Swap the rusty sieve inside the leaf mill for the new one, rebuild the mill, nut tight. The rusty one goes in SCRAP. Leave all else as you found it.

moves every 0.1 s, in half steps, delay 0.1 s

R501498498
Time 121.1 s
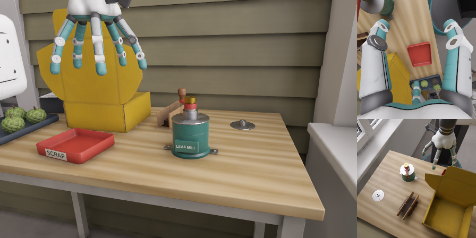C518 R453514381500600500400500501158t500410647i585472647m553573647r447573647l415472647e432384309

R508498499500522500500t500504500i496501500m498497500r502497500l504501500
R520500498500554500500t500507500i493502500m496494500r504494500l507502500
R527500498500576500500t500510500i491503500m494492500r506492500l509503500
R530500498500582500500t500510500i490503500m494492500r506492500l510503500
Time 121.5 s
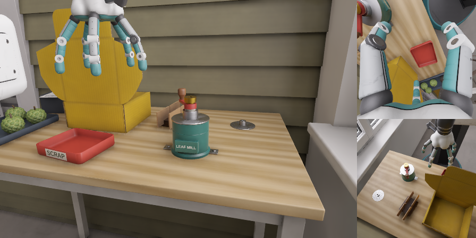C518 R455515381500600500404500527153t500415647i580474647m550568647r450568647l420474647e432384309

R530500498500582500500t500509500i490503500m494491500r506491500l510503500
R528500497500582500500t500506500i490504500m494491500r506491500l510504500
R527500498500584500500t500505500i490504500m494491500r506491500l510504500
R527500498500584500500t500505500i490504500m493491500r507491500l510504500
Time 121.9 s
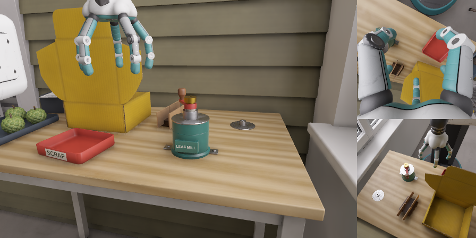C518 R461515381500600500437500578129t500426647i568478647m542558647r458558647l432478647e434384310

R530500498500582500500t500507500i490503500m493491500r507491500l510503500
R530500498500582500500t500508500i489503500m493491500r507491500l511503500
R528500499500582500500t500508500i489503500m493491500r507491500l511503500
R527500501500582500500t500508500i489503500m493491500r507491500l511503500
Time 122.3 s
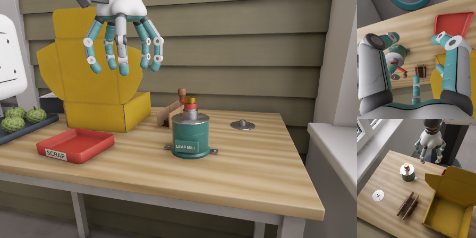C518 R467515381500600500495500600106t500434647i556482647m534547647r466547647l444482647e436385312

R528500499500582500500t500509500i489504500m493491500r507491500l511504500
R528502499500582500500t500509500i489504500m493490500r507490500l511504500
R527502501498582499500t500509500i489504500m493490500r507490500l511504500
R527502501498582499500t500509500i489504500m494491500r506491500l511504500
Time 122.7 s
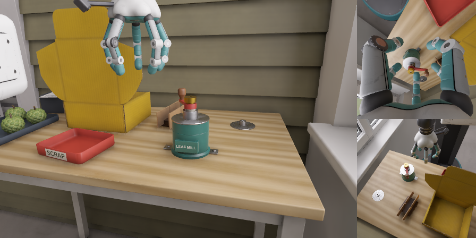C518 R473516381500600500553500585081t500445647i544486647m526537647r473537647l456486647e438385313

R527502501501582498500t500510500i494502500m497495500r503495500l506502500
R527502501501582498500t500511500i495501500m498497500r502497500l505501500
R527502501500582500500t500511500
R528502504500582500500t500505499i492502498m495493498r505493498l508502498
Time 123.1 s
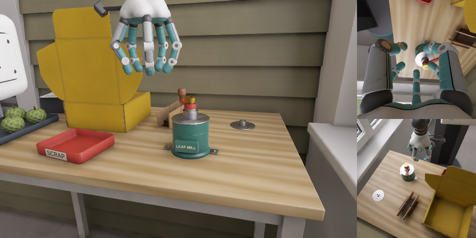C518 R479516382500600500593500538062t500457647i535489647m522530647r478530647l465488647e441386315

R528502504500584500500t500514495i480507491m487482491r513482491l520507491
R528504504500584500500t500503500i501500500m500500499r500501500l499500500
R528504504500582500500t500501501m504505502r496505502
R526504502500582500500r493510504
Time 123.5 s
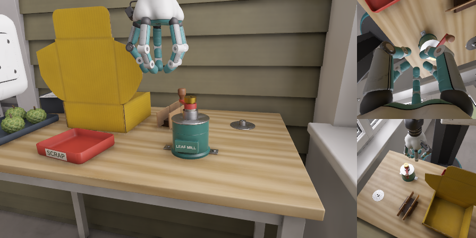C518 R485517383500600500597500477042t500467645i526492644m516521643r484522644l474492644e444388318

R526504505501582498500
R526504505501582498500
R526504505500582500500m500501500
R525504507500582500500
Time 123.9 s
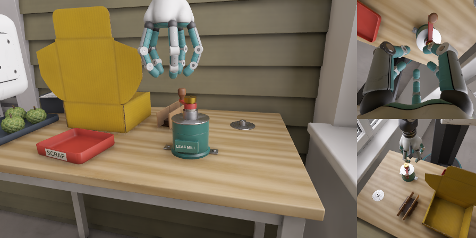C518 R491518385500600500566500425055t500464647i534489647m521529647r479529647l466489647e447389320

R523508506500584500500
R525506507500584500500
R524506508500582500500
R524506508498582499500
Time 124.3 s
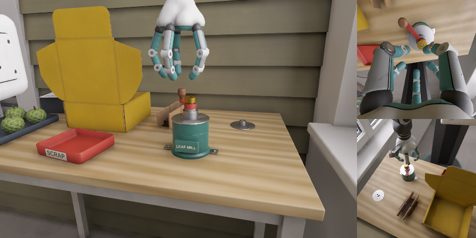C518 R496520386499600500509500400056t500464647i534489647m521529647r479529647l466489647e450391323

R522508507498572499500
R521508509500556500500
R515504507501534498500
R506500502501514498500
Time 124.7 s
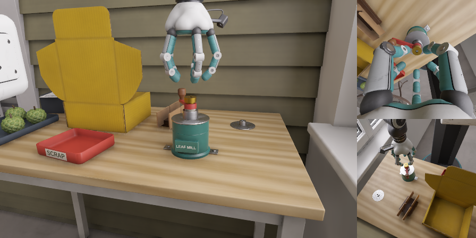C518 R501522389500600500462499408056t500464647i534489647m521529647r479529647l466489647e454394326

hold
hold
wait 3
R500496497
hold
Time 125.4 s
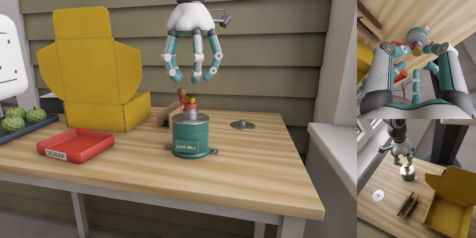C518 R502522389500600500459500409056t500464647i534489647m521529647r479529647l466489647e454394326

hold
R498500496
R498510496
R498522496t500502500i498501500m499498500r501499500l502501500
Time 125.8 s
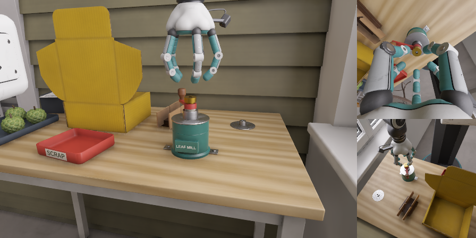C518 R501522389500600500459500409056t500464647i534489647m521529647r479529647l466489647e454394326

R496532495t500506500i495502500m497495500r503496500l505502500
R496538495t500509500i492503500m495493500r505493500l508503500
R496538495t500511500i490503500m494491500r506491500l510503500
R498534496t500511500i489503500m493491500r507490500l511504500
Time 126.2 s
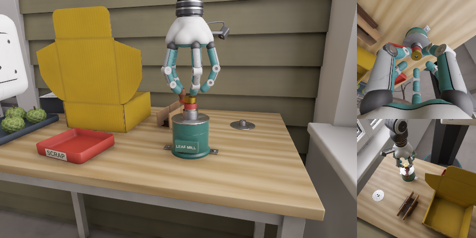C518 R501530388500600500459500409044t500471647i529491647m518524647r482525647l471491647e456396329

R500528497t500506500i494502500m497495500r506491500l506502500
R500520497t500505500i494502500m496495500r503496500l506502500
R498512496t500505498i495502498m497496498r503496498l505501498
Rt500513493i484505491m490487491r509489491l516505491
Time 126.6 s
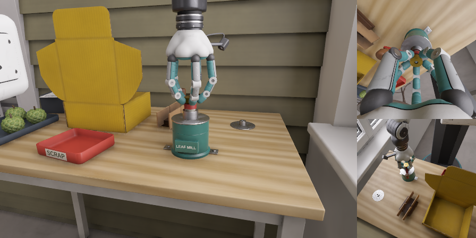C518 R501535388500600500459500409027t500478648i521493647m513517647r488517647l479493647e458399332

Rt500519488i476508484m485480484r514481484l524507484
Rm487481486r513482486l523507485
R498498496499492502500t500520488i474508483m486479484r514480484l525507483
R498496496499456502500t500521488m486478483l526507483
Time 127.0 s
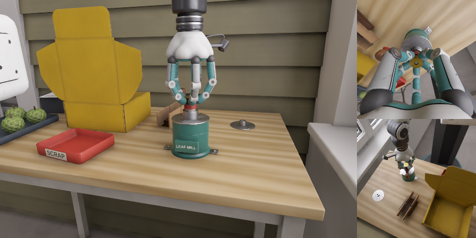C518 R501536388500600500460500408023t500480646i519494646m511516645r489515645l481495645e458399332

R500496497500418500500i474508482r515480484
R498496496500398500500i474506483m488477484r517481484l525509483
R500496497500394500500i473502483m491475484r520484484l523514483
R500496497500394500500i472497484m493474484r522487485l520519484
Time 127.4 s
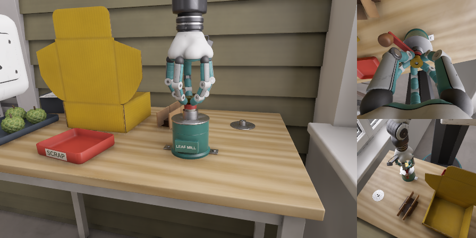C518 R501536388500600500517500402023t500480646i520502645m505518645r484509644l485488645e459399332

R498494496500394500500i472493484m496472484r524489485l518522484
R498494496500392500500i471493484m496472484r525489485l518522484
R498496499500394500500i470495482m493472483r522488485
R500496500500394500500i469500481m489474482r517485486l520512486
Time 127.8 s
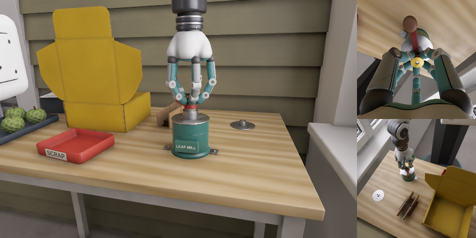C518 R501536388500600500582500443022t500480646i522494646m513516646r491515644l483498644e458399332

R502496501500394500500i469504481m485475482r513482486l520504488
R500496500500396500500i476515483m479480482r507477486l520493490
R497496500500396500500i479519484m477481482r505476486l520490490
R497496500500396500500i479520483m477481481r505476486l521489489
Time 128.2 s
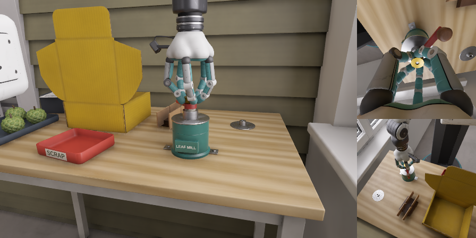C518 R501536388500600500599500517023t500481646i515485645m517512645r496518644l483504643e459399332

R497496498500396500500t500520488i479520483l523490488
R497496498500396500500i478519483l525492487
R498496496500396500500i478518483m483478482r512478484l526494485
R498496496500394500500
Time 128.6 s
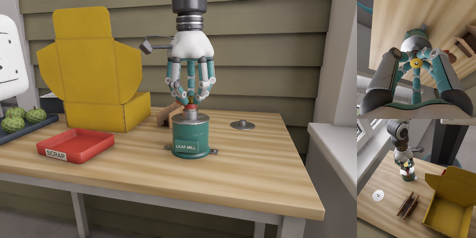C518 R501536388501600500558500581023t500480646i517491645m511516645r489516645l481498645e458399332

R498498496500394500500
R498498496499396502500i478517482m486476482l527496484
R498496496499396502500
R498496496500396500500
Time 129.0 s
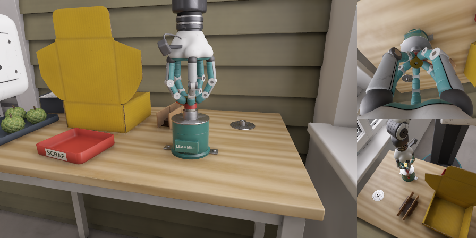C518 R501536388500600500484500599023t500481646i518493645m509517645r488515645l481496645e458399332

R498498496500396500500
R498496496500396500500m488475482r517480484
R498496496500396500500
R500498497500396500500i477514483m490474482l528500483
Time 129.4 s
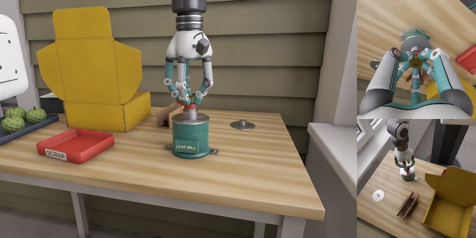C518 R501535388500600500420500559023t500480646i518494645m508517645r487515645l481494646e458399332

R500496497500396500500
R498496496500396500500
R498498496500396500500t500512494i486508492m493485491r510489492l516501492
R500496497500394500500t500501499i499501499m499499499r501499499l502500499
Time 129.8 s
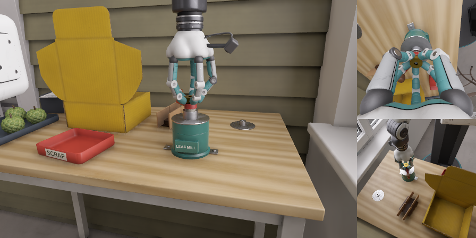C518 R501535388500600500401500486023t500480646i518494645m509517645r487515645l481495646e458399332

R500496497499404502500t500499500i501500500m500501500r499500500l500499500
R500498497500444500500r500501500l500499500
R498498499500480500500m501500500r500501500l500499500
Rt500500499i501501499m501500499
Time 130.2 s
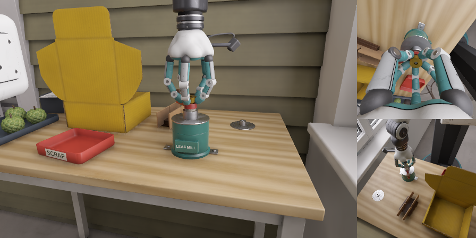C518 R501535388500600500423500437027t500478647i520493646m509519646r485516646l478494646e459399332

Rt500497499i504499499m503503499r498504499l497499499
Rt500496499i504499499m503504499l496499499
R500498497500508500500m502503500r498502500
R500498497500544500500t500498500i502499501m502502501r499502501
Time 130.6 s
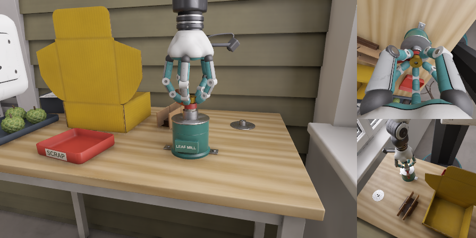C518 R501535388500600500423500436034t500474646i523493645m512521645r484519645l476493645e459399332

R500498497500582500500m503500501r500502501l499499501
R498498499500600500500t500499501i502499502m503500501
R498498499500604500500r500502501
R500498497500606500500
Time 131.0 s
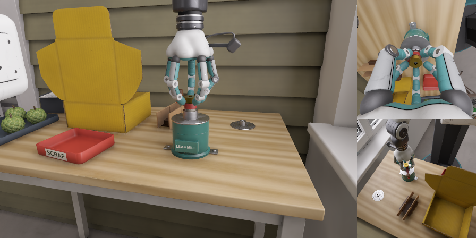C518 R501535388500600500400500491037t500473646i525492646m515522646r484521646l474492646e459399332

R500498497500606500500m501501501
R501498498500604500500
R498498499498604499500
R500498497498604499500
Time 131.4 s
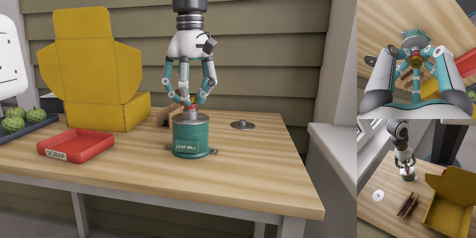C518 R501535388500600500423500564039t500472647i526492647m516523647r483522647l474492646e459399332

R500498497500604500500
R500498497502604501500
R498498499500604500500
R498498499500604500500
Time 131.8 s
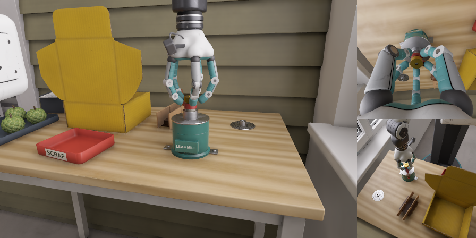C518 R501535388500600500490500600039t500472647i526492647m516523647r483522647l474492646e458399332

R498500499500604500500
R500498497500606500500
R500498497500604500500
R501498498500604500500
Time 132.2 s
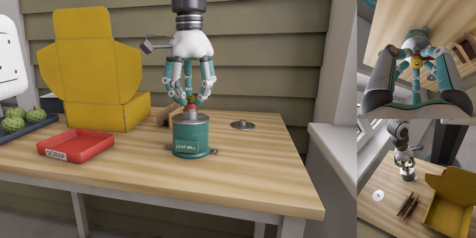C518 R501535388500600500563500577039t500472647i526492647m516523647r483522647l474492646e458399332

R500498497500604500500
R498498499500604500500
R498498499500604500500
R500498497500604500500
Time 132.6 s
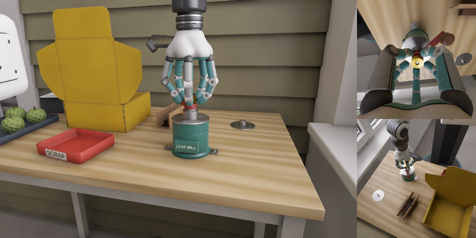C518 R501535388500600499599500511039t500472647i526492647m516523647r483522647l474492646e458399332

R500498497500606500500
R500498497500606500500
R501498498500604500500
R500498500500604500500
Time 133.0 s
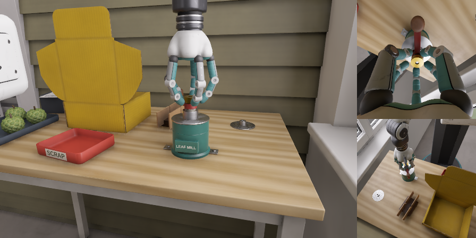C518 R501535388500600499578500437039t500472647i526492647m516523647r483522647l474492646e459399332

R498498499501604498500
R500498497501604498500
R500498497500604500500t500503500i497501500m498497500r503497500l502501500
R500498497500604500500t500505500i495502500m497495500r504496500l504501500
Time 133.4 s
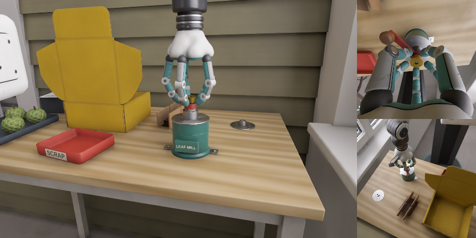C518 R501535388500600500512500401039t500472647i526492647m516523647r484522647l474492646e458399332

R498498499500594500500t500505500r504496500l504501500
R498498499500556500500t500505500i495502500m497495500r504495500l504501500
R500498497500520500500t500501500i495501500m497496500l504501500
Ri498500500l504501501
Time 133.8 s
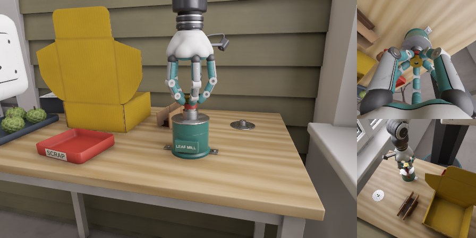C518 R501535388500600500459500409028t500477647i521493647m513518647r488517647l478493646e458399332

Rt500508496i490503495m494492495r506492495l509503496
R498500499500490500500t500514493i484506490m490486490r510486490l515505491
R498500499500452500500t500516492i482507488m490485489r511485488l517506488
R500498497500414500500i482506489
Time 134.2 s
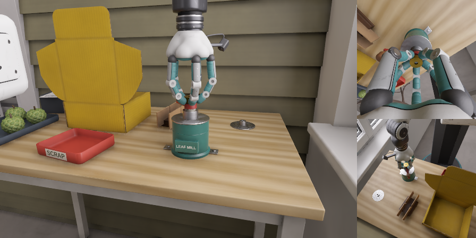C518 R501535388500600500465500406024t500478646i519494646m511516646r489515646l481494646e459399332

R500496497500398500500t500516492i480507488m489483488r512484488l518506489
R498496499500396500500t500518490i477508486m487481486r514481486l522506487
R498496499500396500500t500520488i475509483m486479483r516479483l524507484
R498496499500396500500t500521488i474509482m485477482r516478482l525507483
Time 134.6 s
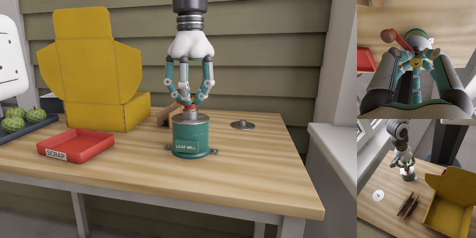C518 R501535388500600500538500407023t500479646i519493646m511516646r489515646l481494645e459399332

R497496498500396500500
R497496498502394501500l525506484
R497496498502394501500
R497496498500396500500
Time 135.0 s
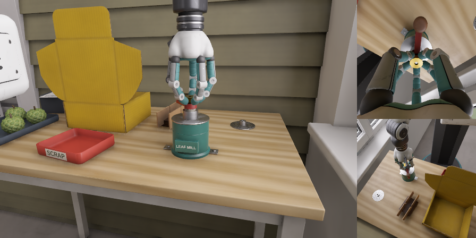C518 R501535388500600500592500461023t500479646i519494646m510516646r489515646l481495645e459399332

R497496498500396500500
R497496498500396500500
R496496495500396500500
R496496495500396500500
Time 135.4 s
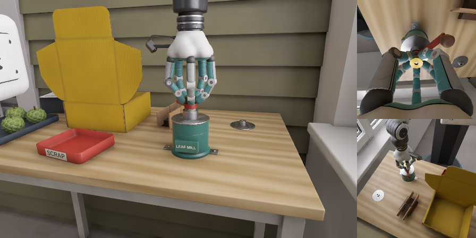C518 R501535388500600500593500537023t500480646i519494646m510516646r489515646l481495645e459399332

R496496495500396500500i474510482m486476482l525504484
R496496495500394500500
R496496495500394500500
R496496495498396499500
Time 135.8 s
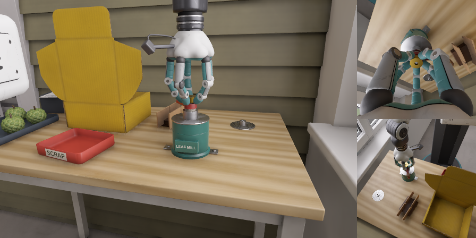C518 R501535389500600501540499592023t500480646i519494646m510516646r489515646l481495645e458399332

R496496495498396499500
R498496496500396500500
R499496494500396500500
R499496494500396500500
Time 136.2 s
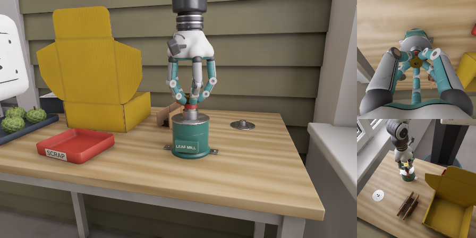C518 R501535389500600500464500593023t500480646i519494646m510516646r489515646l481494645e458399332

R499496494500394500500m487475482
R499496494500394500500
R499496494500396500500
R499496494500396500500
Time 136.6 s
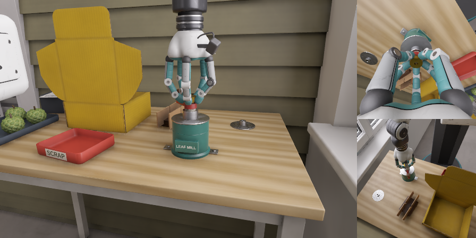C518 R501535388500600500409500541023t500480646i519494646m511516646r488515646l481494645e458399332

R501496496500396500500
R501496496500396500500t500511495i486505492m493487492r509488492l514503493
R500496497501396498500t500501500i499500500m499500500r501500500l501500500
R500496497501408498500t500499500i501500500m500501500r500501500l499500500
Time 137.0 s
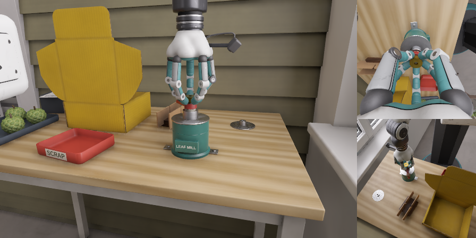C518 R501535388500600500406500465024t500479646i519494646m511516646r488515646l480494646e459399332

R500496497500446500500
Rt500500499i500500499m501500499r500500499l500500499
Rt500500499i501500499r500500499l500500499
Rt500496499i504498499m504503499r498504499l496499499
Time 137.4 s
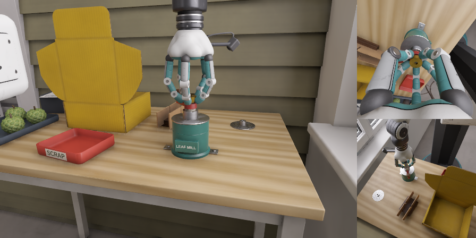C518 R501535388500600500423500436028t500477647i521494646m512517646r487517646l478493646e458399332

Rt500495499i505498500m504505500r497506500l495498500
R500498497500510500500t500495500l495498501
R500498497500548500500t500498501i503499501m502503501r498503501l498499501
R500498500500584500500t500500501
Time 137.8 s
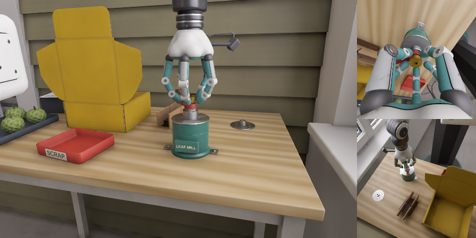C518 R501535388500600500418500442038t500472646i525492646m515522646r484522646l474491646e458399332

R500498500500600500500
R498498499500604500500
R500498497500604500500
R500498497500604500500
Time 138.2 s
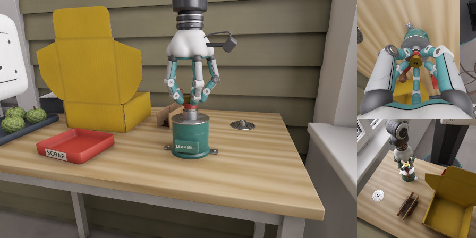C518 R501535388500600500401500513039t500472647i526492646m516522646r483522647l474491646e458399332

R500498497500604500500
R500498497500604500500
R500498497500604500500
R498498499500604500500
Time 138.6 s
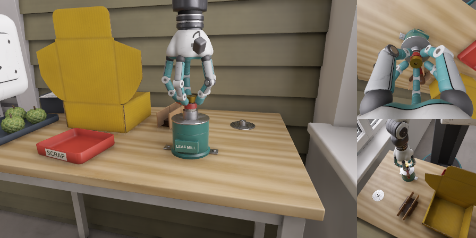C518 R501535388500600500438500579039t500472647i526492646m516522646r483522647l474491646e458399332

R498498499500604500500
R500498497500604500500
R500498497500604500500
R500498497500604500500
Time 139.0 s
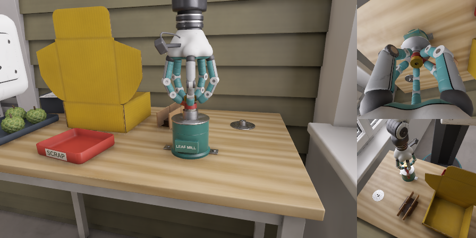C518 R501535388500600500511500599039t500472647i526492646m516522646r483522647l474491646e458399332

R498500499500604500500
R498500499500604500500
R500498497500604500500
R500496497500604500500
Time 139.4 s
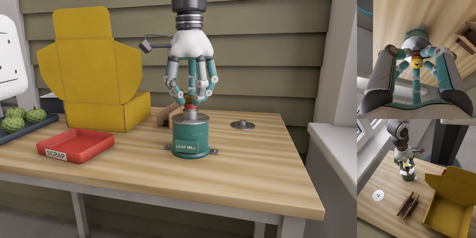C518 R501535388500600500578500563039t500472647i526492646m516522646r483522647l474491646e458399332

R500498497500604500500
R500498500500604500500
R500498500500606500500
R500498497500604500500
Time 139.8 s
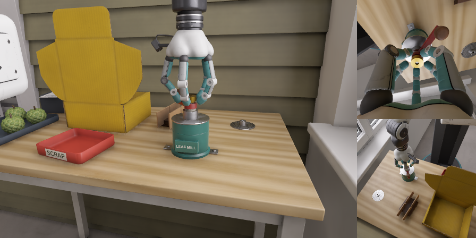C518 R501535388500600499600500490039t500472647i526492646m516522646r483522647l474491646e458399332

R500498497500604500500
R500498497500604500500
R498498499500604500500
R500498497500604500500
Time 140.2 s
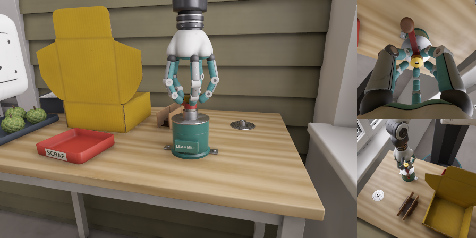C518 R501535388500600499564500423039t500472647i526492646m516522646r483522647l474491646e458399332

R500498497501604498500
R500498497501604498500t500504500i498501500m499498500r502497500l503501500
R498498499500604500500t500505500i496501500m498496500r503496500l504501500
R498498499500592500500t500505500r503496500
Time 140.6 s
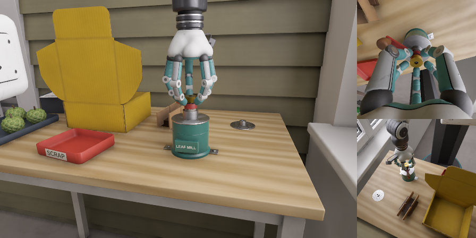C518 R501535388500600500491500400037t500474647i525492646m515522646r484521647l475492646e458399332

R500498497500552500500t500505500i496501500m497496500r503496500l504501500
R500498497500516500500t500501500i496501500m497496500r503496500l504502500
Ri496501500l504502500
R500498497500500500500t500504498i498501499m499499499r502498499l502501499
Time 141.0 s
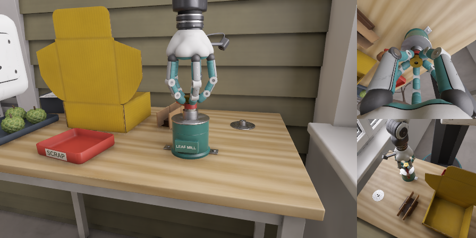C518 R501535388500600500459500409028t500477647i521493647m513517647r487517647l479493647e458399332

R500498497500488500500t500512494i488504493m493490493r508490492l512504493
R500500497500448500500t500518491i480507488m488484488r513483487l520506488
R500498497500412500500t500519490i479507487m487482487r514482486l521507487
R500496497500398500500t500520489i477507485m486481486r515481485l523507485
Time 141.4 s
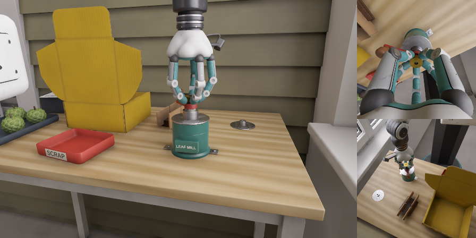C518 R501535388500600500484500401024t500479646i519494645m511516645r488515645l481494645e458399332

R500496497500396500500t500522487i475507483m485479483r516479482l525508483
R498496499500394500500
R497496498500394500500r516479483
R498496496502396501500t500521488
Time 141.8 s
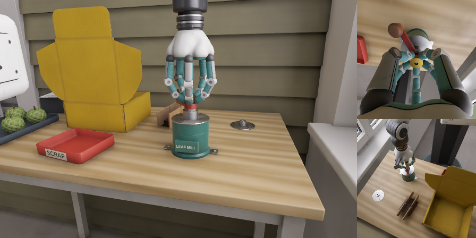C518 R501535388500600500557500418023t500480646i519495645m512515645r488515645l482494645e458399332

R498496496502396501500
R498496496500396500500
R497496498500396500500
R497496498500396500500
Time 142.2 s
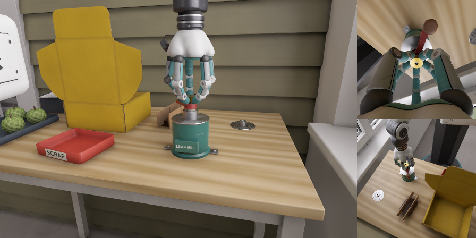C518 R501535388500600500598500482023t500480646i519495645m512516645r488515645l482494645e458399332

R498496496500394500500i474505483r517479483
R498496496500394500500
R498496496500396500500
R498496496500396500500
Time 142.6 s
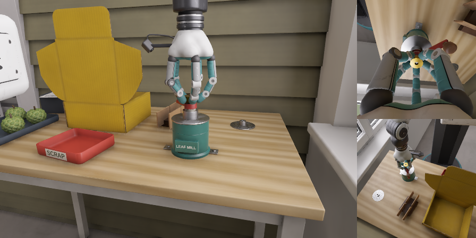C518 R501535388500600500583500556023t500480646i519495645m512516645r489515645l482494645e458399332

R498496496500396500500
R498496496500396500500
R498496496500396500500
R498496496500396500500
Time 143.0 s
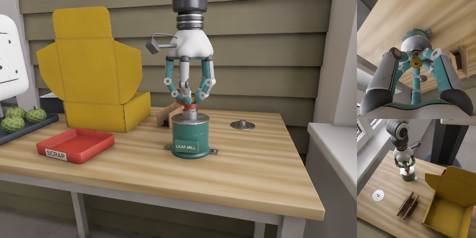C518 R501535388500600500520500598023t500480646i519495645m512516645r489516646l481495645e458399332

R498496496500396500500
R498496496500396500500m483479483l525505484
R498496496500396500500
R498496496500396500500
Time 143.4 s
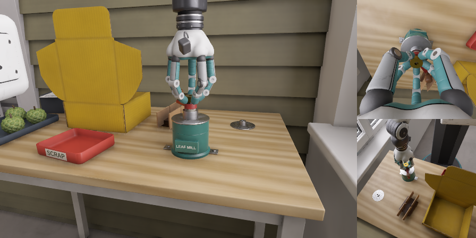C518 R501535388500600500445500584023t500480646i519494645m512516645r489516646l481495645e458399332

R499496494500394500500
R499496494500394500500
R498496496500396500500
R500496497500396500500t500519488i476505484m485480484r517480483l524506484
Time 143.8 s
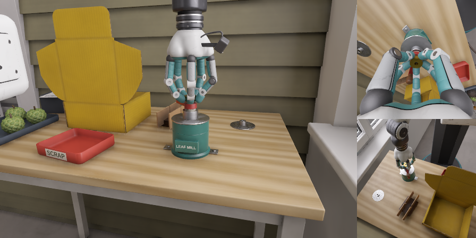C518 R501535388500600500402500521023t500480646i518494645m511516645r488515646l481494645e458399332

R500496497500396500500t500510495i488503493m492490493r509490493l512503493
R500496497500396500500t500501500i499500500m500500501r500500501l500501500
R500496497500412500500t500499500i501500500m500501500r500501500l499500500
R500498497500452500500m501501500r500501500
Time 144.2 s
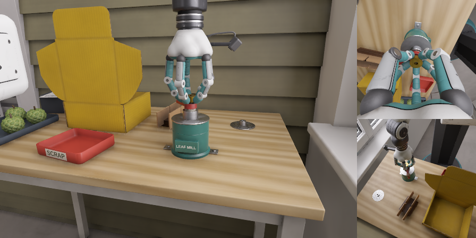C518 R501535388500600500415500447026t500478647i520494646m512517646r487516647l479494646e458399332

Rt500500499i500500499l500500499
R500498497500498500500t500499499i501499499m501501499r500501499l500500499
Rt500496499i504498499m503503499r498504499l497499499
Ri504498500m502503500l496499500
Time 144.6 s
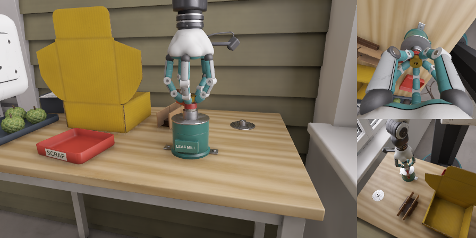C518 R501535388500600500423500437029t500477646i521494645m512518645r486517646l478493646e458399332

Ri502499500m502502500
R498498499502516501500i501500501m501501501l498500501
R498498499500556500500t500499501i501500501m501501501r499501501l499500501
R500498497500590500500i502499501m501502501r499501501
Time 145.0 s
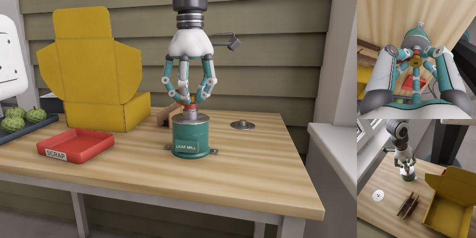C518 R501535388500600500417500445036t500473646i524493645m514520645r484521645l475492646e458399332

R500498497500602500500i502499501m501502501
R500498497500604500500r500501500l500499500
R500498500500604500500r500501500
R500498500500604500500
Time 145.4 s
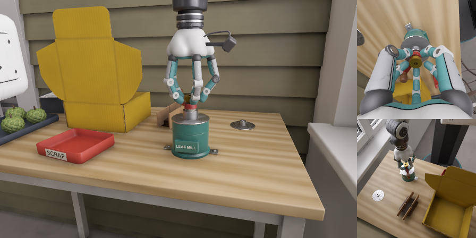C518 R501535388500600500401500517038t500473647i526492646m515522646r484522646l474492646e458399332

R500498497500604500500m501500500
R500498497500604500500
R500498497500604500500
R498498499500604500500
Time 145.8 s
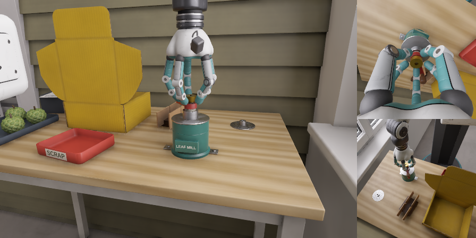C518 R501535388500600500442500581039t500473647i526492646m516522646r484522646l474491646e458399331

R498498499500604500500
R500498497499604502500
R500498497499604502500
R500498497500604500500
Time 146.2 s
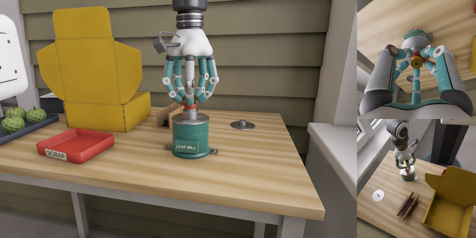C518 R501535388500600500515500599039t500473647i526492646m516522646r484522646l474491646e458399332

R498498499500604500500
R498498499500604500500
R500498497500604500500
R500498497500604500500
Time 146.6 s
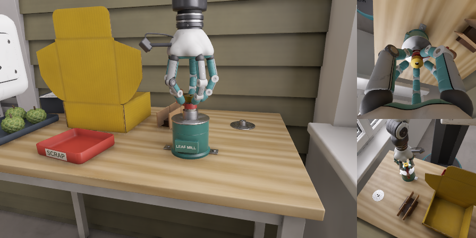C518 R501535388500600500580500560039t500473647i526492646m516522646r484522646l474491646e458399332

R500498497500604500500
R498498499500604500500
R500498500500604500500
R501498498500604500500
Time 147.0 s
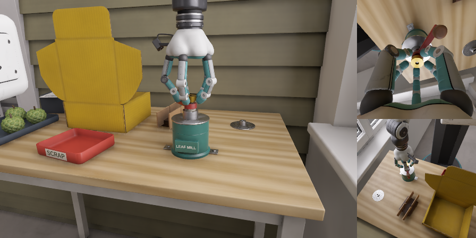C518 R501535388500600500599500486039t500473647i526492646m516522646r484522646l474491646e458399332

R500498497500604500500
R500498497500604500500
R500498497500604500500
R500498497500604500500
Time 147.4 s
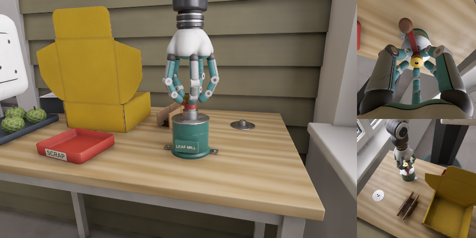C518 R501535388500600500561500421039t500473647i526492646m516522646r484522646l474491646e458399332

R498498499500604500500t500501500
R498498499500604500500t500505500i497501500m498497500r502497500l503501500
R500498497500604500500t500505500i496501500m497496500l504502500
R500498497498586499500t500505500r503496500
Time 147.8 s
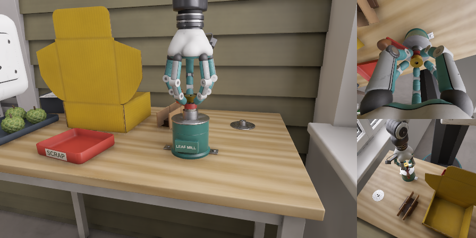C518 R501535388500600500488500401036t500475647i525492646m516521647r484521646l475492646e458399332

R500498497500544500500t500505500i496501500m497496500r503496500l504502500
R498500499500512500500t500501499i496501500m497496500r503496500l504501500
Rt500500499i496501500r503496500l504501500
Rt500508496i492503496m495493496r505493496l508502496
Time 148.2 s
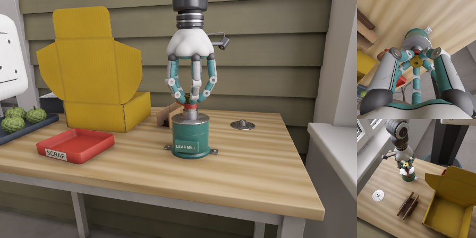C518 R501535388500600500459500409027t500478647i521493647m513517647r487517647l479493647e458399332

R500498497500480500500t500517492i482506489m489485489r511485489l518506489
R500498497500440500500t500524487i473509481m483477481r516478481l527509481
R500498497500408500500r516479482
R500496497500396500500t500521488i475507483l525509483
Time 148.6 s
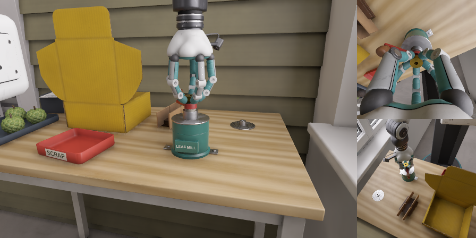C518 R501535388500600500487500401023t500480646i519495645m511516646r488515645l482494645e458399332

R500496497502396501500i474506483m485478482r517481483
R500496497502396501500i474505483l524510483
R500496497500396500500
R497496498501394498500
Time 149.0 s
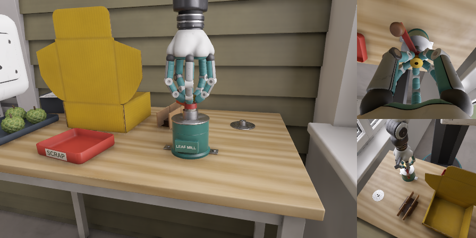C518 R501535388500600500560500420023t500480646i519495645m511516646r488514645l482493645e459399332

R497496498500394500500
R500496497500396500500
R500496497500396500500
R498496496500396500500i473504483r517481483l523509484
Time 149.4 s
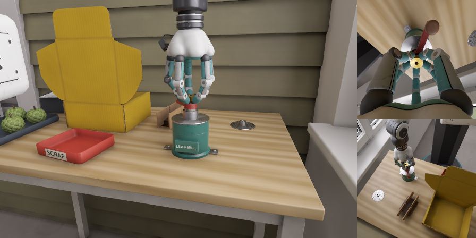C518 R501535388500600500599500486023t500480646i519495645m512516646r488515645l482494645e458399332

R497496498500396500500
R497496498500396500500
R498496496500396500500
R498496496500396500500
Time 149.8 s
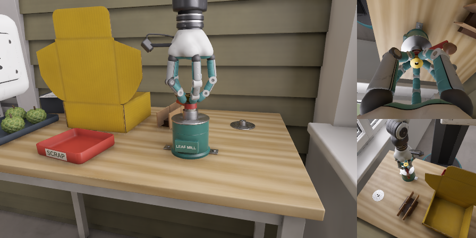C518 R501535388500600500581500559023t500480646i519494645m512515646r489516645l482495645e458399332

R498496496500396500500
R498496496500396500500i475507483m482479482l525505484
R498496496500396500500
R498496496500394500500
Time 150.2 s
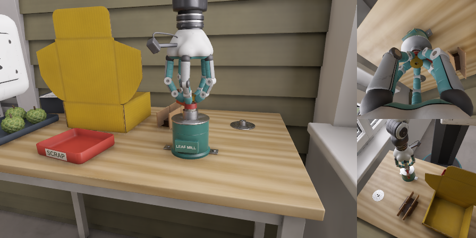C518 R501535388500600500516500599023t500480646i518493645m513515646r490517645l481496645e458399332

R498496496500394500500
R498496496500396500500i475507483m481479482r515478483l525504484
R498496496500396500500
R498496496500396500500
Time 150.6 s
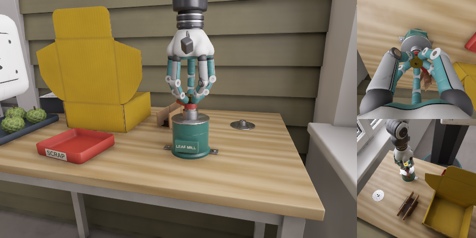C518 R501535388500600500442500581023t500480646i518493645m512515646r489516645l481495645e458399332

R498496496500396500500
R498496496500396500500
R498496496500396500500
R498496496500396500500t500517491i479506487m485482485r514482486l522504487
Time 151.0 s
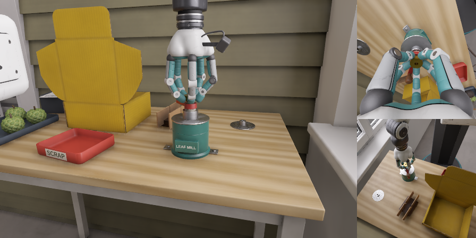C518 R501535388500600500402500517023t500480646i518494645m512515646r488516645l481495645e458399332

R498496496500394500500t500507496i491503495m493492495r507492495l510502495
R498496496500394500500t500500499i500500501m500500501r501500500l500501500
R500496497500420500500t500500499i500499500m501500500r500501500l500501500
R500498497502460501500t500500499i500499500m501500500l500501500
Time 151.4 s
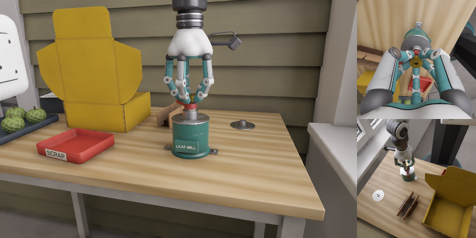C518 R501534388500600500417500444026t500478646i520494646m512516647r487516646l480493646e458399332

Ri500499499m501500499r500501499l500501499
R500498497500500500500t500499500i501499499m502502499r500502499l498500499
Rt500496500i505498499m504505499r498505500l495499499
Rt500495500i506498500m503505500r497506500l494498500
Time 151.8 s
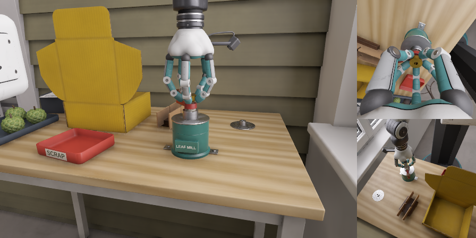C518 R501534388500600500423500437029t500477646i521493645m513517646r486518645l478493646e458399331

Ri505499501m502504501r498504501l496498501
R498498499500524500500
R498498499500564500500l500500501
R498498499500594500500
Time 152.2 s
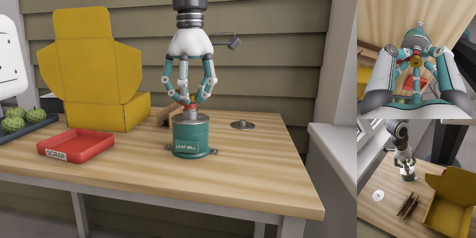C518 R501534388500600500415500447039t500472646i526492646m516522646r484522646l473491646e458399332

R500498497500604500500
R500498497500606500500
R500498497500606500500
R500498497500604500500
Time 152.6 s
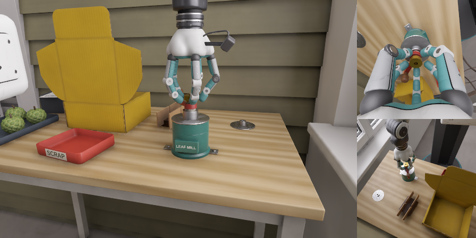C518 R501534388500600500402500522039t500472646i526492646m516522646r484522646l474492647e458399331

R500498497500604500500
R500498500500604500500
R500498500500604500500
R500498497499606502500
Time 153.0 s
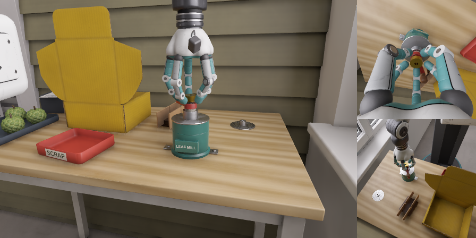C518 R501534388500600500446500584039t500472646i526492646m516522646r484522646l474492647e458398331

R500498497499606502500
R500498497500604500500t500503500i498501500m498498500r501497500l504501500
R498498499500604500500t500506500i494502500m498496500r502496500l505501500
R498498499500582500500t500504500i496501500m497496500l505501500
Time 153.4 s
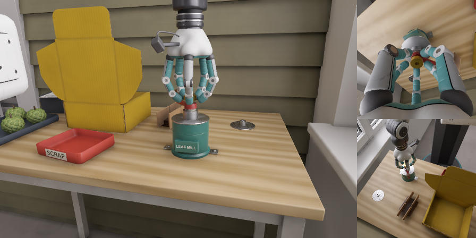C518 R501534388500600500521500598037t500473646i526492646m515522646r484521646l475492647e458399331

R500498497500540500500t500504500i496501500m497496500r503496500l505502500
R500498497t500504500i496501500m497496500r503496500l505502500
Rt500504500m500499500r503496500
R500498497500500500500t500501499i498501499m498497498r502498498l504501498
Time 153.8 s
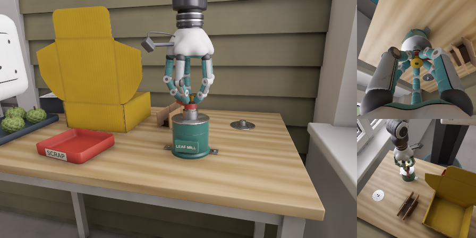C518 R501534388500600500547500588028t500479646i521493646m513518647r487518647l480493647e458399331

Rt500508495i488504493m491488492r508489492l514505491
Rt500515491i478507486m484479485r514481485l524508484
R498498499500476500500t500518489i474508482m482476481r516477482l527509481
R498496499500434500500t500515492i478507486m484480485r514481486l524507485
R500496497500406500500t500511494i484505490m487484488r512485489l520506488
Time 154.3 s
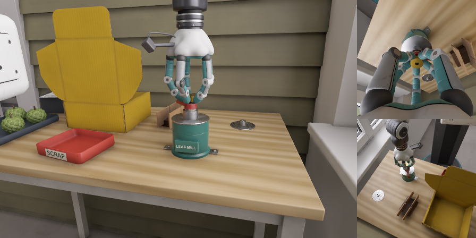C518 R501535388500600500541500591024t500481645i518494645m513516646r487516645l481494646e458399332

R500494497500396500500t500512494i482506490m487483488r514484489l521507488
R500494497500396500500t500514492i480506487m485481485r515482486l524508485
R498494499502396501500t500516491i477507485m483479483r517480484l526509482
R498494499502394501500t500517490i476507484m483478482r518479483l528509481
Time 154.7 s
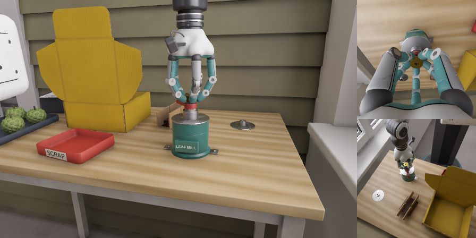C518 R501534388500600500469500595024t500481645i518494645m512516646r487516646l481494646e458399332

R498494496501394498500
R497494498501394498500
R497492498500394500500
R498492496500396500500
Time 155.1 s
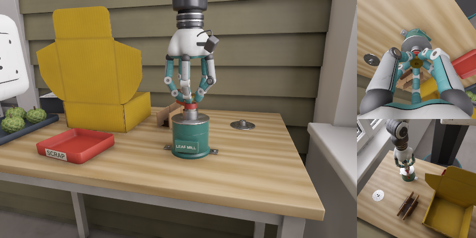C518 R501534388500600500411500545023t500481645i518494645m512516646r487516646l481494646e458399331

R498492496500396500500
R498492496500394500500
R498492496500394500500
R497494498500418500500
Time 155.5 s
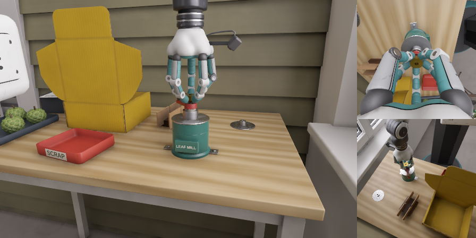C518 R501534388500600500405500469023t500481645i518494645m512516646r487516646l481494646e458398331

R497498498500460500500m482480483
hold
hold
R498488496
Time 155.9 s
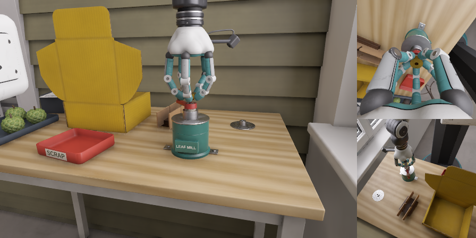C518 R501533388500600500423500436023t500481645i518494645m512516646r488516646l481494646e458398331

R498476496
R498464496
R498458496500508500500t500515492i479507487m483482486r516482486l525508484
R482458484500542500500t500511494i484506491m486486490r513486490l520506488
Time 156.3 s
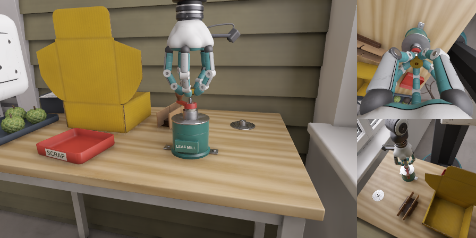C518 R501529388500600500423500436023t500481645i518494645m512516646r488516646l481494646e456396329

R467462467500580500500t500514491i480507487m484483486r516483486l524507484
R453474453500598500500t500516490i477508485m482480483r517480484l527508482
R446488445499602502500t500517490i476508484m482478482r518479482l528508481
R443502443499602502500
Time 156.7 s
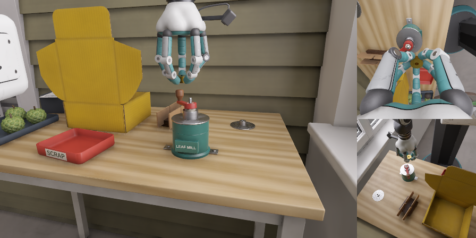C518 R495522382500600500402500481024t500481645i518494645m512517646r488516646l481494646e450391321

R443512443500602500500
R447524448500602500500
R453540453499602502500
R462554460499600502500
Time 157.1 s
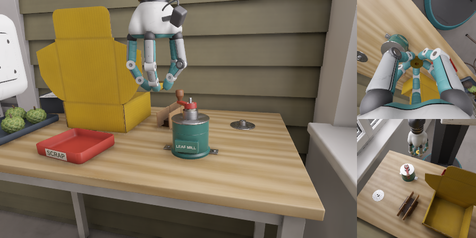C518 R483525370500600500416500554024t500481645i518494645m512516646r488516646l482494646e443386314

R474570472500596500500
R484580482500580500500
R493578489500546500500
R498562496i476507484m481479482
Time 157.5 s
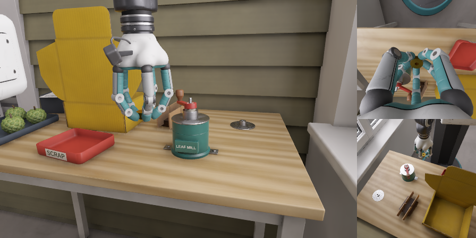C518 R476539364500600500469500595024t500481645i518494645m512516646r488516646l482494646e447390320

R500532497
R500508497
Rt500516491i477507485r518480483l527508482
Rt500510495i484505491m485486489r514486489l520506488
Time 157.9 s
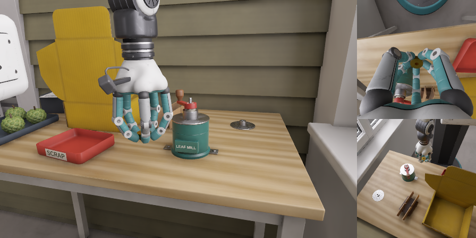C518 R476548363500600500475500597024t500481645i518494645m512516646r488516646l481494646e451394327

R500500500
R500510500e500512500
R500526500e500530500
R500542497e502542501
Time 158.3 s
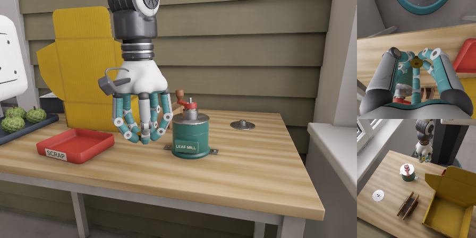C518 R476549364500600500475500597024t500481645i518494645m512517646r488516646l481494646e452395327

R500550497e505548506
R500546497e504544505
R500538500i483505490m487485488e502540501
R500534500e498538499
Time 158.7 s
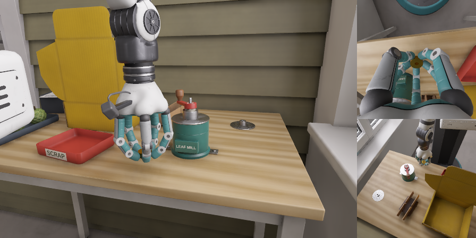C518 R476559363500600500475500597024t500481645i518494645m512517646r488516646l481494646e452404328

R500528500e496534492
R501514498e493522489
R500502497e496508492
hold
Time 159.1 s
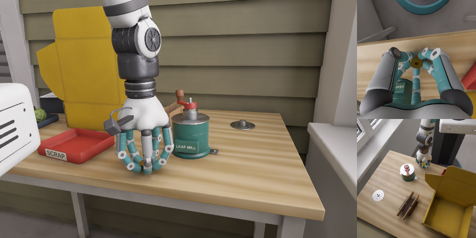C518 R476566364500600500475500597024t500481645i518494645m512517646r488516646l481494646e452411327

hold
hold
hold
R500500500
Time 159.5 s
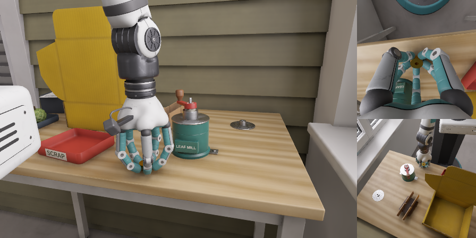C518 R476565363500600500475500597024t500481645i518494645m512517646r488516646l481494646e451411327

R502502501
R502506501
R501506498
R500506497t499511494i484506490m487485489
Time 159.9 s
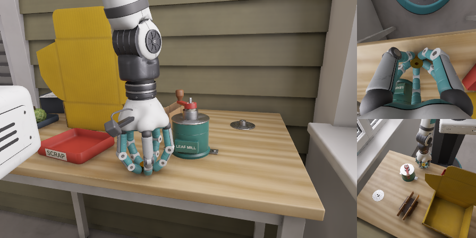C518 R476567364500600500475500597024t500481645i518494645m512517646r488516646l481494646e452412328

R500508497t499512493i482507489m486484488r514485488l521507487
R501498498t499514492i479508487m484481486r515482486l523507485
R498498499t499515491i478508485m483480485r516481485l524508484
hold
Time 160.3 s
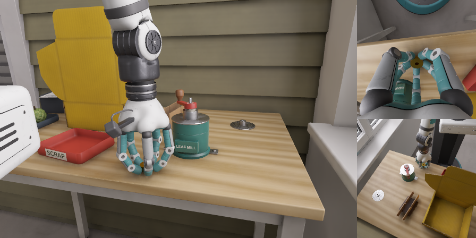C518 R476566364501600500475500597024t500481645i519494645m512517646r488516646l482494646e452412328

Rm483480484
hold
R501498498
Rt500512494i482506489m486484488r514485488l520506488
Rt500504498i493502497m494494496r506494496l508502496
Rt500499500i500500501m499500500r500500501l500500501
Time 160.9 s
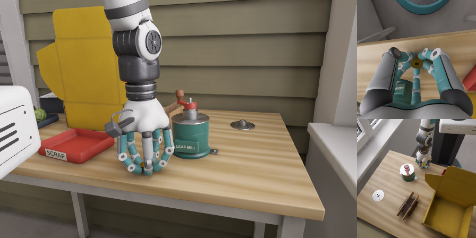C518 R476567364500600500475500597024t500481645i518494645m512517646r488516646l481494646e452412328

Ri501500500m500501500r500501500l499500500
R498498499
Rt500500499i500500499m500500499r500500499l499500499
Rt500498499i502499499m501502499r499502499l498499499
R501498498t500493500i506498499m503505499r497505499l493498499
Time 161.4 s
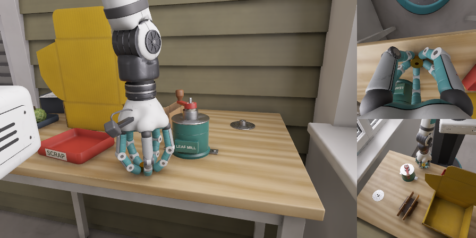C518 R476566364500600500475500597028t500479645i520493646m514519647r487518646l479494646e452412328

Rt500492501i507498500m504505500r496506500l493497500
R501496498t500495502i505498502m503504501r497504501l495498501
R500478497i503499502
R498456499500502500500t500497501i503499501m501502501r499502501l498499501
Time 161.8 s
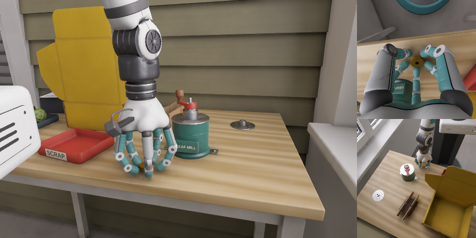C518 R476566364500600500475500597041t500472646i526492645m517523646r483523646l473491646e452411328

R498432499500520500500
R500416500499544502500m501501500
R501408498502570501500r499501500
R503406500502590501500l499500500
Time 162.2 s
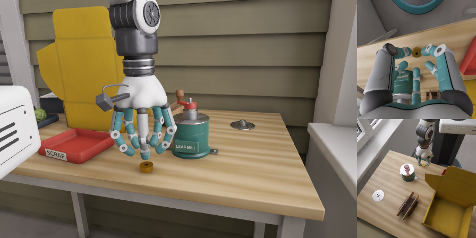C518 R476553364500600500491500600045t500469647i529491646m518525647r482524647l471491647e445405317

R506406505499600502500
R515408514499602502500
R531418529499600502500
R545432543499600502500
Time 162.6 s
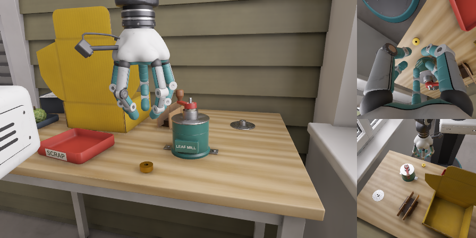C518 R478533365500600501558499581046t500469647i529491646m518525647r482525647l471491647e436400304

R555454556499600502500
R563474562500602500500
R568488566500602500500
R566498564500598500500
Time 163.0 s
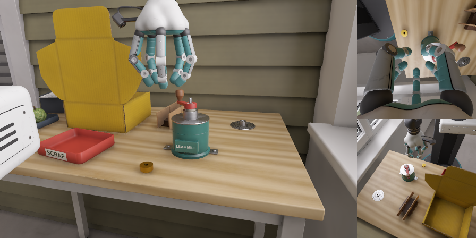C518 R489522376500600500598500519046t500469647i529491646m518525647r482525647l471491647e440402308

R552516551500588500500
R535530533501574498500
R518530516501544498500
R505520504501516498500
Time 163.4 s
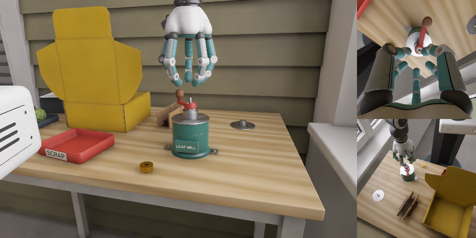C518 R500525388500600500589500455046t500469647i529491646m518525647r482525647l471491647e449407319

R500510497
hold
hold
hold
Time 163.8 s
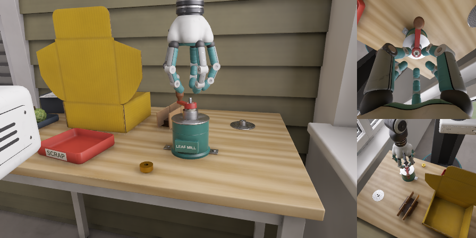C518 R501528388500600500586500449046t500469647i529491646m518525647r482525647l471491647e450408321

R498512499494506498500
R499526502488510496500
R499536502486508495500
R499538502488506496500t500502500i499500500m499499500r501498500l502501500
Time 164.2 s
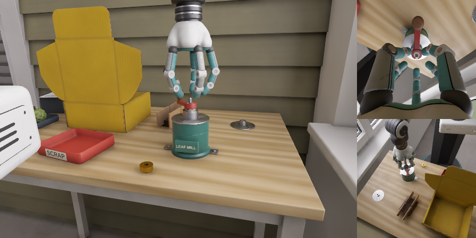C518 R501532389502600495584495445046t500469647i529491646m518525647r482525647l471491647e451409324

R498530499492504497500t500505500i495502500m497496500r503496500l506502500
R498520499t500509500i492503500m495493500r505493500l509503500
R500510497t500510500i490503500m494491500r507491500
R500506497t500505500i495502500m497496500r503495500l506502500
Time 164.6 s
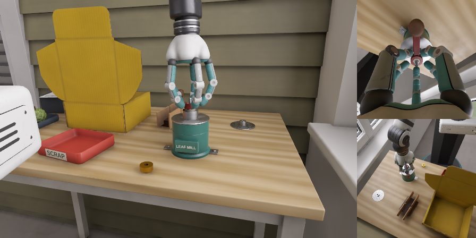C518 R501538389504599490582491444035t500475647i524492647m515521647r485521647l476493647e453413329

Rt500500499i499500500m497496500r503496500l505501500
Rt500507496i489502494m494492494r506492494l511503494
Rt500515492i479505488m488484488r512484488l519506488
Ri479505488l518506488
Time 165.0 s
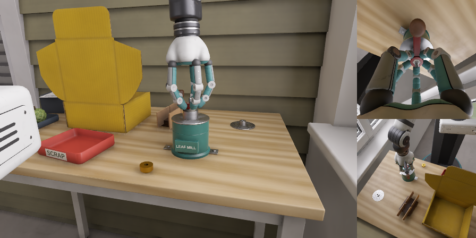C518 R501539389504599490582491444024t500479646i521494646m512516646r489515646l482494646e453413329

hold
R498498499502500501500
R500496497512500504500i481503489
R501492496521500506500t500514493i479503488m489484489r511486490l518506489
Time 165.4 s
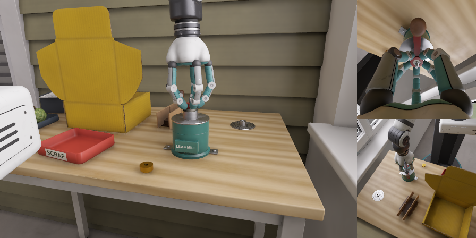C518 R501539389503600491582492444022t500480645i520495646m511516645r489515645l483494645e454413329

R501482496516500505500t500516491i477504486m488482487r512483487l521507486
R500472497t500513493i480503489m490485490r510487491l516506490
R498462499i480502489
R502454504500502500500
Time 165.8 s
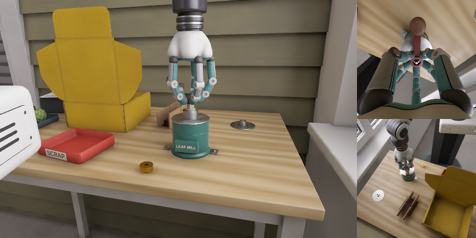C518 R501535388500600500582500443022t500480646i520495646m511515645r489514645l483494645e453410324

R513454525500510500500
R526460551500518500500t500514492i479503488m489485489r510486490l517506489
R536478574499520502500t500516491i476504485m488482487r512484488l520507487
R542500586499522502500t500518489i473504483m486480485r513482486l523508485
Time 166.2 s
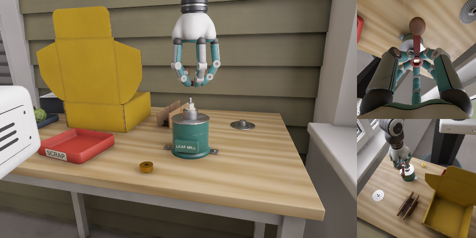C518 R505526396500600500577500436022t500480646i520495646m511515645r489514645l483494645e452410325

R542524586500522500500t500519489i472504482m485479484r514481485l524508484
R537542577501522498500
R529564558501522498500
R520582539503522500500
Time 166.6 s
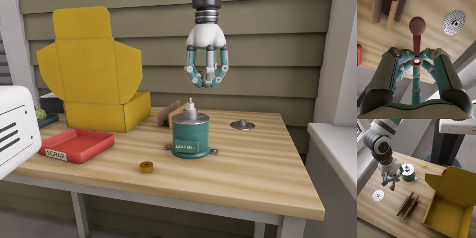C518 R513532414500600499565499424022t500480645i520495646m511515645r490514645l483494645e461422338

R510594520503522500500
R502598507501522498500
R498594499501518498500
R500586497501512498500
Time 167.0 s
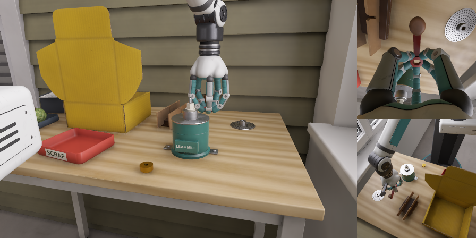C518 R516553418500600499552500415022t500480645i520495646m511515645r490514645l483494645e467434348

R500566497
R498546499t500515492i478504487m489484489r510486490l518506489
R498520499t500505498i492501497m496494497r504495498l506502497
Rt500499500i500499500m500501500r500501500l499500500
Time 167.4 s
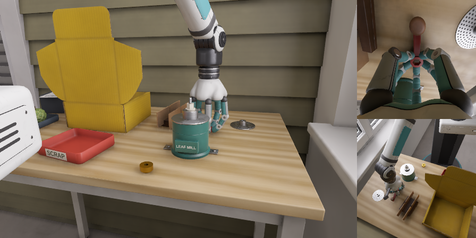C518 R516567418500600499549499413022t500480646i520495646m511515645r490514645l483494645e469441352

Ri501500500
Ri500499499m500500499r500500499
Rt500499499i500499499m500500499r500500499l500500499
Rt500497499i502499499m501502499r498502499l498499499
Rt500492500i506497500m505506500r495507500l491497500
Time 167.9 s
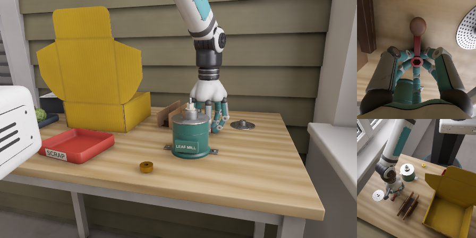C518 R516566418500600500549500413026t500477646i523494646m513517645r489516645l481494645e470441352

Rt500490501i508496501m505508501r494508502l490497501
Rt500494501i506497501r495507502
R498496499i503498501
R498476499
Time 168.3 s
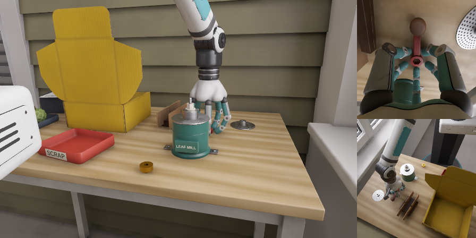C518 R516566418500600500549500413044t500468646i530491646m517524646r483523646l472491646e470441352

R498450499500498500500t500499500i501499500m502502500r498503500l498499500
R500428497502472501500t500497500i503499500m503503500r497504500l496499500
R498418496500440500500
R498418496500416500500
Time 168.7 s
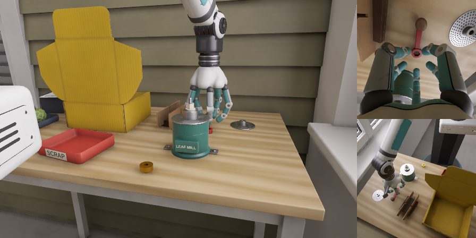C518 R516555418500600500561500421050t500467646i531490647m519527646r481527646l469490646e468437349

R497422498500402500500t500499500
R495426491500396500500
R492428481500396500500
R487434472500396500500
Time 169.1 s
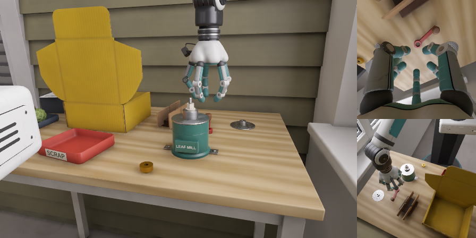C518 R515539417500600500598500482053t500465646i533489647m520528646r480528646l467490646e464428344

R481444460500396500500
R477454449500396500500
R473468441500396500500
R469480435500396500500
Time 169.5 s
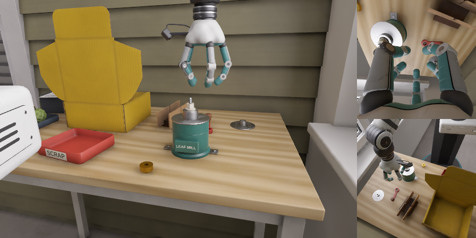C518 R511528408500600501583499556053t500465646i533489647m520528646r480528646l467490646e459419335

R468490434499396502500
R468496434497396500500
R473510441500396500500
R475526448500396500500m500501500
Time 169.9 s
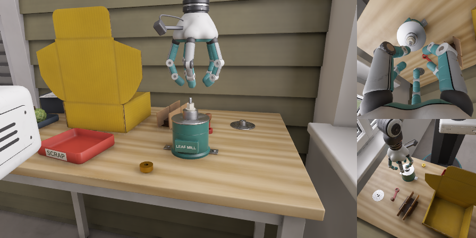C518 R504526394500600500520500598053t500465646i533489647m520528646r480528646l467490646e453411326

R483548464500422500500t500503500i496501500m498498500r502497500l503501500
R492568484500464500500t500507500i493502500m496495500r504495500l506502500
R500570497t500510500i490503500m494492500r506492500l509503500
R500556500t500509500i495502500m494492500r506492500l509503500
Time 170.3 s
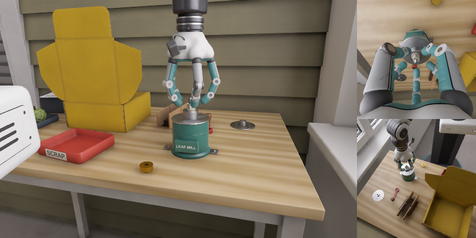C518 R501538388499600500475500597046t500470646i529491647m518525646r482525646l471491646e453410324

R501530498t500504500i495502500m498497500r503496500l504501500
R500510497t500499500i496501500m498497500r502497500l504501500
Rt500506497i491503496m495493496r505493496l507502496
Rt500512494i484505491m490486491r510486491l515505492
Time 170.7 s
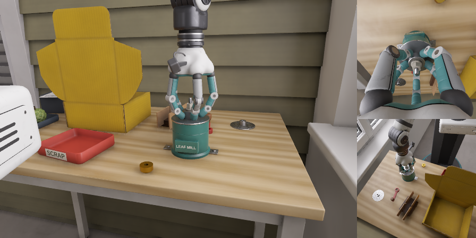C518 R501544388500600500475500597036t500474647i524492647m515521647r485520647l476492647e456413328

Rt500517492i478507487m487482488r514482487l520507488
R500484500i479507488m487483489
R498462499l519506489
R500436497m487484489
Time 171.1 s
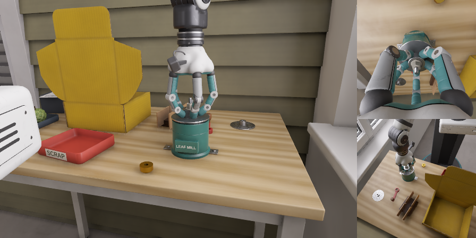C518 R501542389500600500475500597032t500476646i522493646m514519645r486519646l477493645e455413328

R500418497
R511420483
R528440458500502500500
R544466433500504500500
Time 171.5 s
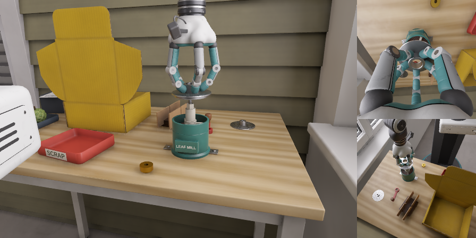C518 R503527386500600500475500597032t500476646i522493646m514519645r486519646l478493645e450408321

R554488421500504500500
R555510419
R553532422498504499500
R544554433498504499500
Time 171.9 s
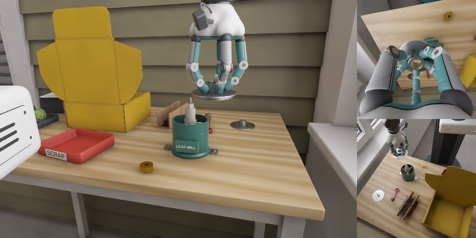C518 R514526370500600501478499598032t500476646i522493646m514519645r486519646l478493645e451406313

R532574449500504500500
R519588469500504500500
R509596485498504499500
R502594494l519505490
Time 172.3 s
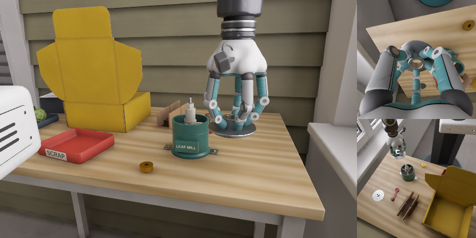C518 R521543360499600500481500598032t500476646i522493646m514519645r486519646l478493645e460410315

R498588499
R498574499
R498554499t500514493i481506489m487485490r513484489l518504490
R498530499t500507497i490503496m494493496r507492496l509502496
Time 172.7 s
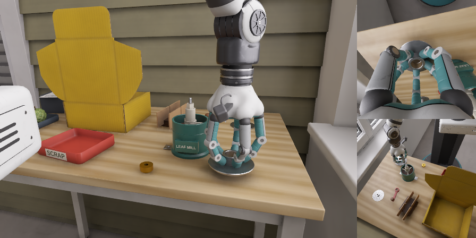C518 R521561360499600500481500598032t500476646i522493646m514519645r486519646l478493645e470418322

Rt500499500i499500500m500499500r501500500l500501500
Ri501500500m501500500r500501500l499500500
Rm501500500
Rt500500499i501500499m500501499r500500499l500500499
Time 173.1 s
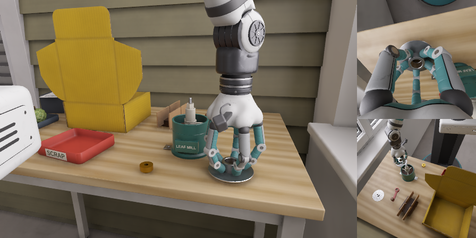C518 R521564360500600500481500598036t500474646i524492647m516521646r485521646l476493646e472420324

Rt500499499m500501499r499501499l499500499
Rt500495500i505498500m503505500r497504500l495498500
Rt500493500i507498500m504506500r496506500l493497500
Rt500495501i506498501m503505501r497505501l495498501
Rm501502501
R498484499
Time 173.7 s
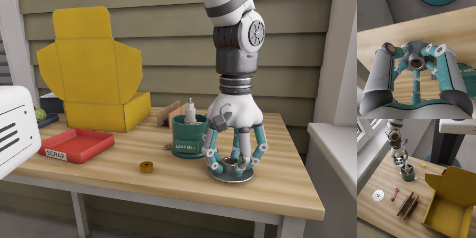C518 R521564360500600500481500598048t500468646i530490646m519526646r481525646l470490646e472420324

R498458499
R498430499
R498406499
R495394504500498500500
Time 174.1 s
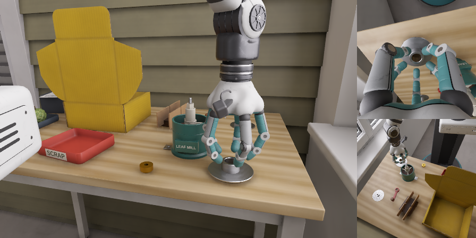C518 R521556360500600500482500598049t500468647i531490647m519526647r481526647l469490646e468416321

R489392514500496500500
R476402534500496500500
R460420555499496502500
R448444573499496502500
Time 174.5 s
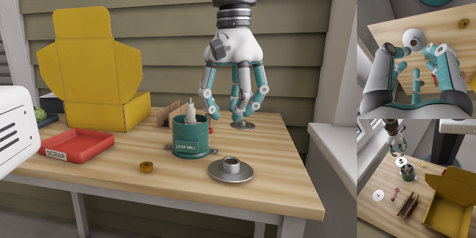C518 R518534364501600500480500598049t500468647i531490647m519526647r481526647l469490646e456407314

R442470584500496500500
R442498584502496501500t500503500i496501500m498497500r502497500l502501501
R445524577502496501500t500507500i492502500m496494500r504494500l506502501
R461550556t500510500i490503500m494492500r506492500l509503500
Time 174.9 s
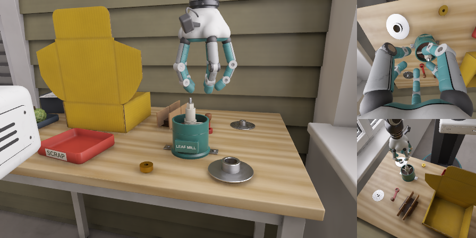C518 R506526381500600499477501597048t500468647i531490647m519526647r481526647l470490646e451407318

R482574526t500511500i489504500m493491500r507490500l511503500
R498578503t500511500i494502500m493491500r507490500l511504500
R501564496t500505500i494502499m497495499r503495499l506502499
R499538494t500502500m498497499r502498499
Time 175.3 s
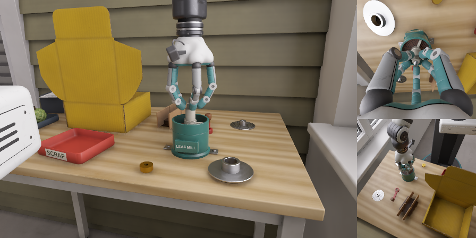C518 R501540389500600499476501597024t500481647i520494647m512517647r488517647l480493647e454412327

R498516496t500504497i492503496m496495496r504495496l506502496
Rt500510494i485505492m491488492r509488492l514504492
Rt500515491i479507486m487482486r514482486l521506487
Ri480506487m487483487
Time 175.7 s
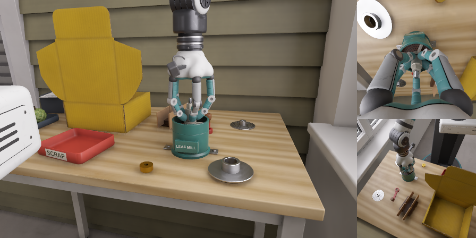C518 R501546388500600500476500597018t500483646i517495646m510514646r489514646l483495646e456414329

R500490500t500509495i486504492m491489493r509489492l513503493
R500474500m492490493
R501456498
R500442497m491490493
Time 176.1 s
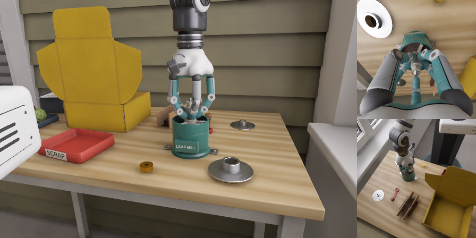C518 R501544388500600500476500597017t500484646i516495646m510513646r489513646l484495646e455413328

R498434499
R498428499
R484432495
R455444490
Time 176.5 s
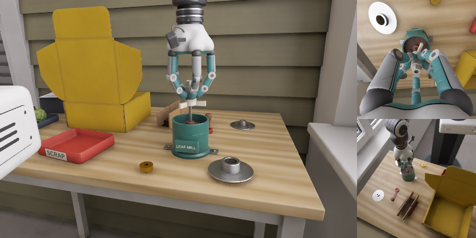C518 R501530388500600500476500597017t500484646i516495646m510513646r489513646l484495646e451409322

R424464487
R404482486
R396500487499498502500r510490493
R396516490t500510494i485505491m490489492r511489492l514503492
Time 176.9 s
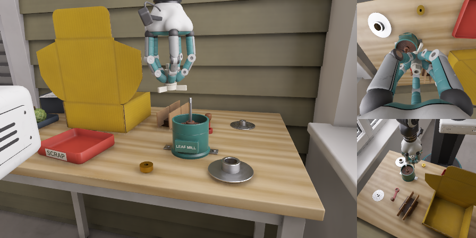C518 R487522386500600500476500597017t500484646i516495646m510513646r489513646l484495646e441404314

R412540492t500511493i483505490m489487490r512487490l516504491
R435568495t500513492i481506488m488486488r513485488l518504489
R461592495i480506487m487485488r514484487l519505488
R482602496
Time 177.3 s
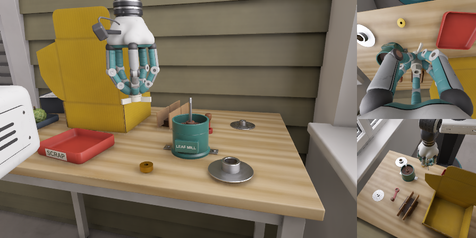C518 R468531385500600500475500597017t500484645i516495646m510513645r490513646l484495646e437403314

R494602498
R498598499
R500582497
R501562498
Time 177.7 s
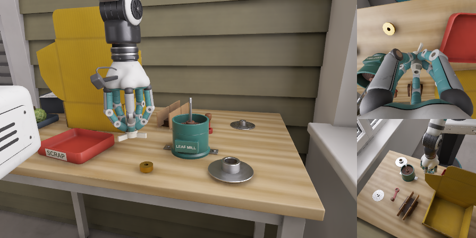C518 R465553385500600499475501597017t500484645i516495646m509513645r490513646l484495645e442409328

R501536498t500507497i490503495m493492495r508492495l510502495
Rt500499500i499500500m500499500r500499500l501500500
Ri501500500m500501500r500501500l499500500
Rm500501500r500501500
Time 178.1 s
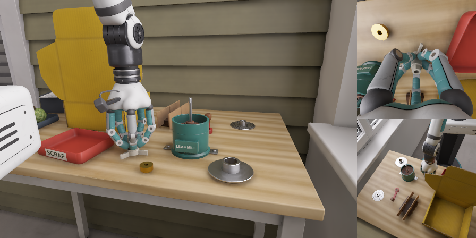C518 R465562385500600500475500597018t500483646i517495646m510514646r489513646l483495646e445413334

Rt500500499i500500499m500501499r500501499l499500499
Rt500499499i501500499r500501499
Rt500495500i505498500m503504500r497504500l495498500
Rt500493500i506498500m504506500r496506500l494497500
Rt500495501i505498501m504505501r497505501l495498501
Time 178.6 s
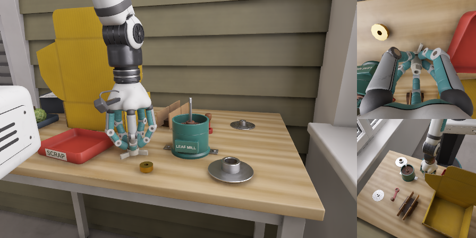C518 R465562385500600500475500597025t500479645i520494646m512517645r487516646l480494645e445413335

R500486497t500497501
R500462497
R501436498t500502501i498501501m499498501r502498501l502500501
R501416498t500504500i496501500m498497500r503497500l504501500
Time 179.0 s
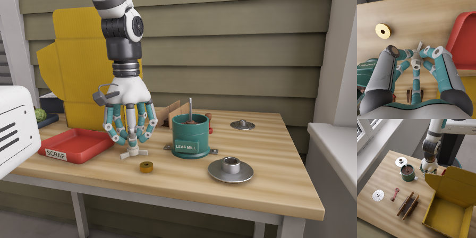C518 R465557385500600500475500597034t500475646i524492646m515520646r485520646l476492646e444411332

R504404498t500504500i495502500m497496500r503496500
R510400500t500502499i496501498m497497498r503496498l504501498
R527406501t500507497i490503495m494491495r506491495l510503495
R549416503t500499500i499500500m500499500r500499500l499500500
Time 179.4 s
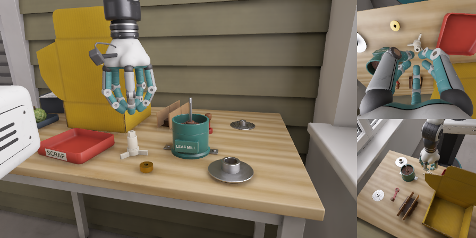C518 R467536385500600500475500597025t500479646i519494646m512517646r488516646l480494646e438404318

R572440505t500504498i493502497m496495497r504495497l506502497
R590470504t500508496i488504494m493491494r507491494l511504494
R601490507t500513493i483506489m489486489r511485489l517506490
R604498510t500510495i487504492m492489492r508489492l513504492
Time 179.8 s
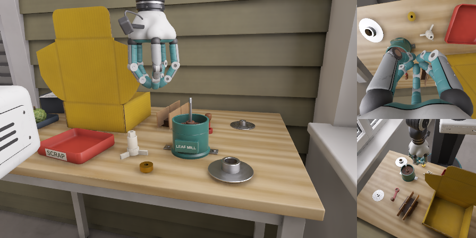C518 R483526386499600500475500597008t500486643i509496642m507509642r494509642l489496641e440403314

R591510510t500493504i509498505m505507505r495507505l491498505
R565526508t500492505i512497506m506508506r493509506l489498506
R536534505
R513532503
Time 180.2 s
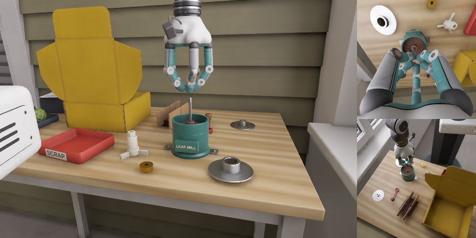C518 R500529388499600499475500597019t500481646i515495645m510514645r490513645l484495645e450408321

R501520498i502499501r499502501l499499501
R498508499
hold
hold
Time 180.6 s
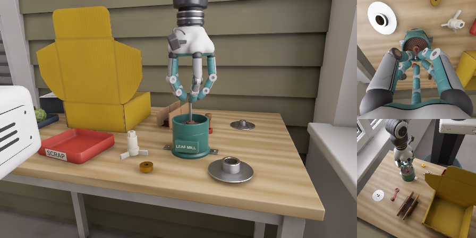C518 R501533388500600500475500597024t500480647i519494646m512516646r488516647l481494646e452410324

R500498497
R500508497
R500526497
R500544497
R500554497
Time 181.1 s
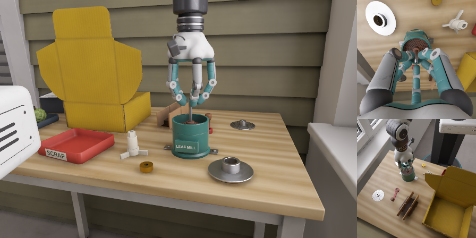C518 R501537388500600500475500597024t500480647i519494647m512516646r488516647l481494646e453411325

R500552497
R501542498
R501530498501502498500
R498522499
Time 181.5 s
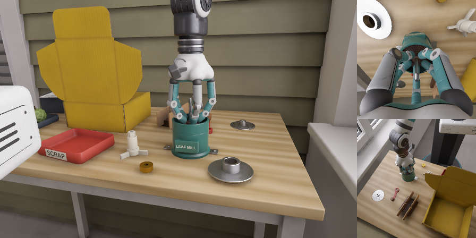C518 R501548388500600499475500597024t500480647i519494647m512516646r488516647l481494646e457414330

R498512499
Rl498500501
R500508497
hold
Ri502500501r498502501l496499502
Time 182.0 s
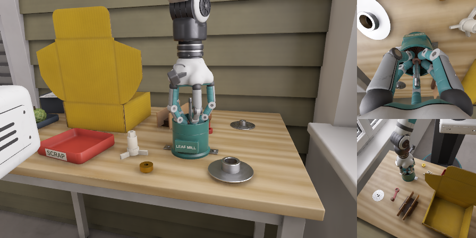C518 R501550388501600500476500597022t500480647i518494646m511515646r489515646l484495646e458415331

Rt500504500i498501501m498498501r501498501l501500502
Rt500505500i497501501m497497501r502497501l503501501
Rt500506499i496501500m497496500r502497500
Rt500503498i496501497m497496497r503496497l504501497
Rt500507495i487504492m493490492r508490492l512504492
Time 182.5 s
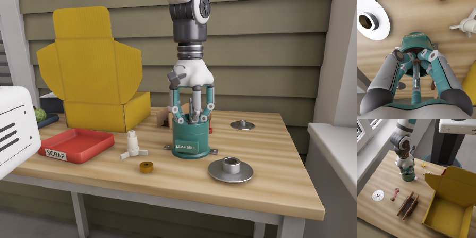C518 R501550388500600500476500597017t500484647i517495647m510514648r490513647l485495647e458416331

Rt500512492i481506487m489484487r512484487l518506487
R498490499t500513492i480506487m488484487r512484487l519506487
R498474499
R500454497i480507487
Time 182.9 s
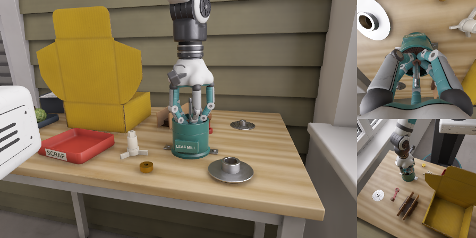C518 R501549388500600500476500597014t500485645i515495646m509512646r491512645l486496645e458415331

R500436497l519505488
R498426499r512485488
R498420499
R481426495
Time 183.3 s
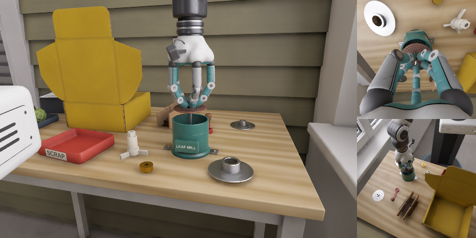C518 R501536388500600500476500597014t500485645i515495646m509512646r491512645l486496645e453411325

R449442491
R417464486
R401484484
R394496483
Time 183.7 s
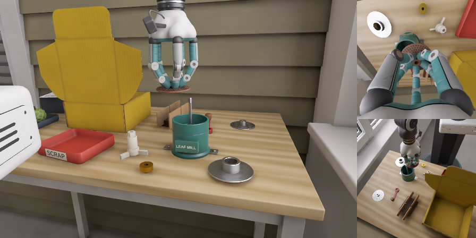C518 R489525386501600500476500597014t500485645i515495646m509512646r491512645l486496645e445405317

R393498485i480508487r513486488l519504488
R393498488
R392500495
R394500503
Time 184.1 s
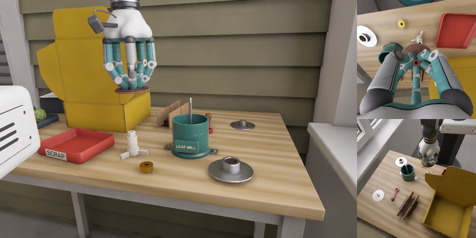C518 R465525384501600500476500597014t500485645i515495646m509512646r491512645l486496645e435401309

R395498512
R397502521
R398506530
R409526533
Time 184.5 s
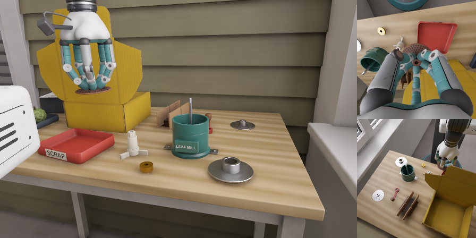C518 R442526387501600500476500597014t500485645i515495646m509512646r491512645l486496645e430401307

R424554529
R444578523
R469592514
R488590506i480509486
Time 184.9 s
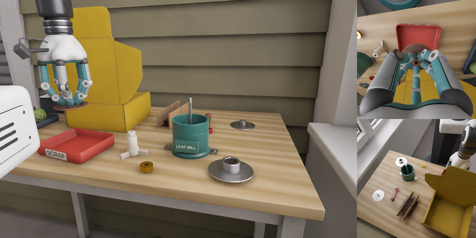C518 R427538393501600500476501597014t500485645i515495646m509512646r491512645l486496645e427404318

R497576500
R501550498
R502520497
R502502497
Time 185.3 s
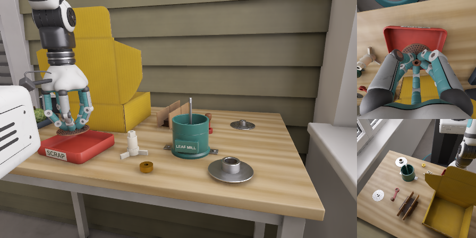C518 R426553393500600500476500597014t500485645i515495646m509512646r491512645l486496645e426409331

hold
hold
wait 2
R503498500
R504498501
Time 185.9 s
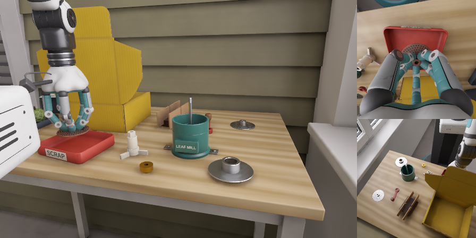C518 R426553393500600500476500597014t500485645i515495646m509512646r491512645l486496645e426409331

hold
hold
Rr514487488l519503488
R500502497
R501524496
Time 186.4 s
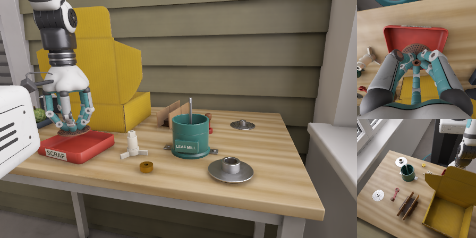C518 R427553394500600500476500597014t500485645i515495646m509512646r491512645l486495645e426409332

R501546496
R502552497
R501544498t500509495i484506490m491488492r510490492l515502492
R501524498t500503498i494502497m497496497r504496497l505501497
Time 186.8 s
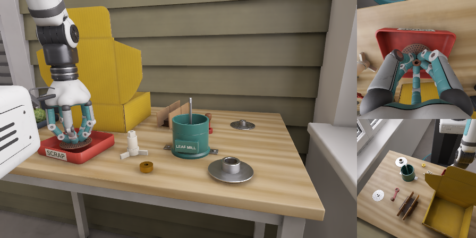C518 R426562393500600500476500597014t500485645i515495646m509512646r491512645l486495645e426413338

Rt500499500i501500500m500501500r500501500l499500500
hold
Rt500499500m500500499r500501500
Ri500500499m500500499r500500499l500499499
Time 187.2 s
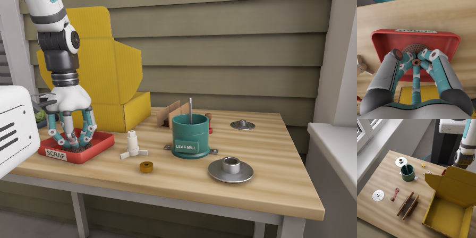C518 R426564393500600500476500597018t500483646i517495646m510514646r490514646l484495646e426415340

Rt500497499i502499499m502502499r499502499l498499499
Rt500496500i504499500m503503500r498503500l496498500
Rt500497500i504499500r498503500
R502494497t500498501m502503501r498503501l496499501
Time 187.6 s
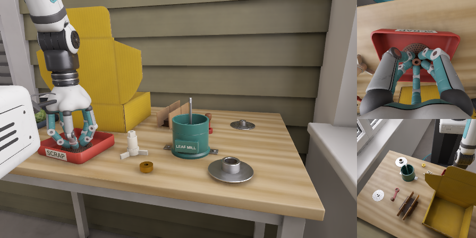C518 R426564393500600500476500597024t500480645i519494646m512516645r489515645l482494645e426415340

R501474498t500498501l497499501
R501448498t500497501i502499501m501502501r498503501l497499501
R501422498t500493501i505498501m503505501r496505501l494498501
R502404497t500493500i506498500m504506500r496506500l493498500
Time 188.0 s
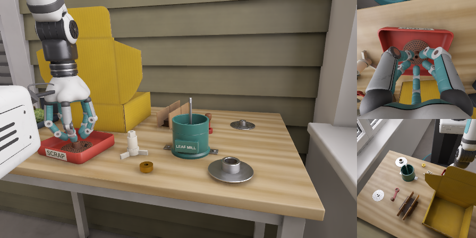C518 R426557393500600500476500597029t500477646i522493646m514518646r487518646l478493646e426412336

R509398495i505498500
R522398492r498503500
R544410486t500499500
R567426479
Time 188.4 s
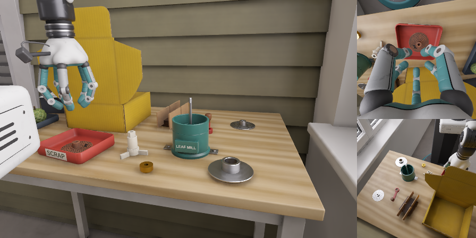C518 R430535392500600501476499597042t500471646i527491646m517524646r483523646l472491646e427404319

R588452472
R597474469
R602490470
R603498471
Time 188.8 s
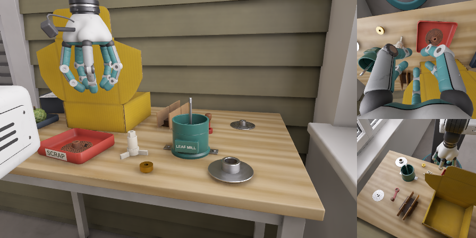C518 R448526386500600500476500597043t500471646i528491646m517524646r483524646l472491646e430401308

R606500481
R607500492
R607502510
R606502524
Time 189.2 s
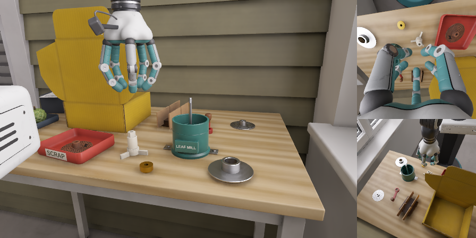C518 R471526383499600500476500597043t500471646i528491646m517524646r483524646l472491646e435401309

R600500537
R594500548
R590500557
R587500560
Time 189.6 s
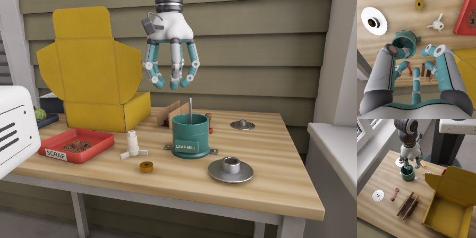C518 R492526392499600500476500597043t500471646i528491646m517524646r483524646l472491646e445406320

R584498561
R584498561
R586498562
R586500562
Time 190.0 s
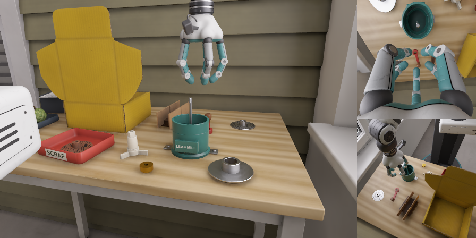C518 R511526406500600499476501597043t500471646i528491646m517524646r483524646l472491646e457415332

R584498561
R582500561503498500500
R579506559
R574512555501500498500
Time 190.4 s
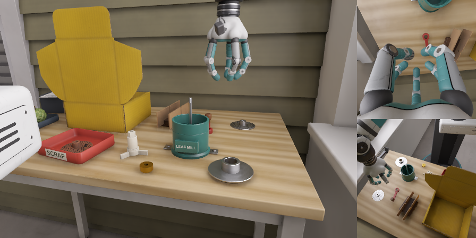C518 R529527420499600500475500597043t500471646i528491646m517524646r483524646l472491646e468430343

R566530549
R559552541
R544570532
R528584519
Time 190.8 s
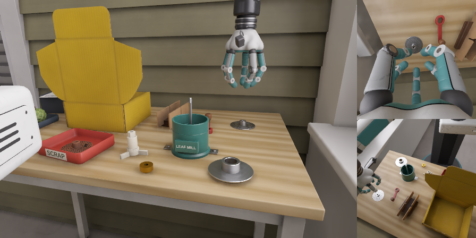C518 R543536430499600499475501597043t500471646i528491646m517524646r483524646l472491646e478452352

R511584509
R503570502
R499544502
R498518499
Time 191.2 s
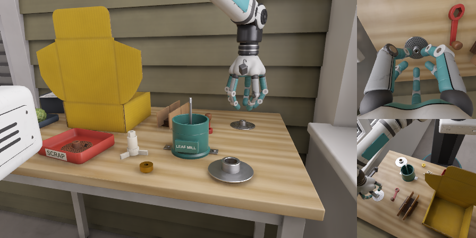C518 R546553432499600499475500597043t500471646i528491646m517524646r483524646l472491646e482467356

hold
hold
hold
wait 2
R494496498
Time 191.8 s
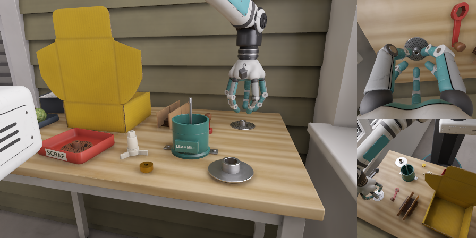C518 R546554432500600500475500597043t500471646i528491646m517524646r483524646l472491646e482468356

hold
hold
hold
R500512497t500501500i499500500m500499500r501499500l501500500
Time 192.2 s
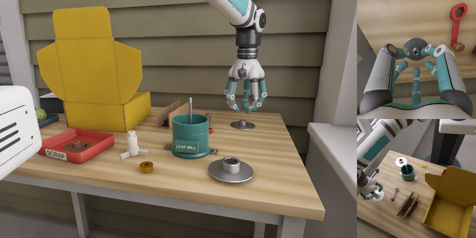C518 R546554432500600500475500597043t500471646i528491646m517524646r483524646l472491646e482468356

R500526497t500505500i496502500m497496500r503496500l504501500
R498538499t500508500i492503500m495494500r505493500l507502500
R498538499t500510500i490503500m494492500r506491500l510503500
R498534499t500511500i489503500m493491500r507490500l511504500
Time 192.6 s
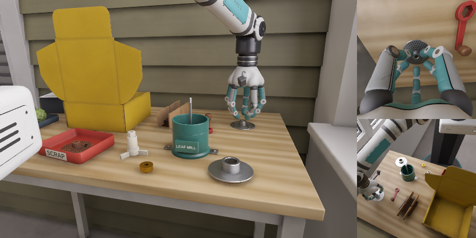C518 R546560432500600500475500597032t500477646i523493647m514520646r486520647l476492646e482471356

R498524499t500502500i498501499m499498499r502498499l502501499
R498512499t500506497i490503495m494492495r506492495l509503495
Rt500511494i484505491m491487491r510486490l515505491
Rt500515491i479507487m488483488r513482487l520506488
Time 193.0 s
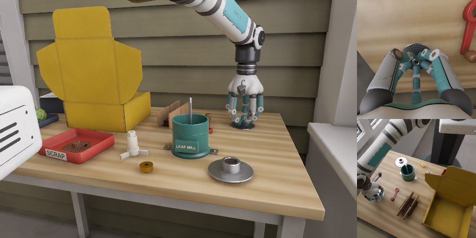C518 R546565432500600500475500597017t500483646i515495645m510514645r491513645l484495644e483475357

Ri481506488l517506490
R500492497r511484488
R500472497t500509496i487504493m494490494r507489493l510504495
R497448498
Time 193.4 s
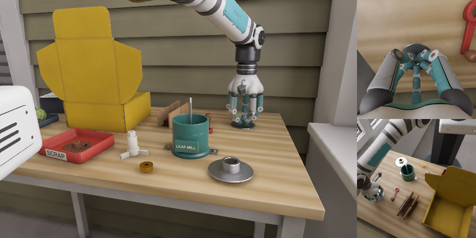C518 R546565432500600500475500597015t500484645i515495645m509513644r492512645l486495644e483475357

R497424498t500509495l510504494
R497408498
R494400495t500510494i486505491m494488493r508488492l511505493
R489398489t500511493i484506489m492486491r509487490l513506491
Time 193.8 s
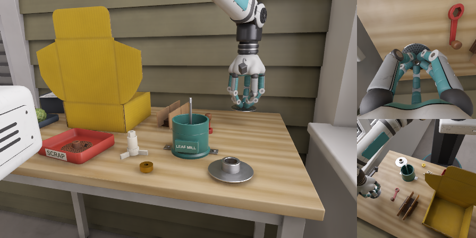C518 R546548432500600500475500597015t500484646i515495645m509513645r491512645l486495644e482466355

R477402477t500513492i482506488m491485490r511485489l515506490
R463414463i481506488m490484489r511484488l516506490
R447436448l516506490
R437458438
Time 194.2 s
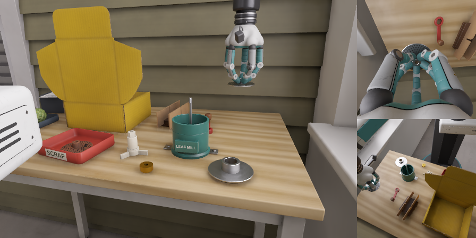C518 R540529426500600500475500597015t500485645i515495645m509513645r492512645l486495644e477448350

R429478432
R427490428
R425498427
R425498427
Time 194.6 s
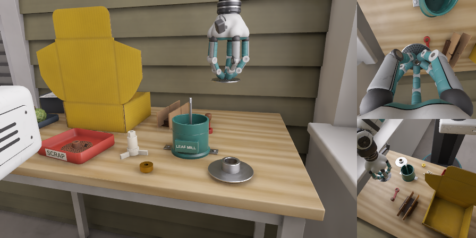C518 R525525412500600501475500597015t500485645i515495645m509513645r492512645l486495644e467426339

R425498427
R425498427
R430500430
R437502438m491484489
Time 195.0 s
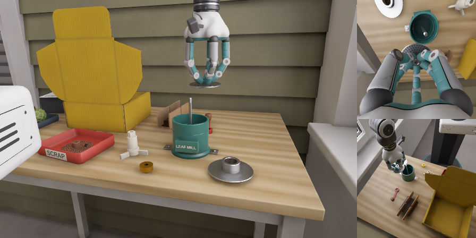C518 R509525396500600500475500597015t500485645i515495645m509513645r492512645l486495644e456413328

R456514456
R477526474
R490522490
hold
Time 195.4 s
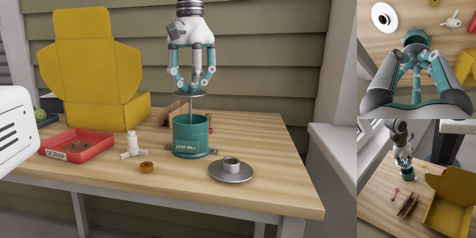C518 R501529388500600500475500597015t500484645i515495645m509513645r492512645l486495644e451408321

hold
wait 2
R501498498
R502500497i481507487m492483489r510483488
hold
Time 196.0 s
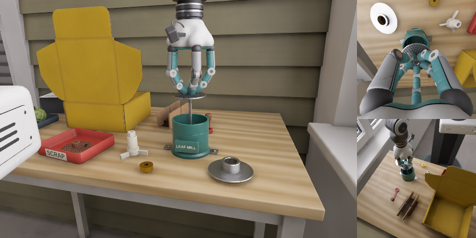C518 R501530388500600500475500597015t500484645i515495645m509513645r492512645l486495644e451409322

R501498498
hold
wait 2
R498500499
R500502500
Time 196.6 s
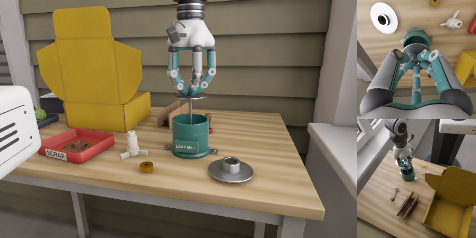C518 R501530388500600500475500597015t500484645i515495645m509513645r492512645l486495644e451409322

R501506498
R501508498
R500508497
R498508499
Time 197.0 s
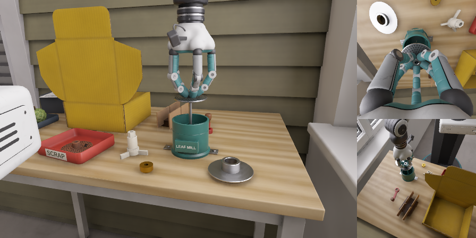C518 R501532388500600500475500597015t500484645i515495645m509513645r492512645l486495644e452409323

R498510499
R500510497
R500510497
R500508497
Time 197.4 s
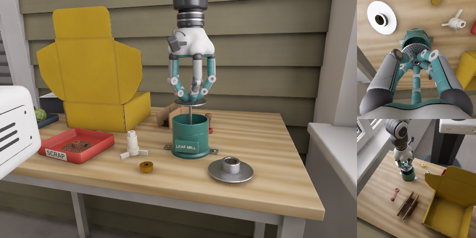C518 R501534388500600500475500597015t500484645i515495645m509513645r492512645l486495644e452410324

R498504499
hold
R500498497
hold
R500500497
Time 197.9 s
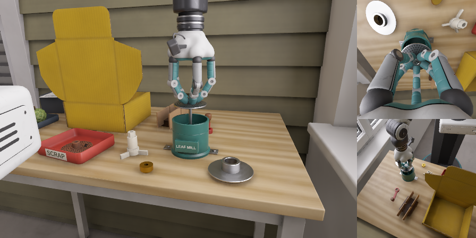C518 R501536388500600500475500597015t500484645i515495645m509513645r492512645l486495644e453410324

R498512499
R498530499
R500546497
R501556498
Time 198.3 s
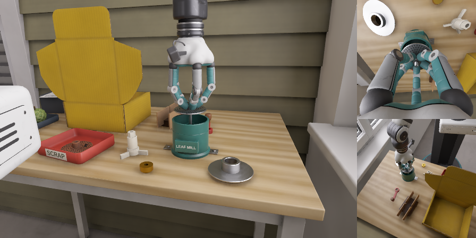C518 R501540388500600500475500597015t500484645i515495645m509513645r492512645l486495644e454411326

R501552498
R500540497t500510494i484506490m494486492r507486491l513506492
R500518497t500504498i494502497m498494497r503495497l505502497
R498500499t500499500i501500500m500501500r500501500l499500500
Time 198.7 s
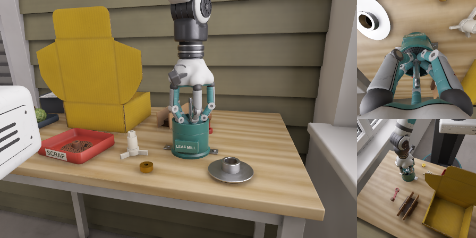C518 R501551388500600500475500597015t500484645i515495645m509513645r492512645l486495644e458416331

hold
Rm500501500r499500500l499500500
Rt500500499i501500500m501501500r499500500l499500500
Rt500498500i502499500m502502500r498502500l497499500
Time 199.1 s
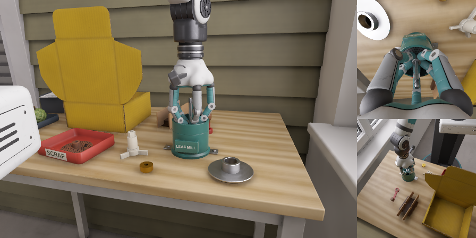C518 R501550388500600500475500597018t500482646i516495645m510514645r491513645l485495644e458416331

Ri503499500m502503500
Rt500498500m502503500l496499500
Rt500499500i503499500r497503500
Ri503499500m502503501l496499501
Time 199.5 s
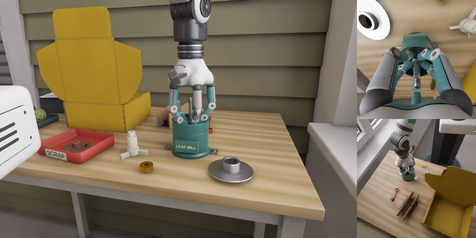C518 R501550388500600500475500597020t500480646i516494645m510514644r491514645l485495643e458415331

Ri504499501m502504501l495499502
R501500498t500501500i504499501
R501488498m503504501r497503502
R500472500l495498502
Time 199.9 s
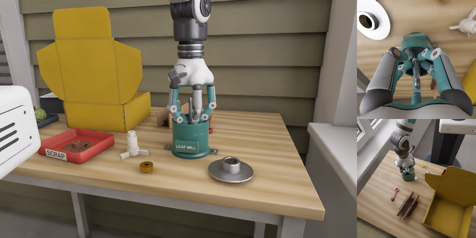C518 R501549388500600500475500597022t500480646i518494644m511516644r490515644l484495644e458415331

R498454499t500499500m501501501l498499501
R500440497t500498500i501500501
R500430497t500497501m500499501r499501501l499500501
R498426499t500496501i502499501m501501501r498502501l498499501
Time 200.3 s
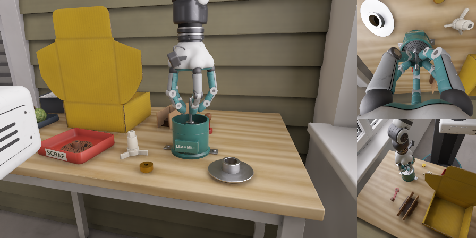C518 R501539388500600500475500597026t500480646i521493645m513518645r488517646l480493645e455412327

R474434495t500493501i505498501m503504501r496505501l494498501
R441450487t500491501i509497501m505507501r495508501l491497501
R413470485t500492500r495507500
R397488486m503505500
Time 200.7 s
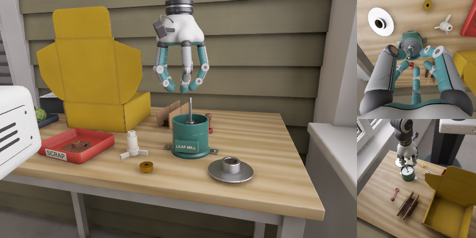C518 R493527387500600500475500597040t500471647i526491647m516522647r484522647l474491646e447406319

R393508488
R398524491
R419550493
R447576494
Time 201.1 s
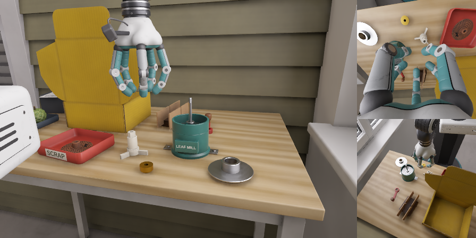C518 R471530385501600500475500597047t500468647i530490647m518525646r481526646l470490647e438403313

R471582495
R488570499
R497540498
R500514497
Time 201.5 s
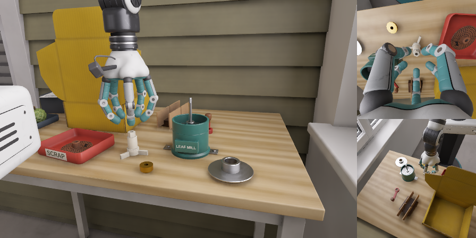C518 R465546385500600500475500597047t500468647i530490647m518526646r481526646l470490647e440406322

hold
hold
R502516501t500501500i498500500m500499500r500499500l502501500
R502536501t500504500i495502500m498497500r503497500l505502500
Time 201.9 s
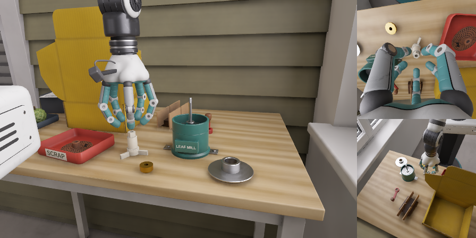C518 R465547384500600500475500597047t500468647i530490647m518526646r481526646l470490647e440407323

R502550501t500508500i492503500m496494500r505494500l508503500
R502554501501502498500t500510500i490503500m494492500r506492500l510503500
R501546498t500511500i489504500m493490500r507490500l511503500
R500534497500500500500t500505500i494502500m494491500r506492500l506502500
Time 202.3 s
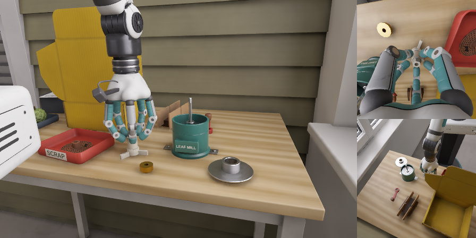C518 R465558385500600500476500597032t500477647i522493647m514520647r486520647l478493647e443411331

R500518497t500505500i494502499m497496500r503496500l505502499
Rt500501499i496501498m499498499r501498499l504501498
Rt500507496i488504493m495493494r506492494l512504493
Rt500512493i481506488m489486489r511485489l519506488
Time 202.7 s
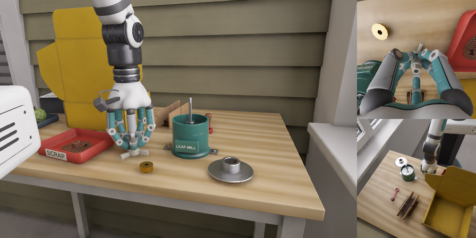C518 R465562385500600500475500597020t500482647i518495647m511514647r489515647l483495647e445413334

R501494498t500515491i477507485m487483486r513482486l523507485
R501472498t500514492m488484488r512483487l522506486
R500446497
R500422497i478506487m488485489r512485488
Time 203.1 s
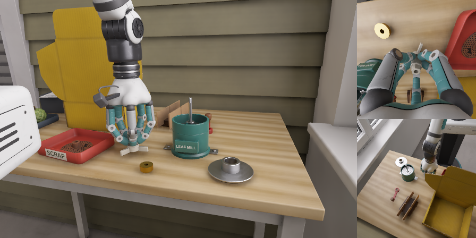C518 R465558385500600500475500597017t500483645i516496646m510513645r490513645l484496646e444412333

R500404500
R504396501
R513396500
R533402500
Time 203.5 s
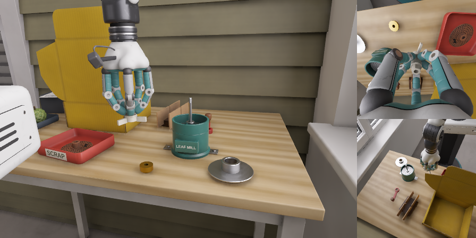C518 R466537385500600500476500597017t500483645i516496646m510513645r490513645l484496646e438405319

R553414501
R578444505
R596474507
R607492510
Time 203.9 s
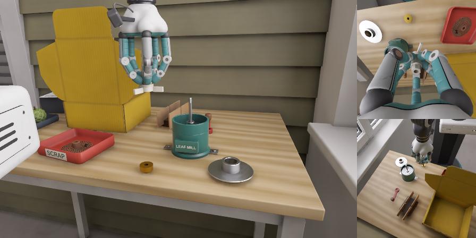C518 R479522386500600500476500597017t500483645i516496646m510513645r490513645l484496646e437402311

R604502510i478505486m488486489l522505486
R584518510
R559532508
R529536505
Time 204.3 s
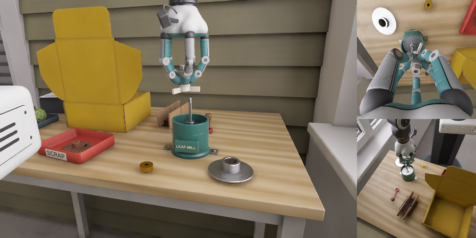C518 R499524388499600500476500597017t500483645i516496646m510513645r490513645l484496646e447406318

R507532501
R500516497
R500504497
hold
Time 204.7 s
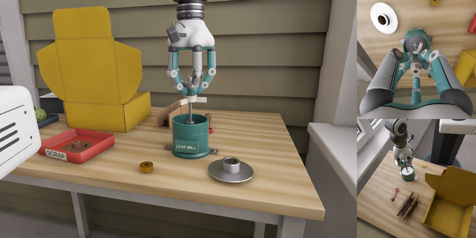C518 R501530388500600500476500597017t500483645i516496646m510513645r490513645l484496646e451409322

R498498499
Rm487487489r513486488l523504486
hold
R500500497
R497502498
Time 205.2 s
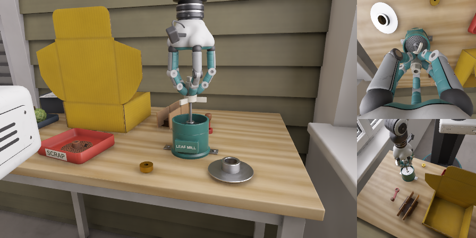C518 R501530389500600500476500597017t500483645i516496646m509513645r490513645l484495646e451409322

R497504498i477504485
R498506499
R500506497
R500506497
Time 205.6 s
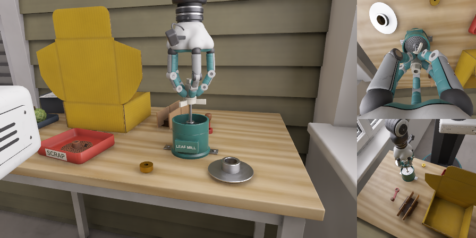C518 R501531389500600500476500597017t500483645i516495646m509513645r490513645l484495646e451409323

R500508497
R500508497
R500508497
R500508497
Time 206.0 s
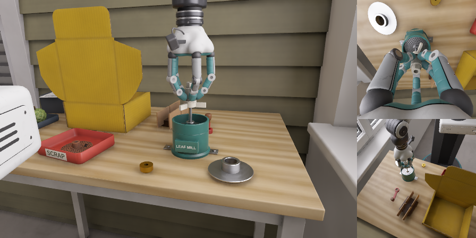C518 R501533388500600500476500597017t500483645i516495646m509513645r490513645l484495646e452409323

R498508499
R500506500
R500504497
R500502497
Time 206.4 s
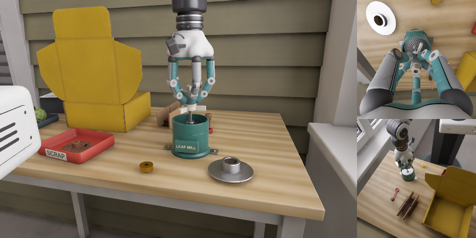C518 R501535389500600500476500597017t500483645i516495646m509513645r490513645l484495646e452410324

hold
hold
hold
R500518497
R500540497
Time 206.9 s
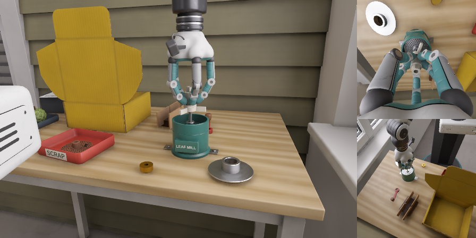C518 R501536388500600500476500597017t500483645i516495646m509513645r490513645l484495646e453410324

R500548500
R498544499t500511494i482503490m491490493r510490492l518503490
R500524497t500504498i494501497m497497498r504496498l506501497
Rt500499500i501500500m500501500r500501500l499500500
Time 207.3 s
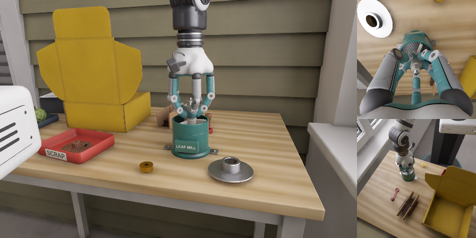C518 R501545388500600500476500597017t500483645i516496646m509513645r490513645l484495646e456414329

hold
Rt500499500m500500499r500500499
Ri500500499m500500499r500500499l500499499
Rt500497500i502499500m501502500r498502500l498499500
Rt500493500i507497500m504505500r496505500l494497500
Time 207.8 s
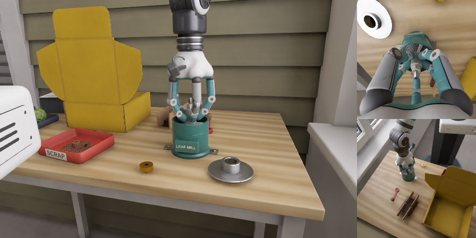C518 R501546388500600500476500597021t500481646i518495646m511515645r489515646l482495646e456414329

Rt500493500i508496500m504506501r496506500l493497500
Rt500496501i505498500r497504501l495498500
R498496499i502499500l498499500
R498480499
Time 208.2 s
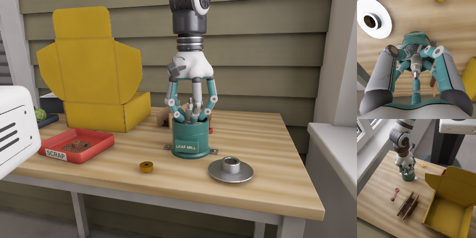C518 R501546388500600500476500597034t500474646i525492646m514520646r485520646l476492646e456414329

R500458497i499500500
R501436498
R501422496t500499500i501500500m501501500r499501500l499500500
R515426474500502500500t500495500i504498500m503504500r497504500l495499500
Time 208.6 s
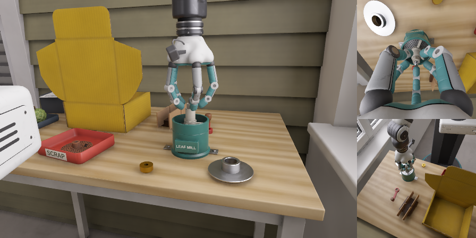C518 R501536388500600500476500597035t500475647i524492646m515520646r485521647l476492646e453411325

R536446444500504500500t500492500i508497500m505507500r495507500l492497500
R553474422500504500500t500492500i508497500m505507500r495507500l492497500
R560498413500504500500
R559526414500504500500
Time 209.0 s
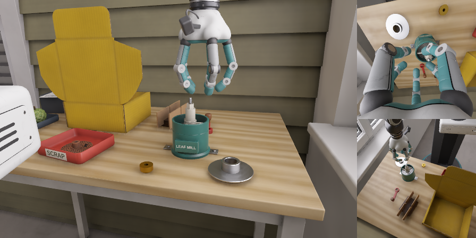C518 R510527376500600500478500598050t500467647i531490646m519527646r480527647l469490646e451407316

R553550422500506500500
R538576441
R524592463498504499500
R512588481
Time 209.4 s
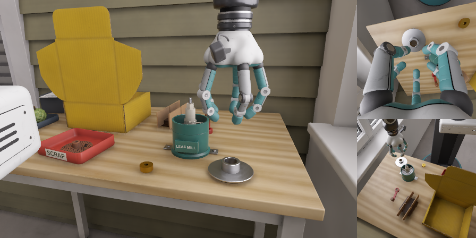C518 R520539361500600501481499598054t500465647i533489646m520528646r479528647l467489646e458408314

R502572494
R498542499
hold
R498500499
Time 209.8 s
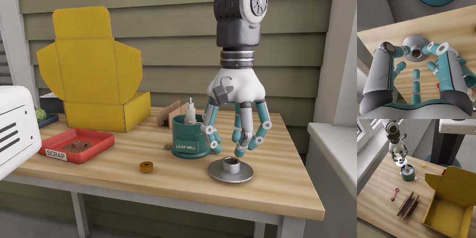C518 R521553360500600500482500598054t500465647i533489646m520528646r479528647l467489646e466414319

hold
hold
hold
R498512499
R500526500t500502500i499501500m500499500r501499500l501500500
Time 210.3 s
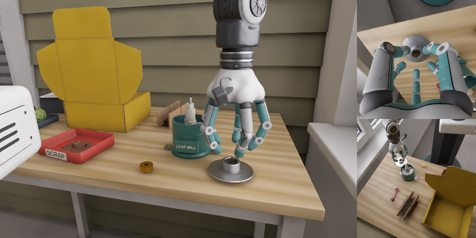C518 R521553360500600500482500598054t500465647i533489646m520528646r479528647l467489646e466414319

R500536500t500506500i496502500m498497500r503496500l504501500
R500540500t500509500i492503500m496494500r505493500l507502500
R498536499t500508500i490503500m494492500r507491500l510503500
R498526499i496501500m494492500r503496500l509503500
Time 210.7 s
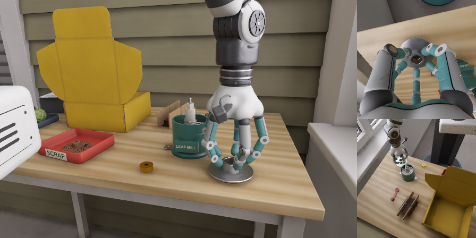C518 R521561360500600500482500598043t500472647i529491647m518525646r482524647l471490646e470418322

R498512499i495501500m497497500r503496500l504502500
Ri499500500m499500500l500501500
Rt500507497i491503496m495494496r506492496l507503496
Rt500513493i484505491m490486491r511485490l516505491
R498494499t500517491i479507488m487482488r514481486l521506488
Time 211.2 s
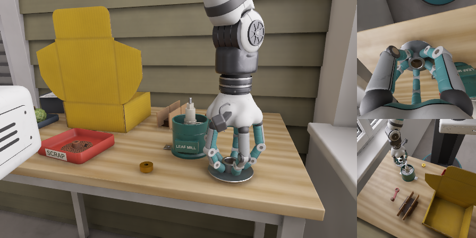C518 R521564360500600500482500598034t500475647i523492646m515521646r485520647l477493646e472419324

R498474499r514482487
R498452499r513482488l519505490
R498428499
R498412499500498500500
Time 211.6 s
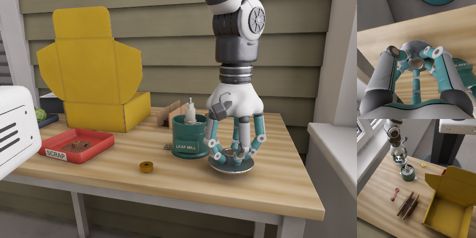C518 R521557360500600500482500598032t500476646i523493645m515519645r486519646l478493645e469417322

R498402503
R494402508500498500500
R484406521500496500500
R475416536
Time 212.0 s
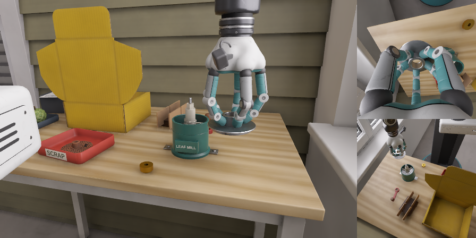C518 R520537362501600500481500598032t500476646i523493645m515519645r486519646l478493645e459409315

R461436553499496502500
R453456567
R447476575502496501500
R447492578502496501500
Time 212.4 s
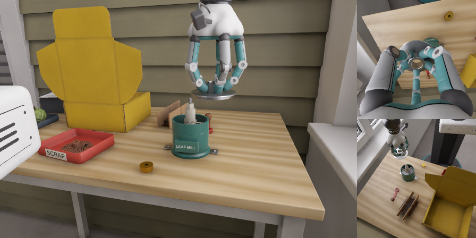C518 R511524374500600500478500598032t500476646i523493645m515519645r486519646l478493645e451406314

R450514570
R459532556500496500500
R477540530
R494540508
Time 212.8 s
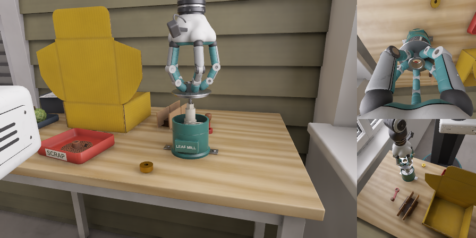C518 R501529388500600499475501597032t500476646i523493645m515519645r486519646l478493645e450408321

R500534497
R500524497
R500512497i480505489m487484489r514483488l518505490
hold
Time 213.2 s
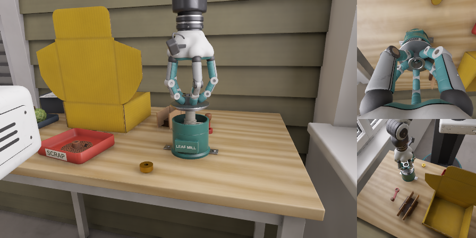C518 R501536389500600500475500597032t500476646i523493645m515519645r486519646l478493645e453410324

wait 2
R500498497
R500500497
R501504498
R501506498
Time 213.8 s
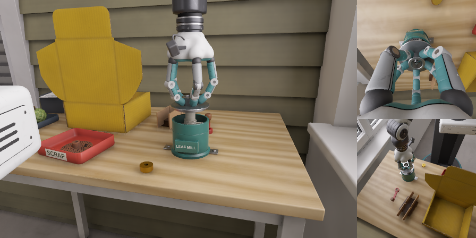C518 R501536388500600500475500597032t500476646i523492645m515519645r486519646l478493645e453410325

R500508497
R500508497
R500508497l518504490
R500508497
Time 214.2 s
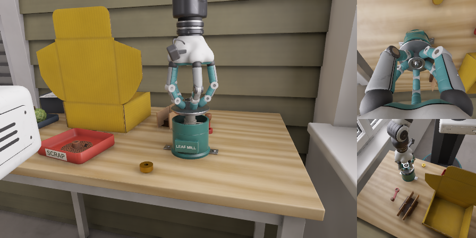C518 R501538388500600500475500597032t500476646i523492645m515519645r486519646l478493645e454411325

R500510497
R498510499
R500508500
R501508498
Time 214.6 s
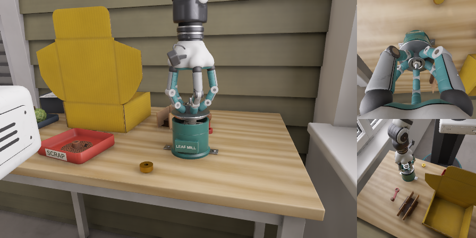C518 R501541388500600500475500597032t500476646i523492645m515519645r486519646l478493645e454412327

R500508497
R500508497
R498508499
R498508499
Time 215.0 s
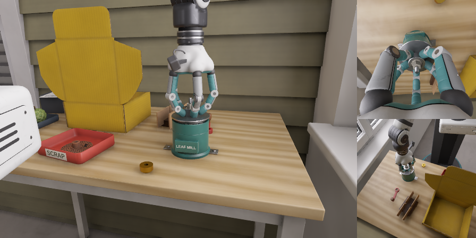C518 R501543388500600500475500597032t500476646i523492645m515519645r486519646l478493645e455413328

R500506497
hold
R500500497
hold
Ri481506490m486485489l518503491
Rt500508497i490503496m493492496r507491495l509502496
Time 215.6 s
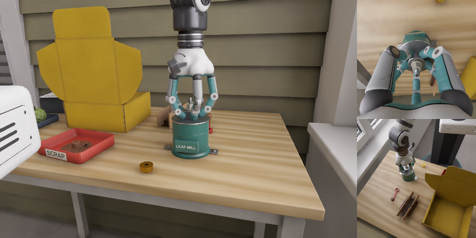C518 R501544388500600500475500597032t500476646i522493645m515519645r486519646l478493645e456413328

R498498499t500501500i499500500m500499500r500499500l500501500
Rt500499500i500499500m501500500r500501500l499500500
Ri501500500m501500500
Rt500499499i501500499m500500499r500500499l500500499
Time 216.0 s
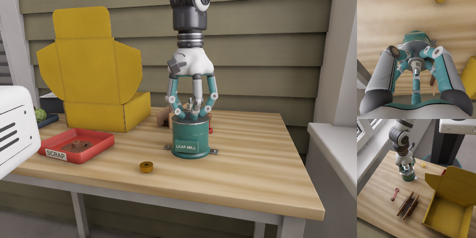C518 R501544388500600500475500597035t500475647i524492646m515521646r485520647l476492646e456413328

Rm500501499r500501499l500500499
Rt500495500i504498500m503504500r497504500l496498500
Rt500493500i507498500m504506500r496506500l493497500
Ri506498501m503505501l493498501
Rt500497500i503499501l496499501
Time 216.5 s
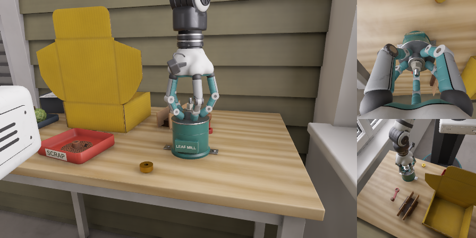C518 R501544388500600500475500597043t500470646i527491646m518524646r483523646l473491645e456413328

R501488498m500501501
R501468498r500500501
R500446497
R498430496
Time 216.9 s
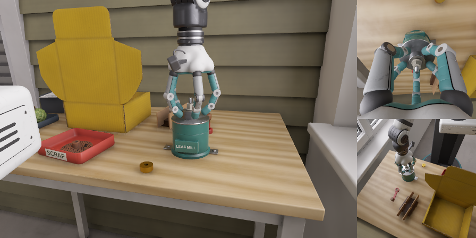C518 R502542388500600500475500597050t500467646i531490647m519527647r481527646l469490646e455412327

R502432507500524500500
R508446519500566500500
R514464531499594502500
R521482542500602500500
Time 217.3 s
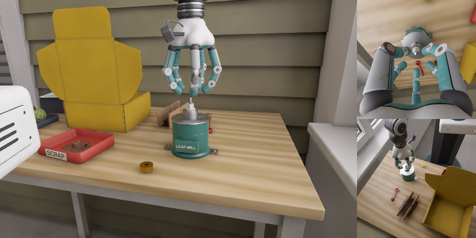C518 R502528390501600500497500600049t500467646i531490647m519527647r481526647l469490646e451409323

R525496550500604500500
R525502552502604501500
R523504551502604501500
R523508548500604500500
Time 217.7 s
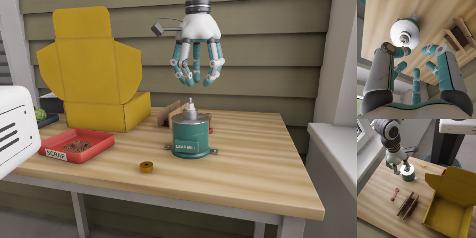C518 R507526401500600500568500573049t500467646i531490647m519527647r481526647l469490646e455413329

R523514546500604500500
R522524543501604498500
R519532540501604498500
R515540532500604500500
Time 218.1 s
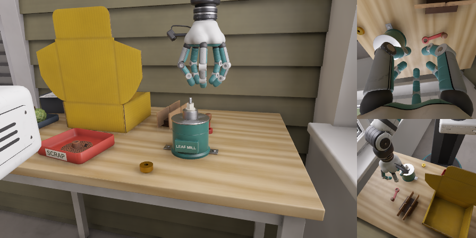C518 R512530411500600500600500505049t500467646i531490647m519527647r481526647l469490646e460421337

R512546524500604500500
R508554516501600498500
R504562511501592498500
R502566507501574498500
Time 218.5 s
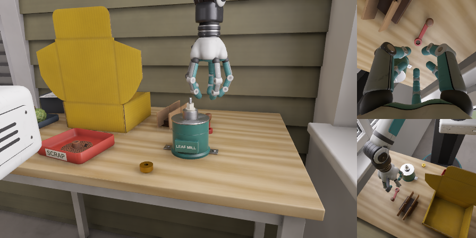C518 R515540417500600499575499434049t500467646i531490647m519527647r481526647l469490646e464429344

R499566502500540500500
R498552499
R500526497
hold
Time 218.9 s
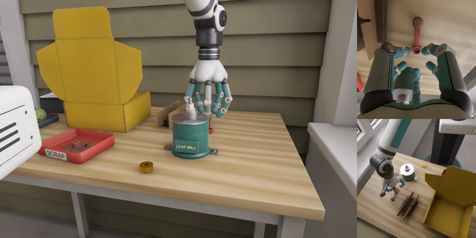C518 R515554418500600499548499413049t500467646i531490647m519527647r481526647l469490646e467435349

hold
R498498499
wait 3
R498498499
hold
hold
R498512499
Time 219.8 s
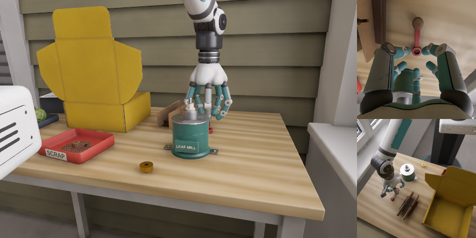C518 R515555418500600499549499413049t500467646i531490647m519527647r481526647l469490646e467436349

R500526500i498501500m499498500r502498500
R501538498501502498500t500504501i495502500m497496500r504495500l504501501
R501538498t500508501i492503500m495493500r506493500l507502501
R500532497t500510500i490503500m494491500r506491499l510503500
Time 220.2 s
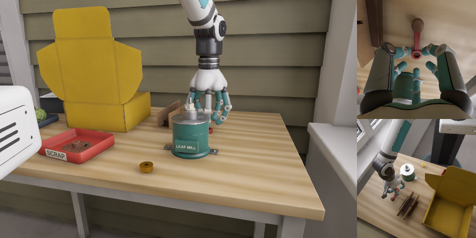C518 R516560419500600499548499412047t500468646i529491647m518525647r482525647l470490646e468438350

R498520499t500511500i495502500m496494500r504495500l511504500
R498512499t500506500i495502500m497495500r503495500l506502500
R498506499t500501499i498500499m499499499r501499499l501501499
Rt500506496i488503494m493490494r507490494l510503494
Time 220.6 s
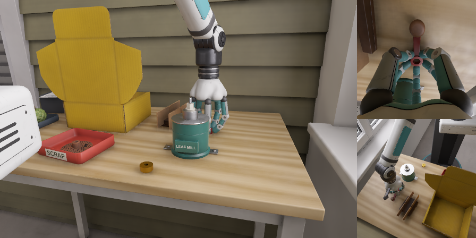C518 R516566419501600500548500412027t500479647i522494647m513518647r487518647l480493647e469441352

Rt500514491i478506487m487482487r513483487l519506487
Rt500519489i473508483m484478483r516478483l525508484
Ri473507483r516479483l524508484
R498494499m485479483
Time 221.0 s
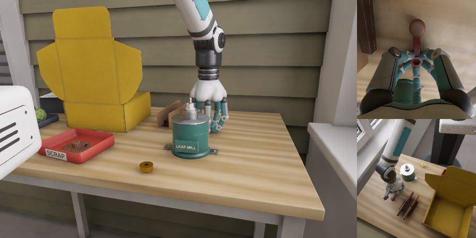C518 R516566419501600500548500412023t500480645i519495646m511516645r489515645l482494645e469441352

R500474500t500513493i480504488m489485489r511486489l516505490
R501450498t500512493i481503489m490485490r511486490l515505491
R500424497502494501500i480503489
R498410496500488500500t500514493i479504488m489484489r512485489l517506490
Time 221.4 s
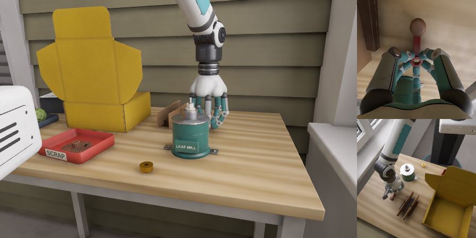C518 R516561419501600500548500412023t500480645i520495646m511515645r489515645l482494645e469439351

R498400496500484500500t500516491i476505485m487482487r513483487l519507488
R493400492500480500500t500518490i474506483m486480485r515481485l522508486
R487404477500478500500t500519489i472506482m485479484r516480484l523508485
R481412460499478502500
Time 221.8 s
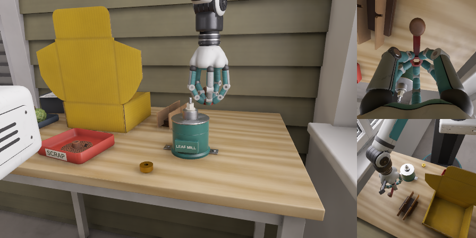C518 R515541418500600500558500418022t500480645i519495646m511515645r489514645l482494645e464429344

R471430439493478499500
R461452426487478497500
R456474417482478496500
R457492416482478496500
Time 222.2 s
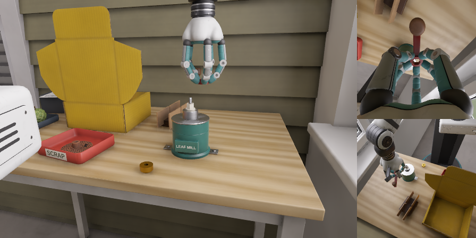C518 R509526406502600496571496429022t500480645i519495646m511515645r489514645l482494645e457417334

R461514426482480496500
R470532444484482498500i472505482
R483542469488488499500
R494538488
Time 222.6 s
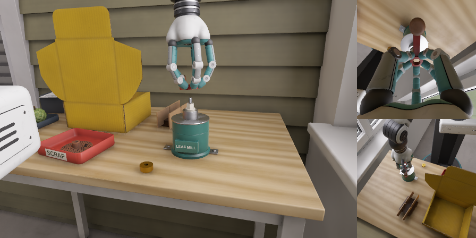C518 R501529390506599484580486442022t500480645i519494646m511515645r489514645l482494645e451412328

R500522497
Ri471505481r515481485l522507486
hold
R498498499
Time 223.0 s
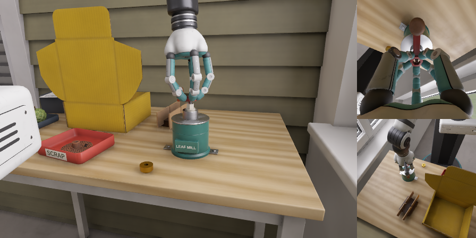C518 R501534389506598482581484444022t500480645i519494646m511515645r489514645l482494645e452413331

hold
R500502500
R501504498
R501504498502502501500
R500502497i471504481m486479484
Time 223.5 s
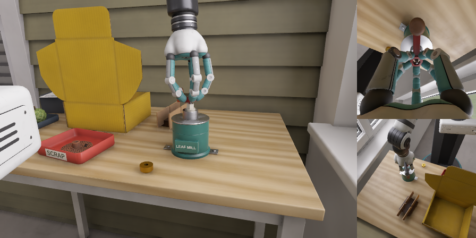C518 R501535389506598482581484444022t500480645i519494646m511515645r489514645l482494645e453413331

R500500497500500500500
R501500496
R502498494504500501500
R501498493510500503500
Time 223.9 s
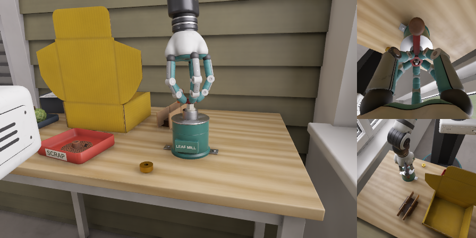C518 R501536389506598482581485444022t500480645i519494646m512515645r489514645l482494645e453414331

R501498493515500504500
R502500494518500506500t500519488i470503480
R502502494519500508500
R501502496518500506500
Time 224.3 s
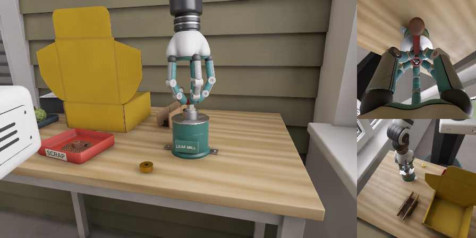C518 R501536388503600492581493442022t500480645i519494646m512514645r490514645l482493645e453412327

R500506497510500503500
R498508499
R498510499
R498508499r515482485l521507487
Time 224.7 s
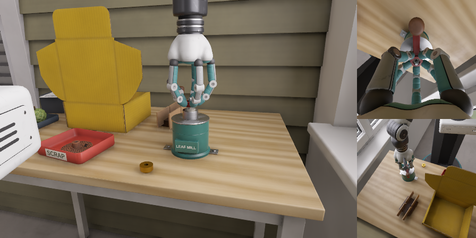C518 R501537388500600500582500442022t500479645i519494646m512514645r490514645l482493645e453411325

R500504497
hold
hold
hold
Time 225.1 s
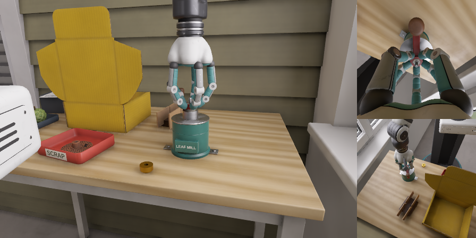C518 R501539388500600500582500442022t500480645i519494646m512514645r490514645l482494645e454411326

Rt500510495i484502491m492489493r508490493l511503494
Rt500500501i499500500m500499500r500499500l501500500
R498498499t500499500i501500500m500501500r500501500l499500500
Rm500501500r500501500
R501500498t500500498i500500499m500500499r500501499l499500499
R501500498t500499499i500499499m500500499
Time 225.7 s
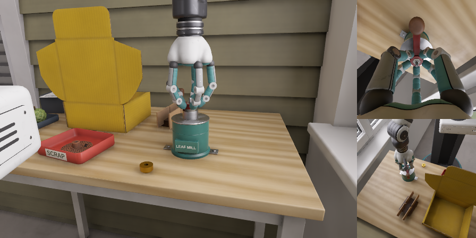C518 R501538388500600500582500442026t500477646i522494646m513516646r489516645l481493645e454411325

Rt500495500i504498500m503504500r497504500l495499500
Rt500491501i508497500m506509501r493509501l491497501
Ri508497500l492498501
Rt500496501i505498501m503506501
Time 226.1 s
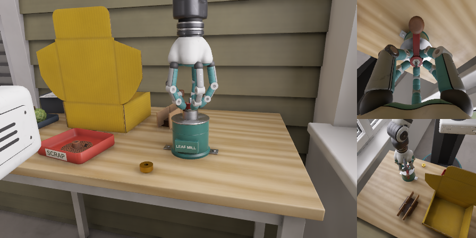C518 R501539388500600500582500442034t500473646i525492646m515519645r486519645l477492645e454411326

Rr498503501l497500501
R500484497l498500501
R500464497
R498444499i499500500
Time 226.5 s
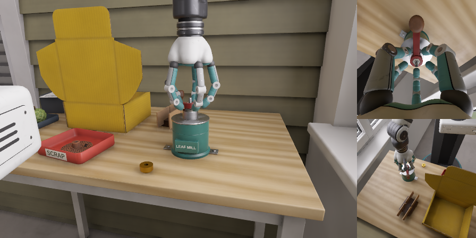C518 R501538388500600500582500442046t500469647i530490647m518525646r482525646l471491646e453411325

R497432498500496500500
R485438486500464500500
R469452468500422500500
R453470453500398500500
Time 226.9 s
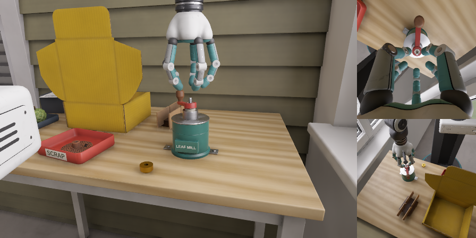C518 R500525387500600500587500451046t500469647i529490647m518525646r482525646l471491647e448407319

R445486444500392500500
R441502442500390500500
R443512443499390502500
R446524445499392502500
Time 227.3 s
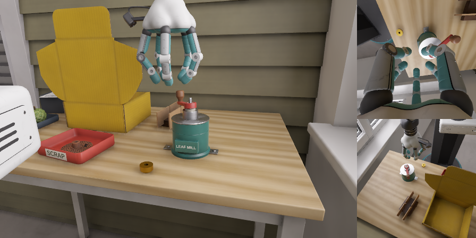C518 R489522376501600501596499528046t500469647i529490647m518525646r482525646l471491647e439402308

R451540452500392500500
R460554461500392500500
R474566472499392502500
R484576482499396502500
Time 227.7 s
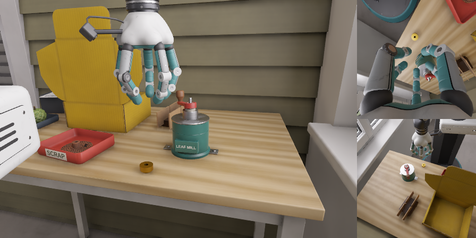C518 R478530366500600500546500589046t500469647i529490647m518525646r482525646l471491647e435400303

R492584491500406500500
R498584496500428500500
R501574498500462500500
R501554498
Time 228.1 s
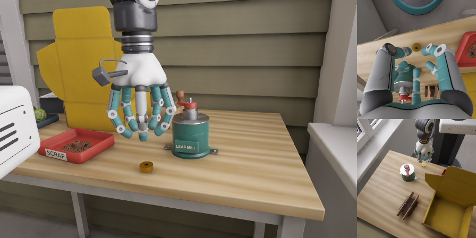C518 R476548364500600499480501598046t500469647i529490647m518525646r482525646l471491647e442404313

R500526497
hold
hold
R500498500
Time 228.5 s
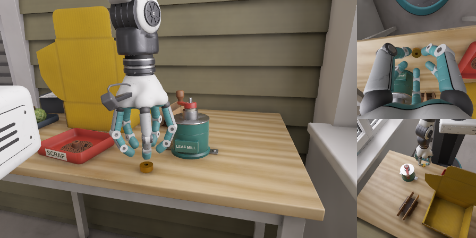C518 R476555364500600499475500597046t500469647i529490647m518525646r482525646l471491647e446406319

R500504500
R502518501
R502530501t500503500i497501500m499498500r501498500l503501500
R502538501t500506500i494502500m497495500r503495500l506502500
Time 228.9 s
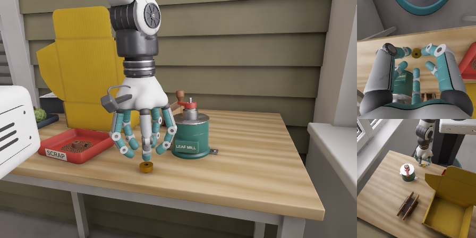C518 R476557364500600499475500597046t500469647i529490647m518525646r482525646l471491647e447407321

R500538500t500509500i491503500m495493500r505493500l509503500
R500532500t500510500i495502500m494491500r507491500
R498522499t500505500i494502500m497496500r503496500
R500510497i495502500m497496500r503496500l505501500
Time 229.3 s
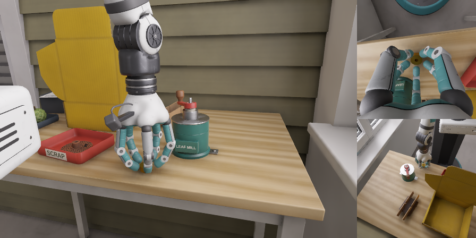C518 R476565364500600499476500597031t500477647i522492647m514519647r486519647l478493647e451411327

Rt500505497i492503496m496494496r504495496l507502496
Rt500512494i484505491m490486491r510487491l516505491
Rt500518490i476508484m485479484r515480485l524508484
Rt500519489i475508483m484478483r515479484l526508483
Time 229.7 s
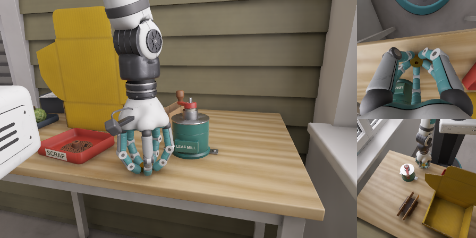C518 R476566364500600500476500597025t500480646i519494646m512517646r488516646l480494646e452412328

Rt500519488i475509482m484478482r516479483l527508482
Rl526507482
hold
Rr515478483l527506482
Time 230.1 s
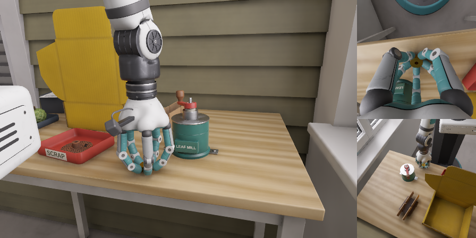C518 R476566364500600500476500597023t500481646i518494645m512516646r488516645l481495646e452412328

hold
R501498498
R501496498
R500478500
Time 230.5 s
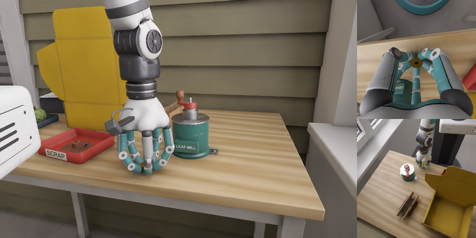C518 R476566364500600500476500597023t500481645i518494645m512516646r488516645l481494646e452412328

R500454500
R500426497
R500406497
R500396500
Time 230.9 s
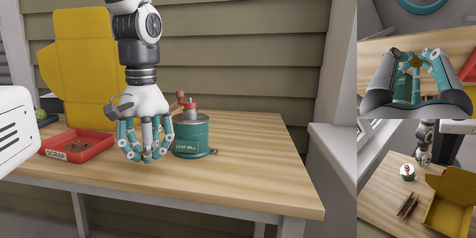C518 R476557364500600500476500597023t500481645i518494645m512516646r488516645l481494646e447407321

R503394502
R515398514
R528404527500500500500
R547424544
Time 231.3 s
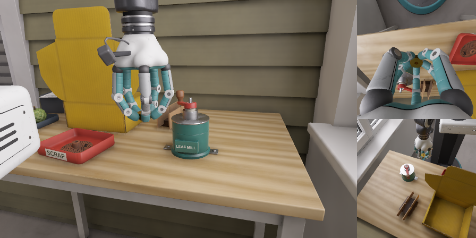C518 R477535365500600500476500597023t500481645i518494645m512516645r488516645l481494646e437401305

R561446558
R571470568
R576488572i476509484m484478482r517479483
R568510563
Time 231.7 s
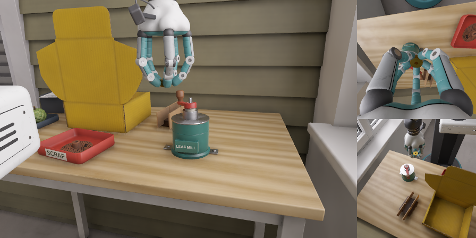C518 R490522377500600500476500597023t500481645i518494645m512516645r488516645l481494646e440402309

R555530550
R532540530
R511540509
R501524498
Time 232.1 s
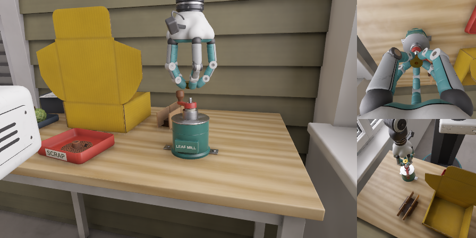C518 R501528388500600499476501597023t500481645i518494645m512516646r488516645l481494645e450408321

R498508496
hold
hold
hold
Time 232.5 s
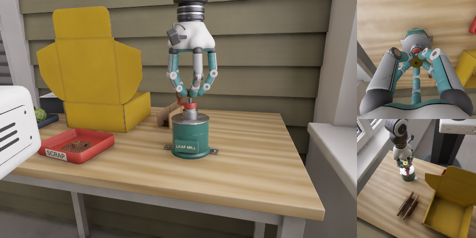C518 R502531388500600500476500597023t500481645i518494645m512516646r488516645l481494645e451409323

R498498499
R497500498
R497506498
R498508499
R500510497
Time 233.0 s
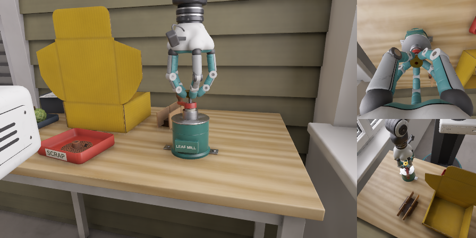C518 R501532388500600500476500597023t500481645i518494645m512516646r488516645l481494645e451409323

R500510497
R498510499
R498510499
R500498497
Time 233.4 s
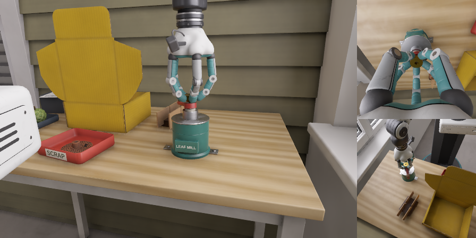C518 R501534388500600500476500597023t500481645i518494646m511516645r489516645l481494645e452410324

hold
Rm485477482r516479483l527505482
hold
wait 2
R500498500500544500500
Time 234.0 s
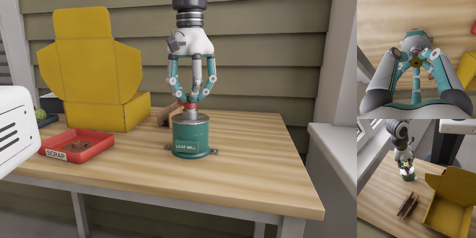C518 R501534388500600500476500597023t500481645i518494646m512516645r488516645l481494645e452410324

R500500500500588500500
R500500500502604501500
R498500499502604501500
R498500499500604500500
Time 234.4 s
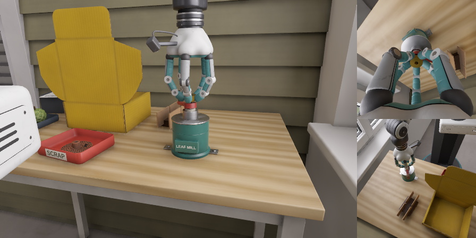C518 R501534388500600500536500593023t500480645i518493646m512515645r489516645l481494645e452410324

R498500499498604499500
R498500499500602500500
R498500499500602500500
R500500500500604500500
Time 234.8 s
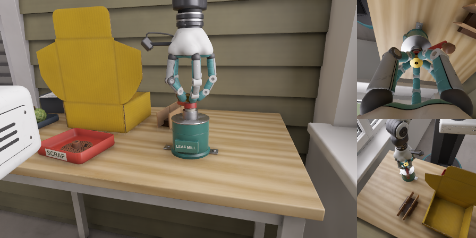C518 R501534388500600500590500543023t500481645i518493646m512515645r489516645l481494645e452410324

R500500500500604500500
R498500499500604500500m483479482r515479483l528505482
R498500499500604500500
R498500499500606500500
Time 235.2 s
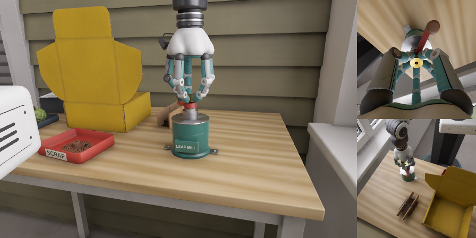C518 R501534388500600500594500467023t500481645i518494646m512516645r488516645l481494646e452410324

R498500499500608500500
R498500499500608500500
R498500499500608500500
R498500499500608500500t500516491i480508487m487480485r513482486l524504485
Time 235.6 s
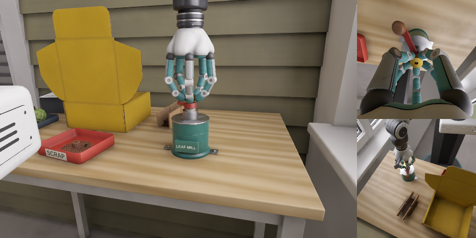C518 R501534388500600500542500409023t500481645i518494646m511516645r488516645l481494645e452410324

R500500500500608500500t500507497i491504495m494491495r506492495l511502495
R500500500498606499500t500499500i499500500m499500500r500500501l500500501
R498500499498576499500i501500500m500501500r499500500l499500500
R498500499500534500500
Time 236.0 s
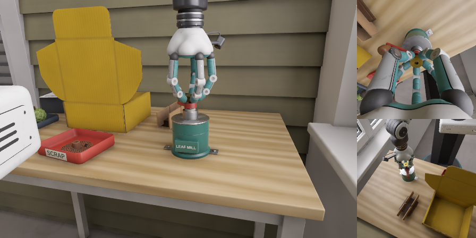C518 R501534388500600500467500406026t500479646i520493646m512518646r488517646l480494646e452410324

Rt500499499i500500499r499500499l500499499
Rt500498499i501500499m500501499r499501499l498499499
Rt500496499i503499499m501503499r497503499l496498499
Rt500497500i504499500m502503499l496498500
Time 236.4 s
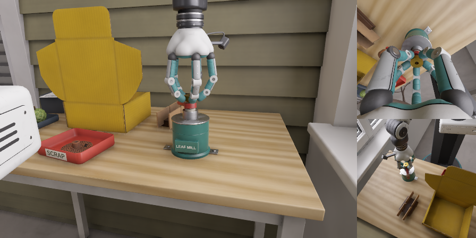C518 R501534388500600500460500408029t500477645i521493646m513519646r487518645l479494645e452410324

Rr498502500l498499500
R501498498500472500500t500499501m502501501r499502501l498499501
R500498497500430500500t500498501i502500501m502501501
R500498497500404500500t500498501r499502501
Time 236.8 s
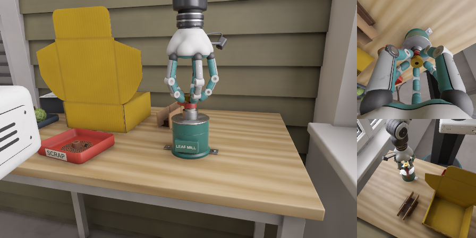C518 R501534389500600499474499403035t500475645i524492646m515521645r485521645l476492646e452410324

R498498499502398501500m501501501l499499501
R498498499502396501500
R500498497501396498500
R501498498501396498500
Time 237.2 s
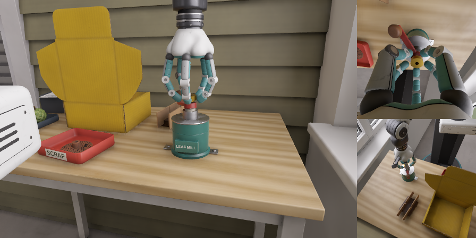C518 R501534388500600500548500412038t500473646i525492646m516522647r484522646l474491647e452410324

R501498498500396500500
R500498497500396500500
R500498497500396500500
R498498499500396500500
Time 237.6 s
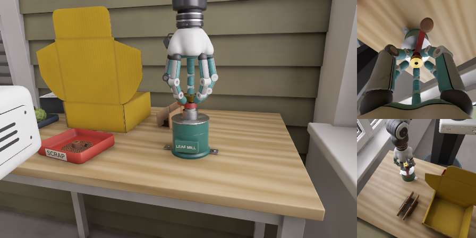C518 R501534388501600500596499471039t500473646i525492646m516522647r484522646l474491647e452410324

R498498499502396501500
R500498497502396501500
R500498497500396500500
R501498498500396500500
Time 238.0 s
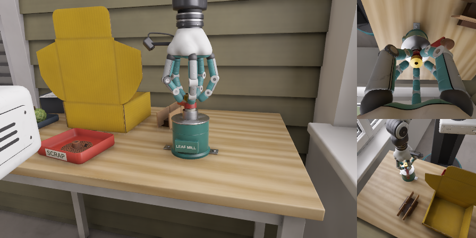C518 R501534388500600500588500547039t500473646i525492646m516522647r484522646l474491647e452410324

R500498500500396500500
R500498497500396500500
R500498497500396500500
R500498497501396498500
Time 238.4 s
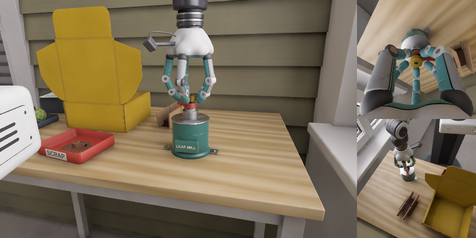C518 R501534388500600500530500595039t500473646i525492646m516522647r484522646l474491647e452410324

R498500499501396498500
R498498499500396500500
R498498499500396500500
R501498498500396500500
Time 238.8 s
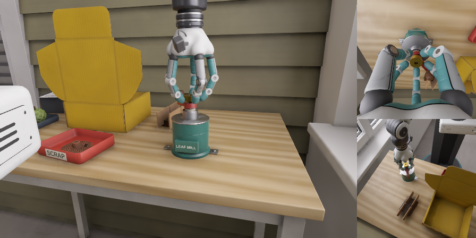C518 R501534389500600500454500589039t500473646i525492646m516522647r484522646l474491647e452410324

R500498497500396500500
R500498497500396500500
R498498499502396501500
R500498500502396501500
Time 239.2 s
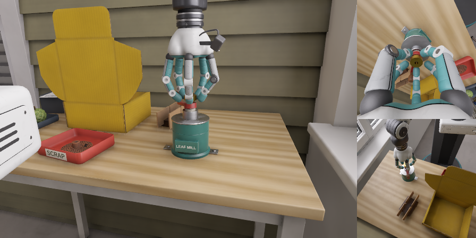C518 R501534388500600500405500531039t500473646i525492646m516522647r484522646l474491647e452410324

R500498497501396498500t500501500i499500500m499498500l502501500
R500498497501396498500t500504500i496501500m497496500r502497500l505502500
R500498497500396500500m497496500
R501498498500426500500t500504500i495502500m497496500r503497500l505502500
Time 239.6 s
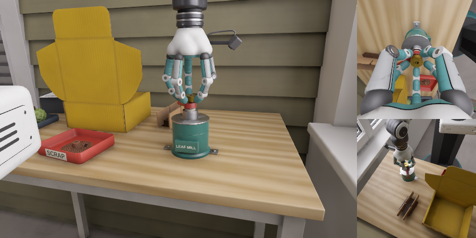C518 R501534389500600500410500456035t500475646i524492647m515520647r484521646l477492647e452410324

R500498497500468500500t500504500i495502500m497495500r503497500l505502500
Rt500504501m497496500r502497501
Ri500500499m500499499r502497500l501500499
Rt500504498i492503496m495493496r503495497l509503496
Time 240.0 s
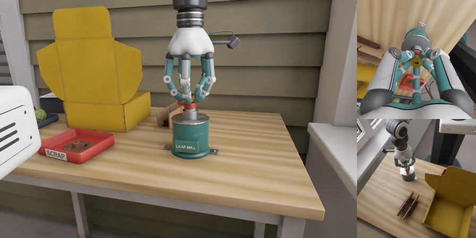C518 R501534388500600500423500436027t500479647i520493647m513518648r487518647l480493648e452410324

R498500499t500512493i482506490m489484489r510487491l519506489
Rt500516490i477508486m485479485r512483487l524508485
R498500499t500511494i484505492m489485491r508489493l517505491
R497500498t500511493i482506490m489483489r509487491l519505489
Rt500513493i480506489m488482488r510486491l521506488
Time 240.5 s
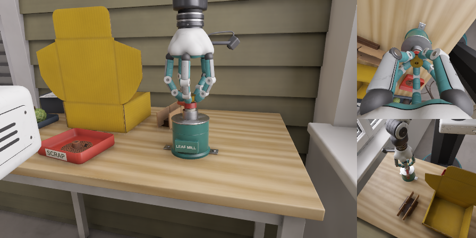C518 R501534388500600500423500436024t500480646i519494646m511517646r488516645l481494646e452410324

Rt500516491i477508486m486479485r512484488l524507485
Rt500518489i474509483m485477482r514481486l527508482
R498500499500512500500t500520488i473510481m484475481r515480484l529509480
R498498499500552500500
R498498499500588500500
R498498499500602500500r513480485l529507481
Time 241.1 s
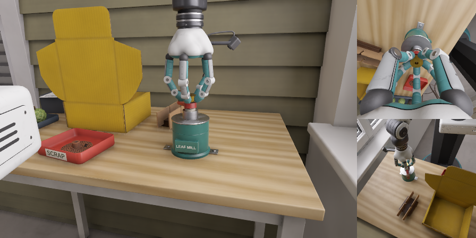C518 R501534388500600500414500450023t500480646i519493646m512516646r489516645l482495646e452410324

R498498499500604500500
R497498498500604500500
R497498498500604500500
R497500498500604500500
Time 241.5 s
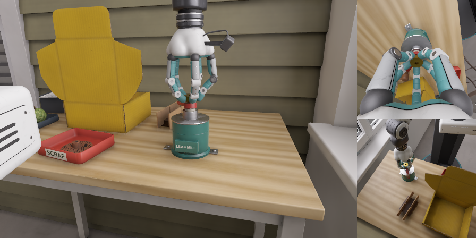C518 R501534388500600500403500524023t500480646i518493646m512516646r489516645l481495646e452410324

R497498498500606500500i473512481l529506480
R497498498500606500500
R497498498500604500500
R497498498500604500500
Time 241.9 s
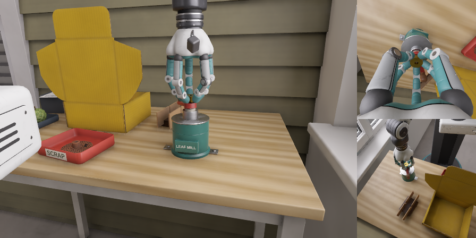C518 R501534388500600500448500585023t500480646i518493646m511516646r489515645l481494646e452410324

R497498498502604501500
R497498498502604501500
R497498498499604502500
R497498498499604502500
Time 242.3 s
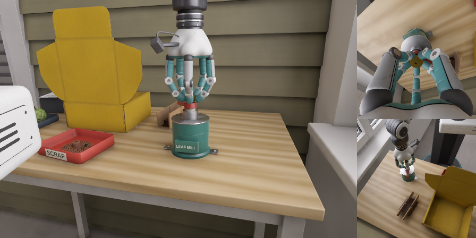C518 R501534388500600501522499597023t500480646i518493646m511516646r489515645l481494646e452410324

R497498498500604500500
R497498498500606500500i474511482l530505481
R497498500500606500500
R497498500500604500500
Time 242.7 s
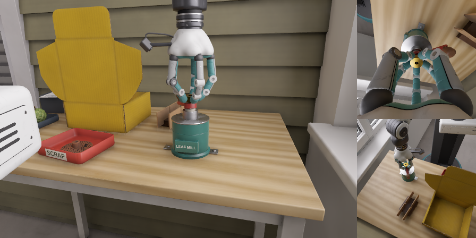C518 R501534388500600500584500553023t500480646i518494646m511516646r489516645l481494646e452410324

R496498499500604500500
R498498499500604500500m486475482r513481486l530506480
R498498499500604500500
R497498500500604500500
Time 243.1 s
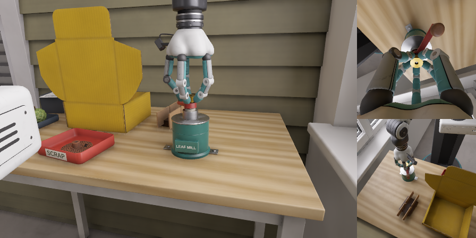C518 R501534388500600500598500479023t500480646i519494646m511516646r489515645l482494646e452410324

R497498500500604500500
R498498499500604500500
R498498499500606500500
R498498499500606500500t500519488i474510483m486476482r513482487l528506481
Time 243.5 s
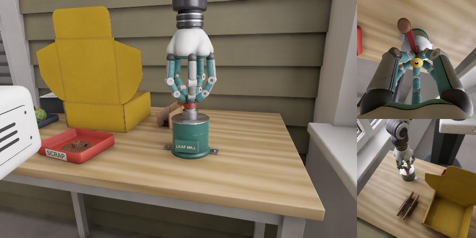C518 R501535388500600499555499416023t500480646i519494646m511516646r489515645l482494646e452410324

R498498499500604500500t500509495i487505493m493487493r506491494l515503492
R498500499500604500500t500499500i499500500m499500500r500499500l501500500
R498500499500588500500i501500500m500501500r499500500l499500500
R498500499500548500500r499500500l499499500
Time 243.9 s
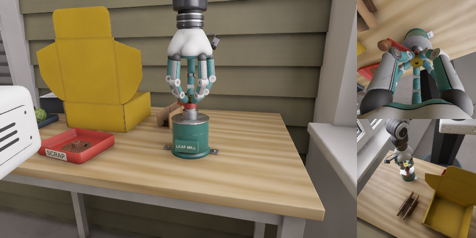C518 R501534388500600500480500402025t500480646i519493646m512517647r489516645l481494647e452410324

R498500499t500500499i500501499m500500499r499500499
R498500499500502500500t500499499i501500499m500501499r499501499l499499499
Rt500495500i504499500m503504500r497504500l495498500
Rt500494501i506499500m504505500r496505501l494498500
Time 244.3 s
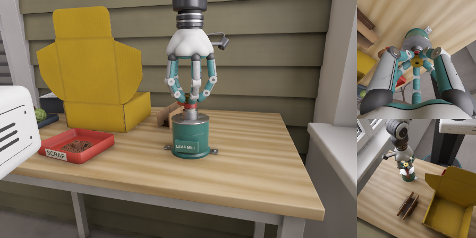C518 R501535388500600500459499409028t500478645i521492646m513518647r487517645l480494647e452410324

Rm503504500r497504501
Rt500498501i503500500
R501496498i501500500m501500500
Rr500500501
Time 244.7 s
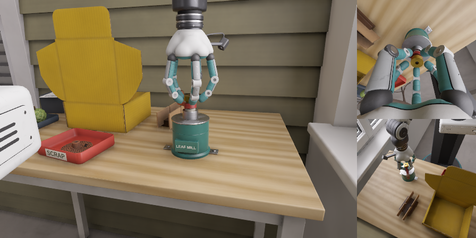C518 R501535388500600500459499409039t500472646i527492646m516523646r484522646l474492647e452410324

hold
R500498497
Rm499500500
R500498497500496500500
R500498497500464500500
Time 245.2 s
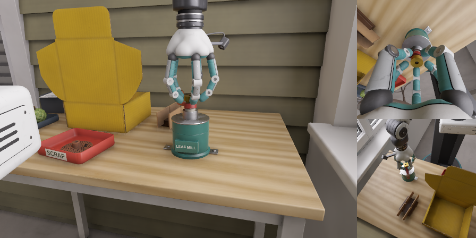C518 R501534388500600500460499408039t500472647i527492646m516522646r484522647l474492647e452410324

R500498497501424498500
R500498497501402498500
R498498499500398500500
R498498499500396500500
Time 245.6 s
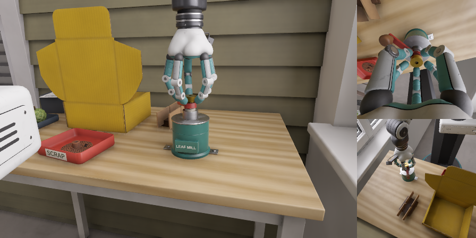C518 R501534388500600500515500401039t500472647i527492646m516522646r484522647l474492647e452410324

R501498498502396501500
R501498498502396501500
R500498497500396500500
R498498499500396500500
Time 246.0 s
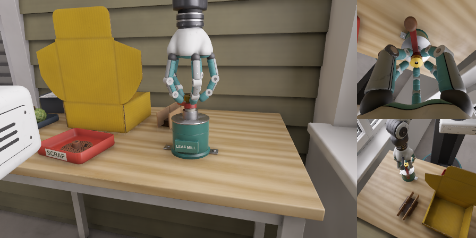C518 R501534388500600500580500440039t500472647i527492646m516522646r484522647l474492647e452410324

R498498499500396500500
R500500497500396500500
R500500497500396500500
R500498497500396500500
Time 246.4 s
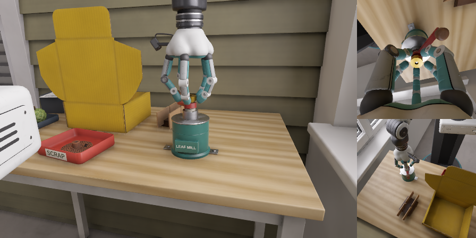C518 R501534388500600500599500513039t500472647i527492646m516522646r484522647l474492647e452410324

R500498500502396501500
R500498500502396501500
R500498497500396500500
R500498497501396498500
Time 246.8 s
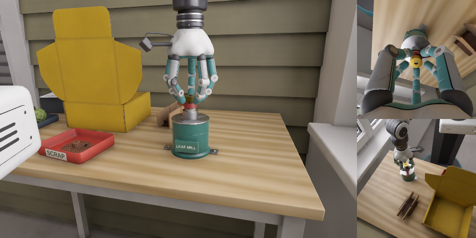C518 R501534389500600500561500579039t500472647i527492646m516522646r484522647l474492647e452410324

R500498497501396498500
R500498497500396500500
R500498497500396500500
R500498500500396500500
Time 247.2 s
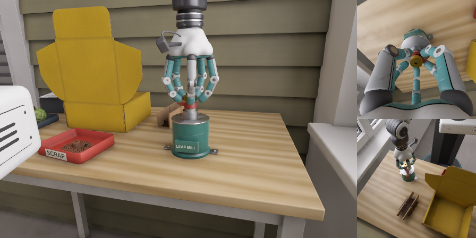C518 R501534388500600500488500599039t500472647i527492646m516522646r484522647l474492647e452410324

R498498499500396500500
R500500497500396500500
R500500497500396500500
R500498497500396500500
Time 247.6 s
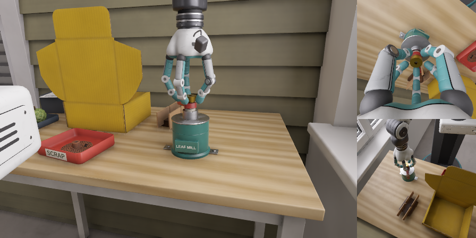C518 R501535388500600500422500563039t500472647i527492646m516522646r484522647l474492647e452410324

R498498499502394501500
R498498499503396500500
R501498498501396498500t500503500i498500500m499498500r502498500l503501500
R500498497500396500500t500505500i495501500m498496500r503496500l505501500
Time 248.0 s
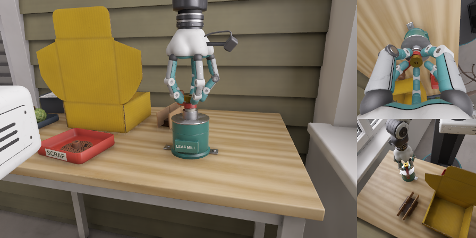C518 R501534388500600500401500490039t500472647i527492646m516522646r484522647l474492647e452410324

R500498497500400500500t500505500i492502500r503495500
R500498497500434500500t500505500i496501500m497496500r503495500l505502500
Rt500505500i496502500m497496500r503496500l505502500
Rt500501500i497501500
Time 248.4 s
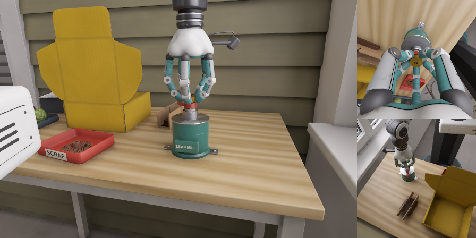C518 R501534388500600499423499436028t500478647i521493646m514518647r487517647l479493647e452410324

Rt500507496i491503496m495493496r506492495l509503495
R498500499500504500500t500514491i482506489m489485489r512483487l519506488
R498500499500538500500t500516491i480507487m488484488r513482486l521507487
R498498499500580500500t500513493i484506490m491487491r511485489l517505490
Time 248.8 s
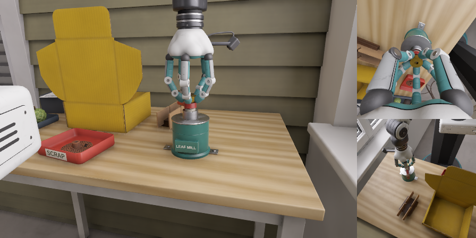C518 R501535388500600499420499440024t500480646i519493646m512516646r489516646l481494646e452410324

R500496497500600500500t500514493i482507489m490486490r511484489l518504489
R500496497500604500500t500516491i479508487m488484488r512481486l521505487
R500496497500604500500t500519489i475509483m485481484r515478482l526506483
R500496497500604500500t500520488i474510482m485480483r515477481l527506482
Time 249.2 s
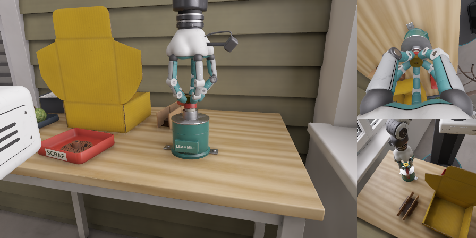C518 R501535388500600500400500509023t500480646i519493646m512516645r489515646l481495646e452410324

R500496497500604500500
R500496497500604500500m486480484r515477482
R500496497500604500500
R500496497500606500500
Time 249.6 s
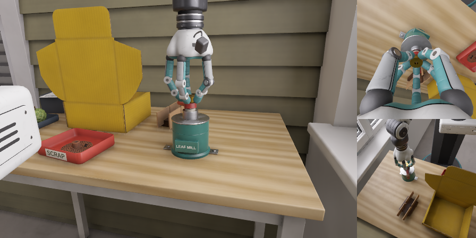C518 R501535388500600500435500576023t500480646i519493645m511516645r489515646l481495646e452410324

R500496497500606500500
R500496497499604502500
R500496497499604502500
R498496496500604500500
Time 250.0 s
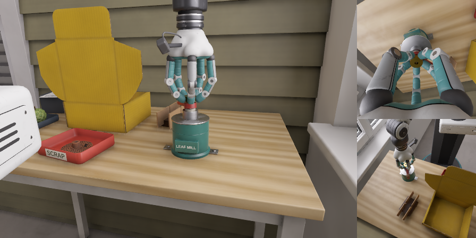C518 R501535388500600500507500600023t500480646i519493645m511516645r489515646l481495646e452410324

R497496498500604500500l527505482
R497496498500604500500
R497496498500604500500
R497496498500604500500
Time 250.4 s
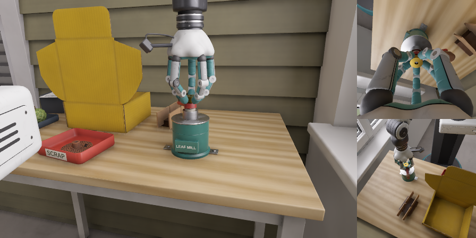C518 R501535388501600500575500566023t500480646i519493645m511516645r489515646l481494646e452410324

R497496498499604502500
R498496499500604500500
R498496499500604500500
R497496498500604500500
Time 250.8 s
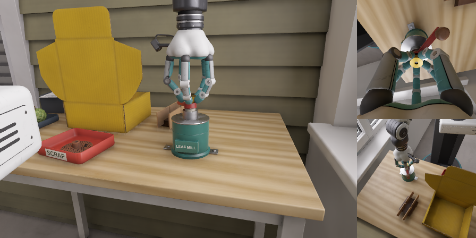C518 R501535388501600500600499494023t500480646i519493645m511516645r489515646l481494646e452410324

R498496499500606500500i474511482r515476482l527504482
R498496499500606500500
R498496499500604500500
R498496499500604500500
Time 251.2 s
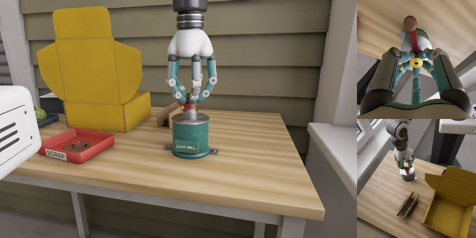C518 R501535388500600499567500426023t500480646i519494645m511516645r489515646l481494646e452410324

R498496499500604500500i474510482m487479485
R498496499500604500500t500512494i484506490m492487492r510485490l517503490
R498496499500604500500t500502499i497501499m498498499r502497499l503501499
R498496499500598500500t500499500i501500500m500501500r499500500l499500500
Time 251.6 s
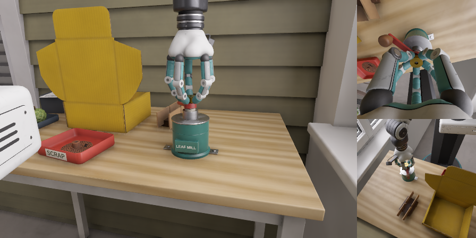C518 R501535388499600500496500400023t500480646i519494646m511516645r489515646l481494646e453410324

R498496499500562500500r499500500
Rt500499499m500500499r499500499l500499499
Ri500500499m500500499l500499499
Rt500496499i503499499m502503499r498502499l497498499
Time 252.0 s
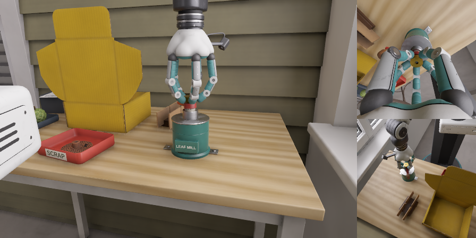C518 R501535388499600500460500409028t500478646i521493646m513518646r487517647l479494646e453410324

Rt500496500i504499499r497503499l496498500
R500498497501496498500t500498501r498503500
R500500497501462498500t500499501i502500501m501501501r498503501
R498500499500422500500t500499501i501500501m501501501r499503501l498500501
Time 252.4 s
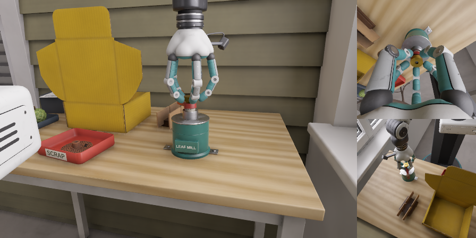C518 R501535388500600500464500407034t500474646i525492645m514520645r485519646l476492646e452410324

R498498499500400500500i501500501m501501501
R501498498500396500500m501501501
R500498497500396500500t500499500m501501501
R500498497500396500500
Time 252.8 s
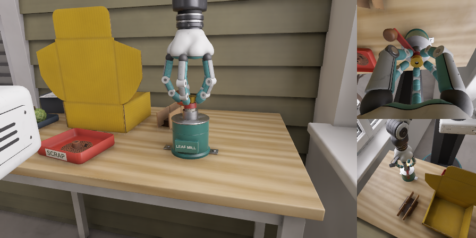C518 R501535388500600500535500406037t500473647i525492646m515521646r484522647l474492647e452410324

R500498497500396500500
R498498499500396500500
R498498499502396501500
R501498498502396501500
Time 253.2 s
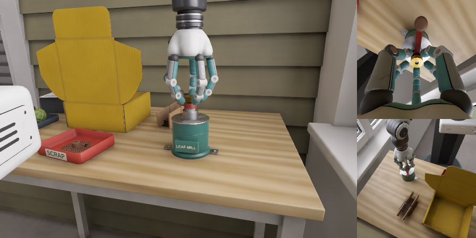C518 R501535388500600499591500458038t500473646i525492646m516522647r484522647l474492647e452410324

R501498498500396500500
R500498497501396498500
R498498499500396500500
R500498497500396500500
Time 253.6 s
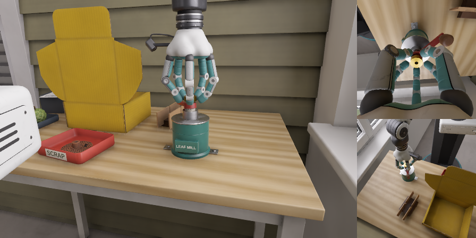C518 R501535388501600500594500534038t500473646i525492646m516522647r484522647l474492647e452410324

R500500497500396500500
R500498497502396501500
R498498499502396501500
R500498500500396500500
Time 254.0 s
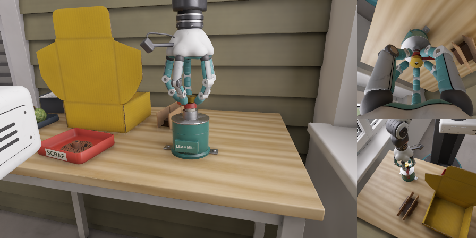C518 R501535388500600500543500590038t500473646i525492646m516522647r484522647l474492647e452410324

R501498498500396500500
R500498497500396500500
R500498497501396498500
R498498499501396498500
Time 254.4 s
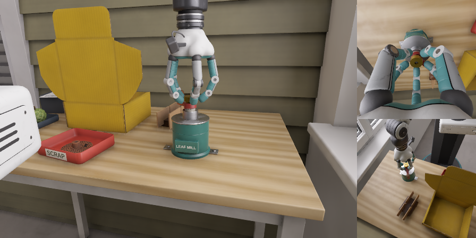C518 R501535388500600500468500595038t500473646i525492646m516522647r484522647l474492647e452410324

R498498499500396500500
R500498497500396500500
R500500497500396500500
R500498497500396500500
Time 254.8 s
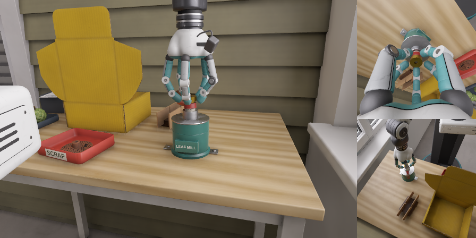C518 R501535388500600500410500545038t500473646i525492646m516522647r484522647l474492647e452410324

R500498500502396501500
R500498500502396501500t500503500i498500500m499498500r501498500l503501500
R500498497501396498500t500505500i496501500m497496500r503496500l505501500
R500498497501404498500m497496500
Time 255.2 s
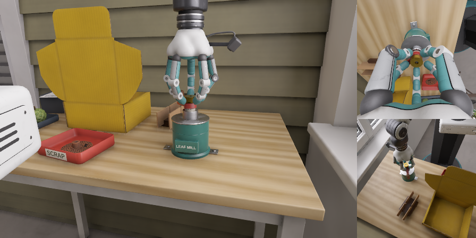C518 R501535388499600500405499469036t500474646i525492646m515521647r485521647l475492647e453410324

R500498497500440500500t500505500i496501500m497496500r503496500l505502500
R500498497500478500500t500505500i496501500m497496500r503496500l504502500
Rt500502500i496501500
Rt500504497i495502497m496494496r504495496l507502496
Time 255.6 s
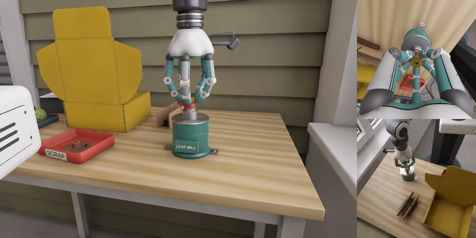C518 R501535388500600500423500437027t500479647i521493647m512518647r488517647l479493647e452410324

R498500499t500512493i485505491m490485490r510486490l517505490
R498500499500508500500t500517490i479507486m486480484r514481485l524508484
R500498497500544500500t500519489i476508484m485478483r515480484l525508483
R500498497500582500500t500514493i483507490m489484489r510485490l519505489
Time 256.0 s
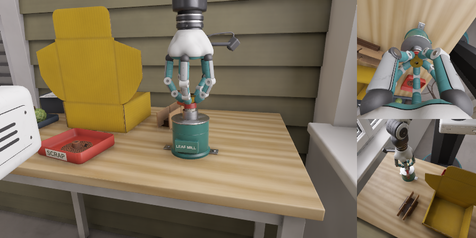C518 R501535388500600500419500442023t500480646i519493645m511516646r489516645l481495646e452410324

R500496497500600500500m488484489r510484490l520504489
R500496497500604500500t500516491i480509487m487481486r512482487l523505486
R500496497500604500500t500519489i477510485m485479483r514479484l526506483
R500496497500604500500t500520488i476510483m484477482r515478483l528507481
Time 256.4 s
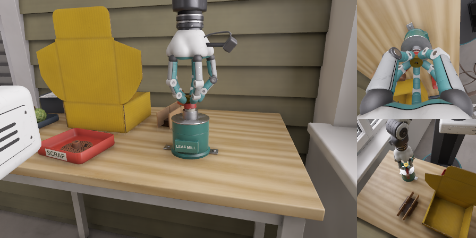C518 R501535388500600500401500512023t500480646i519493645m511516646r489516645l481494646e452410324

R500496497500604500500
R500496497500604500500i476509484m485477482l528506482
R498496499500604500500
R498496499500604500500
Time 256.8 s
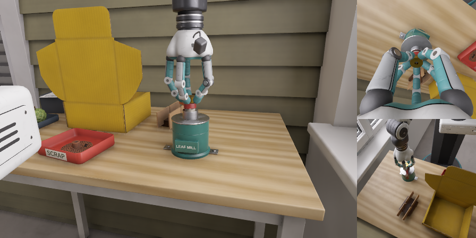C518 R501535388500600500437500578023t500480646i519493645m511516646r489516645l481495646e452410324

R500496497500604500500
R500496497500604500500
R498496499500606500500
R498496499502606501500
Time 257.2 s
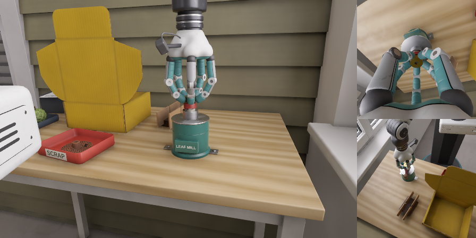C518 R501535388501600500510500600023t500480646i519493645m511516646r489516645l481495646e452410324

R498496499502604501500
R498496499500604500500
R498496499499604502500i476510484r514478483l528505481
R498496499500604500500
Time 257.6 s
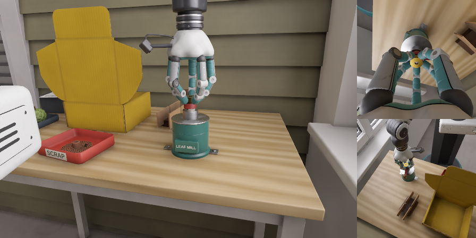C518 R501535388501600500577500564023t500480646i518493645m511516646r489516645l481495646e452410324

R498496499500604500500
R498496499500604500500
R498496499500604500500
R498496499500604500500
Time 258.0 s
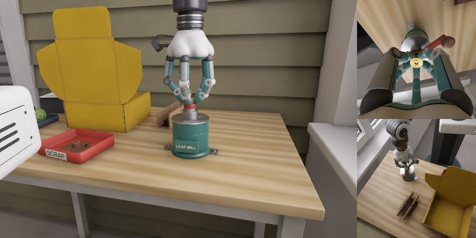C518 R501535388500600499600500492023t500480646i519493645m511516646r489515645l481494646e453410324

R498496499501604498500
R498496499501606498500
R498496499500606500500
R498496499500604500500
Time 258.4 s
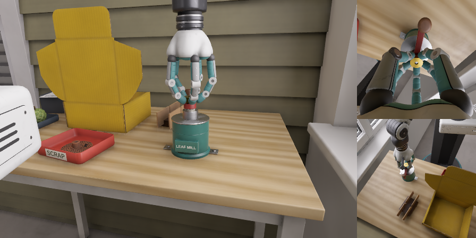C518 R501535388500600500565499424023t500480646i519493645m511516646r489515645l481494646e452410324

R498496499500604500500
R498496499500604500500t500511494i486506492m491486491r508487492l517502491
R498496499500604500500t500501499i498501499m499499499r501499499l502500499
R498496499500594500500t500499500i501500500m500501500r500501500l499500500
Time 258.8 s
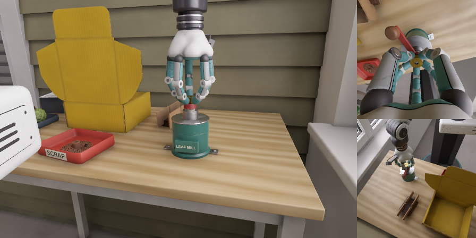C518 R501535388500600499493499400024t500480646i519493645m511516646r489516646l481494646e453410324

R498498499500558500500
Rt500499500m500500499r499500500
R500498497i500500499m500500499l500499499
Rt500496499i503499499m502503499r497502499l496498499
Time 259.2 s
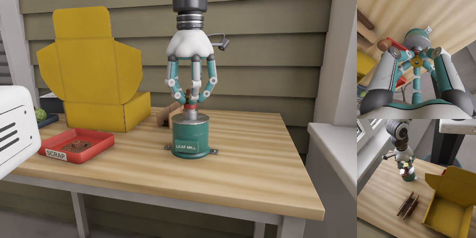C518 R501535388500600500459500409028t500478646i521492646m513518646r488518646l479494646e453410324

Ri504499499r497503499
Rt500498500
R500498497500490500500t500499501i502500501m501502501r498502501l497499501
R498498499500452500500t500499501m501501501r499502501
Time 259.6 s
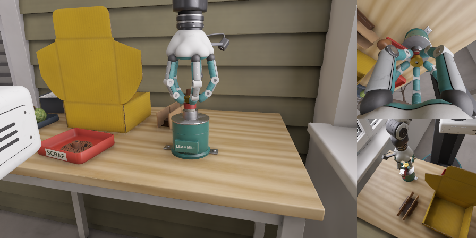C518 R501535388500600500460499408034t500475645i524491645m514521645r486520645l476493645e453410324

R498498499501414498500t500498501i501500502m501501501r499501501
R501498498501398498500i501500501r499501501
R500498497500396500500m501501500
R500498497500396500500
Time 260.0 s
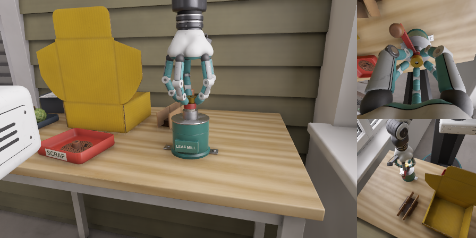C518 R501535388501600500521500402037t500473647i526491646m515522646r484522646l474492646e452410324

R498498499502394501500
R498498499502394501500
R500500497500396500500
R501500498500396500500
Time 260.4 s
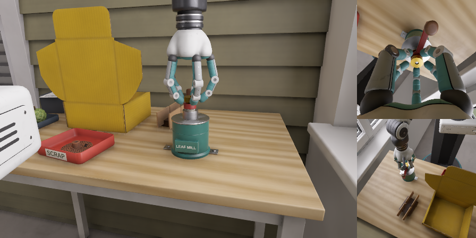C518 R501535388500600500584500446039t500473647i526491647m516522646r484522647l474492646e452410324

R501498498500394500500
R500498497500394500500
R500498497500396500500
R498498499500396500500
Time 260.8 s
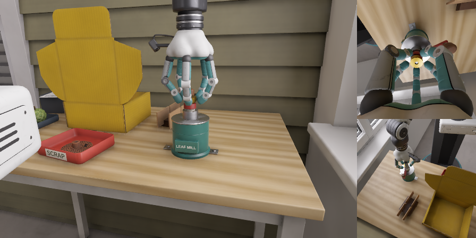C518 R501535388500600500598500521039t500473647i526492647m516522646r484522647l474492646e452410324

R498498499500394500500
R498498499502394501500
R500498497502396501500
R501498498501396498500
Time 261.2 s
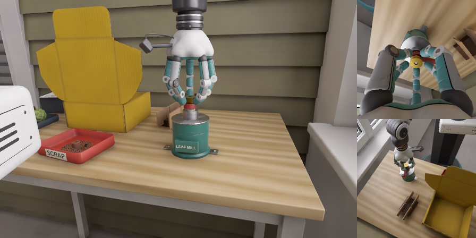C518 R501535388500600500555500584039t500473647i526492647m516522646r484522647l474492646e452410324

R501498498501394498500
R500498497500394500500
R500498497500396500500
R498498499500396500500
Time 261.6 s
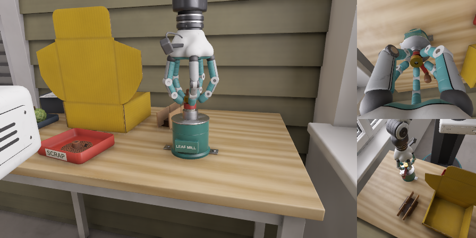C518 R501535388500600500479500598039t500473647i526492647m516522646r484522647l474492646e452410324

R498498499500394500500
R500498497500394500500t500502500i499501500m500499500r501498500l501500500
R500498497500394500500t500505500i495502500m498496500r503496500l504501500
R500498497501400498500t500505500m497496500r503496500
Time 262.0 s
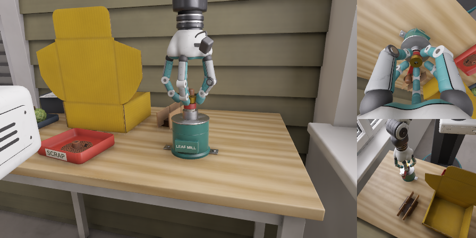C518 R501535388500600500416500554037t500474647i525492647m516522646r484521647l475492646e452410324

R500500500503434500500t500505500i495501500r503496500l504501500
Rt500505500i495501500m497497500r503496500l504501500
R500498497500496500500t500500499i496501500m497497500l504501500
Rt500499499i500500499m498496500r501499499l504501500
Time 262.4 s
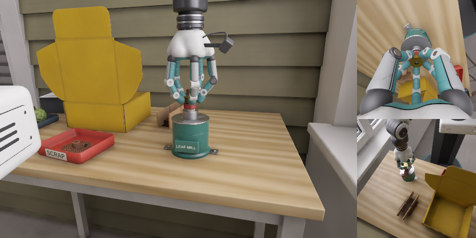C518 R501535388500600500402500518028t500479647i521493647m513518646r487517647l479493646e453410324

R498498499500506500500t500508496i490503495m495493496r507491494l508503496
R498498499500540500500t500515493i482506489m491487490r512484488l516505490
R500498497500580500500t500517492i479507488m488484488r513482488l519506488
R500498497500602500500i480507488r512483488
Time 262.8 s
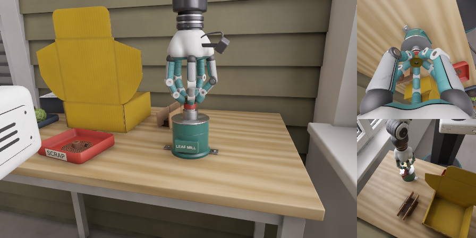C518 R501535388500600500407500537024t500479646i519494646m512516646r488516646l481495646e452410324

R498498499500608500500t500517491i478508486m486483487r514481486l521505487
R498496499500608500500t500519490i475508484m485481485r516478484l524505485
R498496499500606500500t500521488i473509482m483479483r517476481l526506483
R498496499500606500500
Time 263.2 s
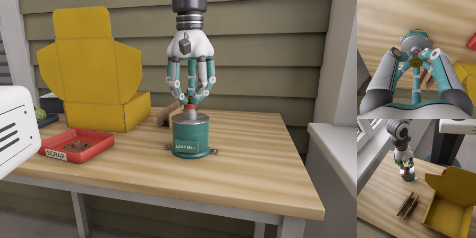C518 R501535388500600500462500592024t500480646i518494646m512516645r488516646l481495646e452410324

R498496499502606501500m483480483
R500496497502606501500
R500496497500608500500
R498496499500608500500
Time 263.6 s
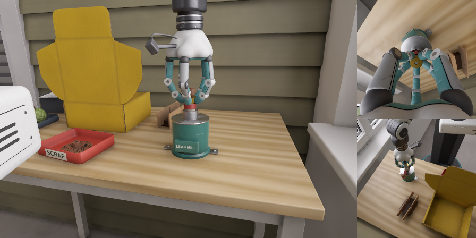C518 R501535388500600500539500592023t500480646i518494646m512516645r488516646l481495646e452410324

R498496499500606500500
R500496497500606500500
R500496497500606500500
R500496497502608501500i474510482m483481483l526505482
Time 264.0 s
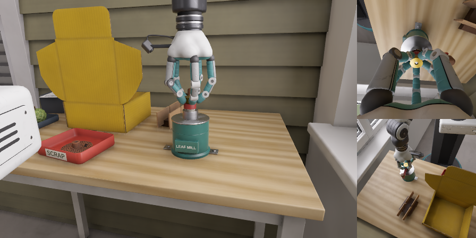C518 R501535388501600500593500537023t500480646i518494646m512516645r488516646l481495646e452410324

R500496497502608501500
R498496499500606500500
R498496499498606499500
R498496499500606500500
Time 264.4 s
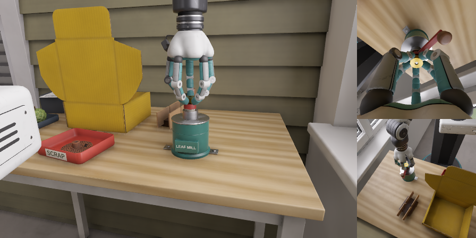C518 R501535388500600500591500459023t500481646i519496646m510517645r487515646l482493645e453410324

R500496497500606500500t500521487i473506482m485479483r520478481l525508483
R500496497500600500500t500519488i475505484m486481485r519480483l522508485
R498496499500590500500t500516491i480505488m487485489r515483487l518505489
R498496499500572500500t500518490i478510486m483485487r514479485l522502487
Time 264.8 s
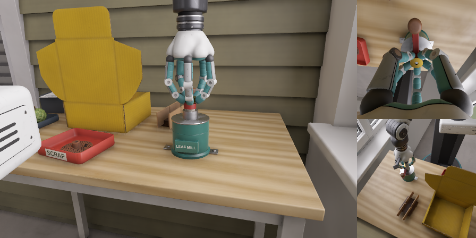C518 R501535388500600500539500408023t500481646i517492646m514515645r491518646l481498645e453410324

R500496497500556500500t500519488i477514483m479484484r512475482l526498485
R500496497500534500500t500521488i476516482m478483483r511473482l527497484
Ri476517482l527496484
Rt500521487i476518481r510472481l527495484
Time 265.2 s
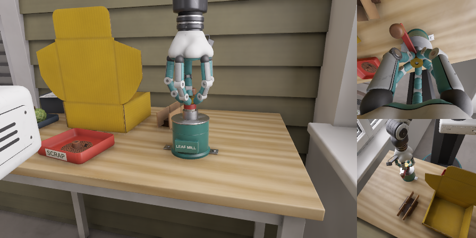C518 R501535388500600500506500400023t500481646i517490646m514515645r493518646l481499645e453410324

Ri477519481m477484483l528494484
Ri477519482m478484483r509472482l527494484
hold
hold
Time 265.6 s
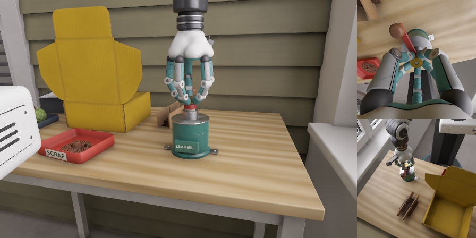C518 R501535388500600500506500400023t500481646i517492646m511516645r491517646l481497645e453410324

R498494499i478520482m481483484r509472482l528494484
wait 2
Rt500512494i486512491m489490492r507485491l517498492
R497492498t500501499i499501499m499499499r501498499l502500499
Rt500499500i501500500m500501500r499500500l499500500
R500492497r499500500
R500492497t500500499i500501499m499500499
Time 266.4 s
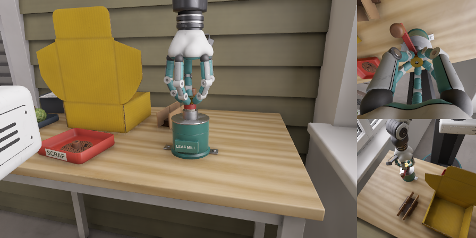C518 R501535388500600500506500400027t500479647i520490647m512518646r491519647l479497646e452410324

R498490499t500500499i500501499m500500499r499500499l499499499
R498482499t500496499i503499499m503503499r497503499l496498499
R500472497t500491500i509499499m506507500r493507499l492495500
R500460497i509499500m506507501r493507500l493495501
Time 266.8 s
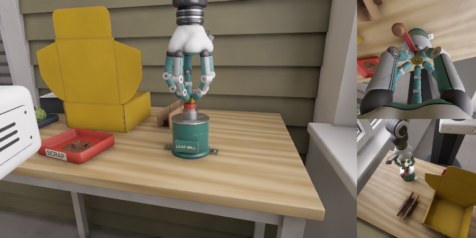C518 R501532388500600500505500400031t500477646i521491646m513519645r489520646l477496645e452409323

R501448496t500498501i504501501m502502502r496502501l498497502
R509430489t500498501i503500501m502502501r497502501l497497501
R519418479t500495501i505499501m503504501r496503501l495497501
R538428458t500491500i508498500m506507500r495506500l491496500
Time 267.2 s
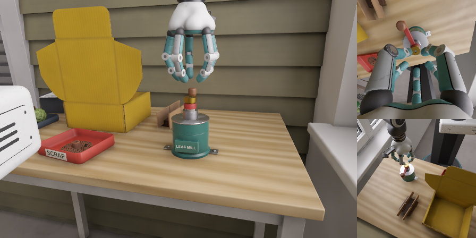C518 R502519387500600500505500400044t500471647i528490646m517524647r483525646l472491647e449407318

R554450438t500489500i511497500m507509500r493508500l490496500
R561470431t500489500i511497500m507510500r493510500l489496500
R558480436t500489500i512496500m507510500r493510500l489496500
R546486447t500489500i512496500m507510500r493510500l488496500
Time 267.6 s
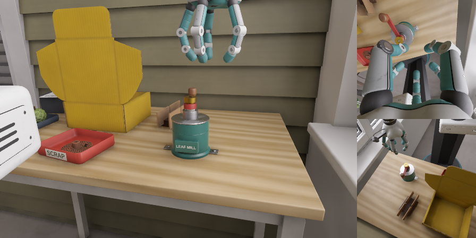C518 R514510374499600500505500400068t500458647i540487647m525534647r476534647l460487647e447404311

R534490463t500491500i509497500r494508500l491497500
R518494481
hold
Rm501501500
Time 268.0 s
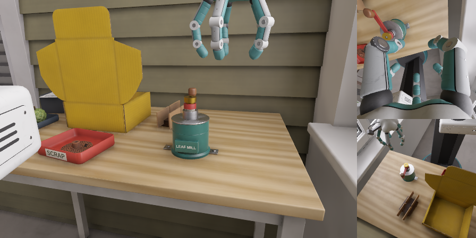C518 R520508368499600500505500400089t500448647i550484647m530542647r469542647l451484647e449404308

hold
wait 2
R498500499
R498502499
hold
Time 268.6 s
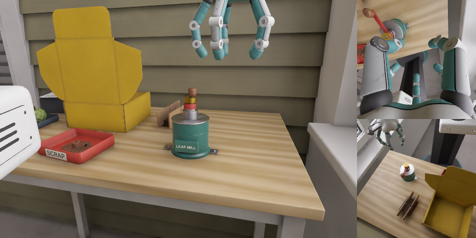C518 R520508368500600500505500400090t500447647i550484647m531543647r469543647l450484647e449404309

hold
R500498500
hold
hold
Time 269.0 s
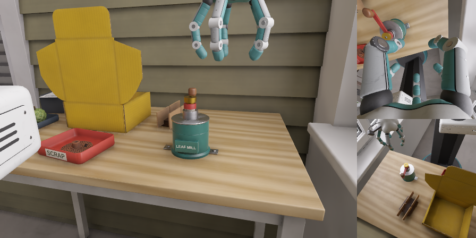C518 R520509368500600500505500400090t500447647i550484647m531543647r469543647l450484647e449404309

hold
hold
hold
hold
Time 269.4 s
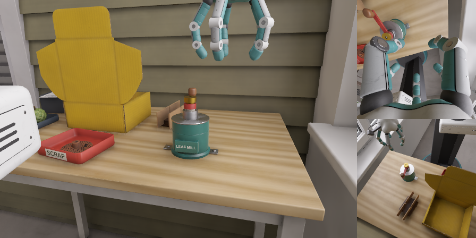C518 R520508368500600500505500400090t500447647i550484647m531543647r469543647l450484647e449404309

done
